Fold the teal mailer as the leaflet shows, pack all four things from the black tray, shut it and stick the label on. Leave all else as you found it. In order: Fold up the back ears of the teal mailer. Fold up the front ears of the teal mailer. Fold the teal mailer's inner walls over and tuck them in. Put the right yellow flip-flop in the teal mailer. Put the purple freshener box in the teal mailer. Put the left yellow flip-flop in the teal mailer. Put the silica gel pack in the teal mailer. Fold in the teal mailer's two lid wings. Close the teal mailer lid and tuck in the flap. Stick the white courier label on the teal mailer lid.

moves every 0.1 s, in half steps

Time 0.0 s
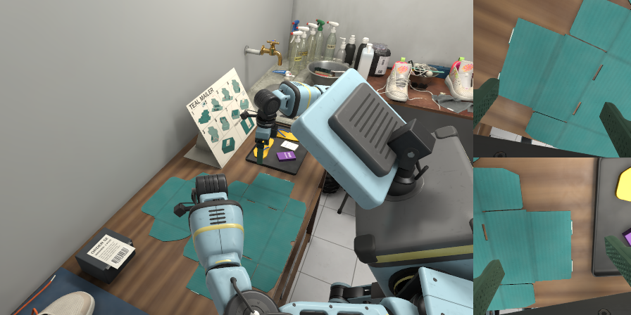C539 R528685486501600500528500596110e599639513 L487685382500600500527500596110e507640309

hold
B497500494
B489499479
B480499461
B473498449
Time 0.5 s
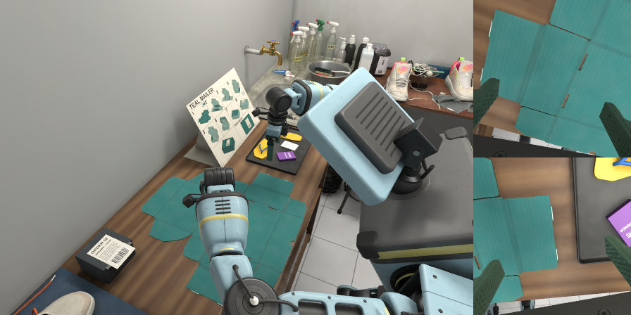C539 R543685493501600500535500594110e611639514 L494685392500600500535500594110e508640315

B472498448
B478498458
B488499477
hold
hold
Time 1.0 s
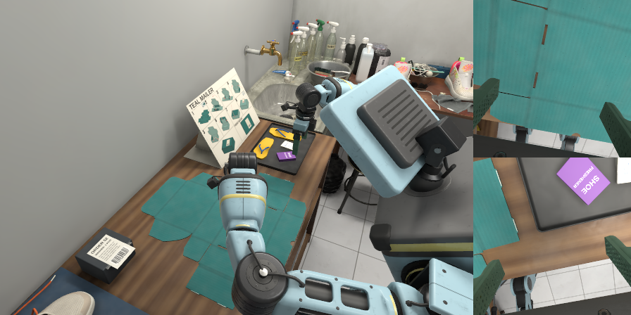C539 R564685499500600500544500590110e639639512 L505685403500600500544500590110e512640328

hold
hold
hold
hold
hold
E500497
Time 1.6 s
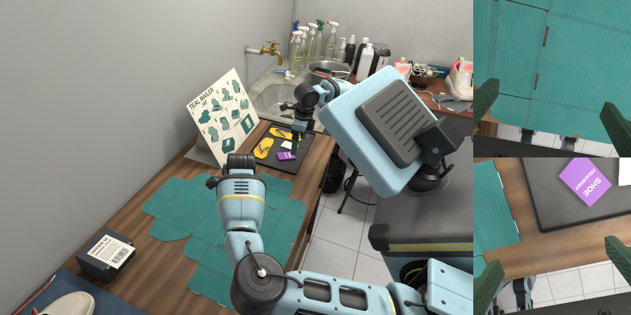C539 R563685499501600500544500590110e638639512 L505685403500600500544500590110e511640327

E497481
E493458
E490441
E490443
hold
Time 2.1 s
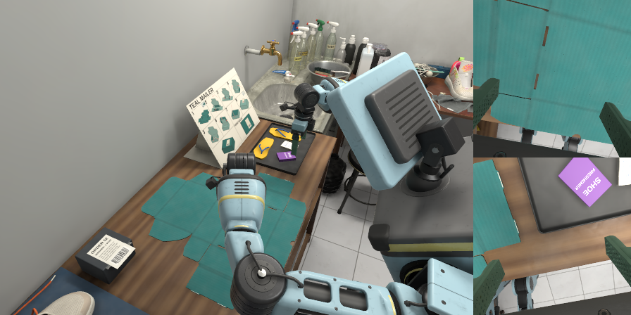C539 R564685499501600500544500590110e638639512 L505685403500600500544500590110e511640327

hold
hold
hold
hold
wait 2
R457516485499500501487 L470516494501500499487
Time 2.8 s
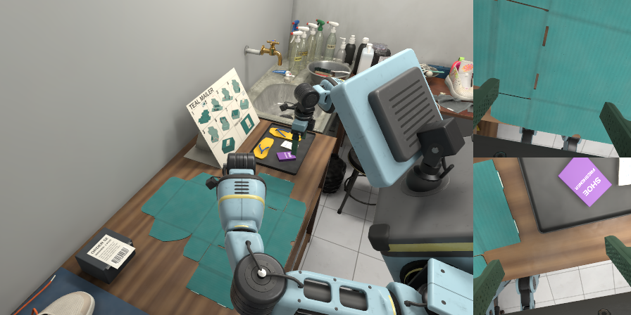C539 R563685498501600500544500590110e638639512 L505685403500600500544500590109e511640327

R413532471496500502474 L440530488504500498474
R390540463 L423540483
R391538462497500503480 L424538485504500498483
R395538463496500504500e404508463 L429536489
R395538463496500504486 L429536489504500498486
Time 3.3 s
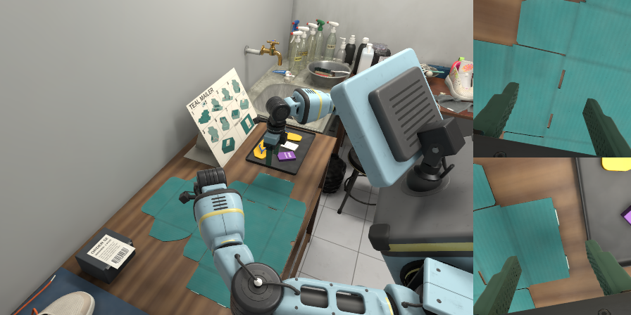C539 R535695489499600496544504590064e614642505 L485695400502600503544496590065e511646326

R392538463497500503500 L427536487
R397542464497500503486 L430538484504500498486
R405544467497500503500 L436540490
R418548471497500503500 L446546491503500500500
R440556477 L463556496503500500500
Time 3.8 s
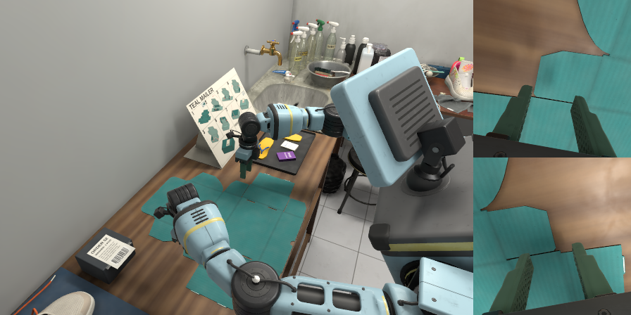C539 R510707480498600493544507589043e590648489 L468706397504600507544492590044e511652330

R461560486 L479560499
R483540495 L492538503
R494514500 L497512500
R500500500
hold
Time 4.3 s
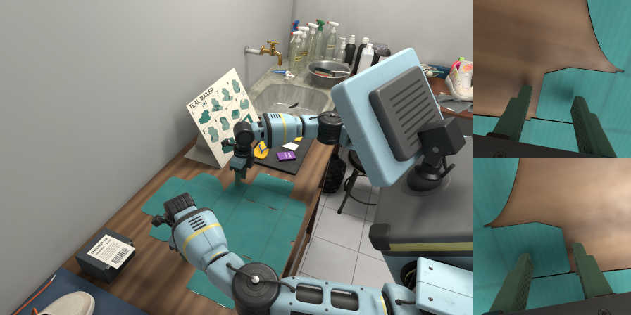C539 R507714478497600493544507590043e585653484 L467713397504600507544492590044e512656332

R500502500 L500502500
R500510500499498501500 L503510503
R499520499 L504518504e500502500
R499522499e499504499 L504522504
R500518500 L501518501
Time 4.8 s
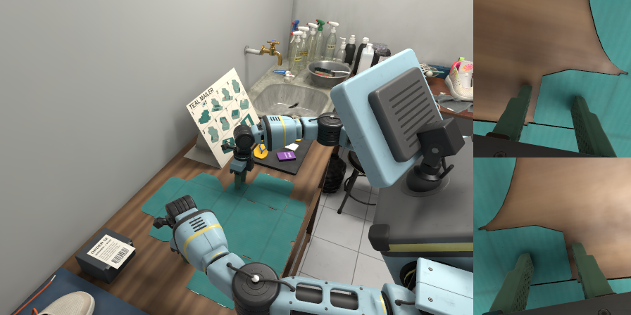C539 R507717478496600493543508590043e585654484 L467715397503600507544492590044e512657332

R499510501
hold
hold
R499508499 L503510503
R497504497 L503504506501500499500
R495504493 L506504508
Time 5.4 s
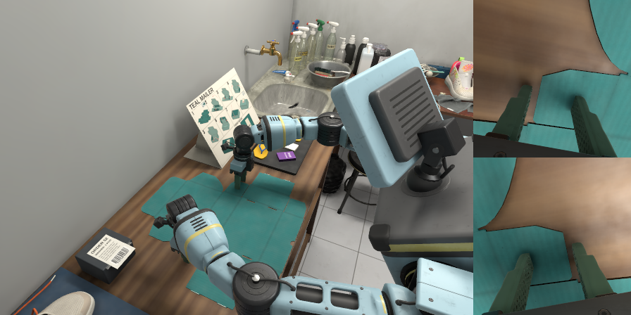C539 R507718478497600493543507590044e585654483 L467715397503600506544493590044e512657333

R494504492 L506502511
R494504489 L508502512
R495502490 L505502510
R495498490 L503498508
R497490494 L503490506
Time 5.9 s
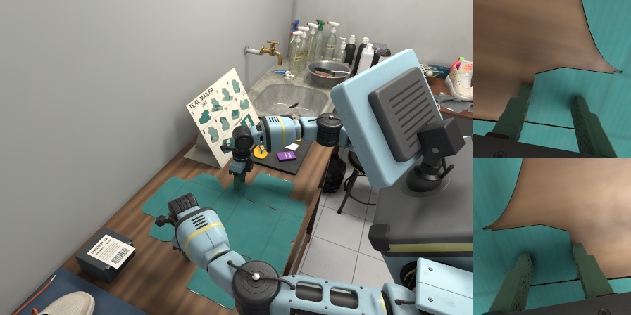C539 R506718477497600493543507590044e584654483 L468715399503600506543493590044e512657334

R497478494494500503500 L502478507506500497500
R497468492489500506500 L505466510513500495500
R494458486482500508500 L508456515519500491500
R491450478476500511500 L511450521524502489500
R485448467474498514500 L517450532526502486500
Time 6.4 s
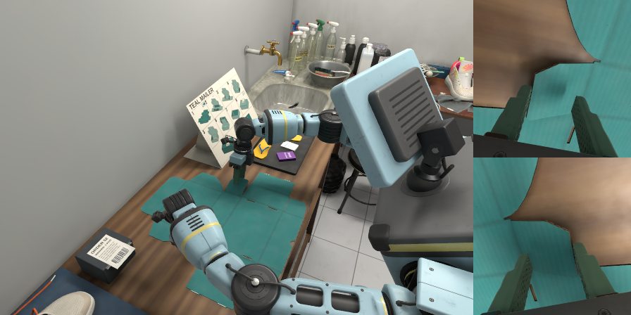C539 R505709475492598483543519588045e586652485 L469706401508598517543481588045e511654330

R480452457474498514500 L521454542526500486500
R474466446476498511500 L526466554522500488500
R471480437482498508500e485498484 L532480562517502491500
R467502429487500505500 L535502571511502494500
R466526428 L535526571e509510541
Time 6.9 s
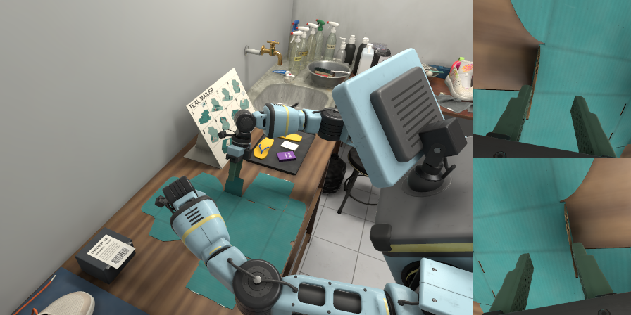C539 R499697463483593468540536584043e585649483 L475695413515593533541464584043e512653334

R469552436 L532552565e512522543
R475574450 L525574550e511532535
R479568464 L514572538e511534524
R489546474 L512544525e509522517
R495536485 L510538512
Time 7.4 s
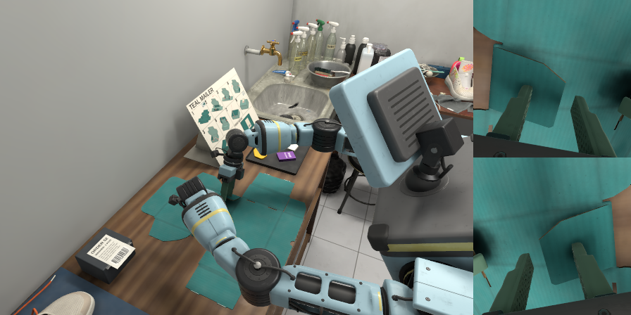C539 R493710451484593466541537583043e579656475 L481708425516593533541463583044e515658343

R495530493 L505528507
R497506500 L500506503
R501482501 L500482500
R503452506 L497452494
R508428512 L494430486
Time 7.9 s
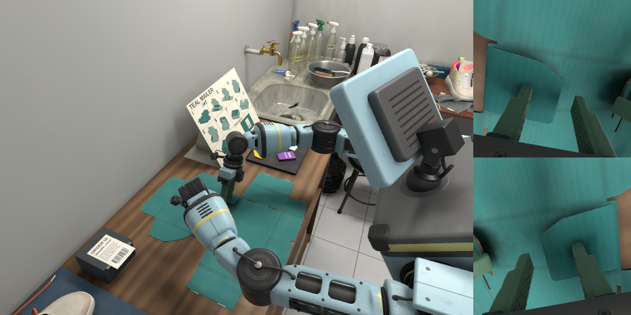C539 R493709450484593466541537583043e579655475 L481707425516593533541463584044e515658343

R520420532506498497500 L486420465496500502500
R539428549511498494500e527450536 L484428441490500505500
R564448551514500494500e546456559 L498446419486500506500e482458431
R588468540515500492500 L522468406485500508500e482470404
R604490526515500492500 L546488401485500508500
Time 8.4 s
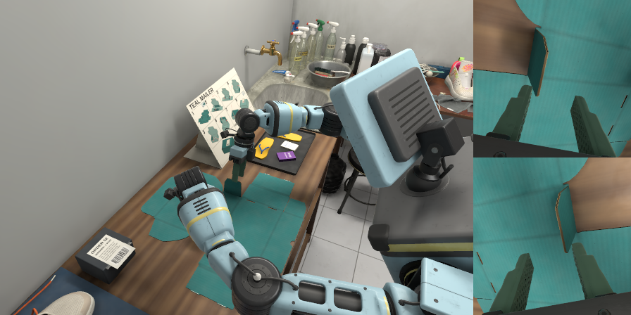C539 R506692461488596475542528587043e589645488 L481690409512596525542473586044e511648328

R614508512512500492500 L561506401486500506500
R620522499512500492500e583496563 L574520408487500505500
R620532488511500494500e577498552 L584530415489500503500
R618540476510500493500e568506541 L593538420489500503500
R616546471510500493500e559514533 L596544425489500503500
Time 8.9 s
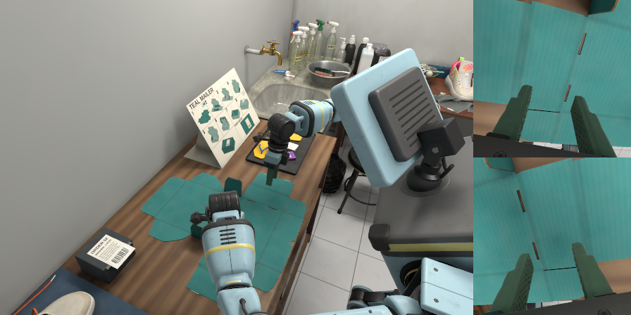C539 R538698460493599486543515589043e609644503 L501696385506599514543485589044e512649301

R606550470508500494500e552514526 L591550434489500503500
R594554472508500494500e536514517 L581554442490500502500
R569558479507500495500 L561558458493502502500
R540560486 L539560476
R518542492 L518540492
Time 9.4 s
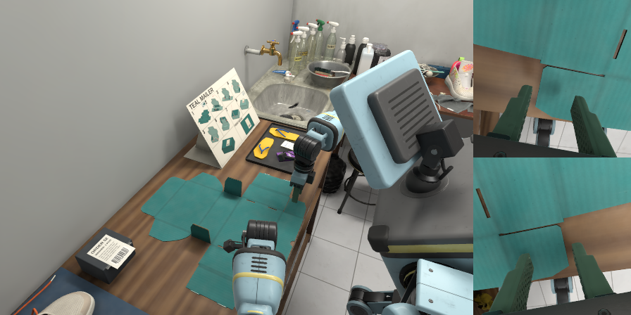C539 R559712454496600493544508590043e618649508 L519710371503600507544492589044e515655290

R507518498 L506518497
hold
hold
R498510496 L501510501
R497520494 L502520504500498500500e500502503
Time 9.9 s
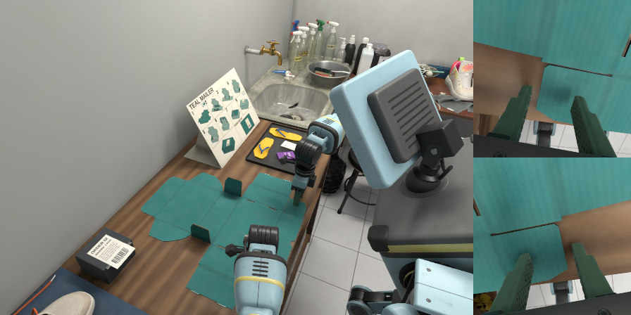C539 R560715453496600493543508590043e618650508 L520713371503600507544492589044e515656290

R498524496 L502524504
R499518499 L500520500
R500514500 L501512499
L500508500
hold
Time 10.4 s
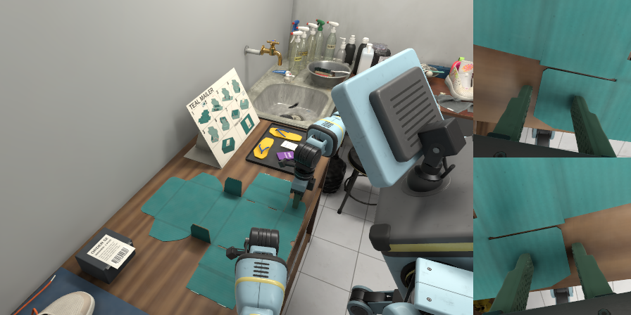C539 R559717453497600494543507590043e617651507 L520716372503600507543493590043e515657291

hold
R500508497 L501506501
R500504494 L502504504
R497502492 L502502507
R497502489 L505502510
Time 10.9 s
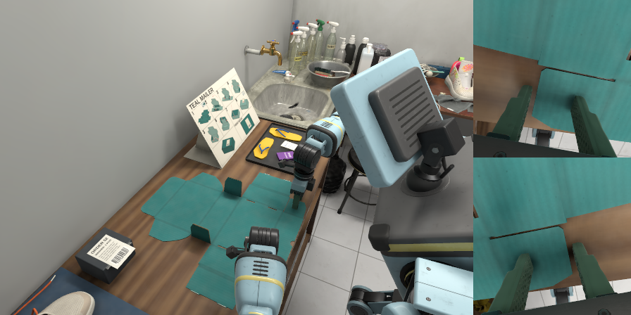C539 R559717452497600494543507590044e617651507 L520716372503600506543493590044e514657292

R497502489 L505502510
R497502492 L505502510
R497496494 L503496506
R498490496 L502490504503500497500
R497478494494500503500 L503478506506500497500
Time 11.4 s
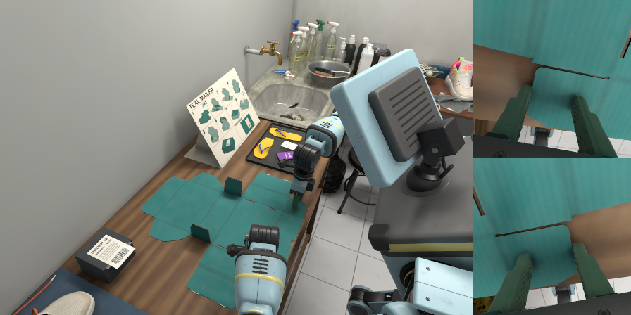C539 R559716451497600493544507590045e616651507 L521715373504600507543492590045e514657293

R497468492489500506500 L503468508511500494500
R494456486481500509500 L506456514518500492500
R491450478475498512500 L511450521524502489500
R486448468474498514500 L515448531528502488500
R481452458474498514500 L521452542529500486500
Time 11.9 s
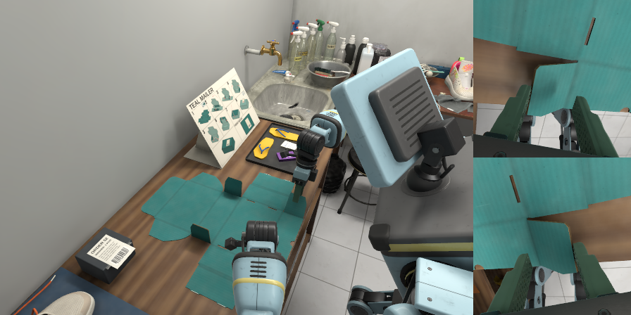C539 R557704447488597477542526587046e622649509 L523702377511597524542474587046e516655288

R475464447476500511500e491496498 L525464553525500488500e496496513
R471480437481500509500e471500490 L531480561518500489500
R468502432487498505500e455506483 L534502569511502494500
R467526429e440514474 L535524571
R469552436e442524474 L531552564
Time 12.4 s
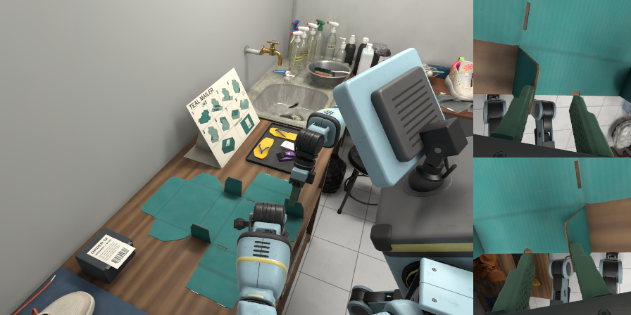C539 R549697431483593467540537584039e613647506 L530695393515593534541463583040e513653297

R475572450e454538476 L525572550
R477564463e470532483 L516564539
R489546474 L515546525
R495538485 L510540512
R495526493 L502526507
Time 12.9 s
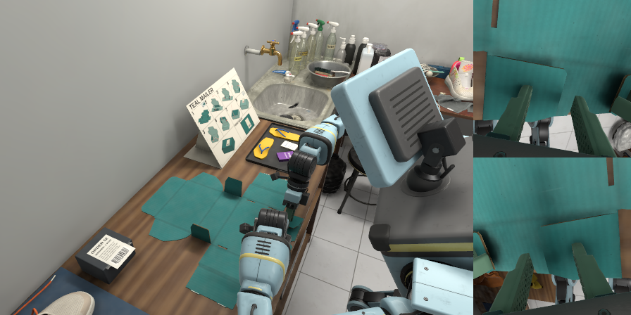C539 R546712424484593467540537584043e605655501 L534711400516593533541463583043e512661306

R499504499 L500504503
R501480501 L499480499
R503452506 L497452494
R506430514 L492430488
R514422538506500497500e526450516 L477422466494500503500
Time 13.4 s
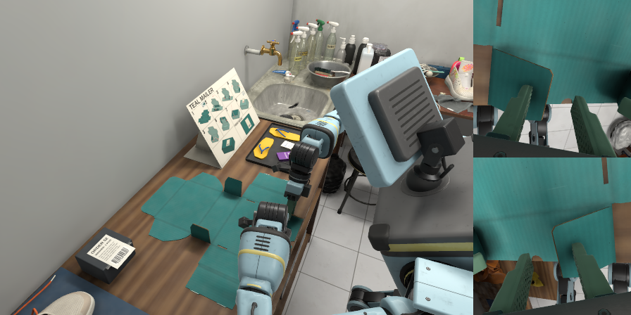C539 R547702426484593467540537584043e606651502 L533700398516593533541463584044e512657304

R522428564511500494500 L462428443487500505500
R516446591515500492500 L438446432485500508500
R506470609517500491500 L418470430485500508500
R494494622517500491500 L398494430482500508500e510480460
R485510628517500491500 L391512432482500508500
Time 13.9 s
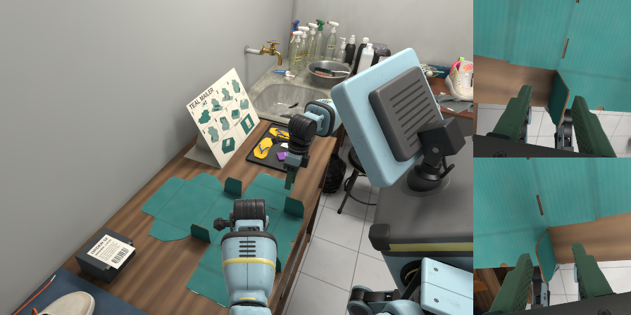C539 R549692453491598480542522588043e617643507 L512691380510598520543478588044e514649294

R481528627515502492500e522504509 L390528436483500509500
R478542621515502492500e512508505 L392542441485500508500
R479556608514500494500e501512501 L403556449486500506500
R481564589513500495500 L418566459488500508500
R486572563510500498500 L442572471
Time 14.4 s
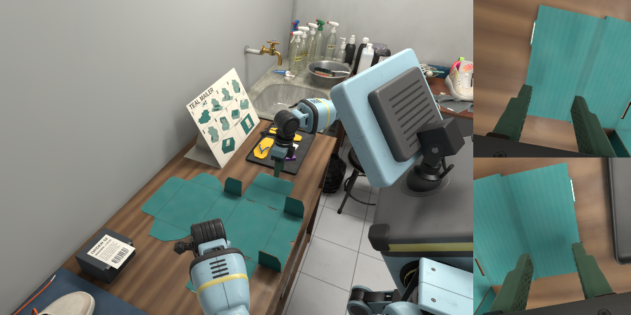C539 R544706482496600492544509590043e619646508 L487704366504600508544491590044e515651291

R492570539 L465572484
R495544517 L484546494
L496516499
R499500499
hold
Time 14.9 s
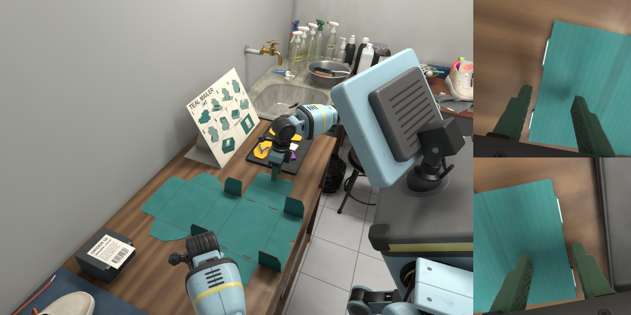C539 R543713485496600493543508590043e619650508 L484712365503600508544492590044e515655291

hold
hold
R500514500 L499512501499500499500
R501526499 L497524503
R501528499 L497526503
R499520499 L499518501
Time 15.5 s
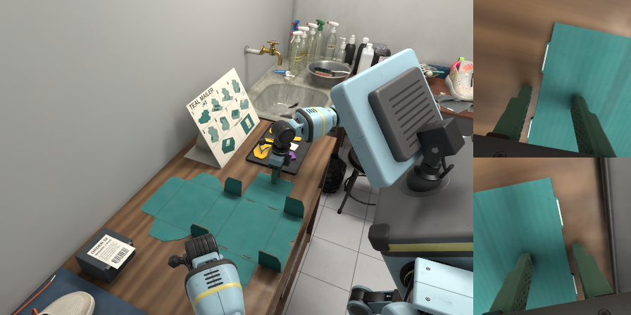C539 R543717485496600493543508590043e619652508 L483716365504600507544492590044e514657292

L501512501
hold
R500510500499500499500
hold
hold
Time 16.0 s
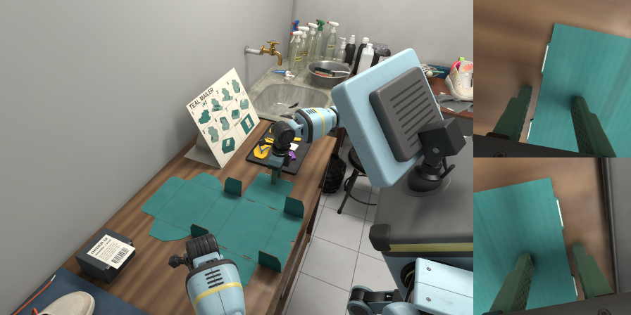C539 R543717485497600493543507590043e618652508 L483716365503600506544493590044e514657292

R499506499 L503508503
R497504497 L504504504501500499500
R495504493 L505502507
R494502492 L506502508
R494502492 L503502508
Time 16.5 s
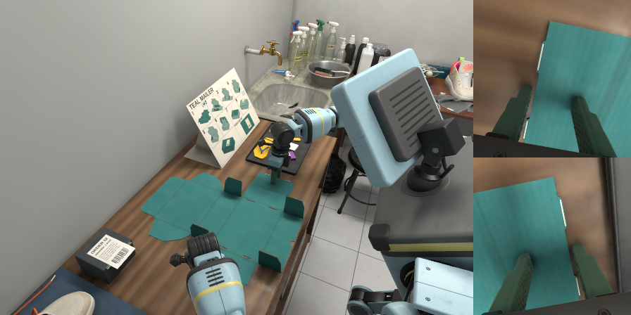C539 R542717484497600493543507590044e617652507 L484716366503600506544493590044e514657292

R494502492 L505502507
R497498494 L503496506e499492501
R498490496 L502490504
R498478496494500503500 L502478504506500497500
R497468494490500505500 L503468506510500495500
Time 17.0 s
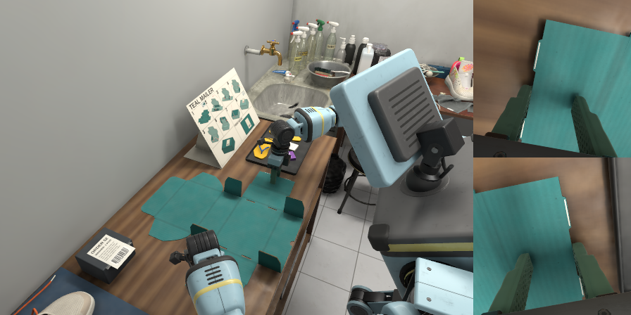C539 R542715483496600491544510590044e618652508 L484713367505600508543490590045e514656292

R495458487486500506500e514484505 L506458511514500494500
R492450482483500509500 L508452518517500491500
R486450474485500508500 L511452526515500492500
R488460472487500505500 L512460528513500495500
R498482496490498505500 L503482506510502495500
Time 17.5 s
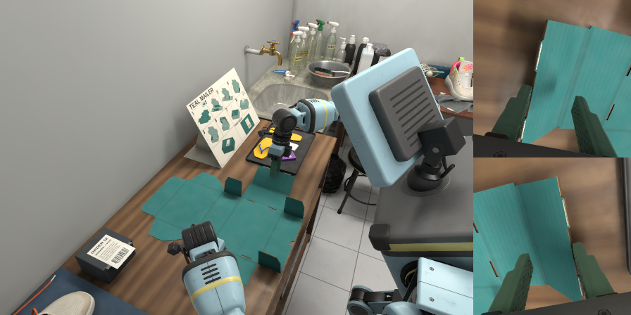C539 R540703479491598481543521588044e619649508 L486702371509598519542479588045e515653291

R511508524493498505500 L489508476
R515534533 L483536465504500498500
R514552529 L486552471
R508556515 L494554483
R502546504e500512500 L500544497
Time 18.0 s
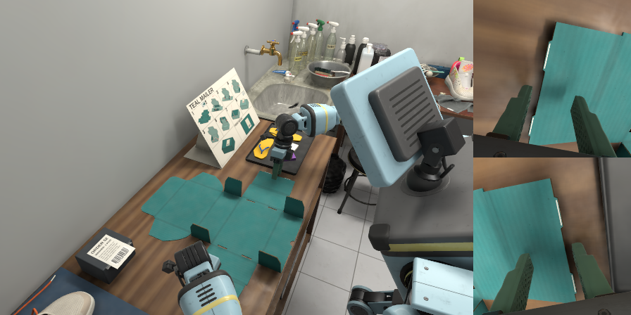C539 R543714485490597478542524587043e624653510 L483712365511597522542476587044e517657286

R494524489 L505526513e496504510
R488504478 L509506522
R488478475 L511478526
R491462478 L511462521
R486452468 L515452531
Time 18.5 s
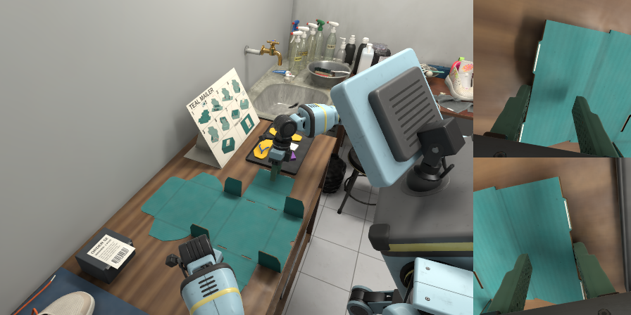C539 R541710482490597480543523587046e622652509 L485709368510597520542477588046e516656289

R481456461 L521456539
R480466457500500500500 L522466544500502500500
R481472461504500498483 L519472539496500502483
R489488474 L512488525
R495502487 L506502511
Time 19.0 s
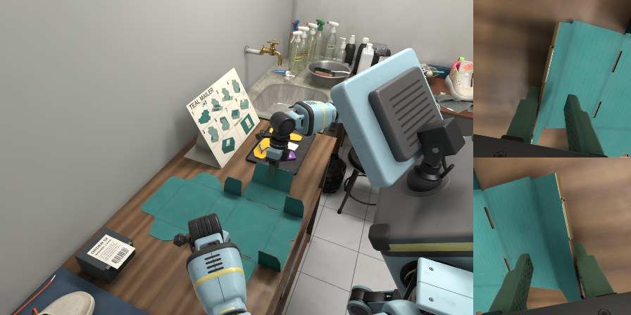C539 R537704474490598481543521588044e616649507 L489702377509598518543479588028e513653295

R498508496 L502508504500500500500
hold
R499500499
R499500499501500499472 L501500501500500500472
hold
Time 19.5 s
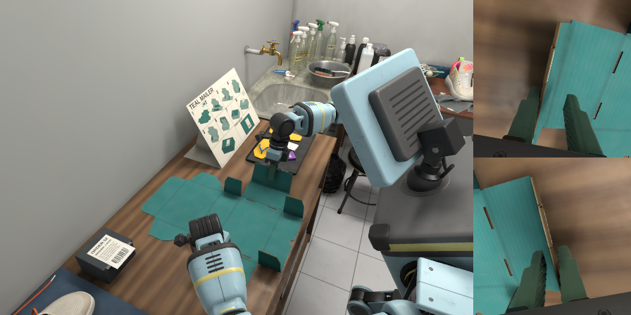C539 R537704473491598482543521588007e615649507 L489702377509598518543480588019e513654295

hold
hold
hold
R501500501500500500500
hold
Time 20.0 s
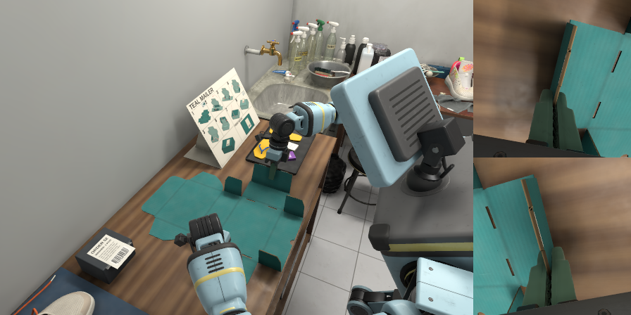C539 R537704473490598481543522588002e615649507 L490702377509598519543479588002e513654295

hold
hold
R499488499506500497500 L500490500494500503500
R497476494510500495500 L503478506490500505500
R494462486510500495500e478470488 L505464513490500505500e493470526
R491456481510500495500e477466487 L509456519490500505500
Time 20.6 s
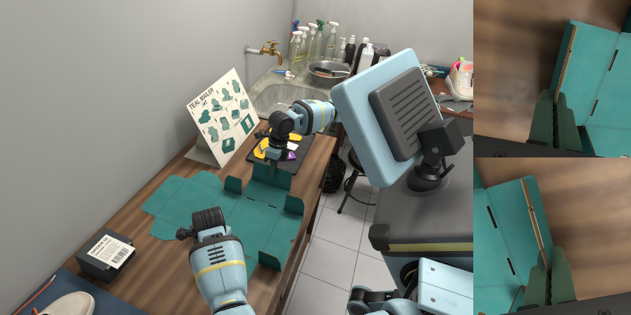C539 R536700472493599485544516589002e613646505 L490698378507599514543484589002e512651298

R485448469508498497500e467464480 L515448531492500503500
R481450458507498495500 L521448542494500503500
R475454450 L523454551
R475464444 L526464554500500500500
R474474443496500502500 L526474557
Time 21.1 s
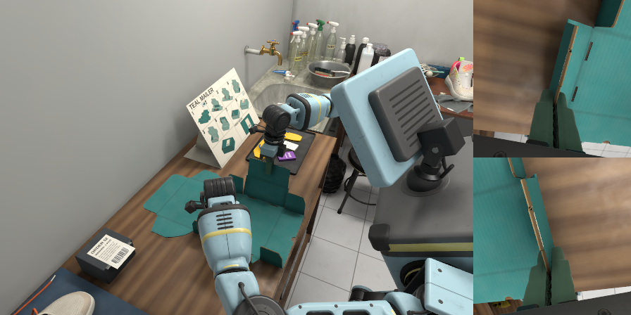C539 R531688461496600491544510589002e603638499 L495686389505600509543490590002e511644310

R474484446 L525484556504500498500
R477496451 L525494550
R480502457496498502500 L521502542506500497500
R486504471492498503500 L514508529507500495500
R494502486490500505500 L509514517510500495500
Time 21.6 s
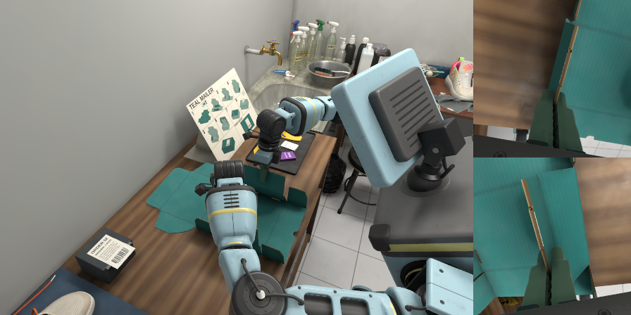C539 R526686450495599489544512589002e595638493 L500683400505599511543488589002e511642319

R502500504487500505500 L499516499511500494500e499510475
R509498522486498506500e531504526 L489516479512500492500
R520500540482498508500 L480516460517500491500
R523502551476500511522 L474514449522500488522
R528506556472500512500 L471510443526500486500
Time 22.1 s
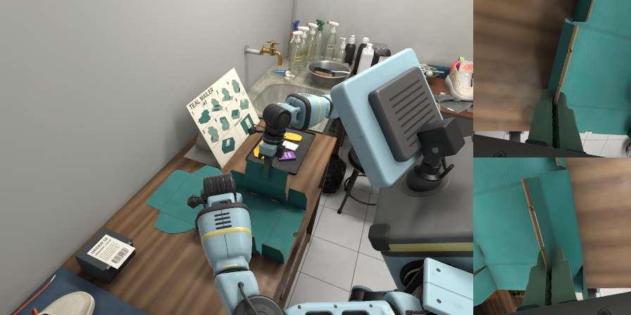C539 R529686457488596476543526587007e605641501 L497684393512596524542474587010e511646307

R528502556474500514532 L474502443525498488530
R525488550479500511500 L477488449521500489500
R520474540490496507521 L483474457510500495495
R506470508521476506500 L506474476483498512500
R489472476554456506521e452450475 L532478492460498528494
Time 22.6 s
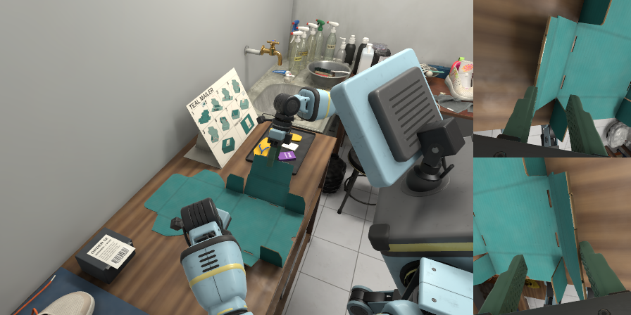C539 R534682468482593467533537587057e617644507 L493681381515593533541464584032e513648294

R478478456564442510500e433444460 L552486497453498536500e492444547
R472486447557436515524e440460461 L565492492459498536500e497452538
R466502433532424521500e454490471 L583502487483498528500e503478503
R460518419507410522522 L596514488508498518500
R455538410494404521500 L597524489518498513500
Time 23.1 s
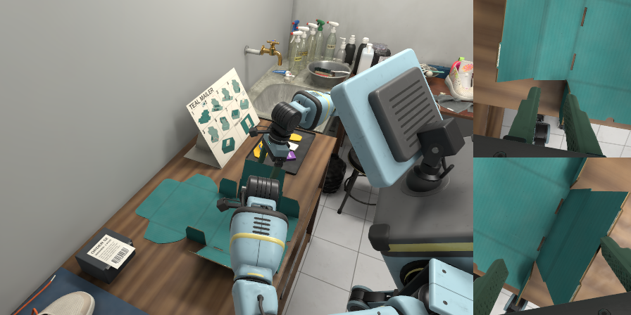C539 R526681452476597490467502594108e603638499 L513680379487599510543496590026e513640298

R452546407489410520500 L587528494517500511500e506508476
R451562409488424516500e452554467 L572532501
R448584409488436510500e446558455 L551536506503500500500
R453590416489448509500e447560451 L537536510
R462590427490458505500e457562452 L527534509
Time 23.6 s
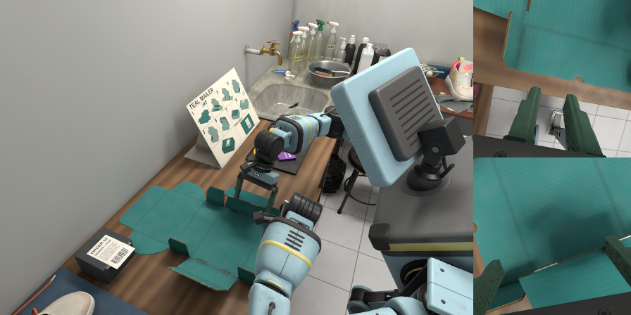C539 R514698427478591465415500553109e590652489 L530689379482597518543492590026e513643298

R469586442494476503500e463552455 L516530506
R477578457 L509526505
R488550478
R497516494 L501504501
hold
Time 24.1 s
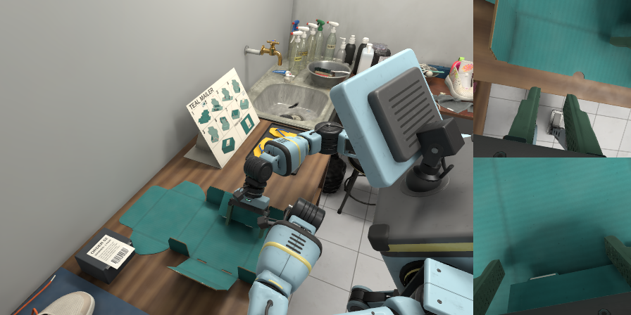C539 R509713418481590461410500544110e584661481 L532694381482597518544492590026e512645300

hold
R500502500
hold
hold
R499502501
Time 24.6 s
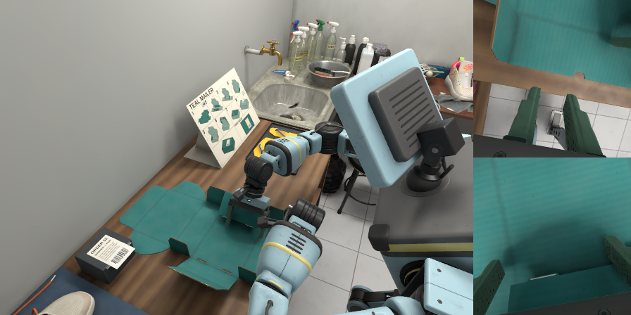C539 R509713418481590461410500544109e584661481 L532694381482597518544492590026e512645300

hold
hold
hold
R471500476 L471500479
R440500453499498499500 L442500454501498501500
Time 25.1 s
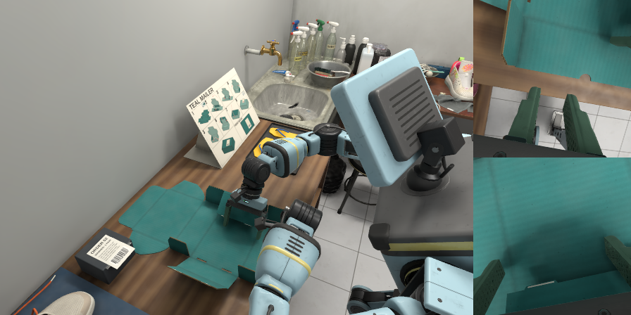C539 R505713415481590461410500544109e582662479 L528694378482597518543492590026e513646297

R427500438 L428502439
R434498445500498500500 L434502445
R460498466 L460500466
hold
hold
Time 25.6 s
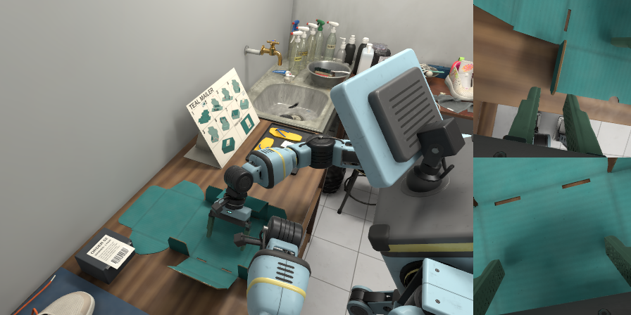C539 R494713406482590460410501543109e572662461 L517694368482597518543491590026e518648282

hold
hold
R496514502 L493526510501498499500
R493526505499498501500 L487552518501498499496
R493530505 L488556516e495520512
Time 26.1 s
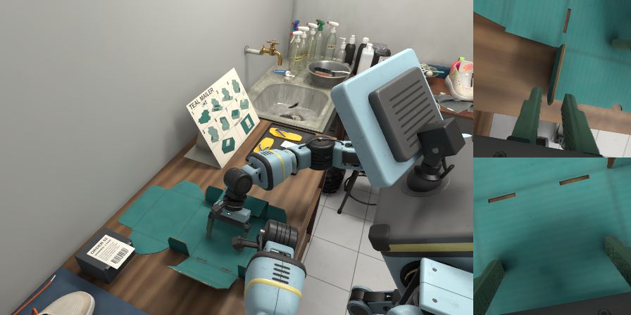C539 R493716406482590460409500542110e572663461 L516701371483597519542490590022e517651283

R496524502 L491542510500500500478
R499522501 L496524504
hold
hold
L496502502
L488494508500498500500
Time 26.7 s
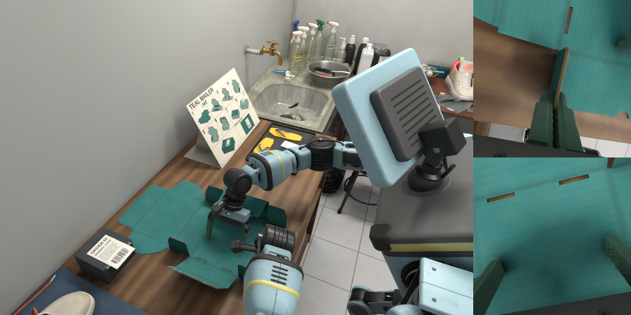C539 R493716406482590459409501542110e572664460 L515705371482597519542490590002e517652285

L478484512499496501500
L463476520497494503500
L454474523496494502500
R501524499 L451478523488496481500
L451476526479498458500
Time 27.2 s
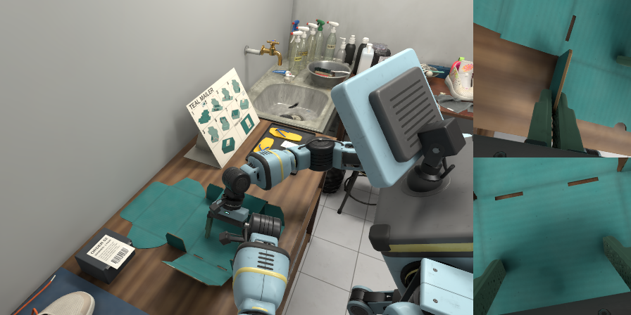C539 R492716407482590460409501543107e572663460 L508702374488599510540496592004e514650292

L454480529475498447500
L459486527477498449500
L463490526480498451500
L459498527481498458500
L448510533485496469500e500504600
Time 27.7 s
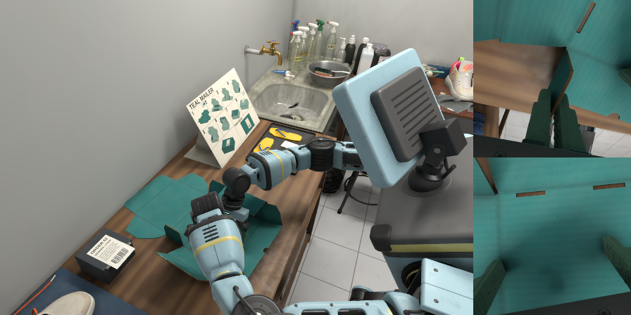C539 R492716407483590461409501542107e572663459 L500700378534593486540499592006e510652315

L447522530492496485500
L451530526497496497520
L464526518500496506500
L488508508502498507500
L499478501508498512500
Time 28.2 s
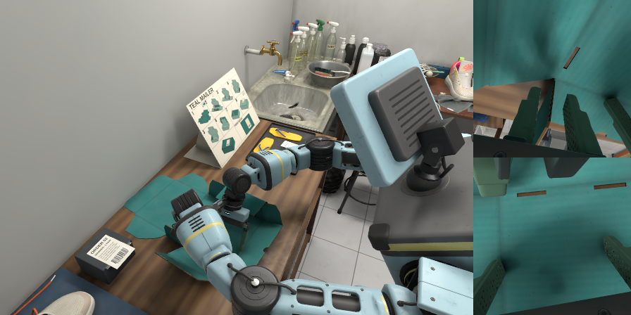C539 R493716407482590461409501542108e572663460 L492705384539590482540501592026e511653328

L492458500509498517500
L464448513514502529500
L433444528522504547500
L410450539526504548500e502458489
L397462541526502540500
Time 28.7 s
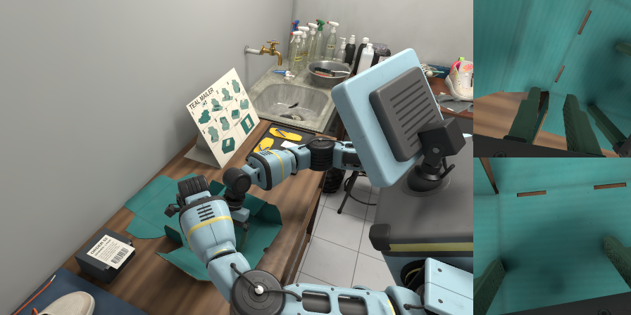C539 R493716407482590461409501542108e572663460 L480692388509600498541499591026e511644322

L393484542524500525500
L394504544523500513500
L408520538517500508500
L429532527
L457530517
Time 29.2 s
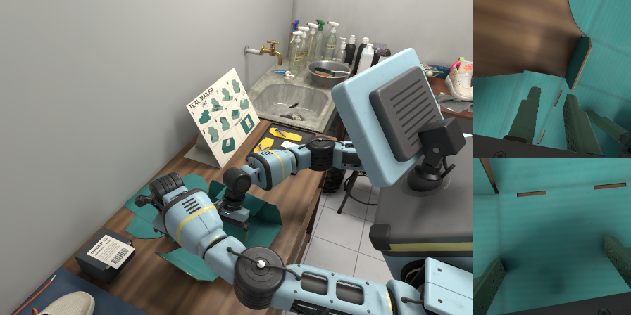C539 R493716407482590461409501542108e572663460 L455692398495599514542489590026e513645337

hold
hold
L499504499
hold
hold
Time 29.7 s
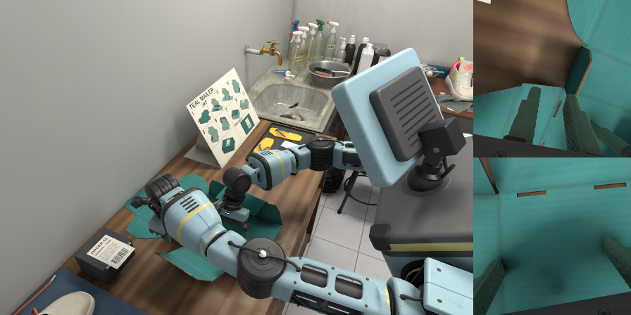C539 R493716407482590461409501542108e572663460 L453694399495599514542489590026e514646341

L497504500
L496506502
hold
hold
hold
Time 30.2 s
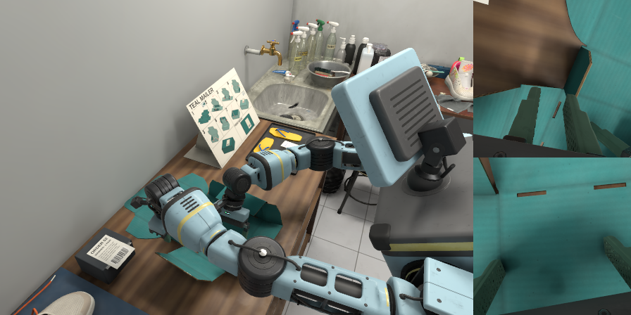C539 R493716407482590461409501542108e572663460 L453694399495599514542489590026e514646342

R508516500 L507496498500498500500
R519510504499496501500e512502528 L520492499500496500500
R534510510499494501500 L535482500500494500500
R549510515499492504500 L554476501500494500500e489484441
R559510519499490501500 L565478500500492500500
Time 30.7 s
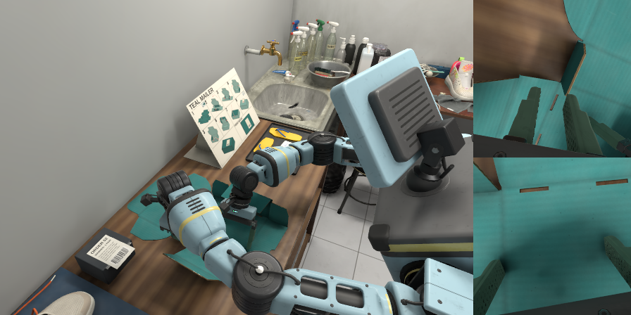C539 R500716409483590459407500538109e575663467 L462690399494599514538490592026e512645331

R564510519500490500500 L571484500501490499500
R560510517501490501500 L567492502501490499500
R553510516501490501500 L557498503500492497500
R539510514 L541502503499494499500
R526506510500496500500 L526502502
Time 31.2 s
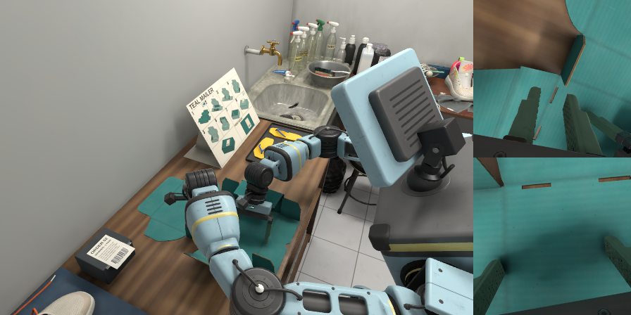C539 R513716413486590458405500532109e583664479 L477689399493599513530490595026e511644322

R518478513 L521502503497502497500
R515444522501500501495e514466526 L523500505493508496500
R513418536504514501500e517446532 L526500507490512496500
R516412547507528495490e521438533 L526500507490512496500
R515410560511546491500 L524502509491510495500
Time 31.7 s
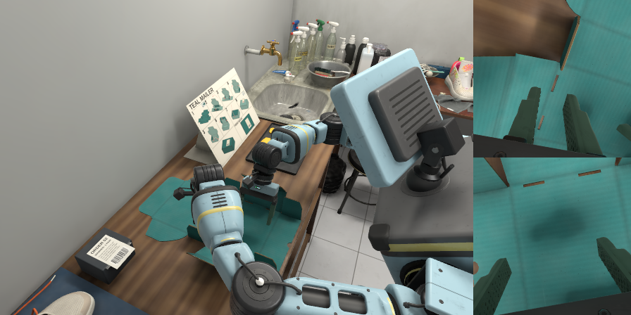C539 R517699422483592464410501545094e587655486 L483689401497600507538495592026e511643324

R517410570515558489490 L523504508490510496500
R518416571515570487500 L529506510490510496500
R520424573513578482491e522428512 L533508511491508495500e504492520
R523438570513586477500 L536516514496506496500
R524448568510590474495 L536520517
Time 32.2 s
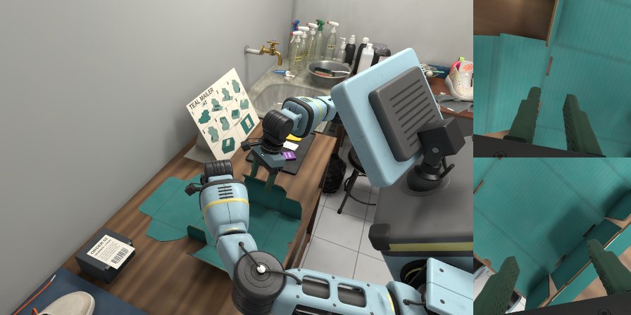C539 R522679441482598490461502592070e593636491 L491692404500600500544500590026e512642329

R524460563507592474500 L542526520500500500500
R524472560503594476500e507464495 L545526522
R523486554501594479500 L546528521
R523492549498588482500 L543528521
R514498529497556489500 L526516513
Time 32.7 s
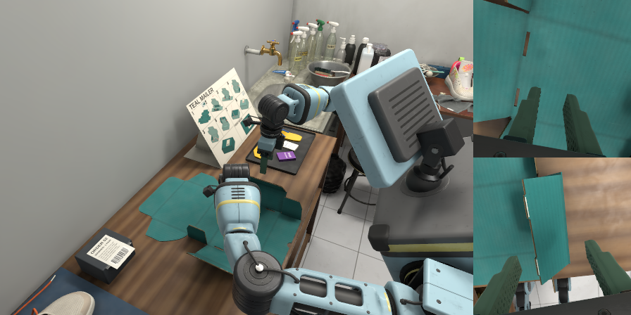C539 R528673455499600500541501591070e596629491 L503699409500600500544500590026e512646332

hold
R500502500501502499500 L500500500
hold
hold
hold
L500498500
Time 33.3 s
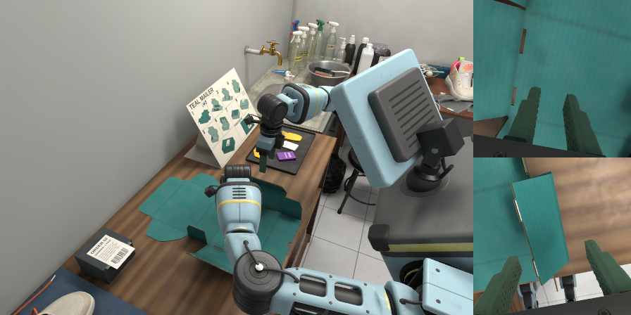C539 R528673456500600500544500590070e596629491 L503699409500600500544500590026e512647333

hold
L501498501
hold
hold
hold
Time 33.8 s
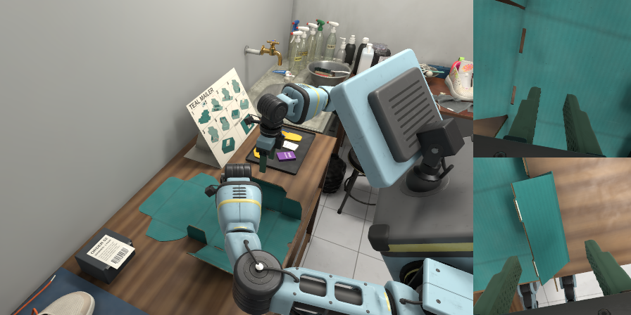C539 R528673456500600500544500590070e596629491 L503698410500600500544500590026e512647333

R497514503517502491516 L494536495500502500500
R497530506532504483520 L490570490
R496548502531502485500e463498463 L490578490500502500500e500534492
R497556503522500491505 L496564496e500524500
R503554506513500495500 L500546500
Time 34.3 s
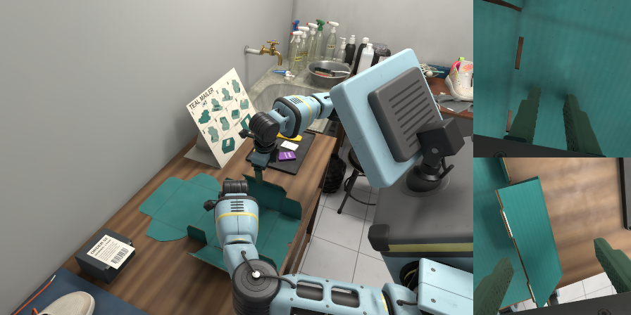C539 R528684457510597521544477587088e589629484 L501714408500600500545500589026e512653332

R505546507504500498474 L501536501
R503524506 L499516501
R502510504497500500461
R499502504494500503500
R499500504490500505461
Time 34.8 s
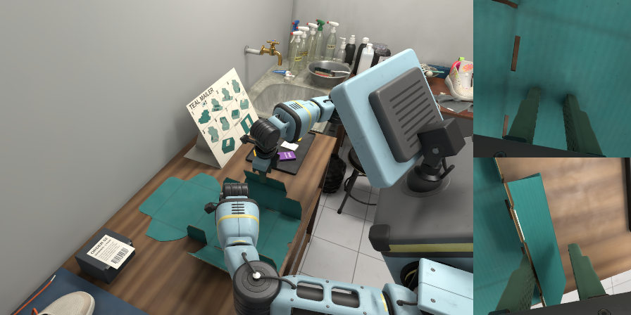C539 R529688458509598519544479587029e589633486 L502715408500600500545500589026e512655332

R500498506486500506500
R502498510485500508478
R502500510483500509500
R500502506481500509500
R500504503472500512500
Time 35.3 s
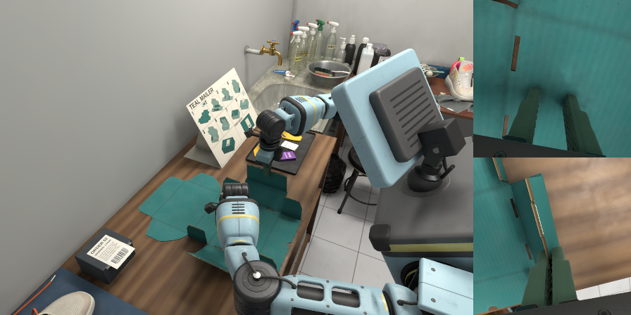C539 R530687460502600505545495589003e596635493 L502715408500600500545500589026e512655332

R499502501462500517500e550524543
R499502501456498522500
R497502500451498523500
R497506497450500525500
R496508496449500526500
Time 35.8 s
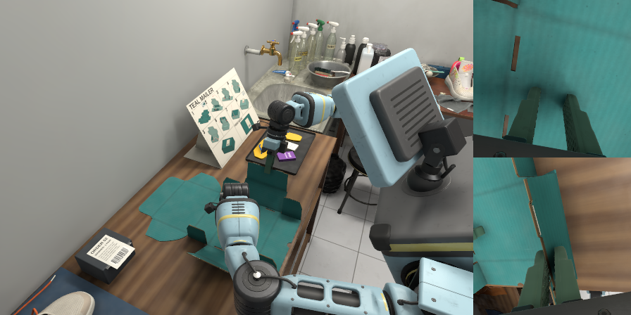C539 R530686461483593468542537583008e610643504 L502715408500600500545500589026e512655332

R494512495451498523500e553550528
R494514495457498520500e545546519
R494514495464500516500e539542514
R497514500471500514500e532538510
R505518515481498509500e530528509
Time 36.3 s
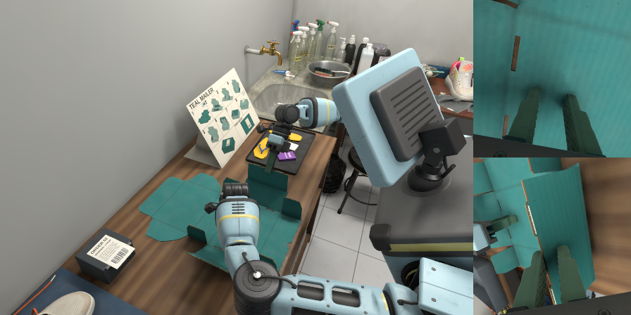C539 R531688462470576442534565568014e621653509 L502715408500600500545500589026e512655332

R511524529487498505500e530520509
R516528536489500503500
R516534539489500506500
R516538536485500508500
R511536526485500508510
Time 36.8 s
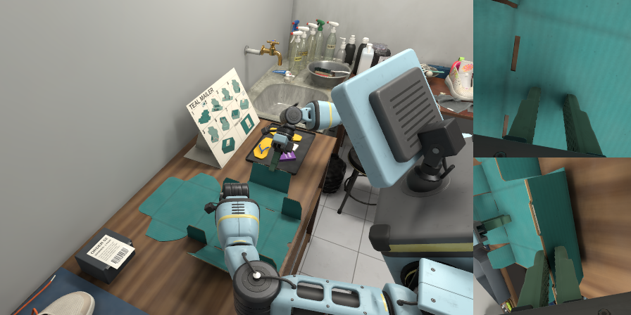C539 R536695472467568435531573561008e630659511 L502715408500600500545500589026e512655332

R502518510497500500500
R493494490511500494524
R493480490514500494500 L499516499
R499478499511500494503
R505472513507500495500
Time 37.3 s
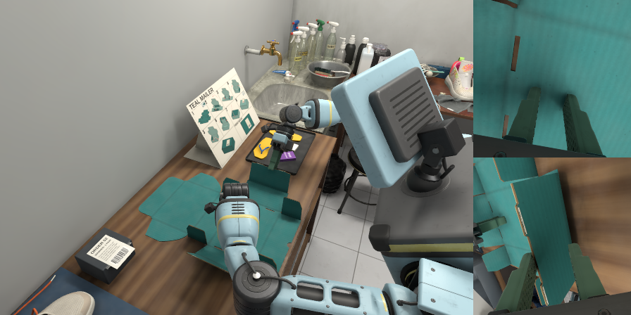C539 R536692472469574440534567566036e629657511 L502715408500600500545500589026e512655332

R509462522506500497504
R514456529
R512456528503500497500e509476502
R506472520e504480501
hold
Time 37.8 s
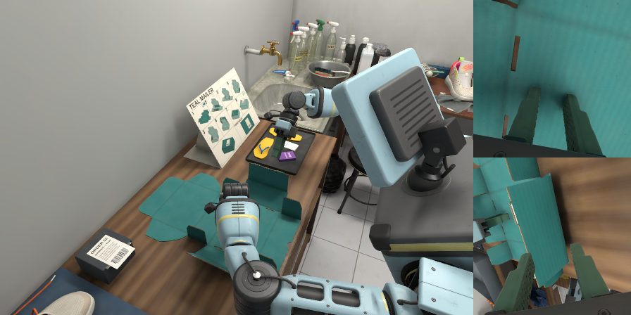C539 R539683478471576443535564568040e630652512 L502715408500600500545500589026e512654332

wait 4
R497500500
hold
hold
hold
R488482483535498483505 L501476496
R477462463570496469520 L507436490
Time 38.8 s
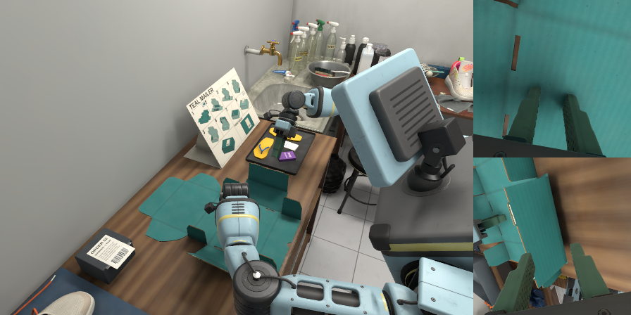C539 R538682477475582449537557573044e627649511 L502714408500600500545500589026e512654332

R463456436580478484500 L518406478504500504500
R459474421571454503520e397434446 L534406463505500507500e494450454
R456494413554434515500e419456449 L549412450505500513500e496444439
R451508409540422521525e435480456 L558420440508500515500
R453524410518412525500e455510472 L562444432512500514500
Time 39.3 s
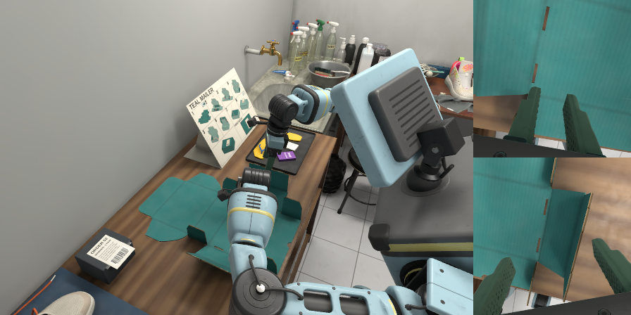C539 R527677456481598495496505600092e602635498 L512691397491599505545500589026e511641318

R454534411501404525518 L565468429515498511500
R456546415494408521500 L564496431517498508500
R456558415491418519500 L557518435517500505500
R454570414489430515500 L543534447514500502500
R456580418488442510500 L528540466510500501500
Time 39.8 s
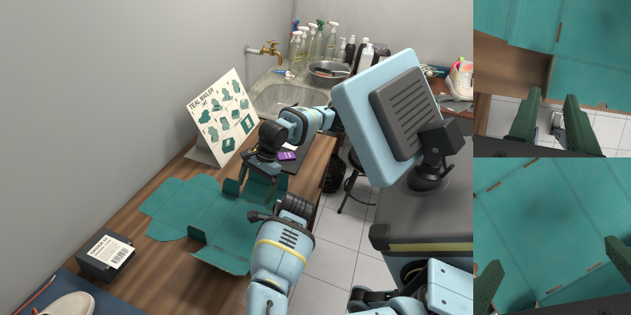C539 R515690433475593472426500567110e592648491 L527690380483597519545490589026e513643296

R460584428490454507500e456554454 L514526485
R466584439493466507500e464548456 L506510497
R474582451496480504500e472546460
R480574463
R489546479
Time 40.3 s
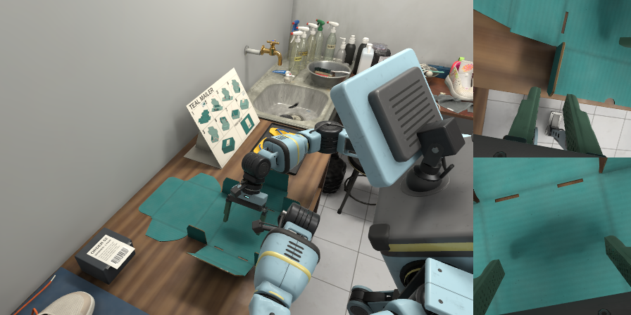C539 R506712418481590461411500545110e583661479 L529694378483596521545489589026e514645294

hold
hold
R500500503 L500500500
hold
hold
L499500499
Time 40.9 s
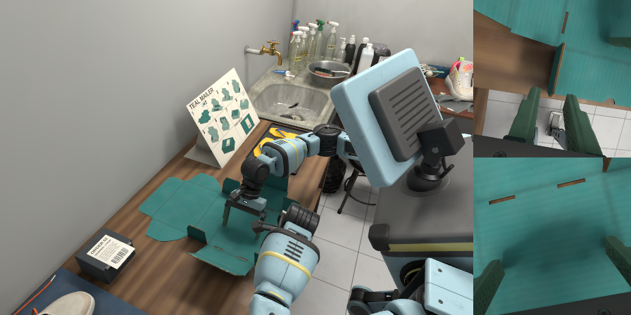C539 R506714417480590461411500545110e582662479 L529694378483596521545489589026e514645294

R501498501 L499502499
hold
hold
hold
R501514499 L496526507
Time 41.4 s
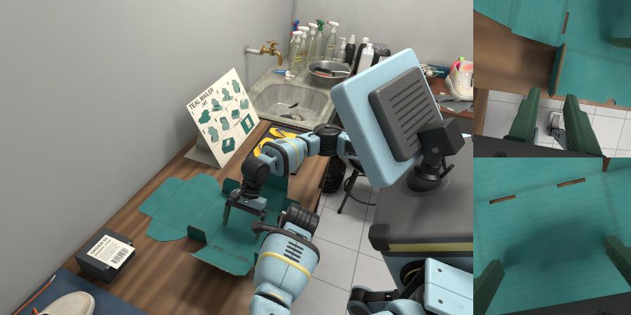C539 R506714417480590461411500545110e582662479 L528694378483596521545489589026e514645294

R503526497 L492550512500498500496
R501530499 L492554512
R499524499 L493542510500500500478e498516509
L496524504
R499524499 L496508502
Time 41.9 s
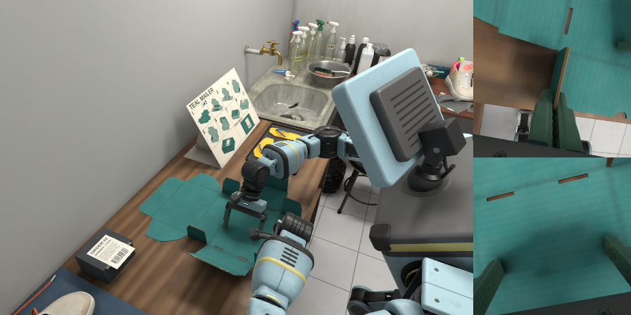C539 R507716417480589460411501545110e583664479 L527705381483596521544489589003e513650296

hold
hold
L489494506500498500500
L478486512497496500500
L465478520497494503500
L457476523494494500500
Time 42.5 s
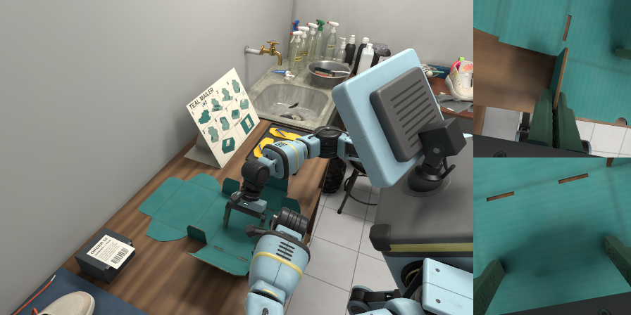C539 R507716417480589460411501545110e582664479 L525702382484597517543491590003e512649298

L451480526484496482500
L451486526473498459500
L456494524470500447500
L458502521471500449500
R501524499 L461508521474502454500
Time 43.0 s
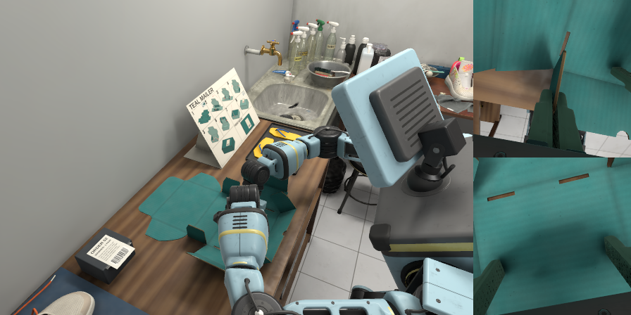C539 R506716417480589460411501545109e582664478 L515699388520598494541497591002e510649314

L458516521479502464500
L454524523483500474500
L456532522490498488500
L461536519496498499523e506506544
L478524509500498506500
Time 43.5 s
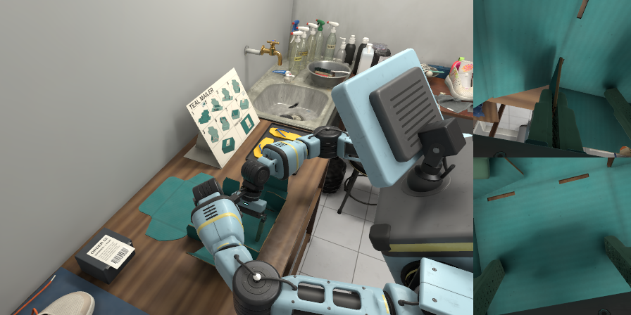C539 R506716417480589460411501545109e583664479 L505703393541589482542499591008e512653332

L496502502503500511500
L497474500506500514500
L487456505508500518500
L458446519515502533500
L429444533526504549500
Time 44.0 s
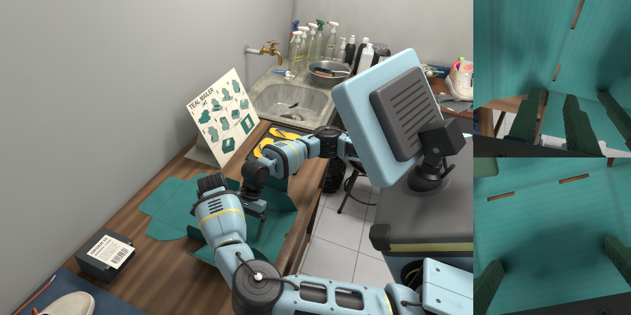C539 R506716417480589460411501545109e583664479 L501697395525596488542500591026e511647328

L407452542527504547500
L397468544527502536500e502480507
L391488547526500522500e504492522
L393506545525500512500
L412524539517500505500
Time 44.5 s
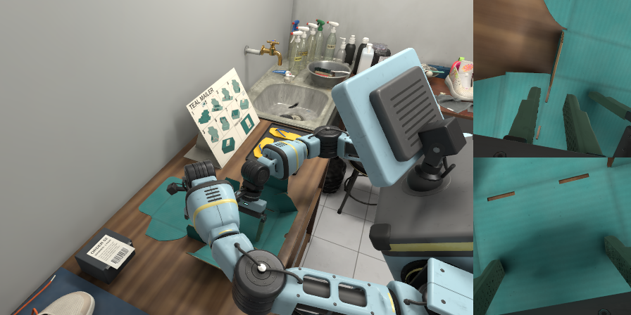C539 R506716417480589460411501545109e583664478 L474689406497599512544491589026e512643332

L437536527
L467526515
L489512506
hold
hold
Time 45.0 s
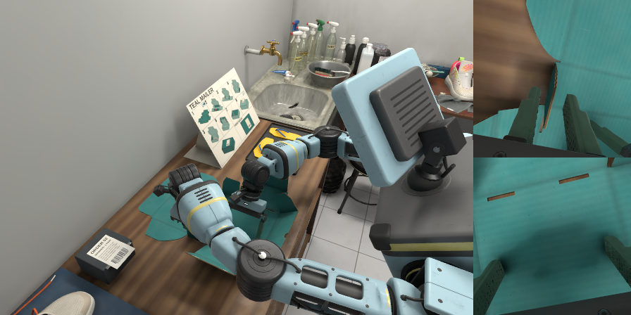C539 R506716417480589460411501545109e583664478 L466694410496599515545488589026e513646339

hold
hold
L497504500
L496504502
hold
L499502501
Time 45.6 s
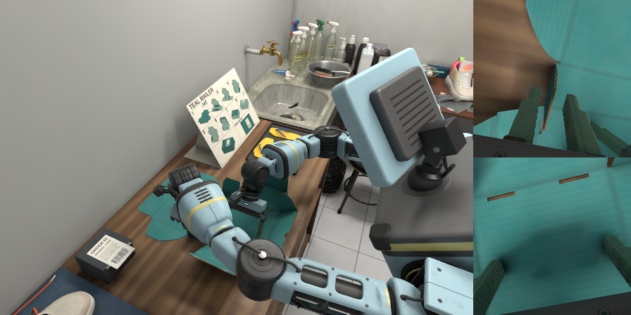C539 R506716417480589460411501545109e583664478 L466694410496599515544488589026e513646339

hold
L497506500
L495526506
L493550510500502500496
L495556512
L496546510500500500477
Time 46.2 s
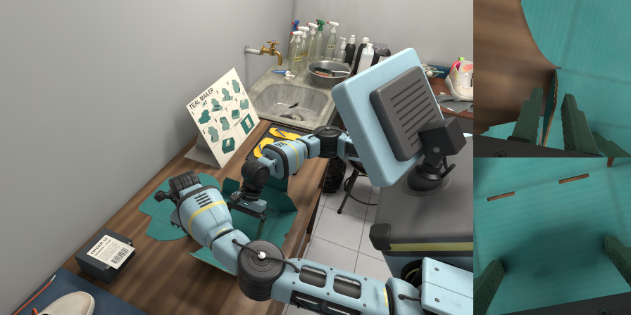C539 R506716417480589460411501545109e583664479 L465702411496599515545488588022e514650342

L496528504
hold
L497506500
L499504499499500499500
L507498495497502497500
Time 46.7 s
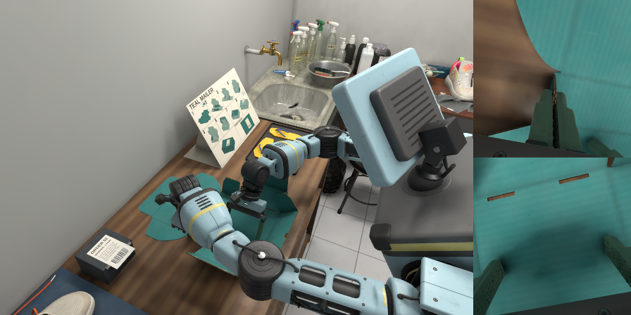C539 R506716417480589460411501545109e583664478 L465705412496599516545488588002e515652343

L517488491491506495500
L531478485488508489500
L539474481487508488500
L538480483493506499500e489480468
L532488486501504514500
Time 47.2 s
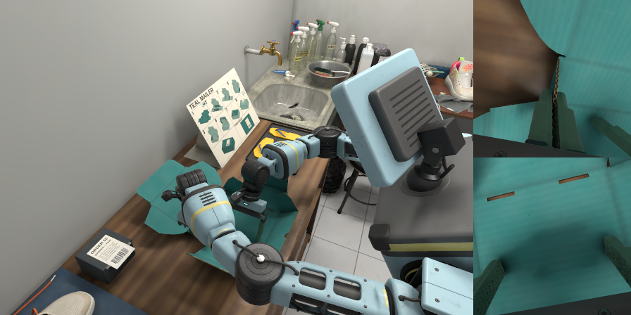C539 R507716416480589459411501545109e583664479 L472700409497599510547493588003e513649339

L531490487507504522500
L529492486509502525500
L535496486511502529500
L542500481513500533500
L549508480510500528500
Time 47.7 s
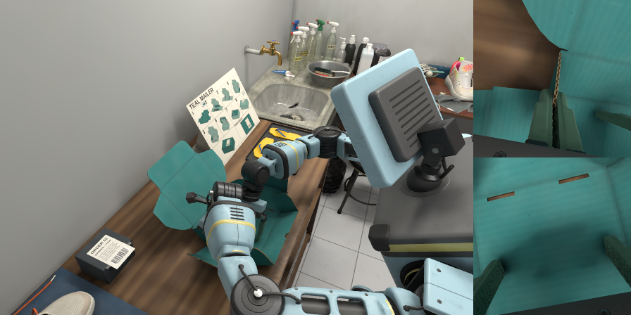C539 R507716416481589459410501544109e583664479 L480699405467592520548498588003e510647319

L553518478e500498462
L551528477496502502500e501500479
L546534480e501506484
R502502504503502500471 L533536485
R507460510 L518530492
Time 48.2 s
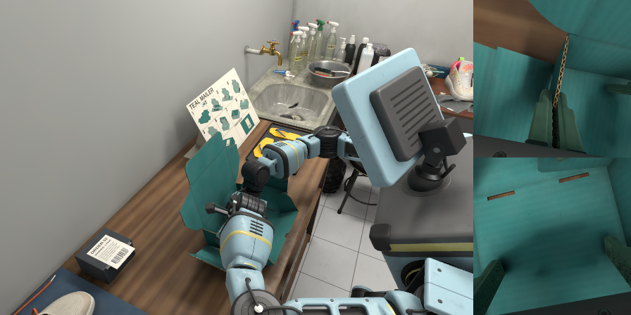C539 R507716417481590460410501544102e583664479 L489704400463590521548499588003e510647312

R522422520507502498463e511448526 L506524497
R544406532517502494500 L501524499
R565420541525502488500 L499526499
R580432549532500483500 L497526500
R591448557536500487500 L497526500
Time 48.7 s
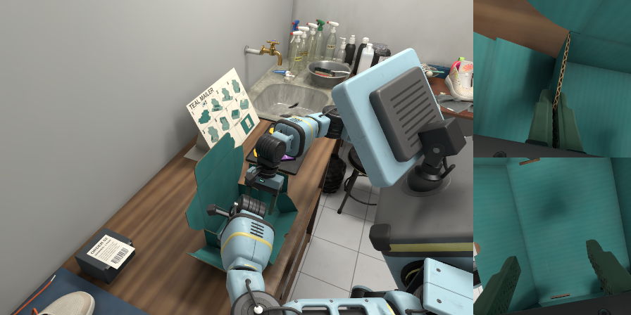C539 R523694427488597479411499546072e587648486 L490706400463591520548500587003e510649312

R599466558538502497500e545440539
R597484557537504504500
R587502553534502507500
R563524544526502505500
R531534531
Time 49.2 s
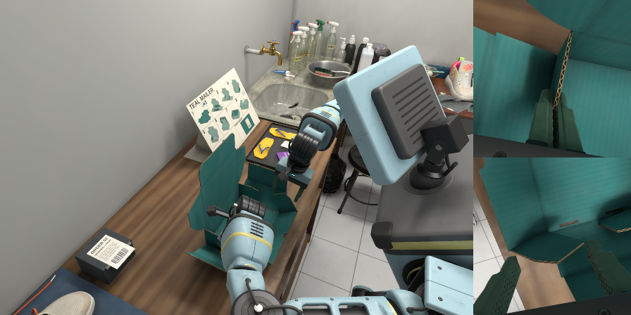C539 R544693440483598508413482545072e599639496 L490706400463591520548500588002e511648312

R511532518
R500518508
hold
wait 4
R497502500
R496502499
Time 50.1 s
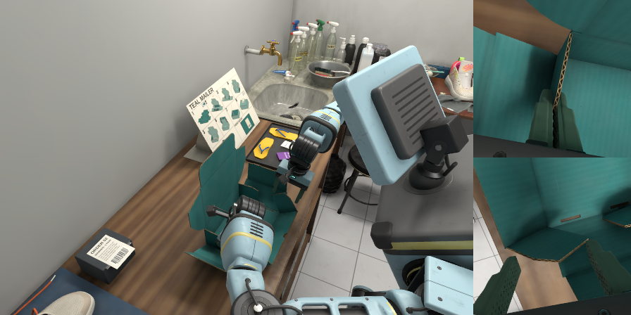C539 R545696441484598508412482545072e601641498 L490706400464591520548500587002e511648312

hold
hold
hold
R489504503501500499500
R479506505
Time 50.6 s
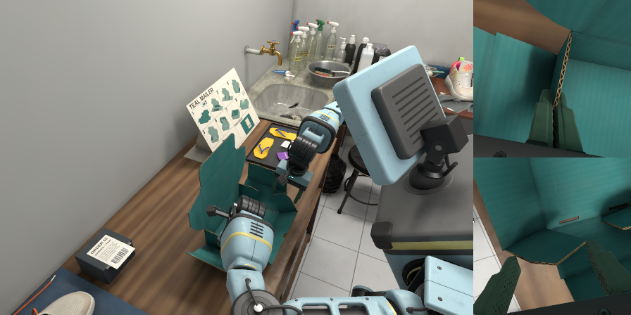C539 R543697442485598508412483545072e600641497 L490706400464591520548500588002e511648312

R476504508
R478500509
R471498514499502499500
R463500520497502497500
R457506523498500496500
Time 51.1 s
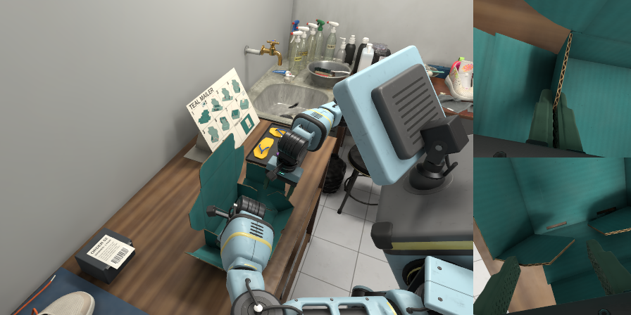C539 R536695445487599507412486546073e598641496 L490707400463591520548500588002e511648312

R456512522497500494500
R457522520497500492500
R457530520495500490500
R464536516494500486500
R472540512494500486500
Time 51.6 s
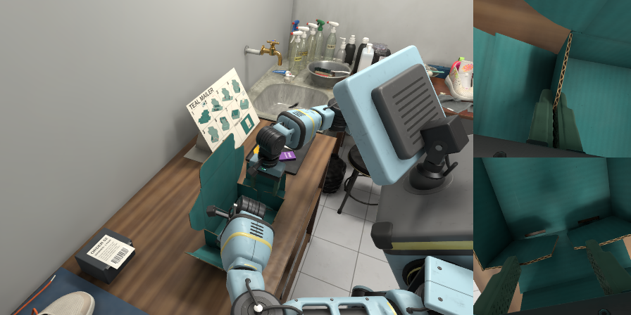C539 R526697449498600501411498546071e592643491 L490707400463591520548500588002e511648312

R485542508494500489500
R496542504497500492500e493512493
R503540500e499510499
hold
R506536500
hold
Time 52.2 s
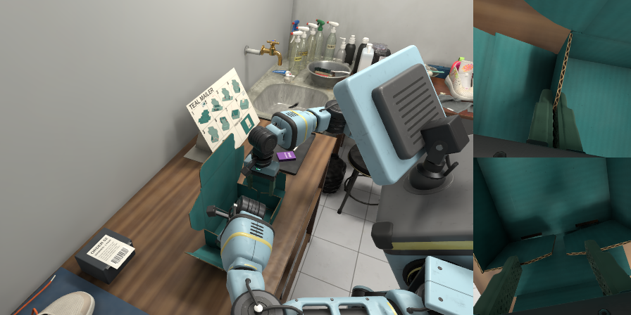C539 R524699450503600498411504546069e589644488 L490707400463591520548500588002e511648312

L499510499497500497522
L499506499
L499492501499500499518
R506536500 L504472498
L512456490501500499512
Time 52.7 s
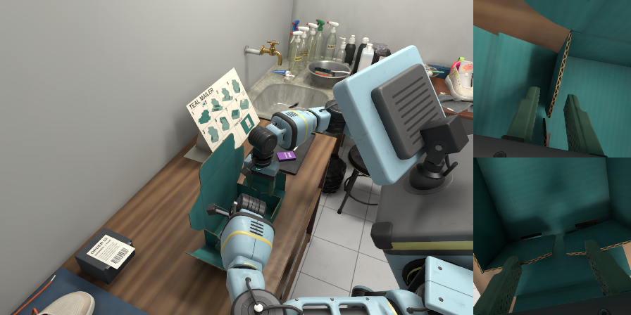C539 R524699450503600498411503546069e590644488 L491704399464591519548501588034e511647312

L510438466
L501428443504500493500
L481442420513502474500e519484397
L462462405525504455497e530502376
L448478397532502448500
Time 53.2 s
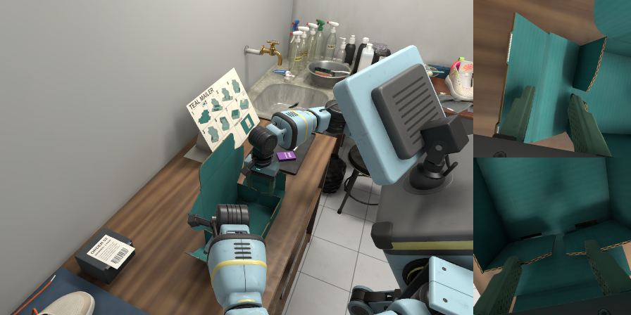C539 R524699450503600498411503546069e589644488 L487689380486593533547478585037e515643291

L445488397533502446500
L451512409533506449500
L457534420535508453500
L465564435535510459500
L473580450534510466500
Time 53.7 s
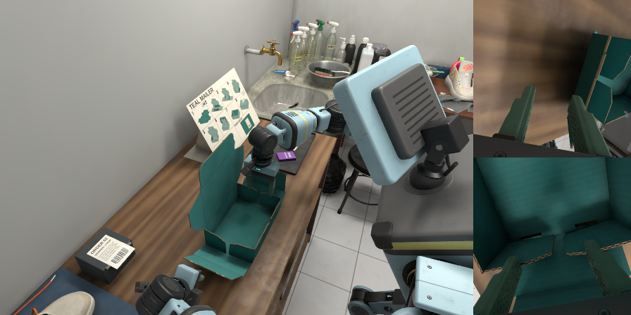C539 R524699450503600498411503546070e590644488 L476697358526576560533435568037e521654276

L485560472522506479500
L495524493510502493500
hold
hold
hold
hold
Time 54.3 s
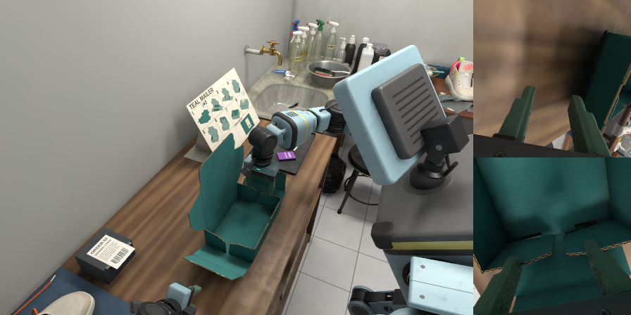C539 R524699450503600498411503546069e590644488 L475702355531569565530428562037e522659277

hold
L497500503
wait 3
L512506528503500497503
L528506553504500496514e496502507
L531486558501500499500e493488507
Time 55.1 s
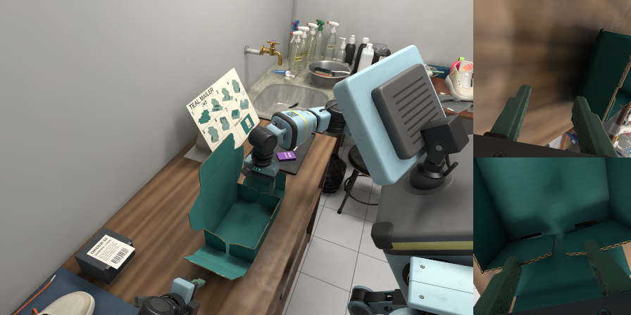C539 R524699450503600498411503546069e590644488 L478703361533568566529426561051e521660278

L523460551497500503512e492480509
L520448549494500503500
L520448549493500502503
L523456554494500503500
L526468560493500505503
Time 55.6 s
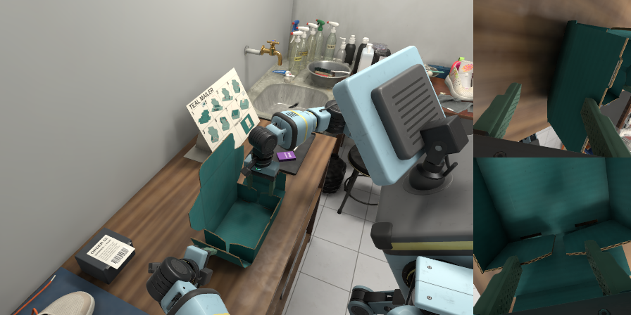C539 R524699450503600498411503546069e590644488 L485690374531571563531430564066e518654282

L529480565492500503500
L528486567492500503500e484480537
L531498567492500503500
L531506567489500506503
L529520565488498510500
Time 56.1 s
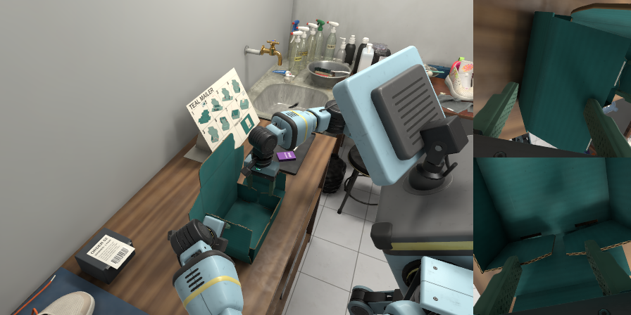C539 R524699450503600498411503546069e589644488 L493688391527578557534437570072e514650293

L528530561485494519500
L523544549481488532500
L516550536478486542496
L508548518475486548500e494466536
L500542503471488552497e496462540
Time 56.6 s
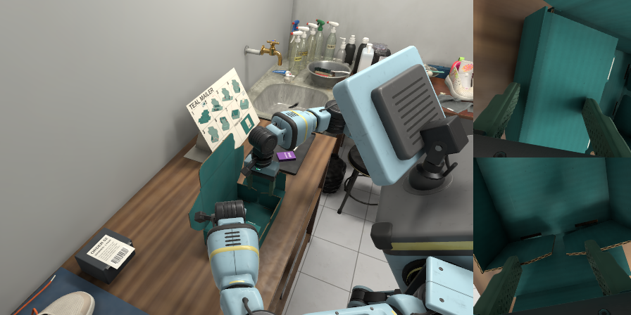C539 R524699450503600498411503546069e590644488 L499698403496591542541463583069e512645303

L496540496470490554500e496466551
L494540495469494551492e497478560
L493540490476498535500
L490536488484498515491
L491534489490498505500
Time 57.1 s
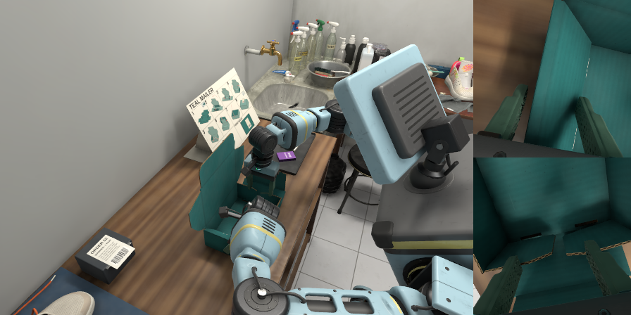C539 R524699450502600498411503546069e590644488 L498708400461590520544498590049e511641315

L493526493496500502491
L496518496
L496510496499500499481
L496504496
L493500490500500500470
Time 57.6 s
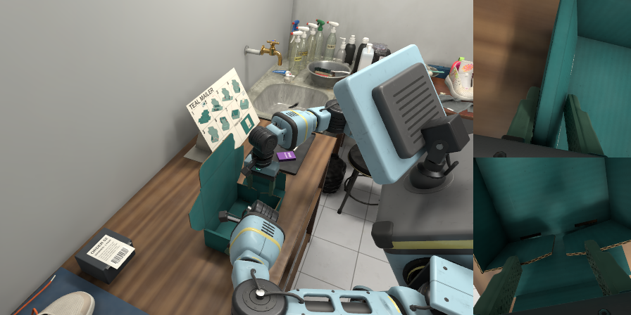C539 R524699450502600498411503546069e590644488 L497711400461590520544500590027e511643315

L491500489
L491500492
L494500495
hold
hold
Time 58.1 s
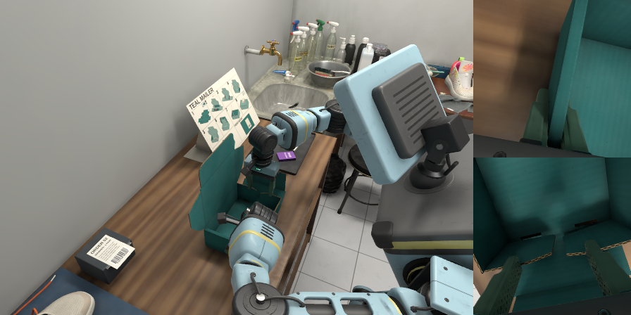C539 R524699450503600498411503546069e590644488 L496711398461590519544500590009e511643313

L497506500500500500497
L497510500
L497518500
L497526500500500500507
L497532500
L496528502500502500507
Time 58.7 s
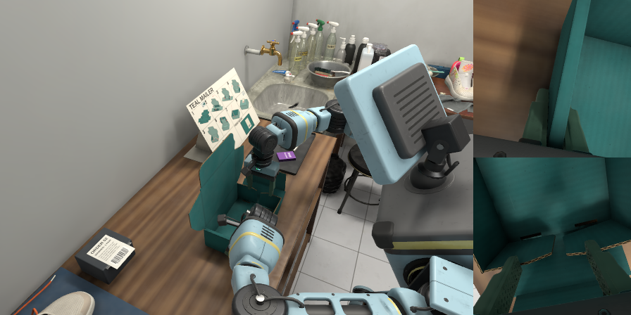C539 R524699450502600498411503546070e590644488 L496713397461590519543500590010e511644313

hold
L496524502
L496522502
hold
R506534500
R502524504500496497500 L496526502
R498506509 L496530502
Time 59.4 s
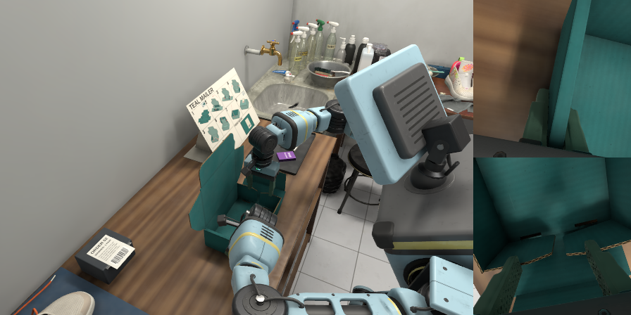C539 R524699450503600498411503545070e589644488 L496713397461590519544500590009e511644313

R499468513500502500500 L496534502
R499430518500516503485 L496538502
R507414531498554509500 L496538502
R515424549493592510476e550464540 L496538502
R524446568485608505500e563474550 Le499512504
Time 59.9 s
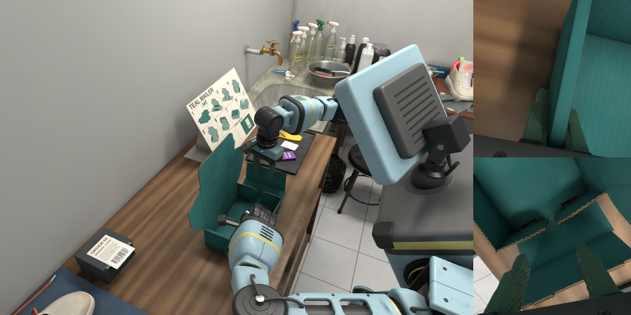C539 R526683457497600497433500574046e596637493 L496713397462590518543500590010e511645313

R530468579474612498491e570494551
R532494581467610494500e577514552
R530518574463604493500e578526548
R519550550457578496500
R507574525453548500500
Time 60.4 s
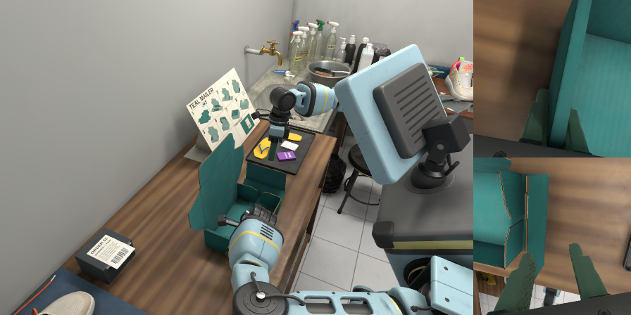C539 R535682475487595473519529594037e615641506 L496713397462591518544500590010e511643314

R498594509452534505500
R492592500455530507500
R493560499472520504500
R496522502
hold
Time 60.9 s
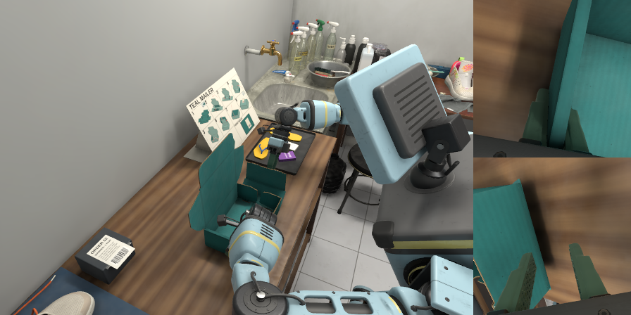C539 R535699476475583450537556575037e624655509 L496713397462591518544500590010e511643314

R496504502
hold
hold
R496504502
R493506502
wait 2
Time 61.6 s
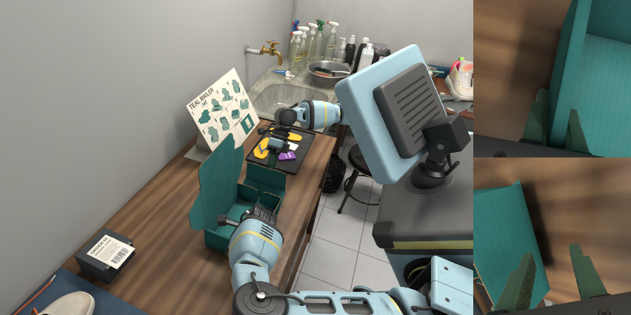C539 R534700476476583450536555575037e624655509 L496713397462591518544500590010e511643314

hold
R485494475496500502503e493494499
R473486450492500503509e476496494
R465484435487498505500e476502491
R465488435486500506505
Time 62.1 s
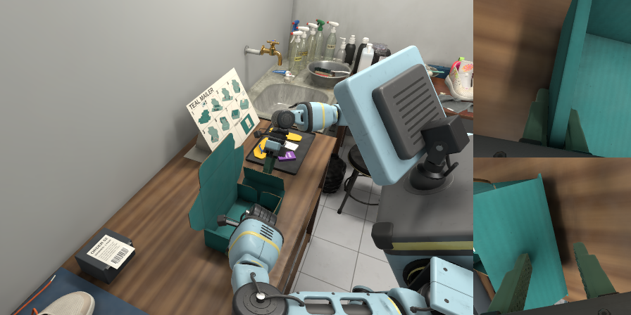C539 R529697465473579445534561571051e620655508 L496713397462591518544500590010e511644314

R466496436490502507500
R465502438496504507500
R465506441509508505500
R468512443523512505508
R474518457540514504500e463458484
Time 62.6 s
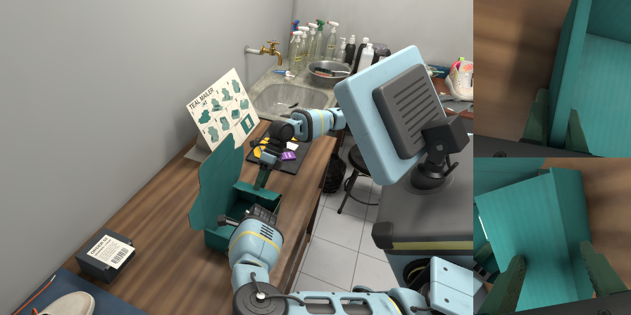C539 R522698449465582454536557574059e612654505 L496713397462591518544500590010e511644314

R482526472551514504503
R488530486558514502500
R493532496561512502500
R496534504560510503500
R498538509555506505495
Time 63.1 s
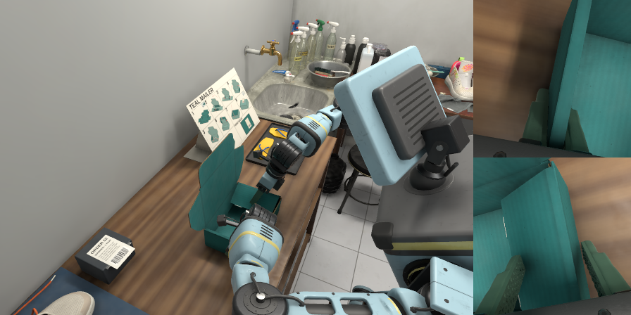C539 R520705446459591505543514589062e599644497 L497713397462591518544500590010e511644314

R501542514540504501500
R504540520522502496491e481500482
R503534517
R502528513503500497491
R500522508
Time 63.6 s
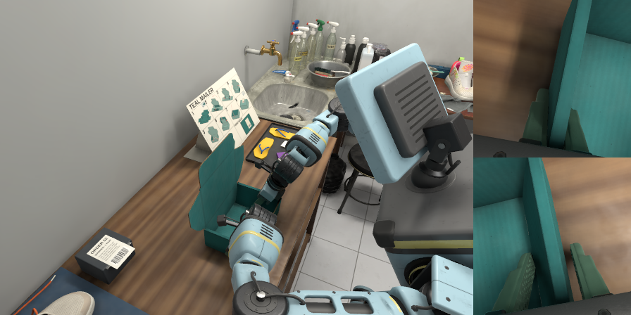C539 R522713449460590519544500590040e594644493 L496713397462591518544500590009e511643314

R499510507499500499482
R499504507
R501504514501500499471
R502502515 L494536500502500504500
R501502514
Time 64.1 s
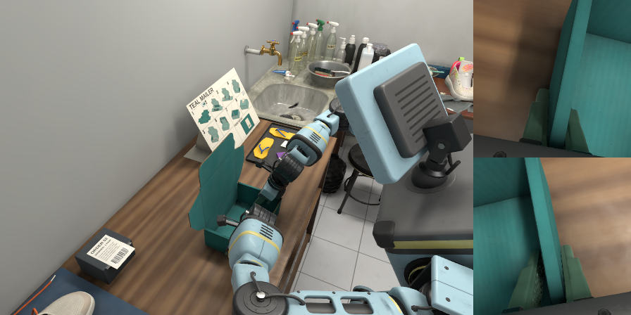C539 R522713450460590518543502590017e596645494 L497713398462591519544500590009e511643314

R500502511
R498504509
hold
hold
R494508503500500500497 L494534500
R494514503 L494530500
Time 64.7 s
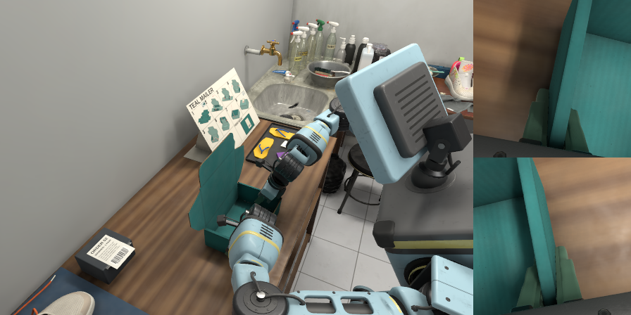C539 R523713451461590520544500590009e596644494 L497713398462591518544500590009e511643314

R494522503 L494526500
R494530503500498500507 L494522500
R497536503 L496520502
R497536503
R497538503 L493520502502500504500
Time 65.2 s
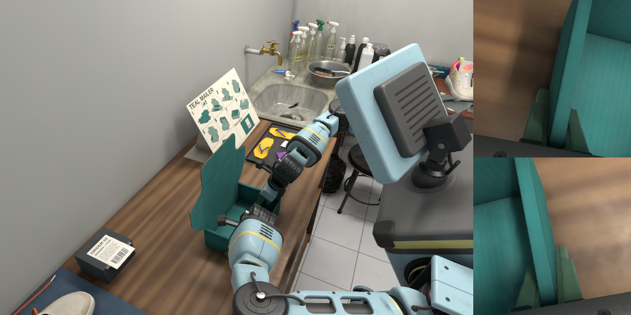C539 R523715451461590519544500590010e596646494 L497713398462591519544500590009e511643314

R494540503
R494540503
hold
hold
hold
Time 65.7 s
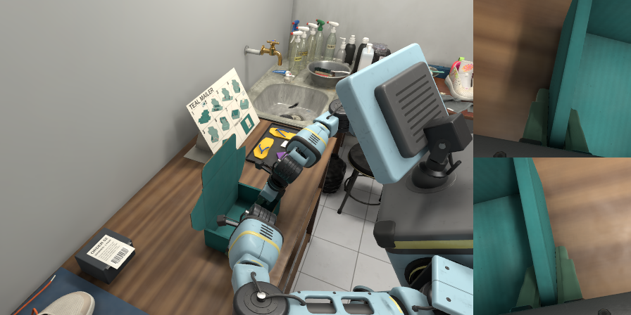C539 R523715451462590519544500590009e595646494 L497713398462591519544500590009e511643314

hold
R494534503 L494524500
R494530503 L494530500
R494524503 L494534500
R494520503 L494538500
L494540500
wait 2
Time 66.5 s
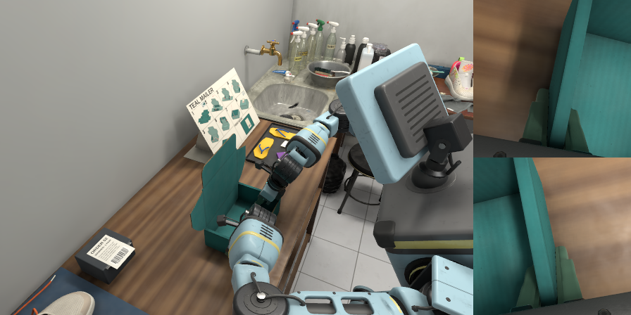C539 R523715451462591519544500590009e596646494 L497713398462591518544500590010e511644314

hold
R496512502502500504516 L494518503502500504516
R497502500 L494498503502502504500
R497482500e503486503 L493476505
R497458500e503472500 L494454503e501472496
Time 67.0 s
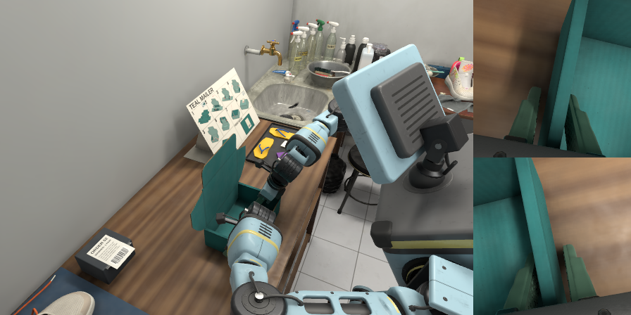C539 R523713451462590519545500590025e596645494 L496710398462591519545500589025e511643313

R499422499e507458501 L499424501e501454493
R501400501500498500505e512446505 L500404500501502501500e504448487
R511412515500486492500 L498408490499510499500e509454476
R520436532499472483509 L495422479496520496504
R532470554499458475500 L493444461493538493500
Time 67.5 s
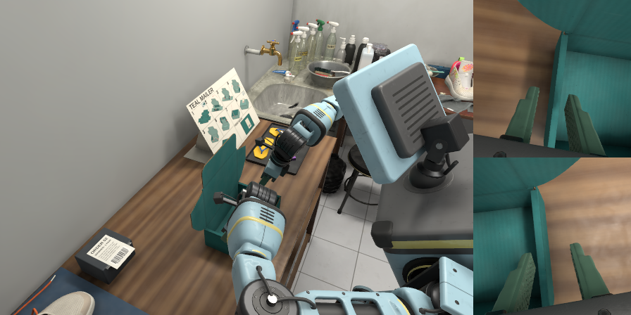C539 R525692456466593514531497595039e601634497 L495688395465591521554501584029e513631308

R540490569497446468508 L491460448490554490500
R547504576499442463500 L491470440488560489500
R544504579499440463508 L490470437487562491504
R539506585499438463500e520500511 L492470435487564491500e510502468
R530508591499440466500e507500504 L491474440490560490500e514500458
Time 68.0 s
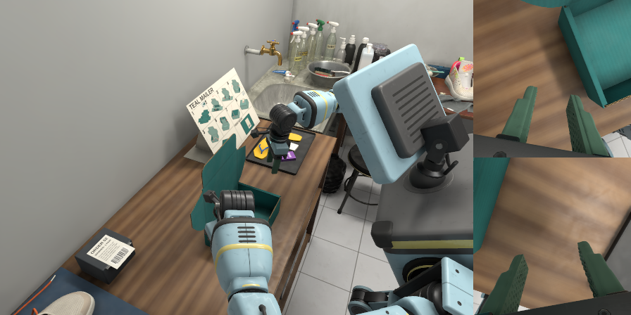C539 R537692477494600500477498597055e612635503 L493679378488596525591501542033e516631291

R515510601503444476500e503506503 L494484462495538493500e509498476
R502514610507446487500e503510503
R491518619507446493500e494510500 L500502500
R485520622508446494500
R481518624508448494500
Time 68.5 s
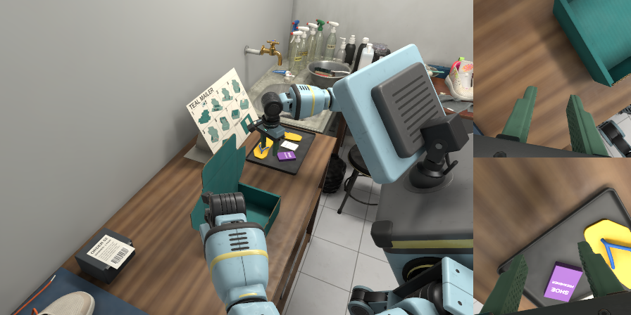C539 R536696508504600505433499574055e611637503 L493678375492597525595499532033e518631287

R479518623508448494500
R482518611508454494500
R483516598507460495500
R483512580507466495500
R490506543506480500500
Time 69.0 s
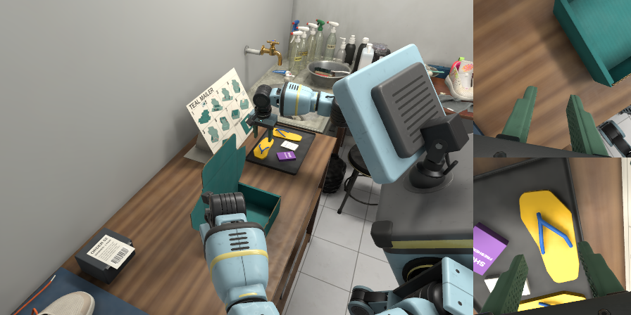C539 R532700534507599511411501545055e599642496 L493678375492597525595499532033e518631287

R493502513504492501500
hold
R499500499
hold
hold
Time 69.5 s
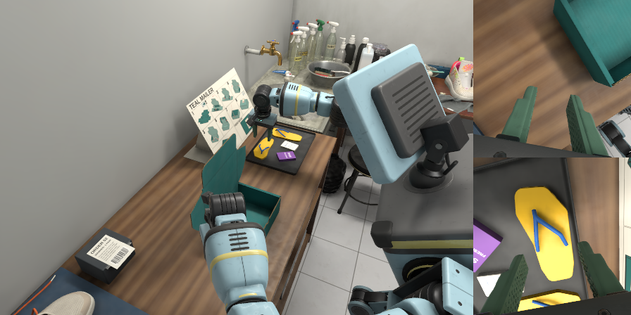C539 R532700534506599513410500544055e599643496 L493678375492597525595499532033e518631287

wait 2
R500498500 L501500499
R503496500
hold
R501500499
hold
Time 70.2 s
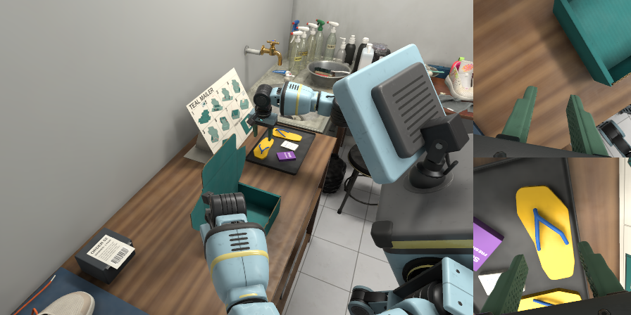C539 R532700534506599513410500544055e599642497 L493678375492597525595499532033e518631287

hold
R501538496486498506500
R501572493474498511500e504536501
R503574497479498508500
R499546499
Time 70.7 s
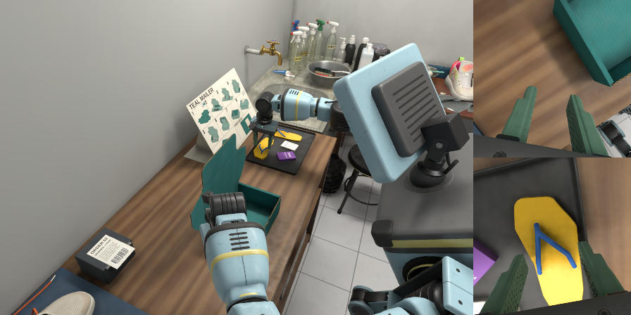C539 R532712533501600500410501543055e599648497 L493678375492597525595500532033e518631287

R498528496499500501500
R499512499
R501506501
hold
R500500500
hold
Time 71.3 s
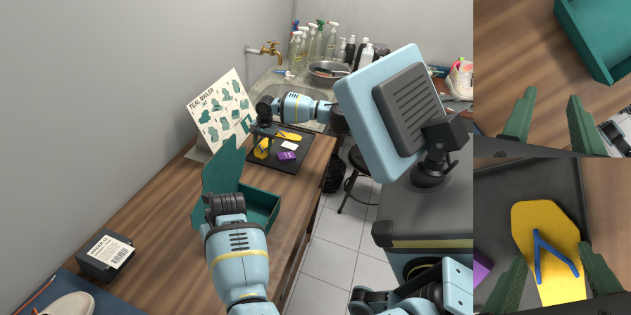C539 R532715533500600500410500543055e599650497 L493678375492597525595499532033e518631287

R499500499500500500496
R500500500
R500500500500500500496
hold
R500500500500500500496
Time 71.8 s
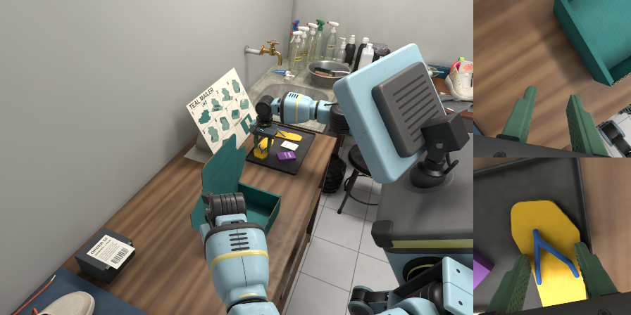C539 R532714533500600500410500543044e599650497 L493678375492597525595499532033e518631287

hold
R500500500500500500496
hold
R500500500500500500496
hold
R500498500
R500488500500500500496
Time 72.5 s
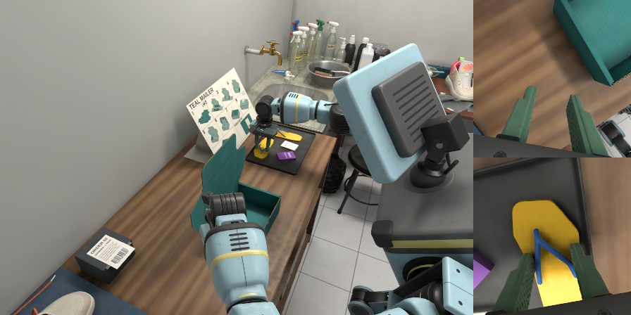C539 R532714533500600500410500543039e599650497 L493678375492597525595499532033e518631287

R500474500
R501446490500500500496
R503426476
R509428452
R513446427500500500496e548466528
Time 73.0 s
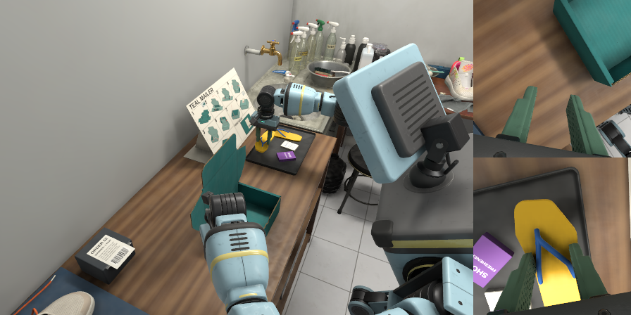C539 R533701527500600500410500543037e605643500 L493678375492597525595499532033e518631287

R515464405e546468524
R517474390 L500500500499500501500
R518480383499502499500
R517480382499502499496
R514480382e501484499 Le500502500
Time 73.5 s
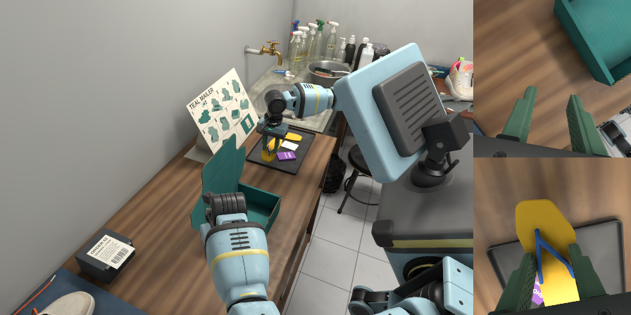C539 R537693499500600500410500544036e614637505 L493678375492597524595500532033e518630287

R507482384e488482492
R495488384e474486484
R483490389e454488474
R469496392499500499496e441494464
R458496396e435492456
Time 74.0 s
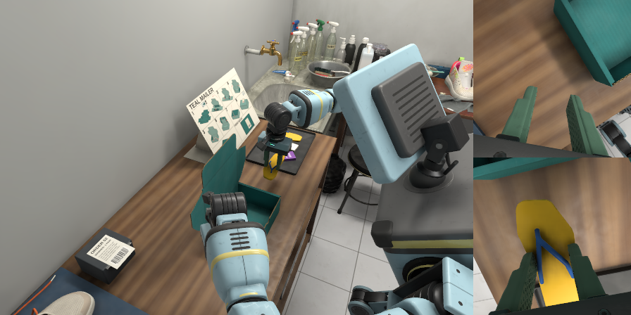C539 R535689469500600500410500544035e605634499 L493678375492597524595500532033e518631287

R451500397e427496446
R448500397e428494439
R448502397
R448502397
R446500399
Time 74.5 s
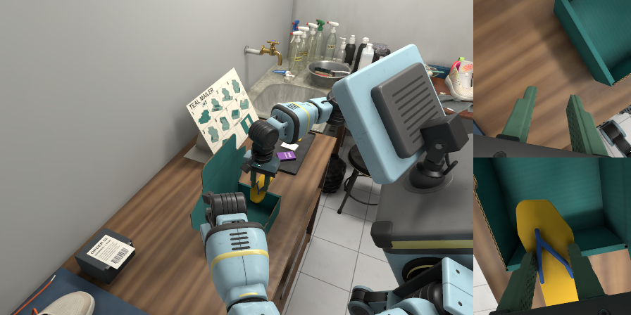C539 R521689442501600500410501544034e586633482 L493678375492597524595500532033e518631287

R446500399e437500412
R446500399500502500500e445496406
R451500406
R471502440
hold
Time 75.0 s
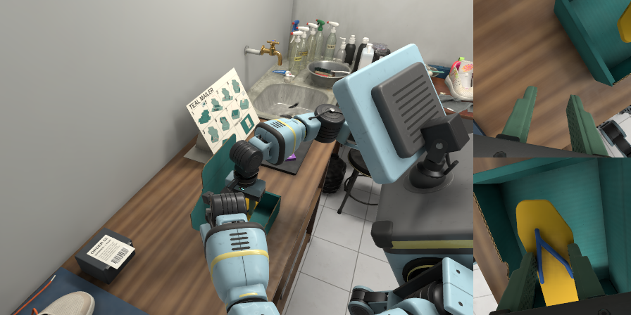C539 R508690418501600500411501545034e572634460 L493678375492597524595500532033e518631287

hold
hold
R500500500
hold
R500522500
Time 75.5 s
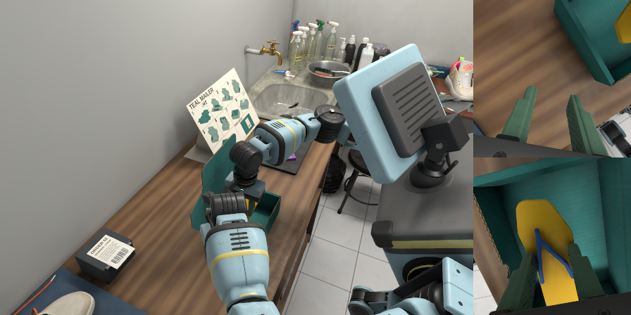C539 R508690418501600500411501545034e573634460 L493678375492597524595500532033e518631287

R500560500
R499590501
R499598501501500501500e496548502
R500582500e500534500
R501554499
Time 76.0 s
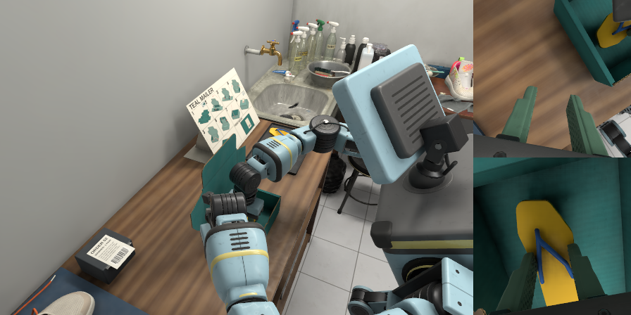C539 R509710418500600500411500545034e572644460 L493678375492597524595500532033e518631287

R500528500
R500522500
R499510501
hold
hold
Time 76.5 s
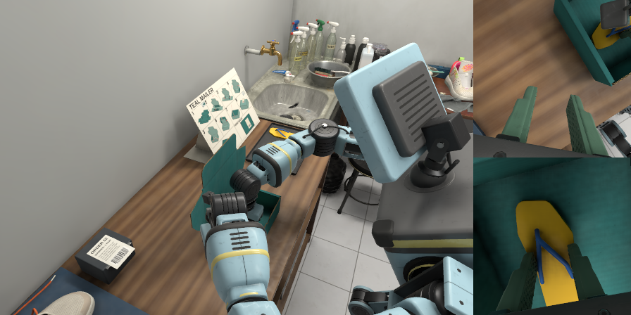C539 R509715418500600500411500545034e571647460 L493678375492597524595500532033e518630287

R500504500500500500520 L500500500
hold
hold
hold
R500498500
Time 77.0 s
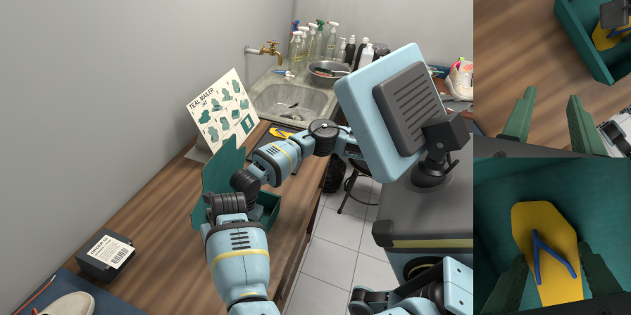C539 R509715418500600500411500545054e571647460 L493678375492597524595500532033e518630287

R500474500
R500444500
R502416504
R507404510500498500504e509448514
R517416532500496500500e521448533
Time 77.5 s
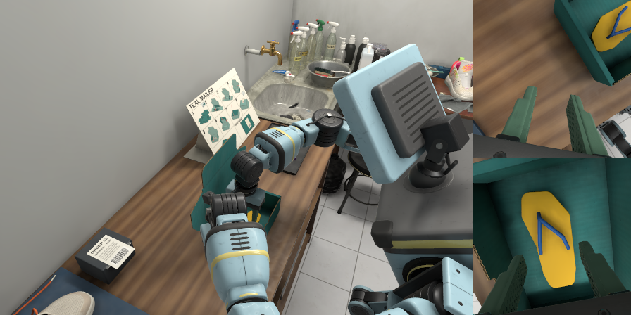C539 R509697419500600500410500544058e573639462 L493678375492597524595500532033e518631287

R529444557500492500509 Le500500500
R542468585500488500500e546480580
R555496605500484497507e557498594
R557494615500484500500e570494595
R558502614500484500507e574500588
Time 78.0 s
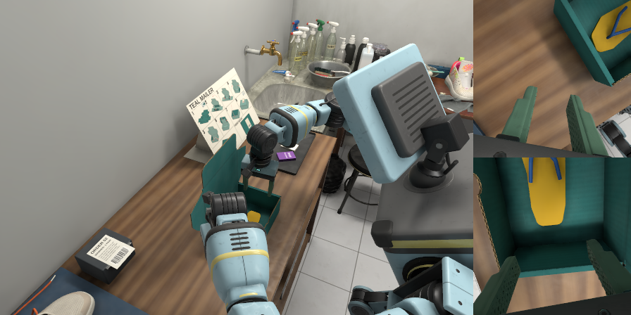C539 R522691445499600500405499532079e586634483 L493678375492597524595500532033e518631287

R558502614500484500500e577504579
R558502614500484497508e579508570
R558502614501484499500e579508562
R555504614500484500500e580508555
R554508613500484500500e580506546
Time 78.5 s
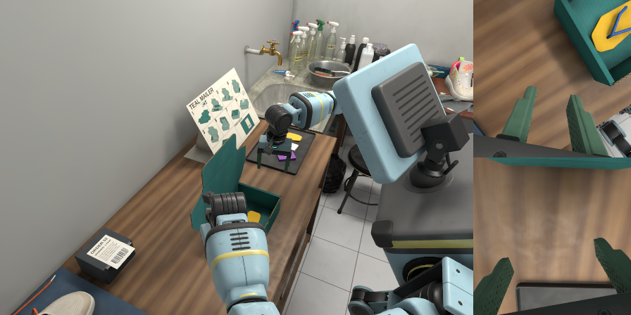C539 R538692475499600500402500518088e607636501 L493678375492597524595500532033e518631287

R553512611501482499500
R548514610501480499500
R545518610500478500503
R544522609500478500500e555512520
R545522607501478499500e549510515
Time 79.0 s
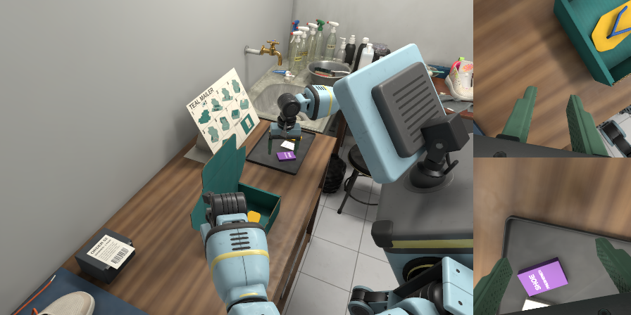C539 R550697504500600500400500498091e626639510 L493678375492597524595500532033e518631287

R544520609501478499500e546510512
R542520602501478501500e540510510
R527514563
R509504522
hold
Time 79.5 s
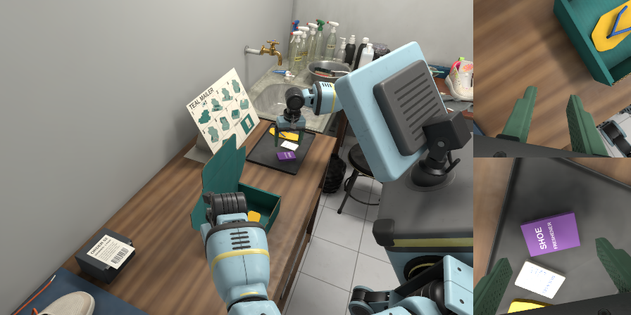C539 R558700521500600500401500487091e634641512 L493678375492597524595500532033e518630287

hold
hold
hold
R500544497500498500500
R500584494
R503584497499498499500
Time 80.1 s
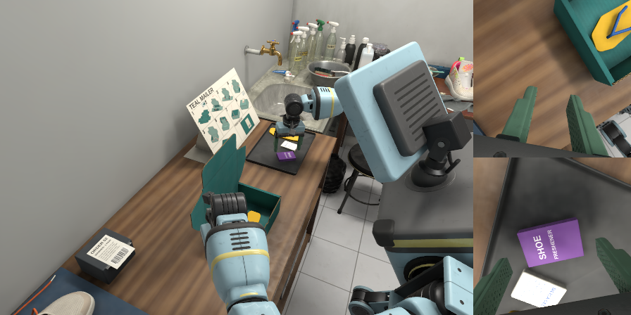C539 R558709521500600500401500486091e633645512 L493678375492597524595500532033e518630287

R500554500
R500532500
R499520499
R500510500
R500508500
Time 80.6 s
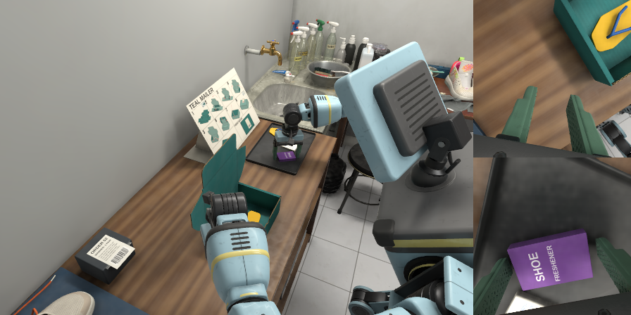C539 R558717521500600500401500485091e632648512 L493678375492597524595500532033e518630287

R500508500500500500500
hold
hold
R500502500
R500498500500500503496
hold
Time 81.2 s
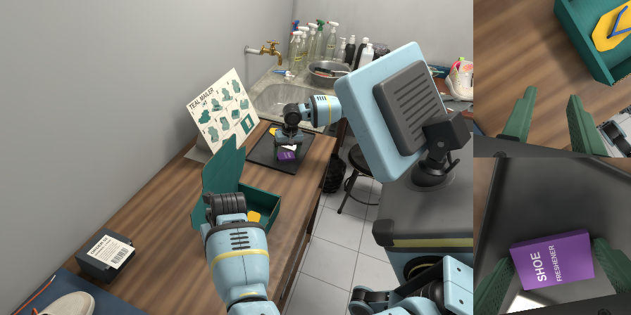C539 R558717521500600500401500485087e633648512 L493678375492597524595500532033e518630287

R500498500500500500496
hold
R500500500500500500496
R500500500
R500500500500500500496
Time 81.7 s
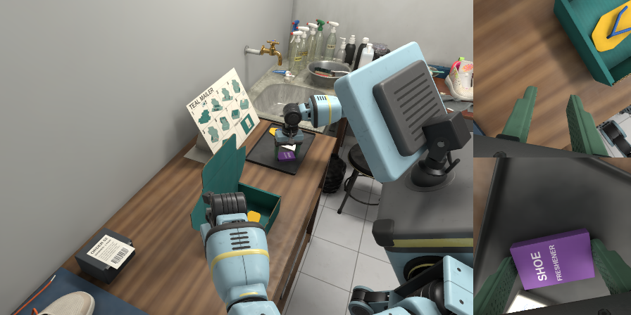C539 R558717521500600500401500485075e633648512 L493678375492597524595500532033e518630287

hold
R500500500500500500496
hold
R500498500500500500496
R500488500
R499472499e503480500
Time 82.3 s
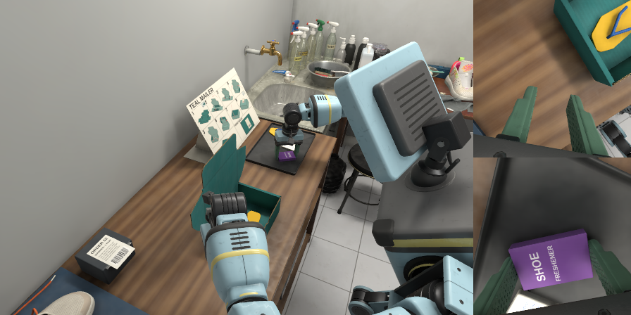C539 R558716521500600500401500485074e633648512 L493678375492597524595500532033e518630287

R495446490
R491426478500502500500
R483430454500512500500
R472444433500526500500
R462460411500532500500
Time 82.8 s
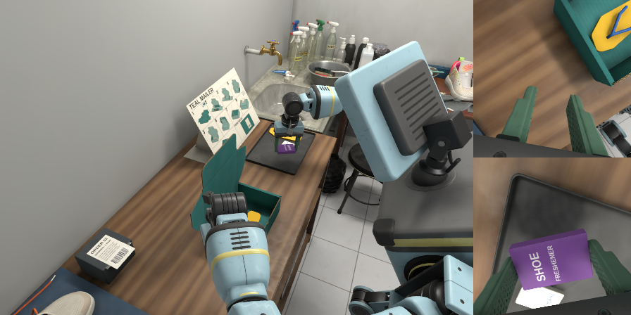C539 R554700511500600500400500495074e631641511 L493678375492597524595500532033e518630287

R458470398499534499500e453482486
R455476393499534499500e444478481
R455476393500532500500e440478477
R453480394499530501500
R452486393499528501500
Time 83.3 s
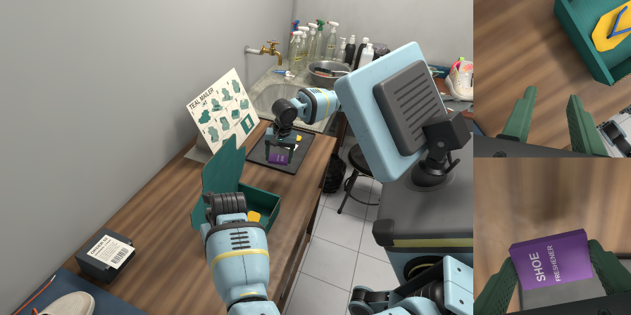C539 R542693484500600500403500524074e615636506 L493678375492597524595500532033e518630287

R449490396499520499500
R448494397500512500500e423492454
R449500399500510500500e427490449
R449500399499510501500e426492442
R448500400499510501500e430494438
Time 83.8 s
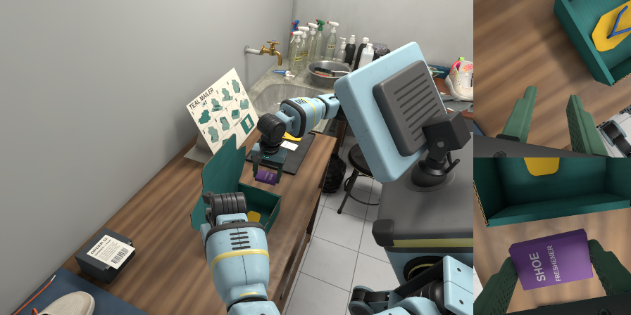C539 R528692456501600500407500537074e595635493 L493678375492597524595500532033e518630287

R446500399499508501500
R448502397500508500500
R451502406500508500500
R469500442500506500500
R489500479
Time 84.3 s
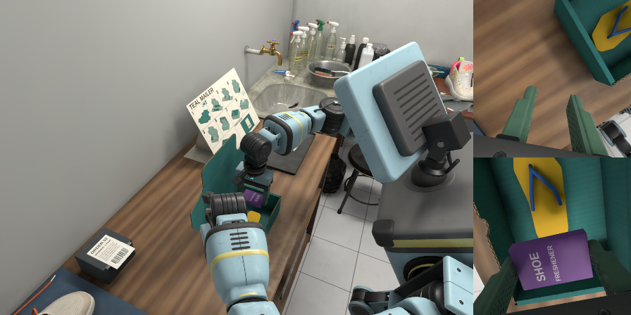C539 R516692432501600500410501544074e580635474 L493678375492597524595500532033e518630287

hold
R500500503499500501500
R500500500
hold
R501506501
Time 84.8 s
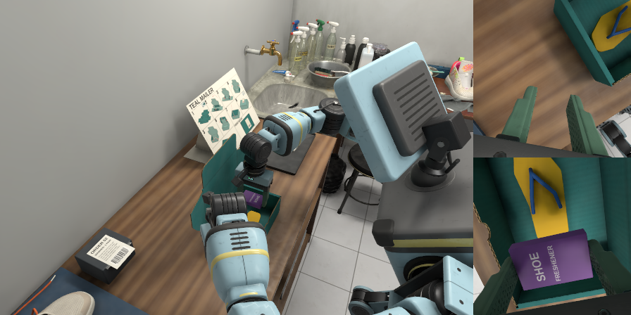C539 R516692432500600500410500544074e580635475 L493678375492597524595500532033e518630287

R500536503e497514500
R499570501e499526501
R500586500
R500582500
R499562501
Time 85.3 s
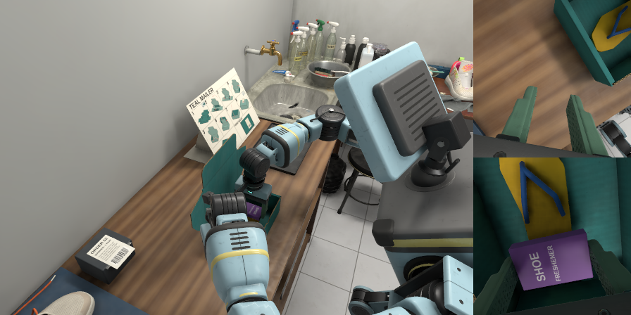C539 R516709432500600500410501544074e579643475 L493678375492597524595500532033e518630287

R499540501
R500522500
R500514500
R500508500
hold
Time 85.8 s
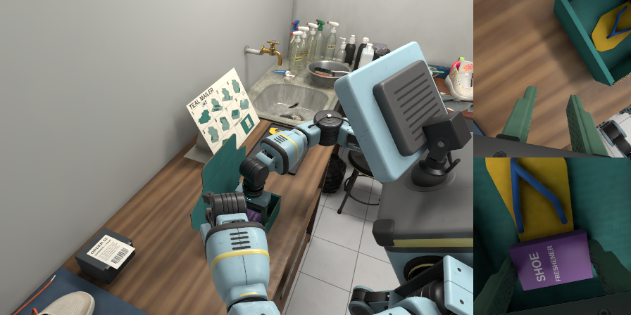C539 R516715432500600500410500544074e579647474 L493678375492597524595500532033e518630287

hold
hold
R500500500500500500515
hold
hold
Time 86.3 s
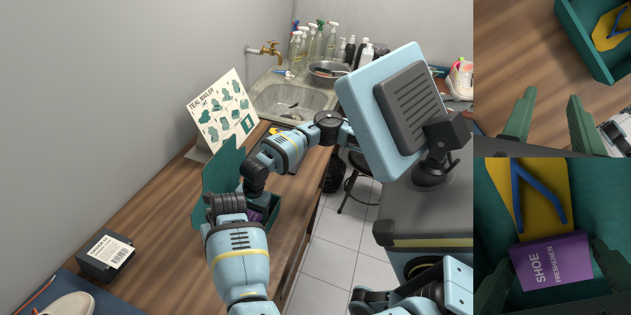C539 R516715432500600500410500544089e579647474 L493678375492597524595500532033e518630287

hold
R500494500
R500472500
R501444501
R503416503e507450507
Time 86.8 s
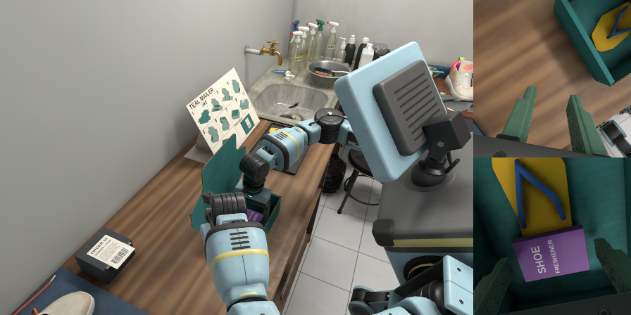C539 R516709432500600500410500544089e579644475 L493678375492597524595500532033e518630287

R506404511500502500494
R517418532500514500500
R531444558500528500486
R543470586500540500500e556480566
R554490604500550500492e568490574
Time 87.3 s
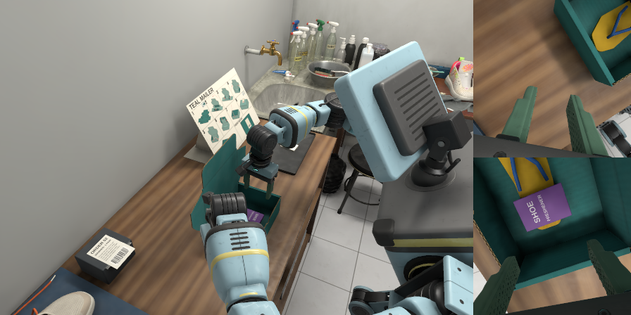C539 R522691444499600500420500560074e587634484 L493678375492597524595500532033e518630287

R558500614500554500500e581496575
R558502617499554499491e583500569
R555502614499552499500e580500558
R551504615500552500500
R546504616500546503500
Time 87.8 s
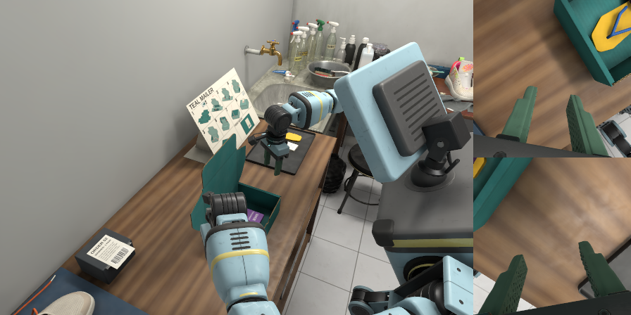C539 R537692475499600500458500591057e609634502 L493678375492597524595500532033e518630287

R539506617500538506500
R531508616500532508500e566508529
R526510616502530510500e560506523
R524510618502530510500e553510519
R524512618500530511500e546512515
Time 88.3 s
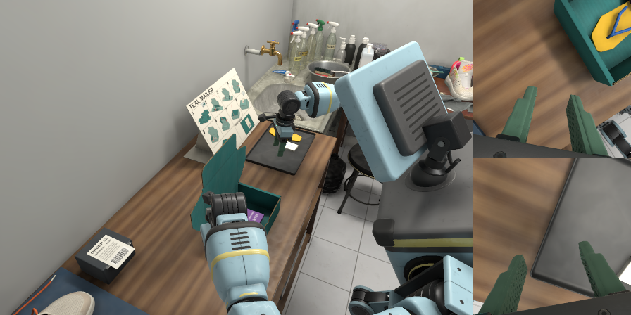C539 R545694506492600501489498599057e627637510 L493678375492597524595500532033e518630287

R523510617500530511500
R522510618500530511500
R523512617502530510500
R524512618502530510500
R523510617500530511500e506508503
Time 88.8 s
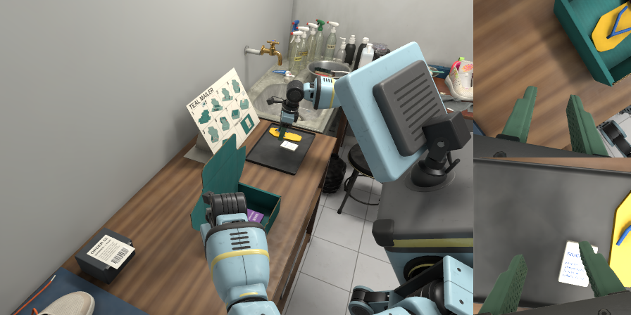C539 R552697538483598505517498598057e634641512 L493678375492597524595500532033e518630287

R524510618500530511500e497506500
R522508618500530511500e481506496
R521508610502528510500
R513506566502518507500
R505504524
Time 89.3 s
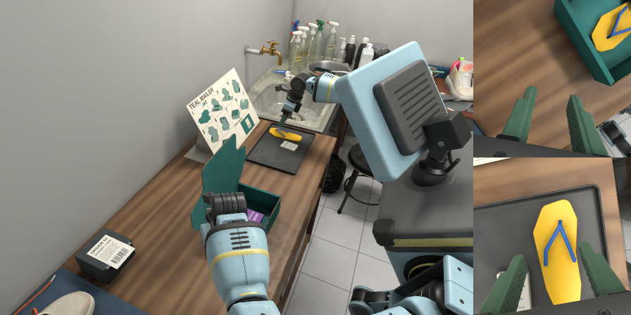C539 R558699565476597510541500591057e630643511 L493678375492597524595500532033e518630287

hold
hold
hold
hold
R497536500500504500500
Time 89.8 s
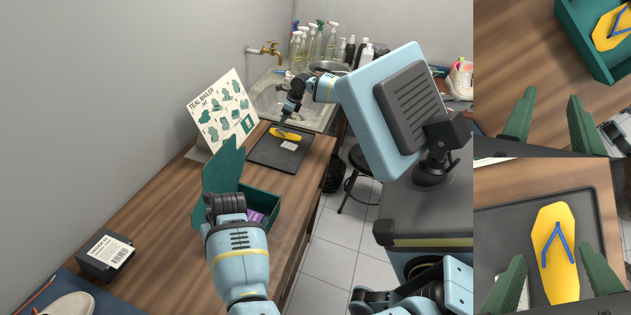C539 R557700566476596511541500591057e630643511 L493678375492597524595500532033e518630287

R497568500500508500500
R497570500
R499546501
R500526500
R500512500
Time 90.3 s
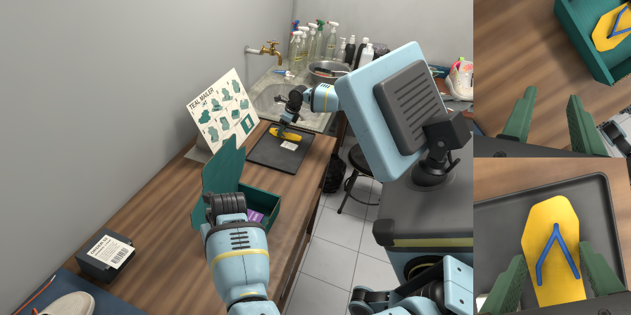C539 R557713566476597512544500590057e629649511 L493678375492597524595500532033e518630287

R500506500
hold
hold
hold
R500500500500500500496
hold
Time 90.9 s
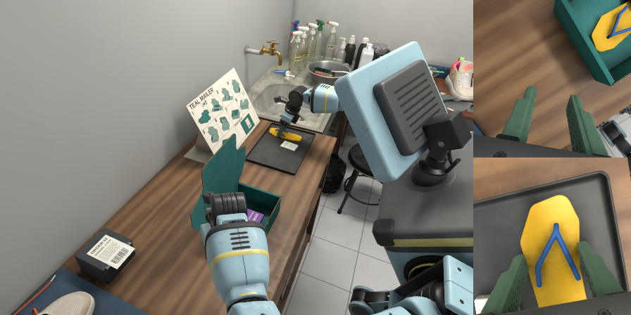C539 R557714566476596512544500590053e629650511 L493678375492597524595500532033e518630287

R500500500500500500496
hold
R500500500500500500496
hold
R500500500500500500496
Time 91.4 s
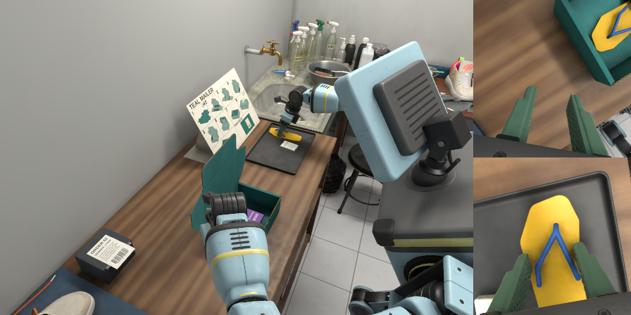C539 R557714566476596512544500590042e629650511 L493678375492597524595500532033e518630287

hold
R500500500500500500496
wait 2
R500500500500500500496
hold
R500500500500500500496
R500494500
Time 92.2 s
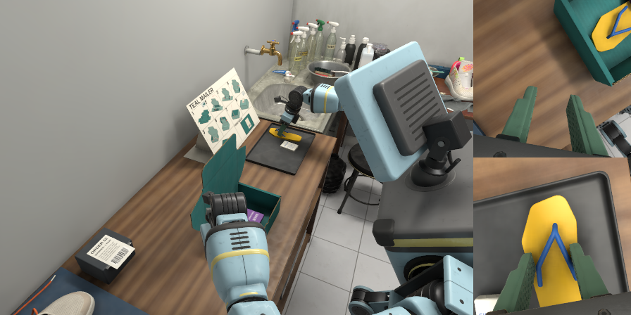C539 R557714566476596512544500590038e629650511 L493678375492597524595500532033e518630287

R500482500
R498460493500500500496
R498434482
R493426461501490499500e524460506
R486440433500472497496
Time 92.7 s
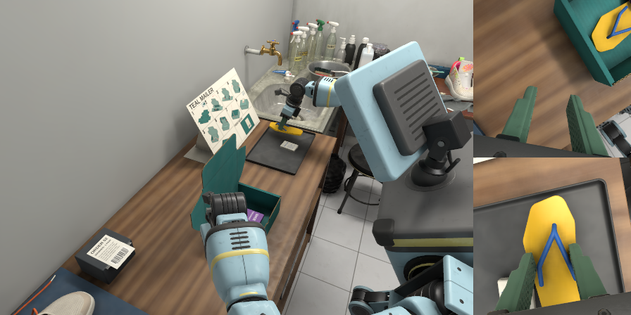C539 R556702561476596511542500591037e632644512 L493678375492597524595500532033e518630287

R481462409499458499500
R477478392500454500500
R477484381500452500500
R475486376500450500496e509490502
R475488376499450499500
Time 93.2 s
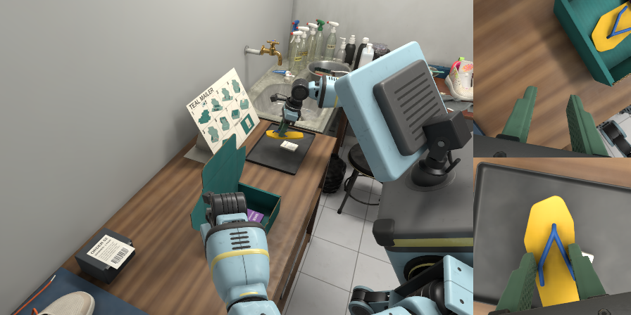C539 R550695533474597501501499600035e639641513 L493678375492597524595500532033e518630287

R477486378499452499500
R475484376497452500500
R475488376500452500500e472488495
R475488376500452500500
R474486378500452500496
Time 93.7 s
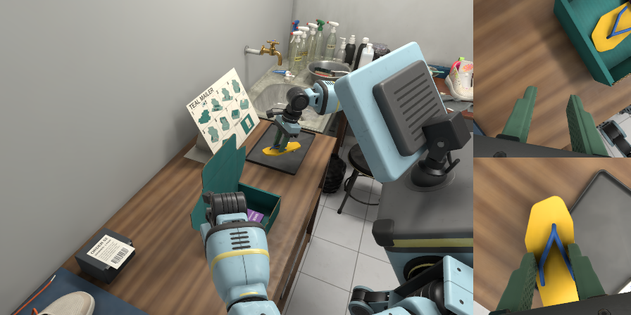C539 R544691500476597490458499591035e633639512 L493678375492597524595500532033e518630287

R473490379499454499500
R469490384499458499500e441488484
R462494388500466500500
R455496390500474500500
R450500392500478500500
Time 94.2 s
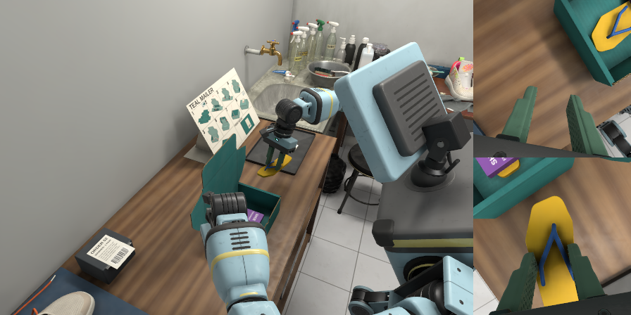C539 R535689469482597482429500571034e616637506 L493678375492597524595500532033e518630287

R449500396499480501500e418492457
R446500396499482501500e420492451
R445500395500482500500e416496441
R448502395500480500500e420500437
R446500393499480501500e425498431
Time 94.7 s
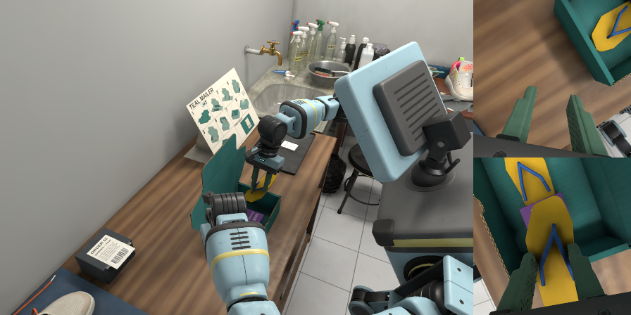C539 R520689440486597479417500556034e594636491 L493678375492597524595500532033e518630287

R446500396499482501500
R445500395500482500500
R460504419500484500500
R480500460
hold
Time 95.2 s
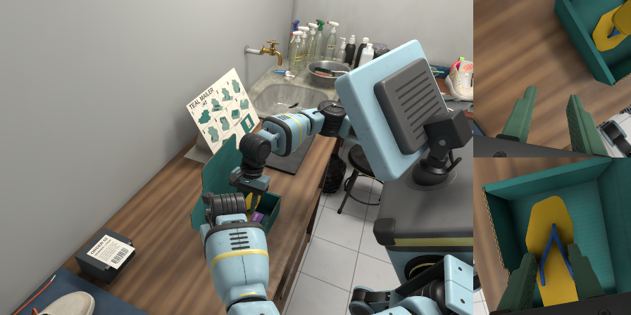C539 R509690418489597477410501544034e579637474 L493678375492597524595500532033e518629287

hold
hold
hold
R500530500
R499558501
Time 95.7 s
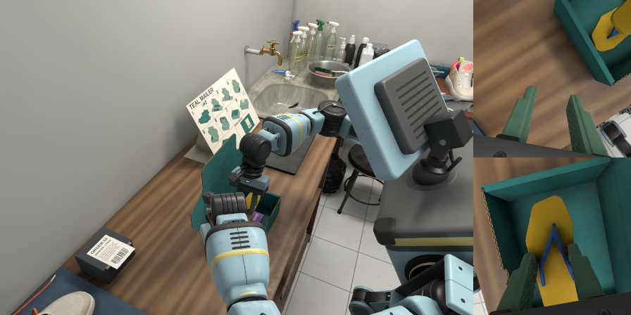C539 R509691419489597477410500544034e579638474 L493678375492597524595500532033e518629287

R500572503
R499566501
R500554500
R500536500e499512499
R500522500
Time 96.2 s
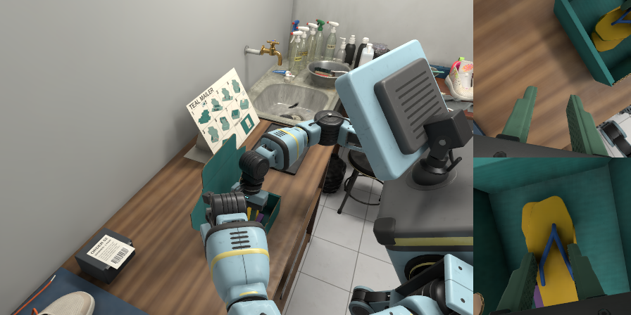C539 R509707419489597477410500544034e579647474 L493678375492597524595500532033e518629287

R500514500
R500506500
hold
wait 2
R500502500500500500520
hold
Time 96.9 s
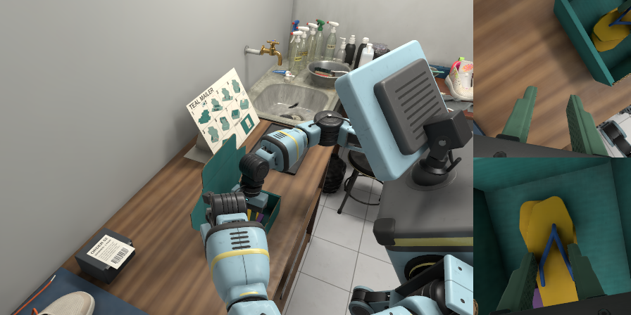C539 R509709419489597477410500544036e579647474 L493678375492597524595500532033e518630287

hold
hold
R500494500
R500468500
R502440504
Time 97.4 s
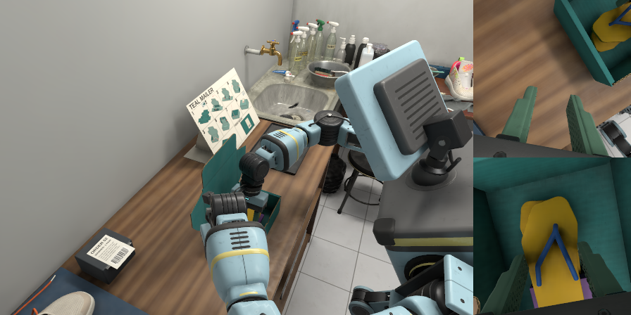C539 R509706419489597477410500544054e579646474 L493678375492597524595500532033e518630287

R511424518503500500500
R521426539504502498509e521454527
R535448571507502495500 L500500500
R551474598512504492511
R560494618514504491500
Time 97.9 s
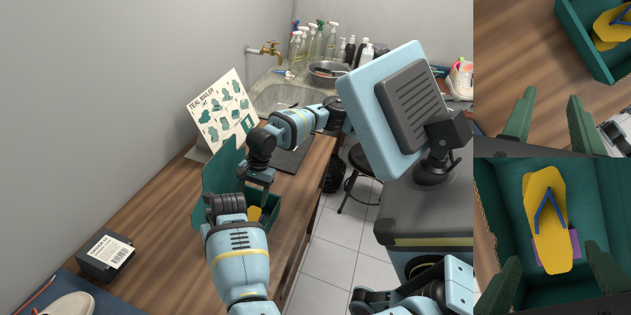C539 R516691433491598482411500546070e586637484 L493678375492597524595500532033e518629287

R563500623512504492507
R566504626514504491500
R564502628515504492507
R563504626515504492500
R563504626514504491500
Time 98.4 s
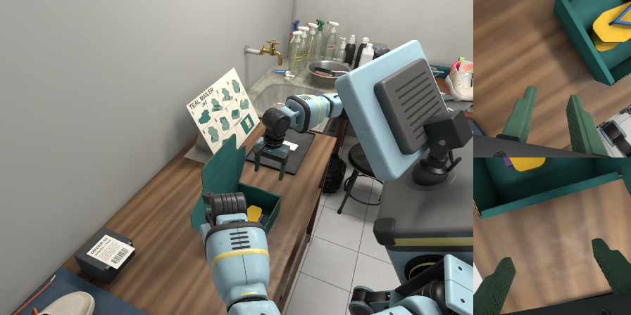C539 R534691467497600495413500549084e605637500 L493678375492597524595500532033e518629287

R557508624510502493500
R554510624506504497500
R550512620
R547514620501504499503e566480523
R546516618501504499500e556480516
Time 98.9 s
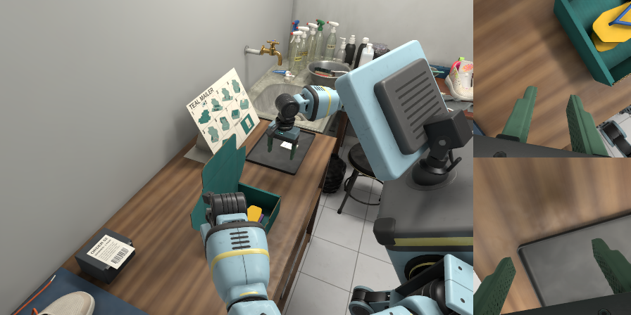C539 R548695499500600500414501552087e624638509 L493678375492597524595500532033e518630287

R546514618501504501500e550500514
R547518617500504500500e543512512
R546516619500504500500e531508507
R546516618
R543512610501504501500
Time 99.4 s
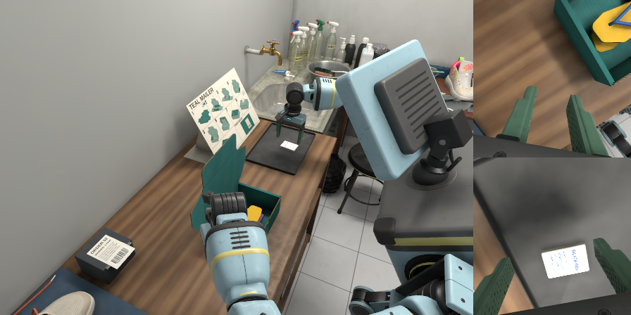C539 R560698531500600499416500554087e634639512 L493677375492597524595500532033e518629287

R528512570
R509504525
hold
hold
hold
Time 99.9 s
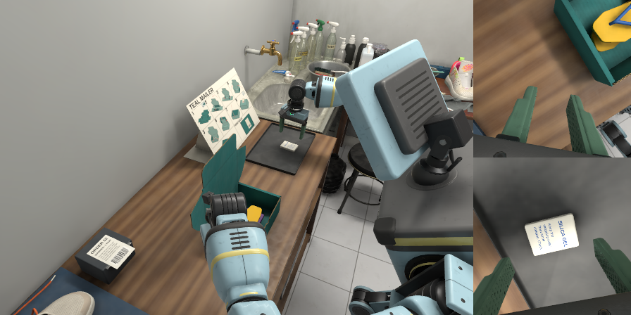C539 R564700540500600500417500556087e636641512 L493678375492597524595500532033e518629287

hold
R497546500
R497586500500498500500
R499582499
R500552500e493512499
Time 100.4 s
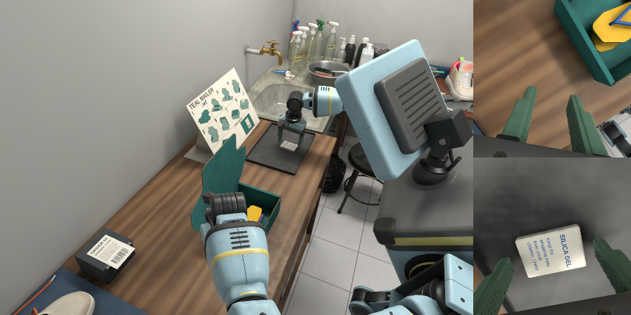C539 R564714540500600500416500555087e634646512 L493678375492597524595500532033e518629287

R500532500
R500522500
R500514500
hold
hold
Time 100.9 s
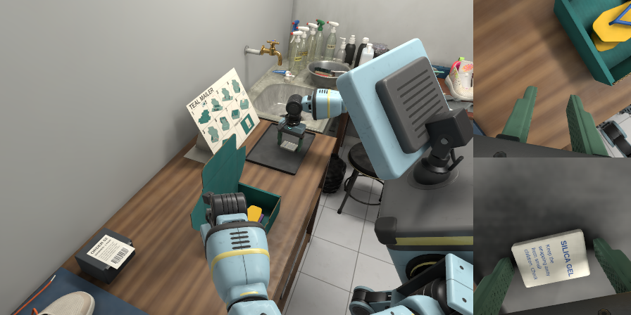C539 R564717540500600500416501555087e633646512 L493678375492597524595500532033e518629287

R500502500
R500498500501500501496
hold
hold
R500498500500500500496
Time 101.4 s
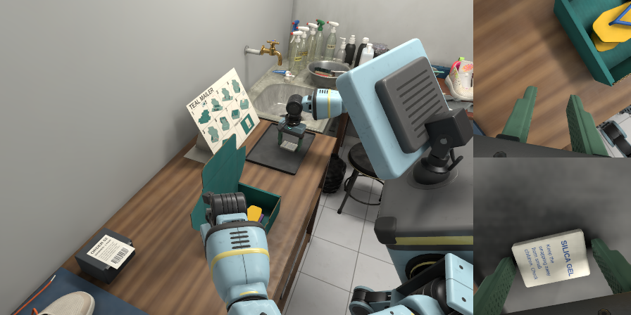C539 R564717540500600500416500555079e633646512 L493678375492597524595500532033e518629287

hold
R499498501500500500496
hold
R500500500500500500496
hold
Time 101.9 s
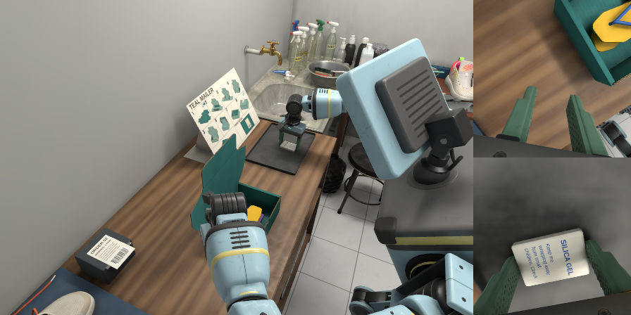C539 R564717540500600500416500555071e633646512 L493678375492597524595500532033e518629287

R500500500500500500496
hold
hold
R500498500
R500488500500500500496
R500474497
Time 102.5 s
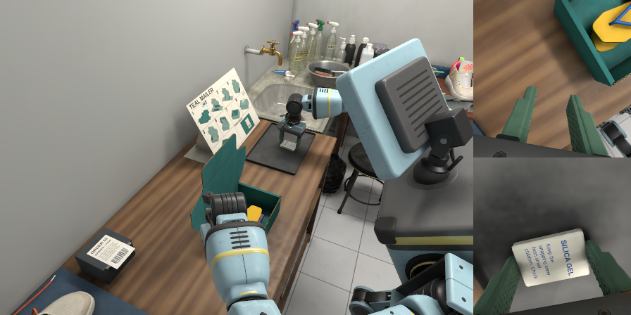C539 R564715540500600500416500555069e633646512 L493678375492597524595500532033e518629287

R495446487
R490426472
R480430448500498500500
R472450425500496500500e493476499
R462466402500494500500e481480496
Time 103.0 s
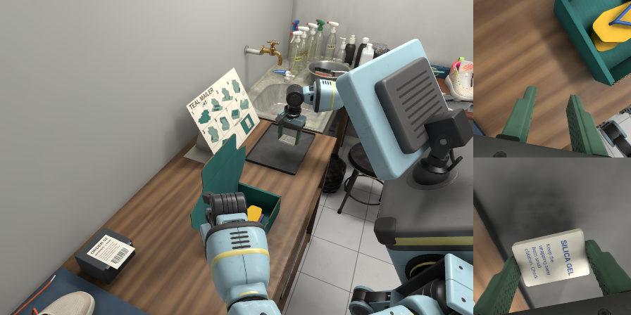C539 R559700527500600501415500553069e634640512 L493678375492597524595500532033e518629287

R457476390e473486494
R456480386499496499500e463486490
R456484386499494499500e454488488
R456480386499494501500e447486484
R456484386500496500500e444488481
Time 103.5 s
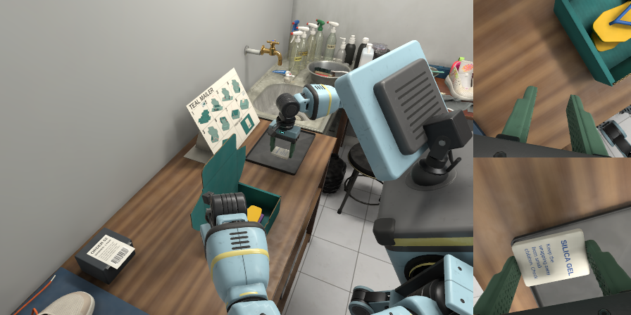C539 R547694497500600501413500549069e624637509 L493678375492597524595500532033e518630287

R453482386500496500500e437486474
R453490386499494499500e431490469
R450490389e428490463
R449496390e426494456
R446498393499498501500e423496451
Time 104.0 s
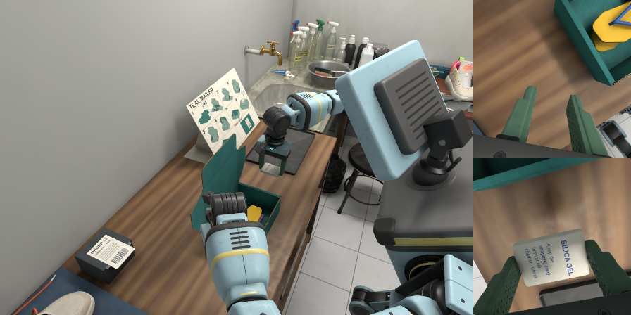C539 R534692467501600500412500547069e605634500 L493678375492597524595500532033e518629287

R446500393e423500442
R445502395500498500500e425498436
R443502393500498500500e425498428
R445502395e432500423
R449500402499498501500e439502425
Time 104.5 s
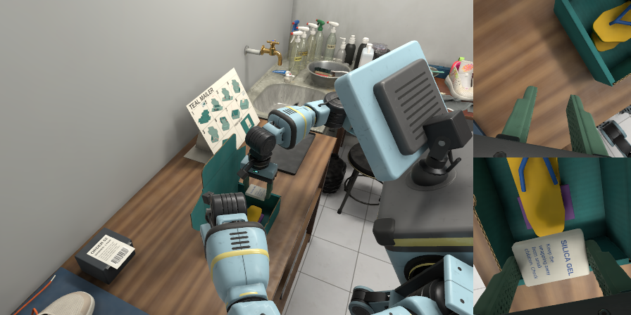C539 R519692438501600500411501545069e585633481 L493678375492597524595500532033e518630287

R468500438
R489502479
hold
hold
hold
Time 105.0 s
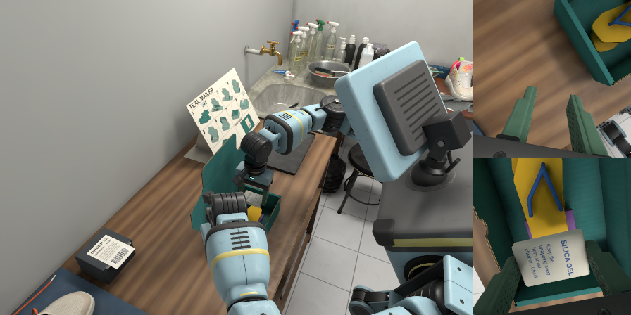C539 R516692433500600500411500545069e580634475 L493678375492597524595500532033e518630287

hold
R500548500
R500592503500498500500
R501586501
R499548501
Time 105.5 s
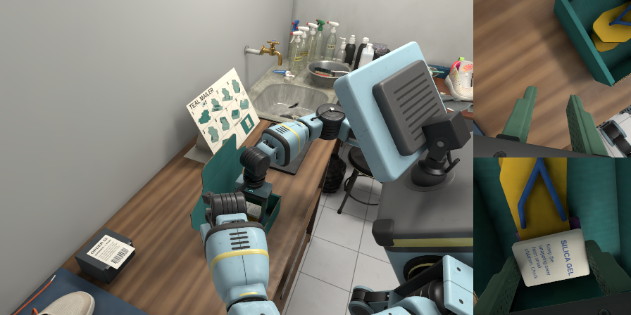C539 R516707433500600500410501544069e580641475 L493678375492597524595500532033e518630287

R500522500
R500514500e496500496
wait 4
R500502500500500500515
hold
hold
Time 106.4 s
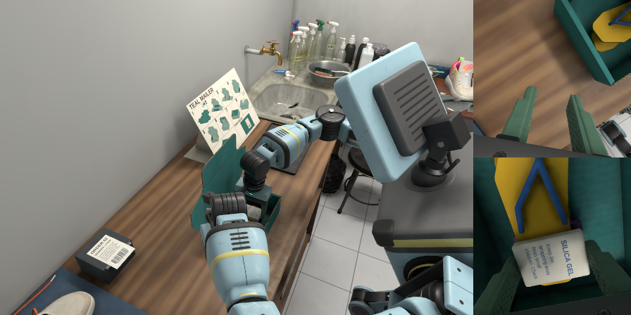C539 R516709433500600500410500544069e579642475 L493678375492597524595500532033e518630287

hold
hold
hold
hold
hold
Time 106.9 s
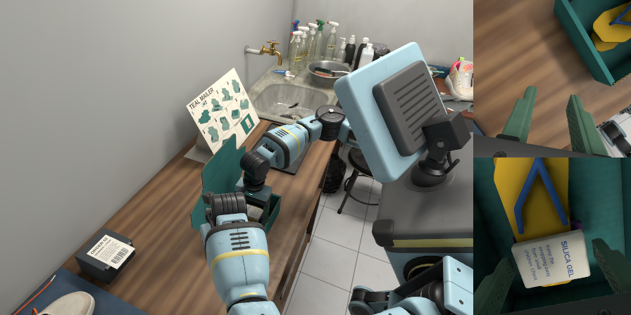C539 R516710433500600500410500544084e579642475 L493678375492597524595500532033e518630287

R500484500
R500456500
R505426507500500500497
R511408518
R516406539496500502480e530454533
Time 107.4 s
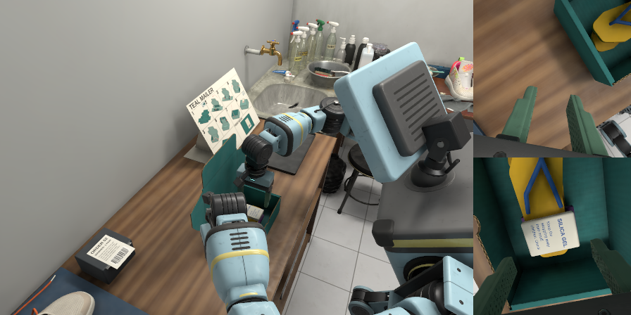C539 R517693436500600499410500544075e581636477 L493678375492597524595500532033e518630287

R527416563490500502500e547462552
R533426582486500503474e561472564 L488488510504514498500
R532432589485500502500e562480560 L466466525508542497500
R516430589487502502486 L449448535513562495500
R497426579490500502500 L443440538515566495500
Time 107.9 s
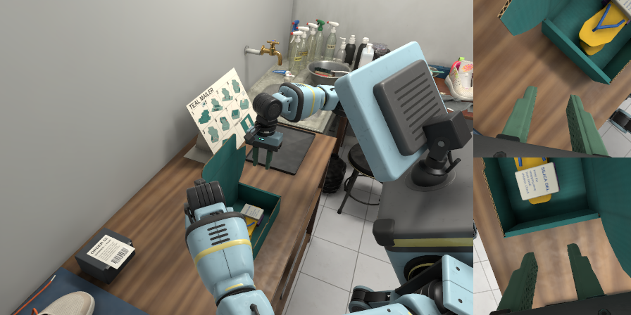C539 R523673458497599488410503544034e595628491 L485670380504595532600496500033e516630292

R479432567 L446450535515564495500
R462436552 L449454535515562498500
R451446544 L449464532513554498500
R442464539 L445476530508534500500
R445482533 L447490528503514500500
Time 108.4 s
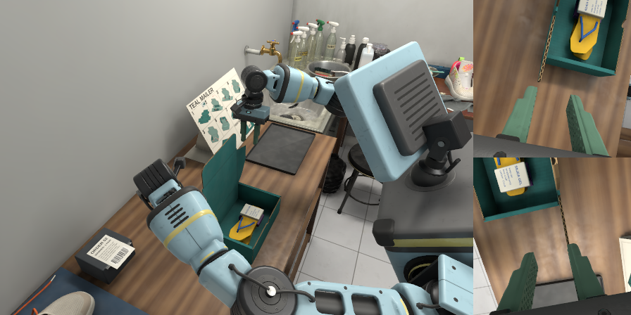C539 R512659471497599486410504544034e589623483 L471660389522590537590496456033e512630314

R467494518 L467498515
L487500505
R499500499
hold
hold
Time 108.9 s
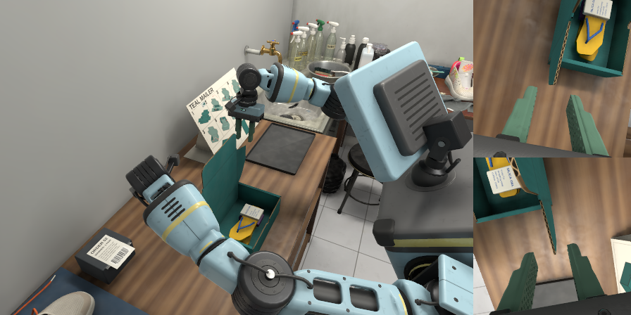C539 R509659472497599487410503544034e585623478 L469660390522591536590496456033e513630321

R499524499500502500500 L506528511500500503500e497504492
R500544494499502501494e505516518 L514552521500500503494
R500554494e506518520 L514556524
R497546494500500500490 L509544519500500500492
R498532496500500500500 L506530511
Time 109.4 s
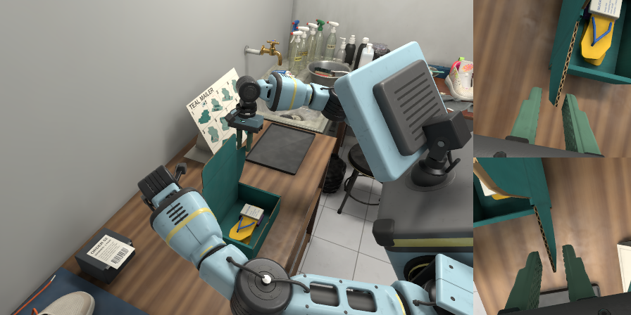C539 R509670471497599486410503544024e586627481 L471671395521591536590497456024e512633320

R500514497500500500476 L503514506500500500476
R500504500 L501502501
hold
hold
R501500499500504500500 L501500499501496501500
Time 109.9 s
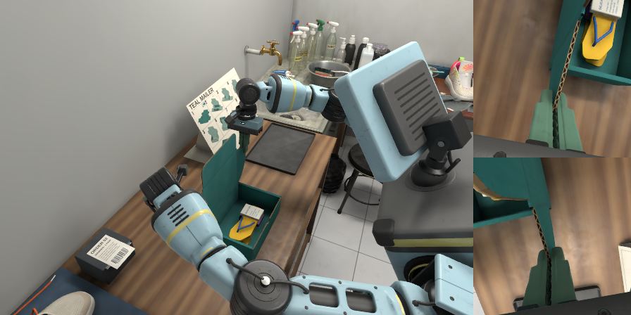C539 R509670471497599486411503545002e586628482 L471672395521591536590497456002e512634320

R510500493502520504500 L513500495503480503500
R521500486503538506500 L524500492503462506500
R527500479503556506500 L535500492503444506500e508484418
R527502473502570504500 L541500494504430504500e514476420
R524502468499574504500 L544500500504426501500e515474440
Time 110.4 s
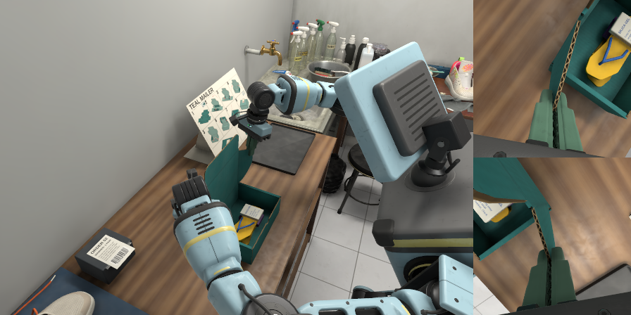C539 R515671466487599493440498580002e594627490 L479672393497590543600502501002e513632302

R520502467499572504500 L544500505504428501500e513470466
R514502467497570503500 L540500510504430501500
R511502464499572504500e506480497 L540500515504430501500
R508504464499570507500e500476492 L538502518506432503500
R507504463498570509500 L538504521507432504500
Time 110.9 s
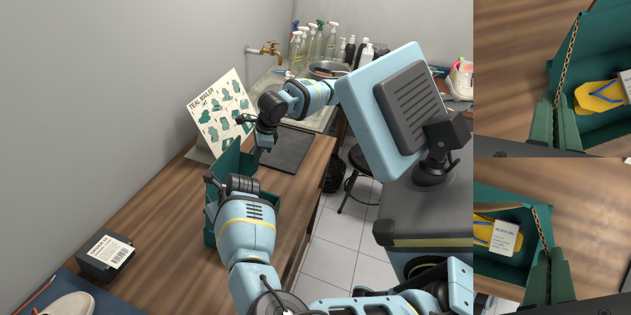C539 R518671457480598503502497600002e597622491 L489673396468588535578503562002e516624299

R503506462498572511500 L535504524509430505500e489506550
R500508462499572513500 L532506527510430507500e483532563
R501510466499560518500 L528510526515438511500e486532563
R507514471502546524500 L526514519518452516500
R518522478510528531500 L526520505519474526500
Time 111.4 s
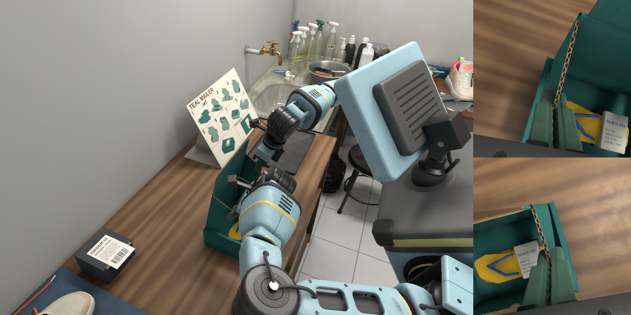C539 R520674449469593517553502585002e596618488 L497676401443579523535498594002e513628312

R525532482517510538500 L525530493520490535500
R529540486521500542500 L525536488519500542500
R531544487523498543500e506506508 L522540488519504545500e493538507
R527546492523494540500e499502501 L518542489517506543500e495542512
R520542494523494534500e484524496 L514536491516506539500e496542516
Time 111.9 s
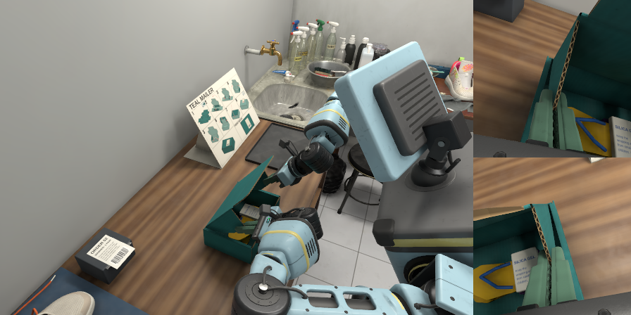C539 R527684445437570533550505586002e598619490 L503686398419546536538495592002e511637314

R513526495515496522500e484526496 L508522494509504525500
L503506500
hold
hold
R499502504504496498516
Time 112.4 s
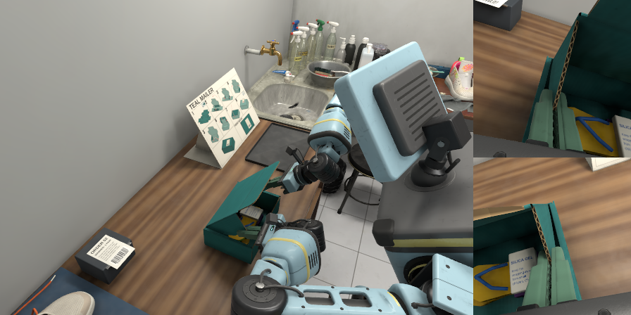C539 R529686445432564535549504587002e597622490 L504688397416539538539496592002e511641315

R500500506507492495518
R514488499506492497500
R531472493504494498506 L500500500
R550454499504494496500
R558446510507490490510e556454522
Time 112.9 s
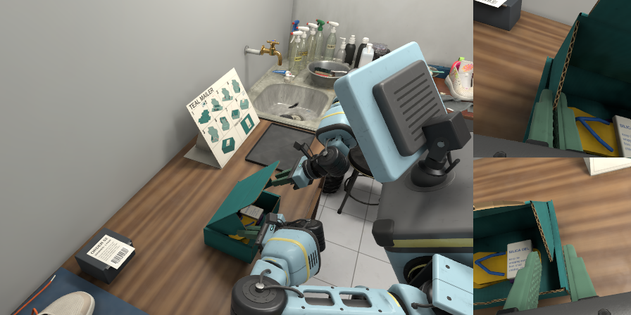C539 R536679445432565533542498591032e602618492 L504688397416540538540496592002e511641315

R550444514513474474500
R536448508520454458509
R524450506522446450500
R519450506522446450500e540474504
R511450502522444452509e510508510
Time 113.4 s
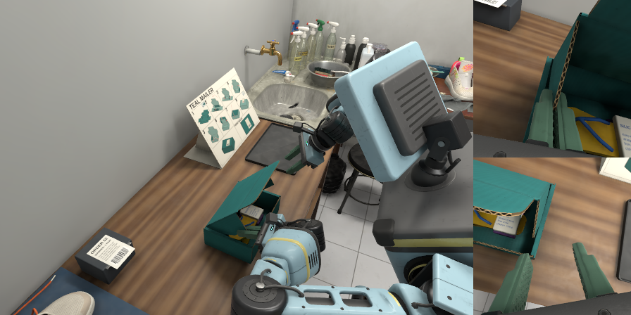C539 R545665447450584521495474596051e618606496 L504688398416540538539496592002e511640315

R491452498519440453500e473534505
R470454494517436453508e446536491
R446458485511432456500e424534473
R427462479506432462508e412524454
R421470476503434465500
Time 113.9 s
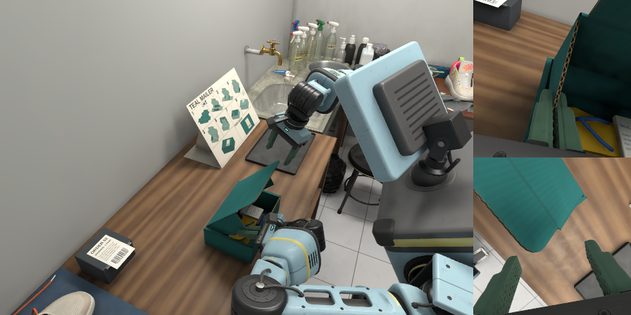C539 R532654444478597507433479571070e603614492 L504688398416540538539496592002e511640315

R425478472501436466500
R431484466502444469500
R436496454502466483500
R442510441501488496500
R449524431501498501500e453506430
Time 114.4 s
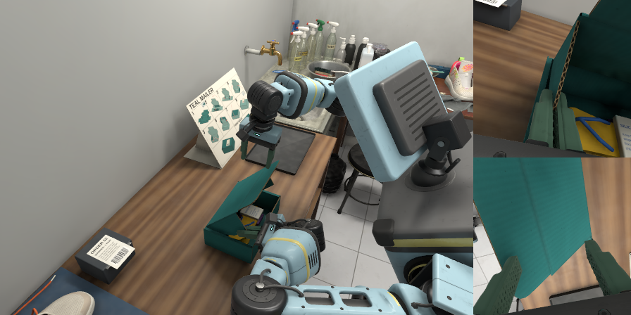C539 R515653432494600503411494544070e583616471 L504688398416540538539496592002e511640315

R459530432e462508438
R477520457e482502464
Re494500489
hold
hold
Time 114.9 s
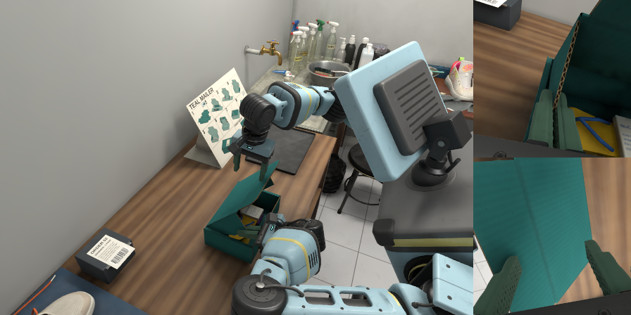C539 R511656424494600503411493545070e578616462 L504688398416540538539496592002e511640315

hold
R503502500
R513510498499500499500
R522520493498500496503
R524530492497500494500
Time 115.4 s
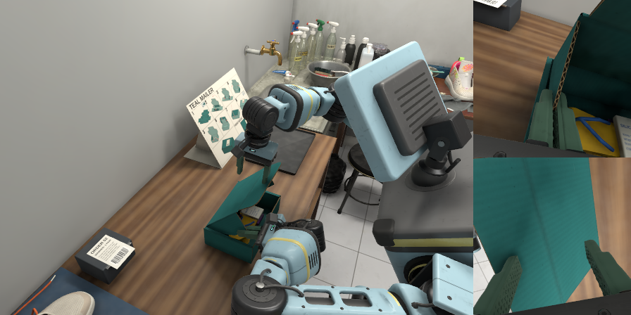C539 R514659423495600502411495545072e579617464 L504688398416539538540496592002e511640315

R521540492498498496505
R517548494
R511552494
R503552500501500501500
R494550503503500506500e502512510
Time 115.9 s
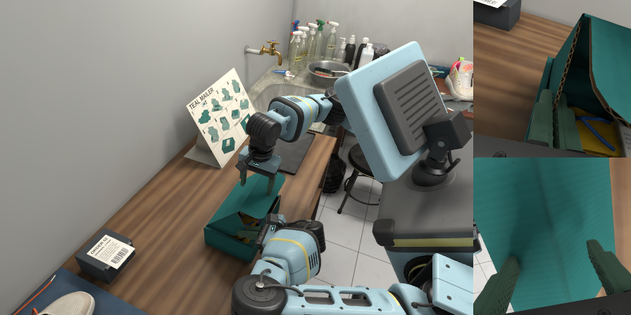C539 R517669422496600502410496544075e579623468 L504689397416539538540496592002e511641316

R485542508506500511500e500508506
R474546514509500514500
R469538515508500512500
R474522514505500510474
R489516506500500503500
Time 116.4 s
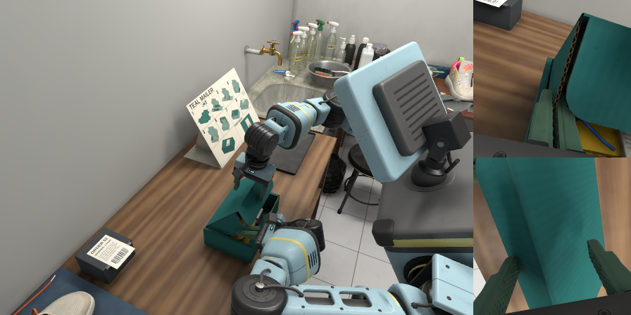C539 R512677424488599506411487544075e578625469 L503688397416540537539496592002e511641316

R501514501497500494500
R503510500492500485500
R501506499491500481500 L501500501501502501515
R499504499494500486500 L500500503500504503500
L501500501499506504500
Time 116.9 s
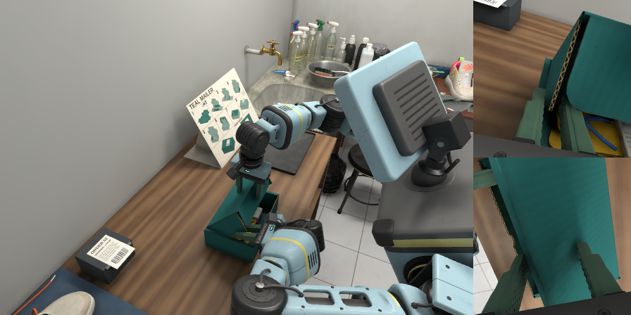C539 R512678424500600500410499544052e577628466 L503689398416539538540497591017e511641316

L514494497
L529492489500502500503
R501506499 L538492483
R501506499 L532494478498500496504
R506514497503502508500 L509496470486500474500e504498455
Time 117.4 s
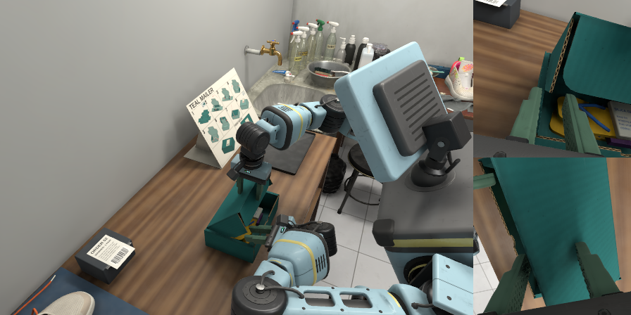C539 R512678424499600501410499544050e576628466 L511687394418542539542498591024e511641315

R510522495509502517500 L483494460474498449500e508502415
R514530494512500525500 L457488458466508457500e513500406
R517538494515500531500 L423484462457528496500
R517542494517500535497 L397484470452546529500
R514544494517500532500e511496515 L390490475449552540500
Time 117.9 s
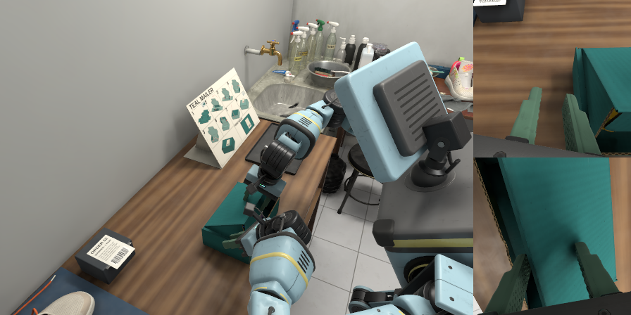C539 R516686422472595514415468542050e580628473 L493683384429563533559527576024e514638293

R517538494512500522508e506496508 L387492475449550543500
R522530491502500504500e502504504 L387498475449546546500
R525526488491500483512e497512500 L387508475447542549500
R522522488485500467500e494524500 L386518473447538552500
R517518491480500460500e490530496 L386520476448536556500
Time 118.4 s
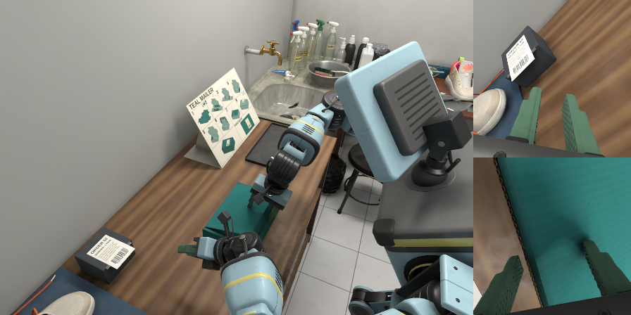C539 R522693420479597510413477543066e581629474 L463684377419546536556579525024e518636285

R511518494480500460500e487528493 L387526478448534556500
R507520495483498465500 L393530486454530550500
R504518498488498475500 L405528497466524540500
R501516499491500483500 L415528509480516528500e486524536
R501514499494500489500 L426528521492506517500e482526552
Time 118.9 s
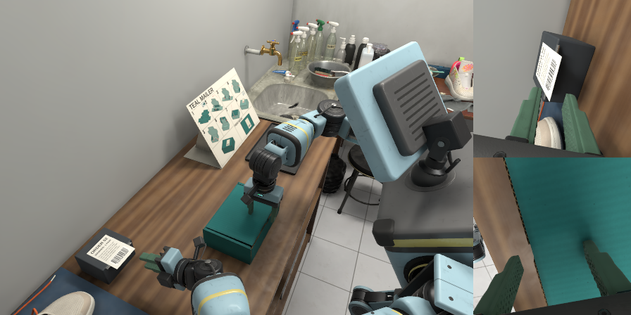C539 R523697419503600498410503544066e578636472 L436691375414528542525596488024e516642289

R499500504495500493495 L444522525
R494474516494500500500 L474514517
R486458536488500508476
R477460560476500514500
R469472578468500520473
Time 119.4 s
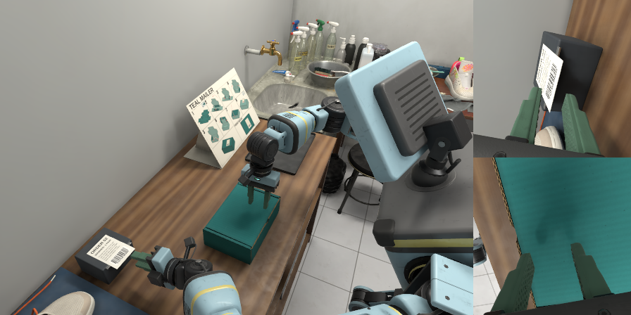C539 R519690428497599485410504544035e582636478 L431694378413526542523597488024e514645296

R465478588466502523500e557524571
R464478589466502523472e555528562
R464474589466500523500e547530549
R472482575472500518500e532526533
R485490540
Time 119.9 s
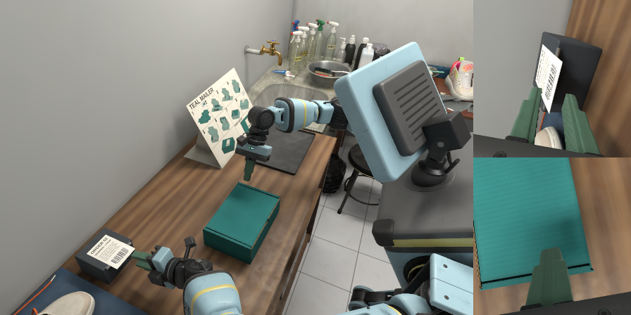C539 R511685450480589459410500544000e595643493 L431694378413526542523597488024e513645296

hold
R500500497499500501500
hold
R500500500
L490504505
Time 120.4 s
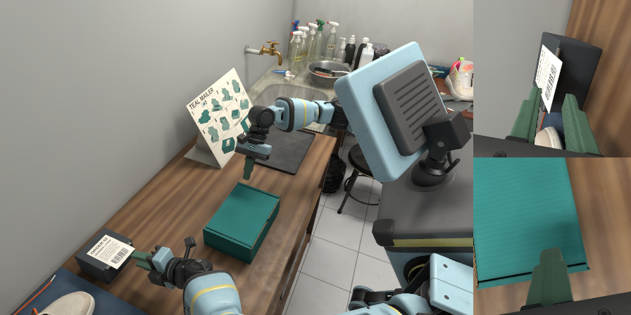C539 R511685450479588458410500544000e596644494 L431694378413526542523597488024e513645296

L469514510
L455520516501500501500
L454514517
L464506516500500500497
L479498511500500500497
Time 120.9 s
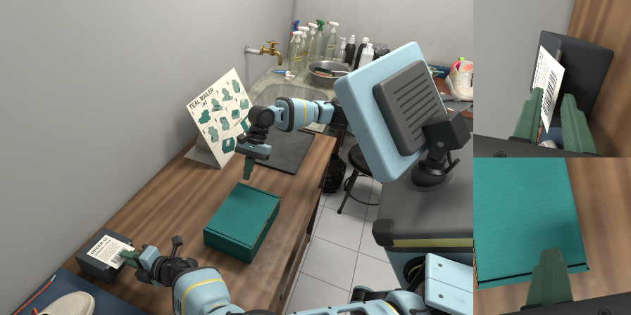C539 R511685450479588458410500544000e596644494 L421697382413526542523597489021e512650304

L489496506
hold
hold
L500500500500500500479
hold
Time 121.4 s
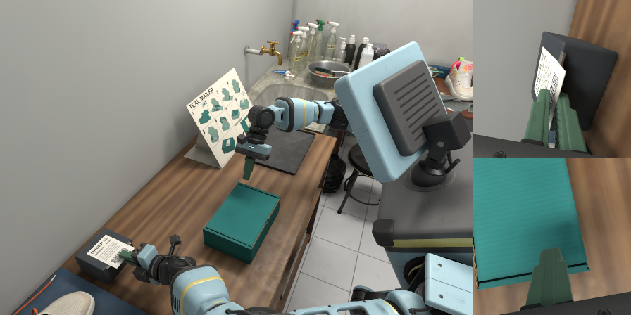C539 R511685450479588458410500544000e596644494 L420696383413525542523597489002e512650305

hold
hold
L503504500
L503498500
L503486500
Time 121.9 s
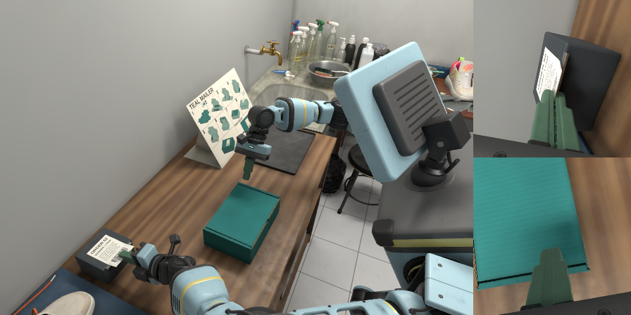C539 R510685450479588458410500544000e596644494 L420695383413525542523597489000e512650305

L506464497497502497500e498462496
L510446495498502496500
L515432492497500494500
L521432489495500493500
L514450494497500494500
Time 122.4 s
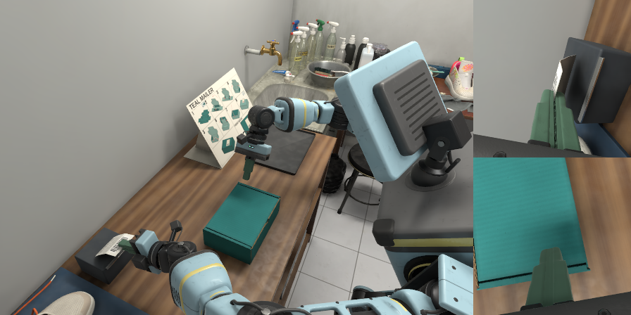C539 R511685450479588458410500544000e596644494 L424680381414530542527595487000e513636301

L506482497
hold
hold
L539494514
L582490529500500497500
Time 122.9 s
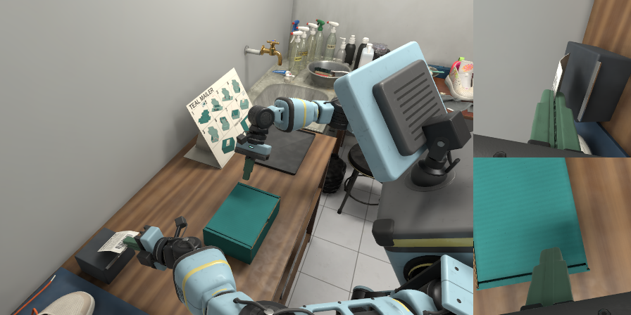C539 R510685450479588458410500544000e596644494 L429679383415531542528595486000e514633300

L599486534
L599488534497502497500
L598490533497502497500
L598490536498502496500e503476508
L598488536e502474518
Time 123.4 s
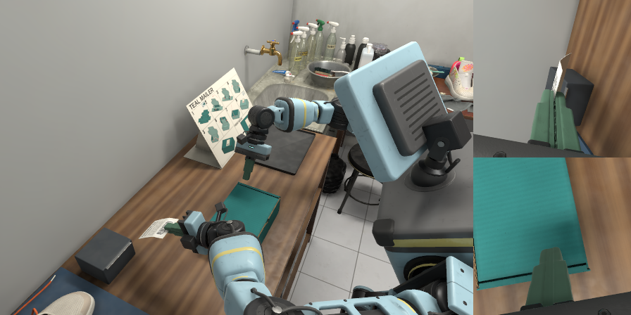C539 R511685450479588458410500544000e596644494 L456676392416534543531594484000e515628298

L598488536500500497500
L598490536498500496500
L595490539
L590492547499502499500e498480555
L586496555499502499500e499482569
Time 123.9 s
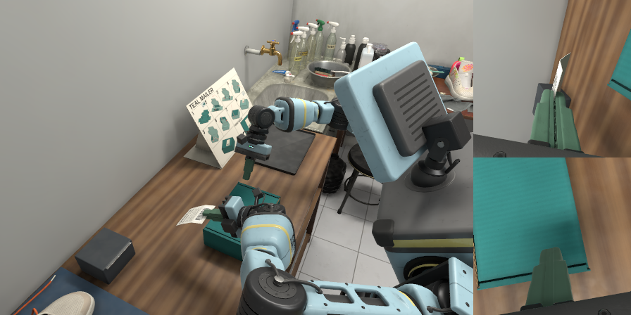C539 R511685450479588458410500544000e596644494 L481673403417537543532593483000e514623308

L578498563e501490585
L574502571e502498592
L571502576e508498597
L570502578e515502601
L568502579e521506601
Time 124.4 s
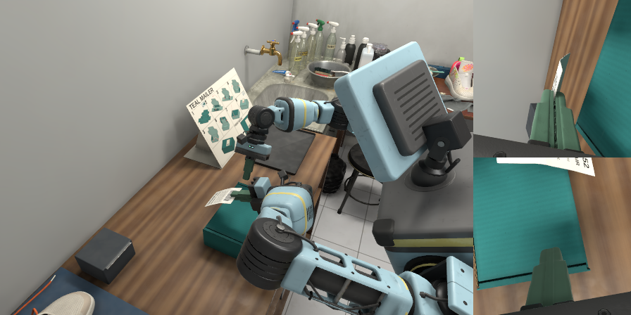C539 R511685450479588458410500544000e596644494 L501673423417537543533593483000e516622333

L564502575e522510588
L540502545e516510556
R500500500 L513502515e506504520
Le500500500
hold
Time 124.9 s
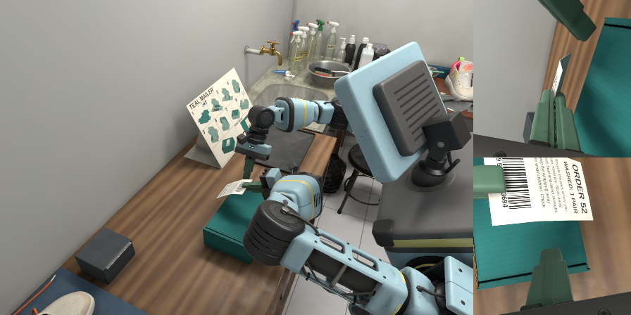C539 R511685450479588458410500544000e596644494 L508674431417537543533593483000e519623345

hold
hold
L515518492498500493500
L529538483495500487500
L535544480494500489500
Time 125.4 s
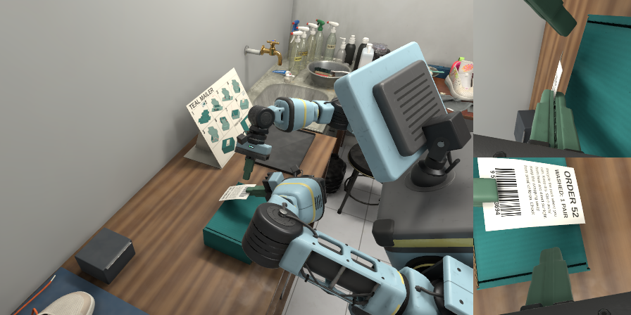C539 R511685450479588458410500544000e596644494 L512679428420542542538591481000e519625345

L533542482494500492500e502514513
L531540485497500494500
L529538486498500496500
L524536489498500496500
L517530491
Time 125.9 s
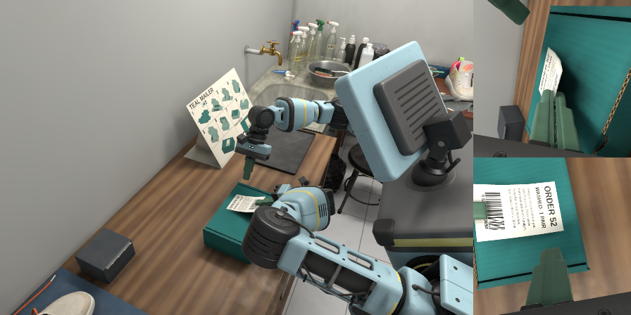C539 R511685450479588458410500544000e596644494 L519689425422547541542588478000e519630348

L510518495
L504506498
L500500500
hold
R497502492
R481518455501502499500
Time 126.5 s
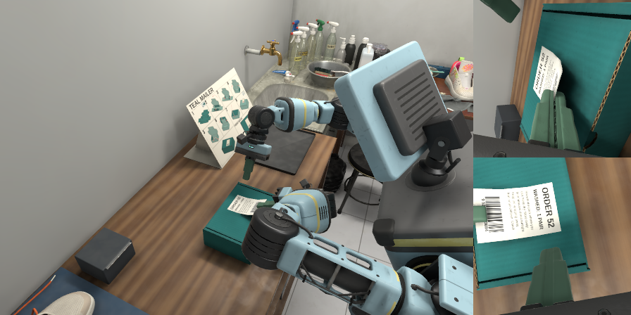C539 R510685450479588458410500544000e596644494 L520690424422547541542588478000e518631349

R466536419501504499500
R466546419
R474546443
R485544472
R494536489e495512493
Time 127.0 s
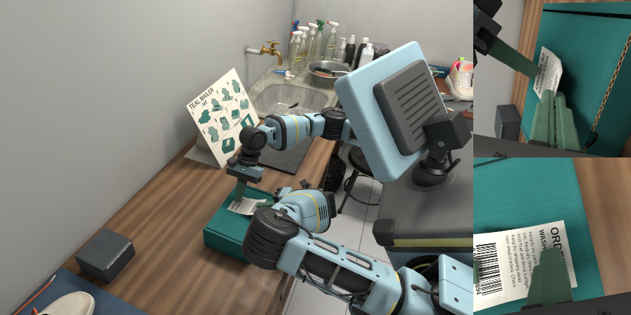C539 R503696434479589459411500546000e586649484 L520690424422547541542588478000e518631348

R499520499
R501512499 L500500500500500500511
hold
hold
hold
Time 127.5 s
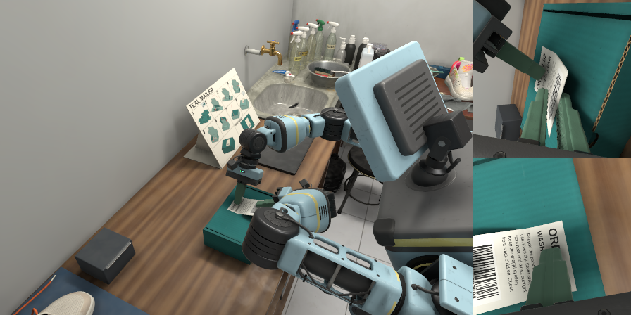C539 R503697433478588459411499546000e586649484 L520690424421547540542588478011e518631349

L503500500
L511494494
L522486488500500500503
L535478480e507482507
R500510500 L540470472500500500514e507476504
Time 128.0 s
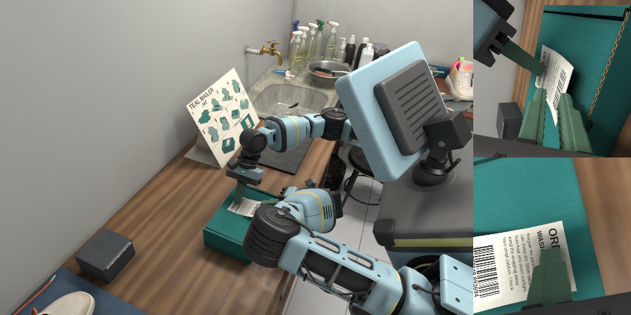C539 R503697433478588459411499546000e587649485 L524688422422547541542588478014e519630349

R501496499 L513458444e491468459
R506480497 L474454416500498497518e478462409
R532478480 L451464400504492487500e472472371
R555486469 L441472399508486477522e477486351
R546520480 L437490401510482468500e488502339
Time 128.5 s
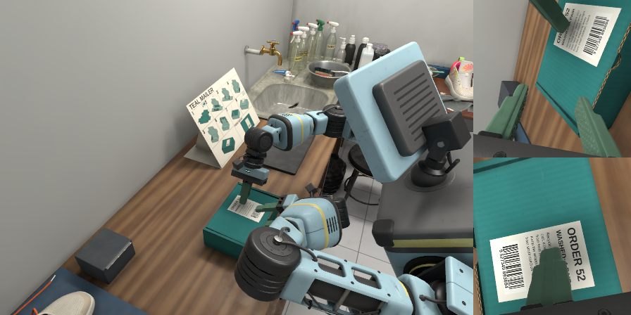C539 R510694430479589459411500546000e589647488 L519678401424553538550585483059e514623324

R517532494 L432498402510480466523e502510336
R501528499499500499500 L429504399510478466500e518518339
R499510499 L429502399510478466523e532524344
R499494499 L429502399510478466500e544530355
R504478496 L434500406509480467500e549526379
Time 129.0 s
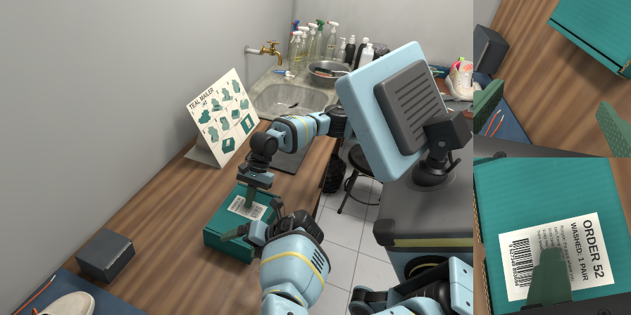C539 R512697429479588458411500546000e591649489 L501678374438572531576565503100e520628282

R530478482 L459500441506488479500e534516431
R558492472 L486498479
R546518480 L500500500
R517532494
R500526497
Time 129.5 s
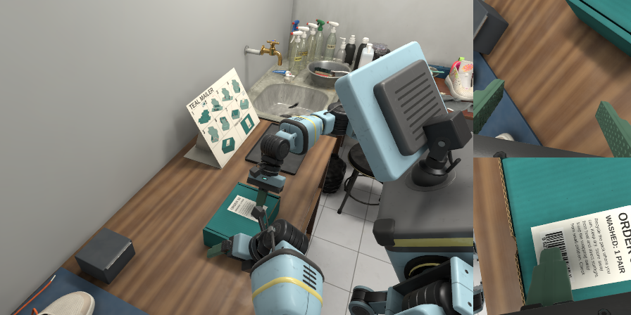C539 R520697425479588458411500546000e594649492 L496678366443577530582557509100e525630273

hold
hold
hold
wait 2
R503480511500500500539
R512452525501502499540e515470514
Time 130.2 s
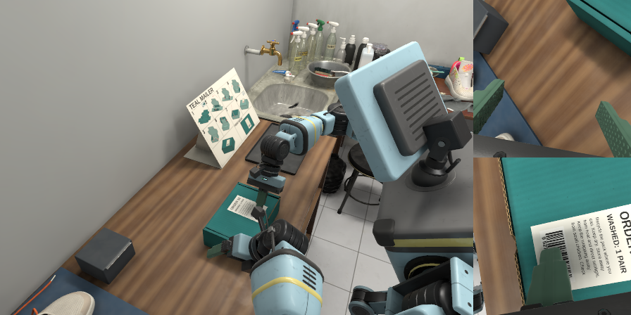C539 R521696425479588458411500546000e595649493 L496678366443577530582557509100e525630273

R525442550506510497540e531460526
R540454572510518493540e545462534
R547464590511522491540e561464540
R551468598511522491540
R554470601512524490527
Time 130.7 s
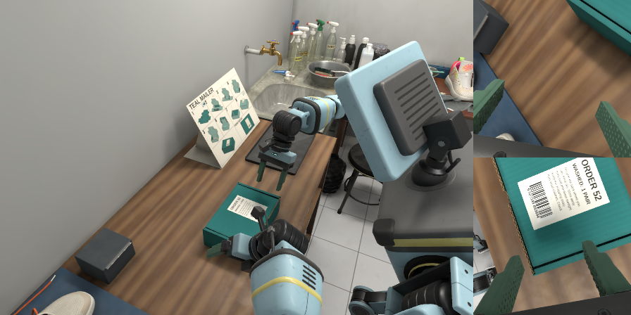C539 R531684445478592469419501559072e608639502 L496678366443576530581557509100e525630273

R555470600512524490528
R555468600512522490500e566476526 Le500500500
R549472594512522490500e562480522
R531484558508514494500e536488511
R512496519
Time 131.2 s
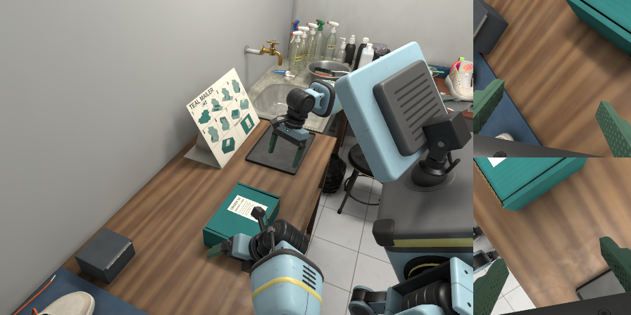C539 R544677468481596482432500574100e624634509 L496678366443577530582557509100e525630273

hold
R499502499
hold
hold
hold
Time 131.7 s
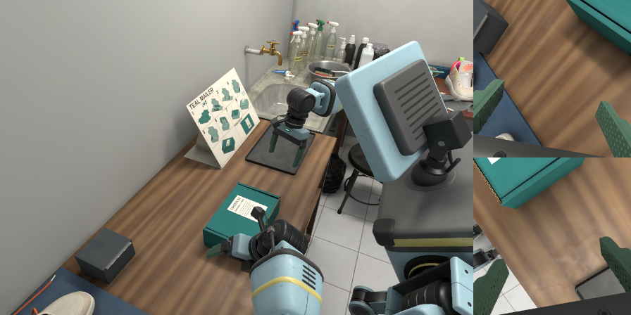C539 R544677469481597483432500574100e624634509 L496678366443577530582557509100e525630273

hold
hold
hold
hold
hold
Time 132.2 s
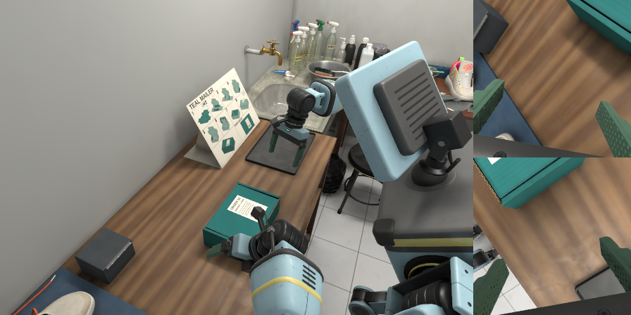C539 R544677469481597483432500574100e624634508 L496678366443577530582557509100e525630273

done
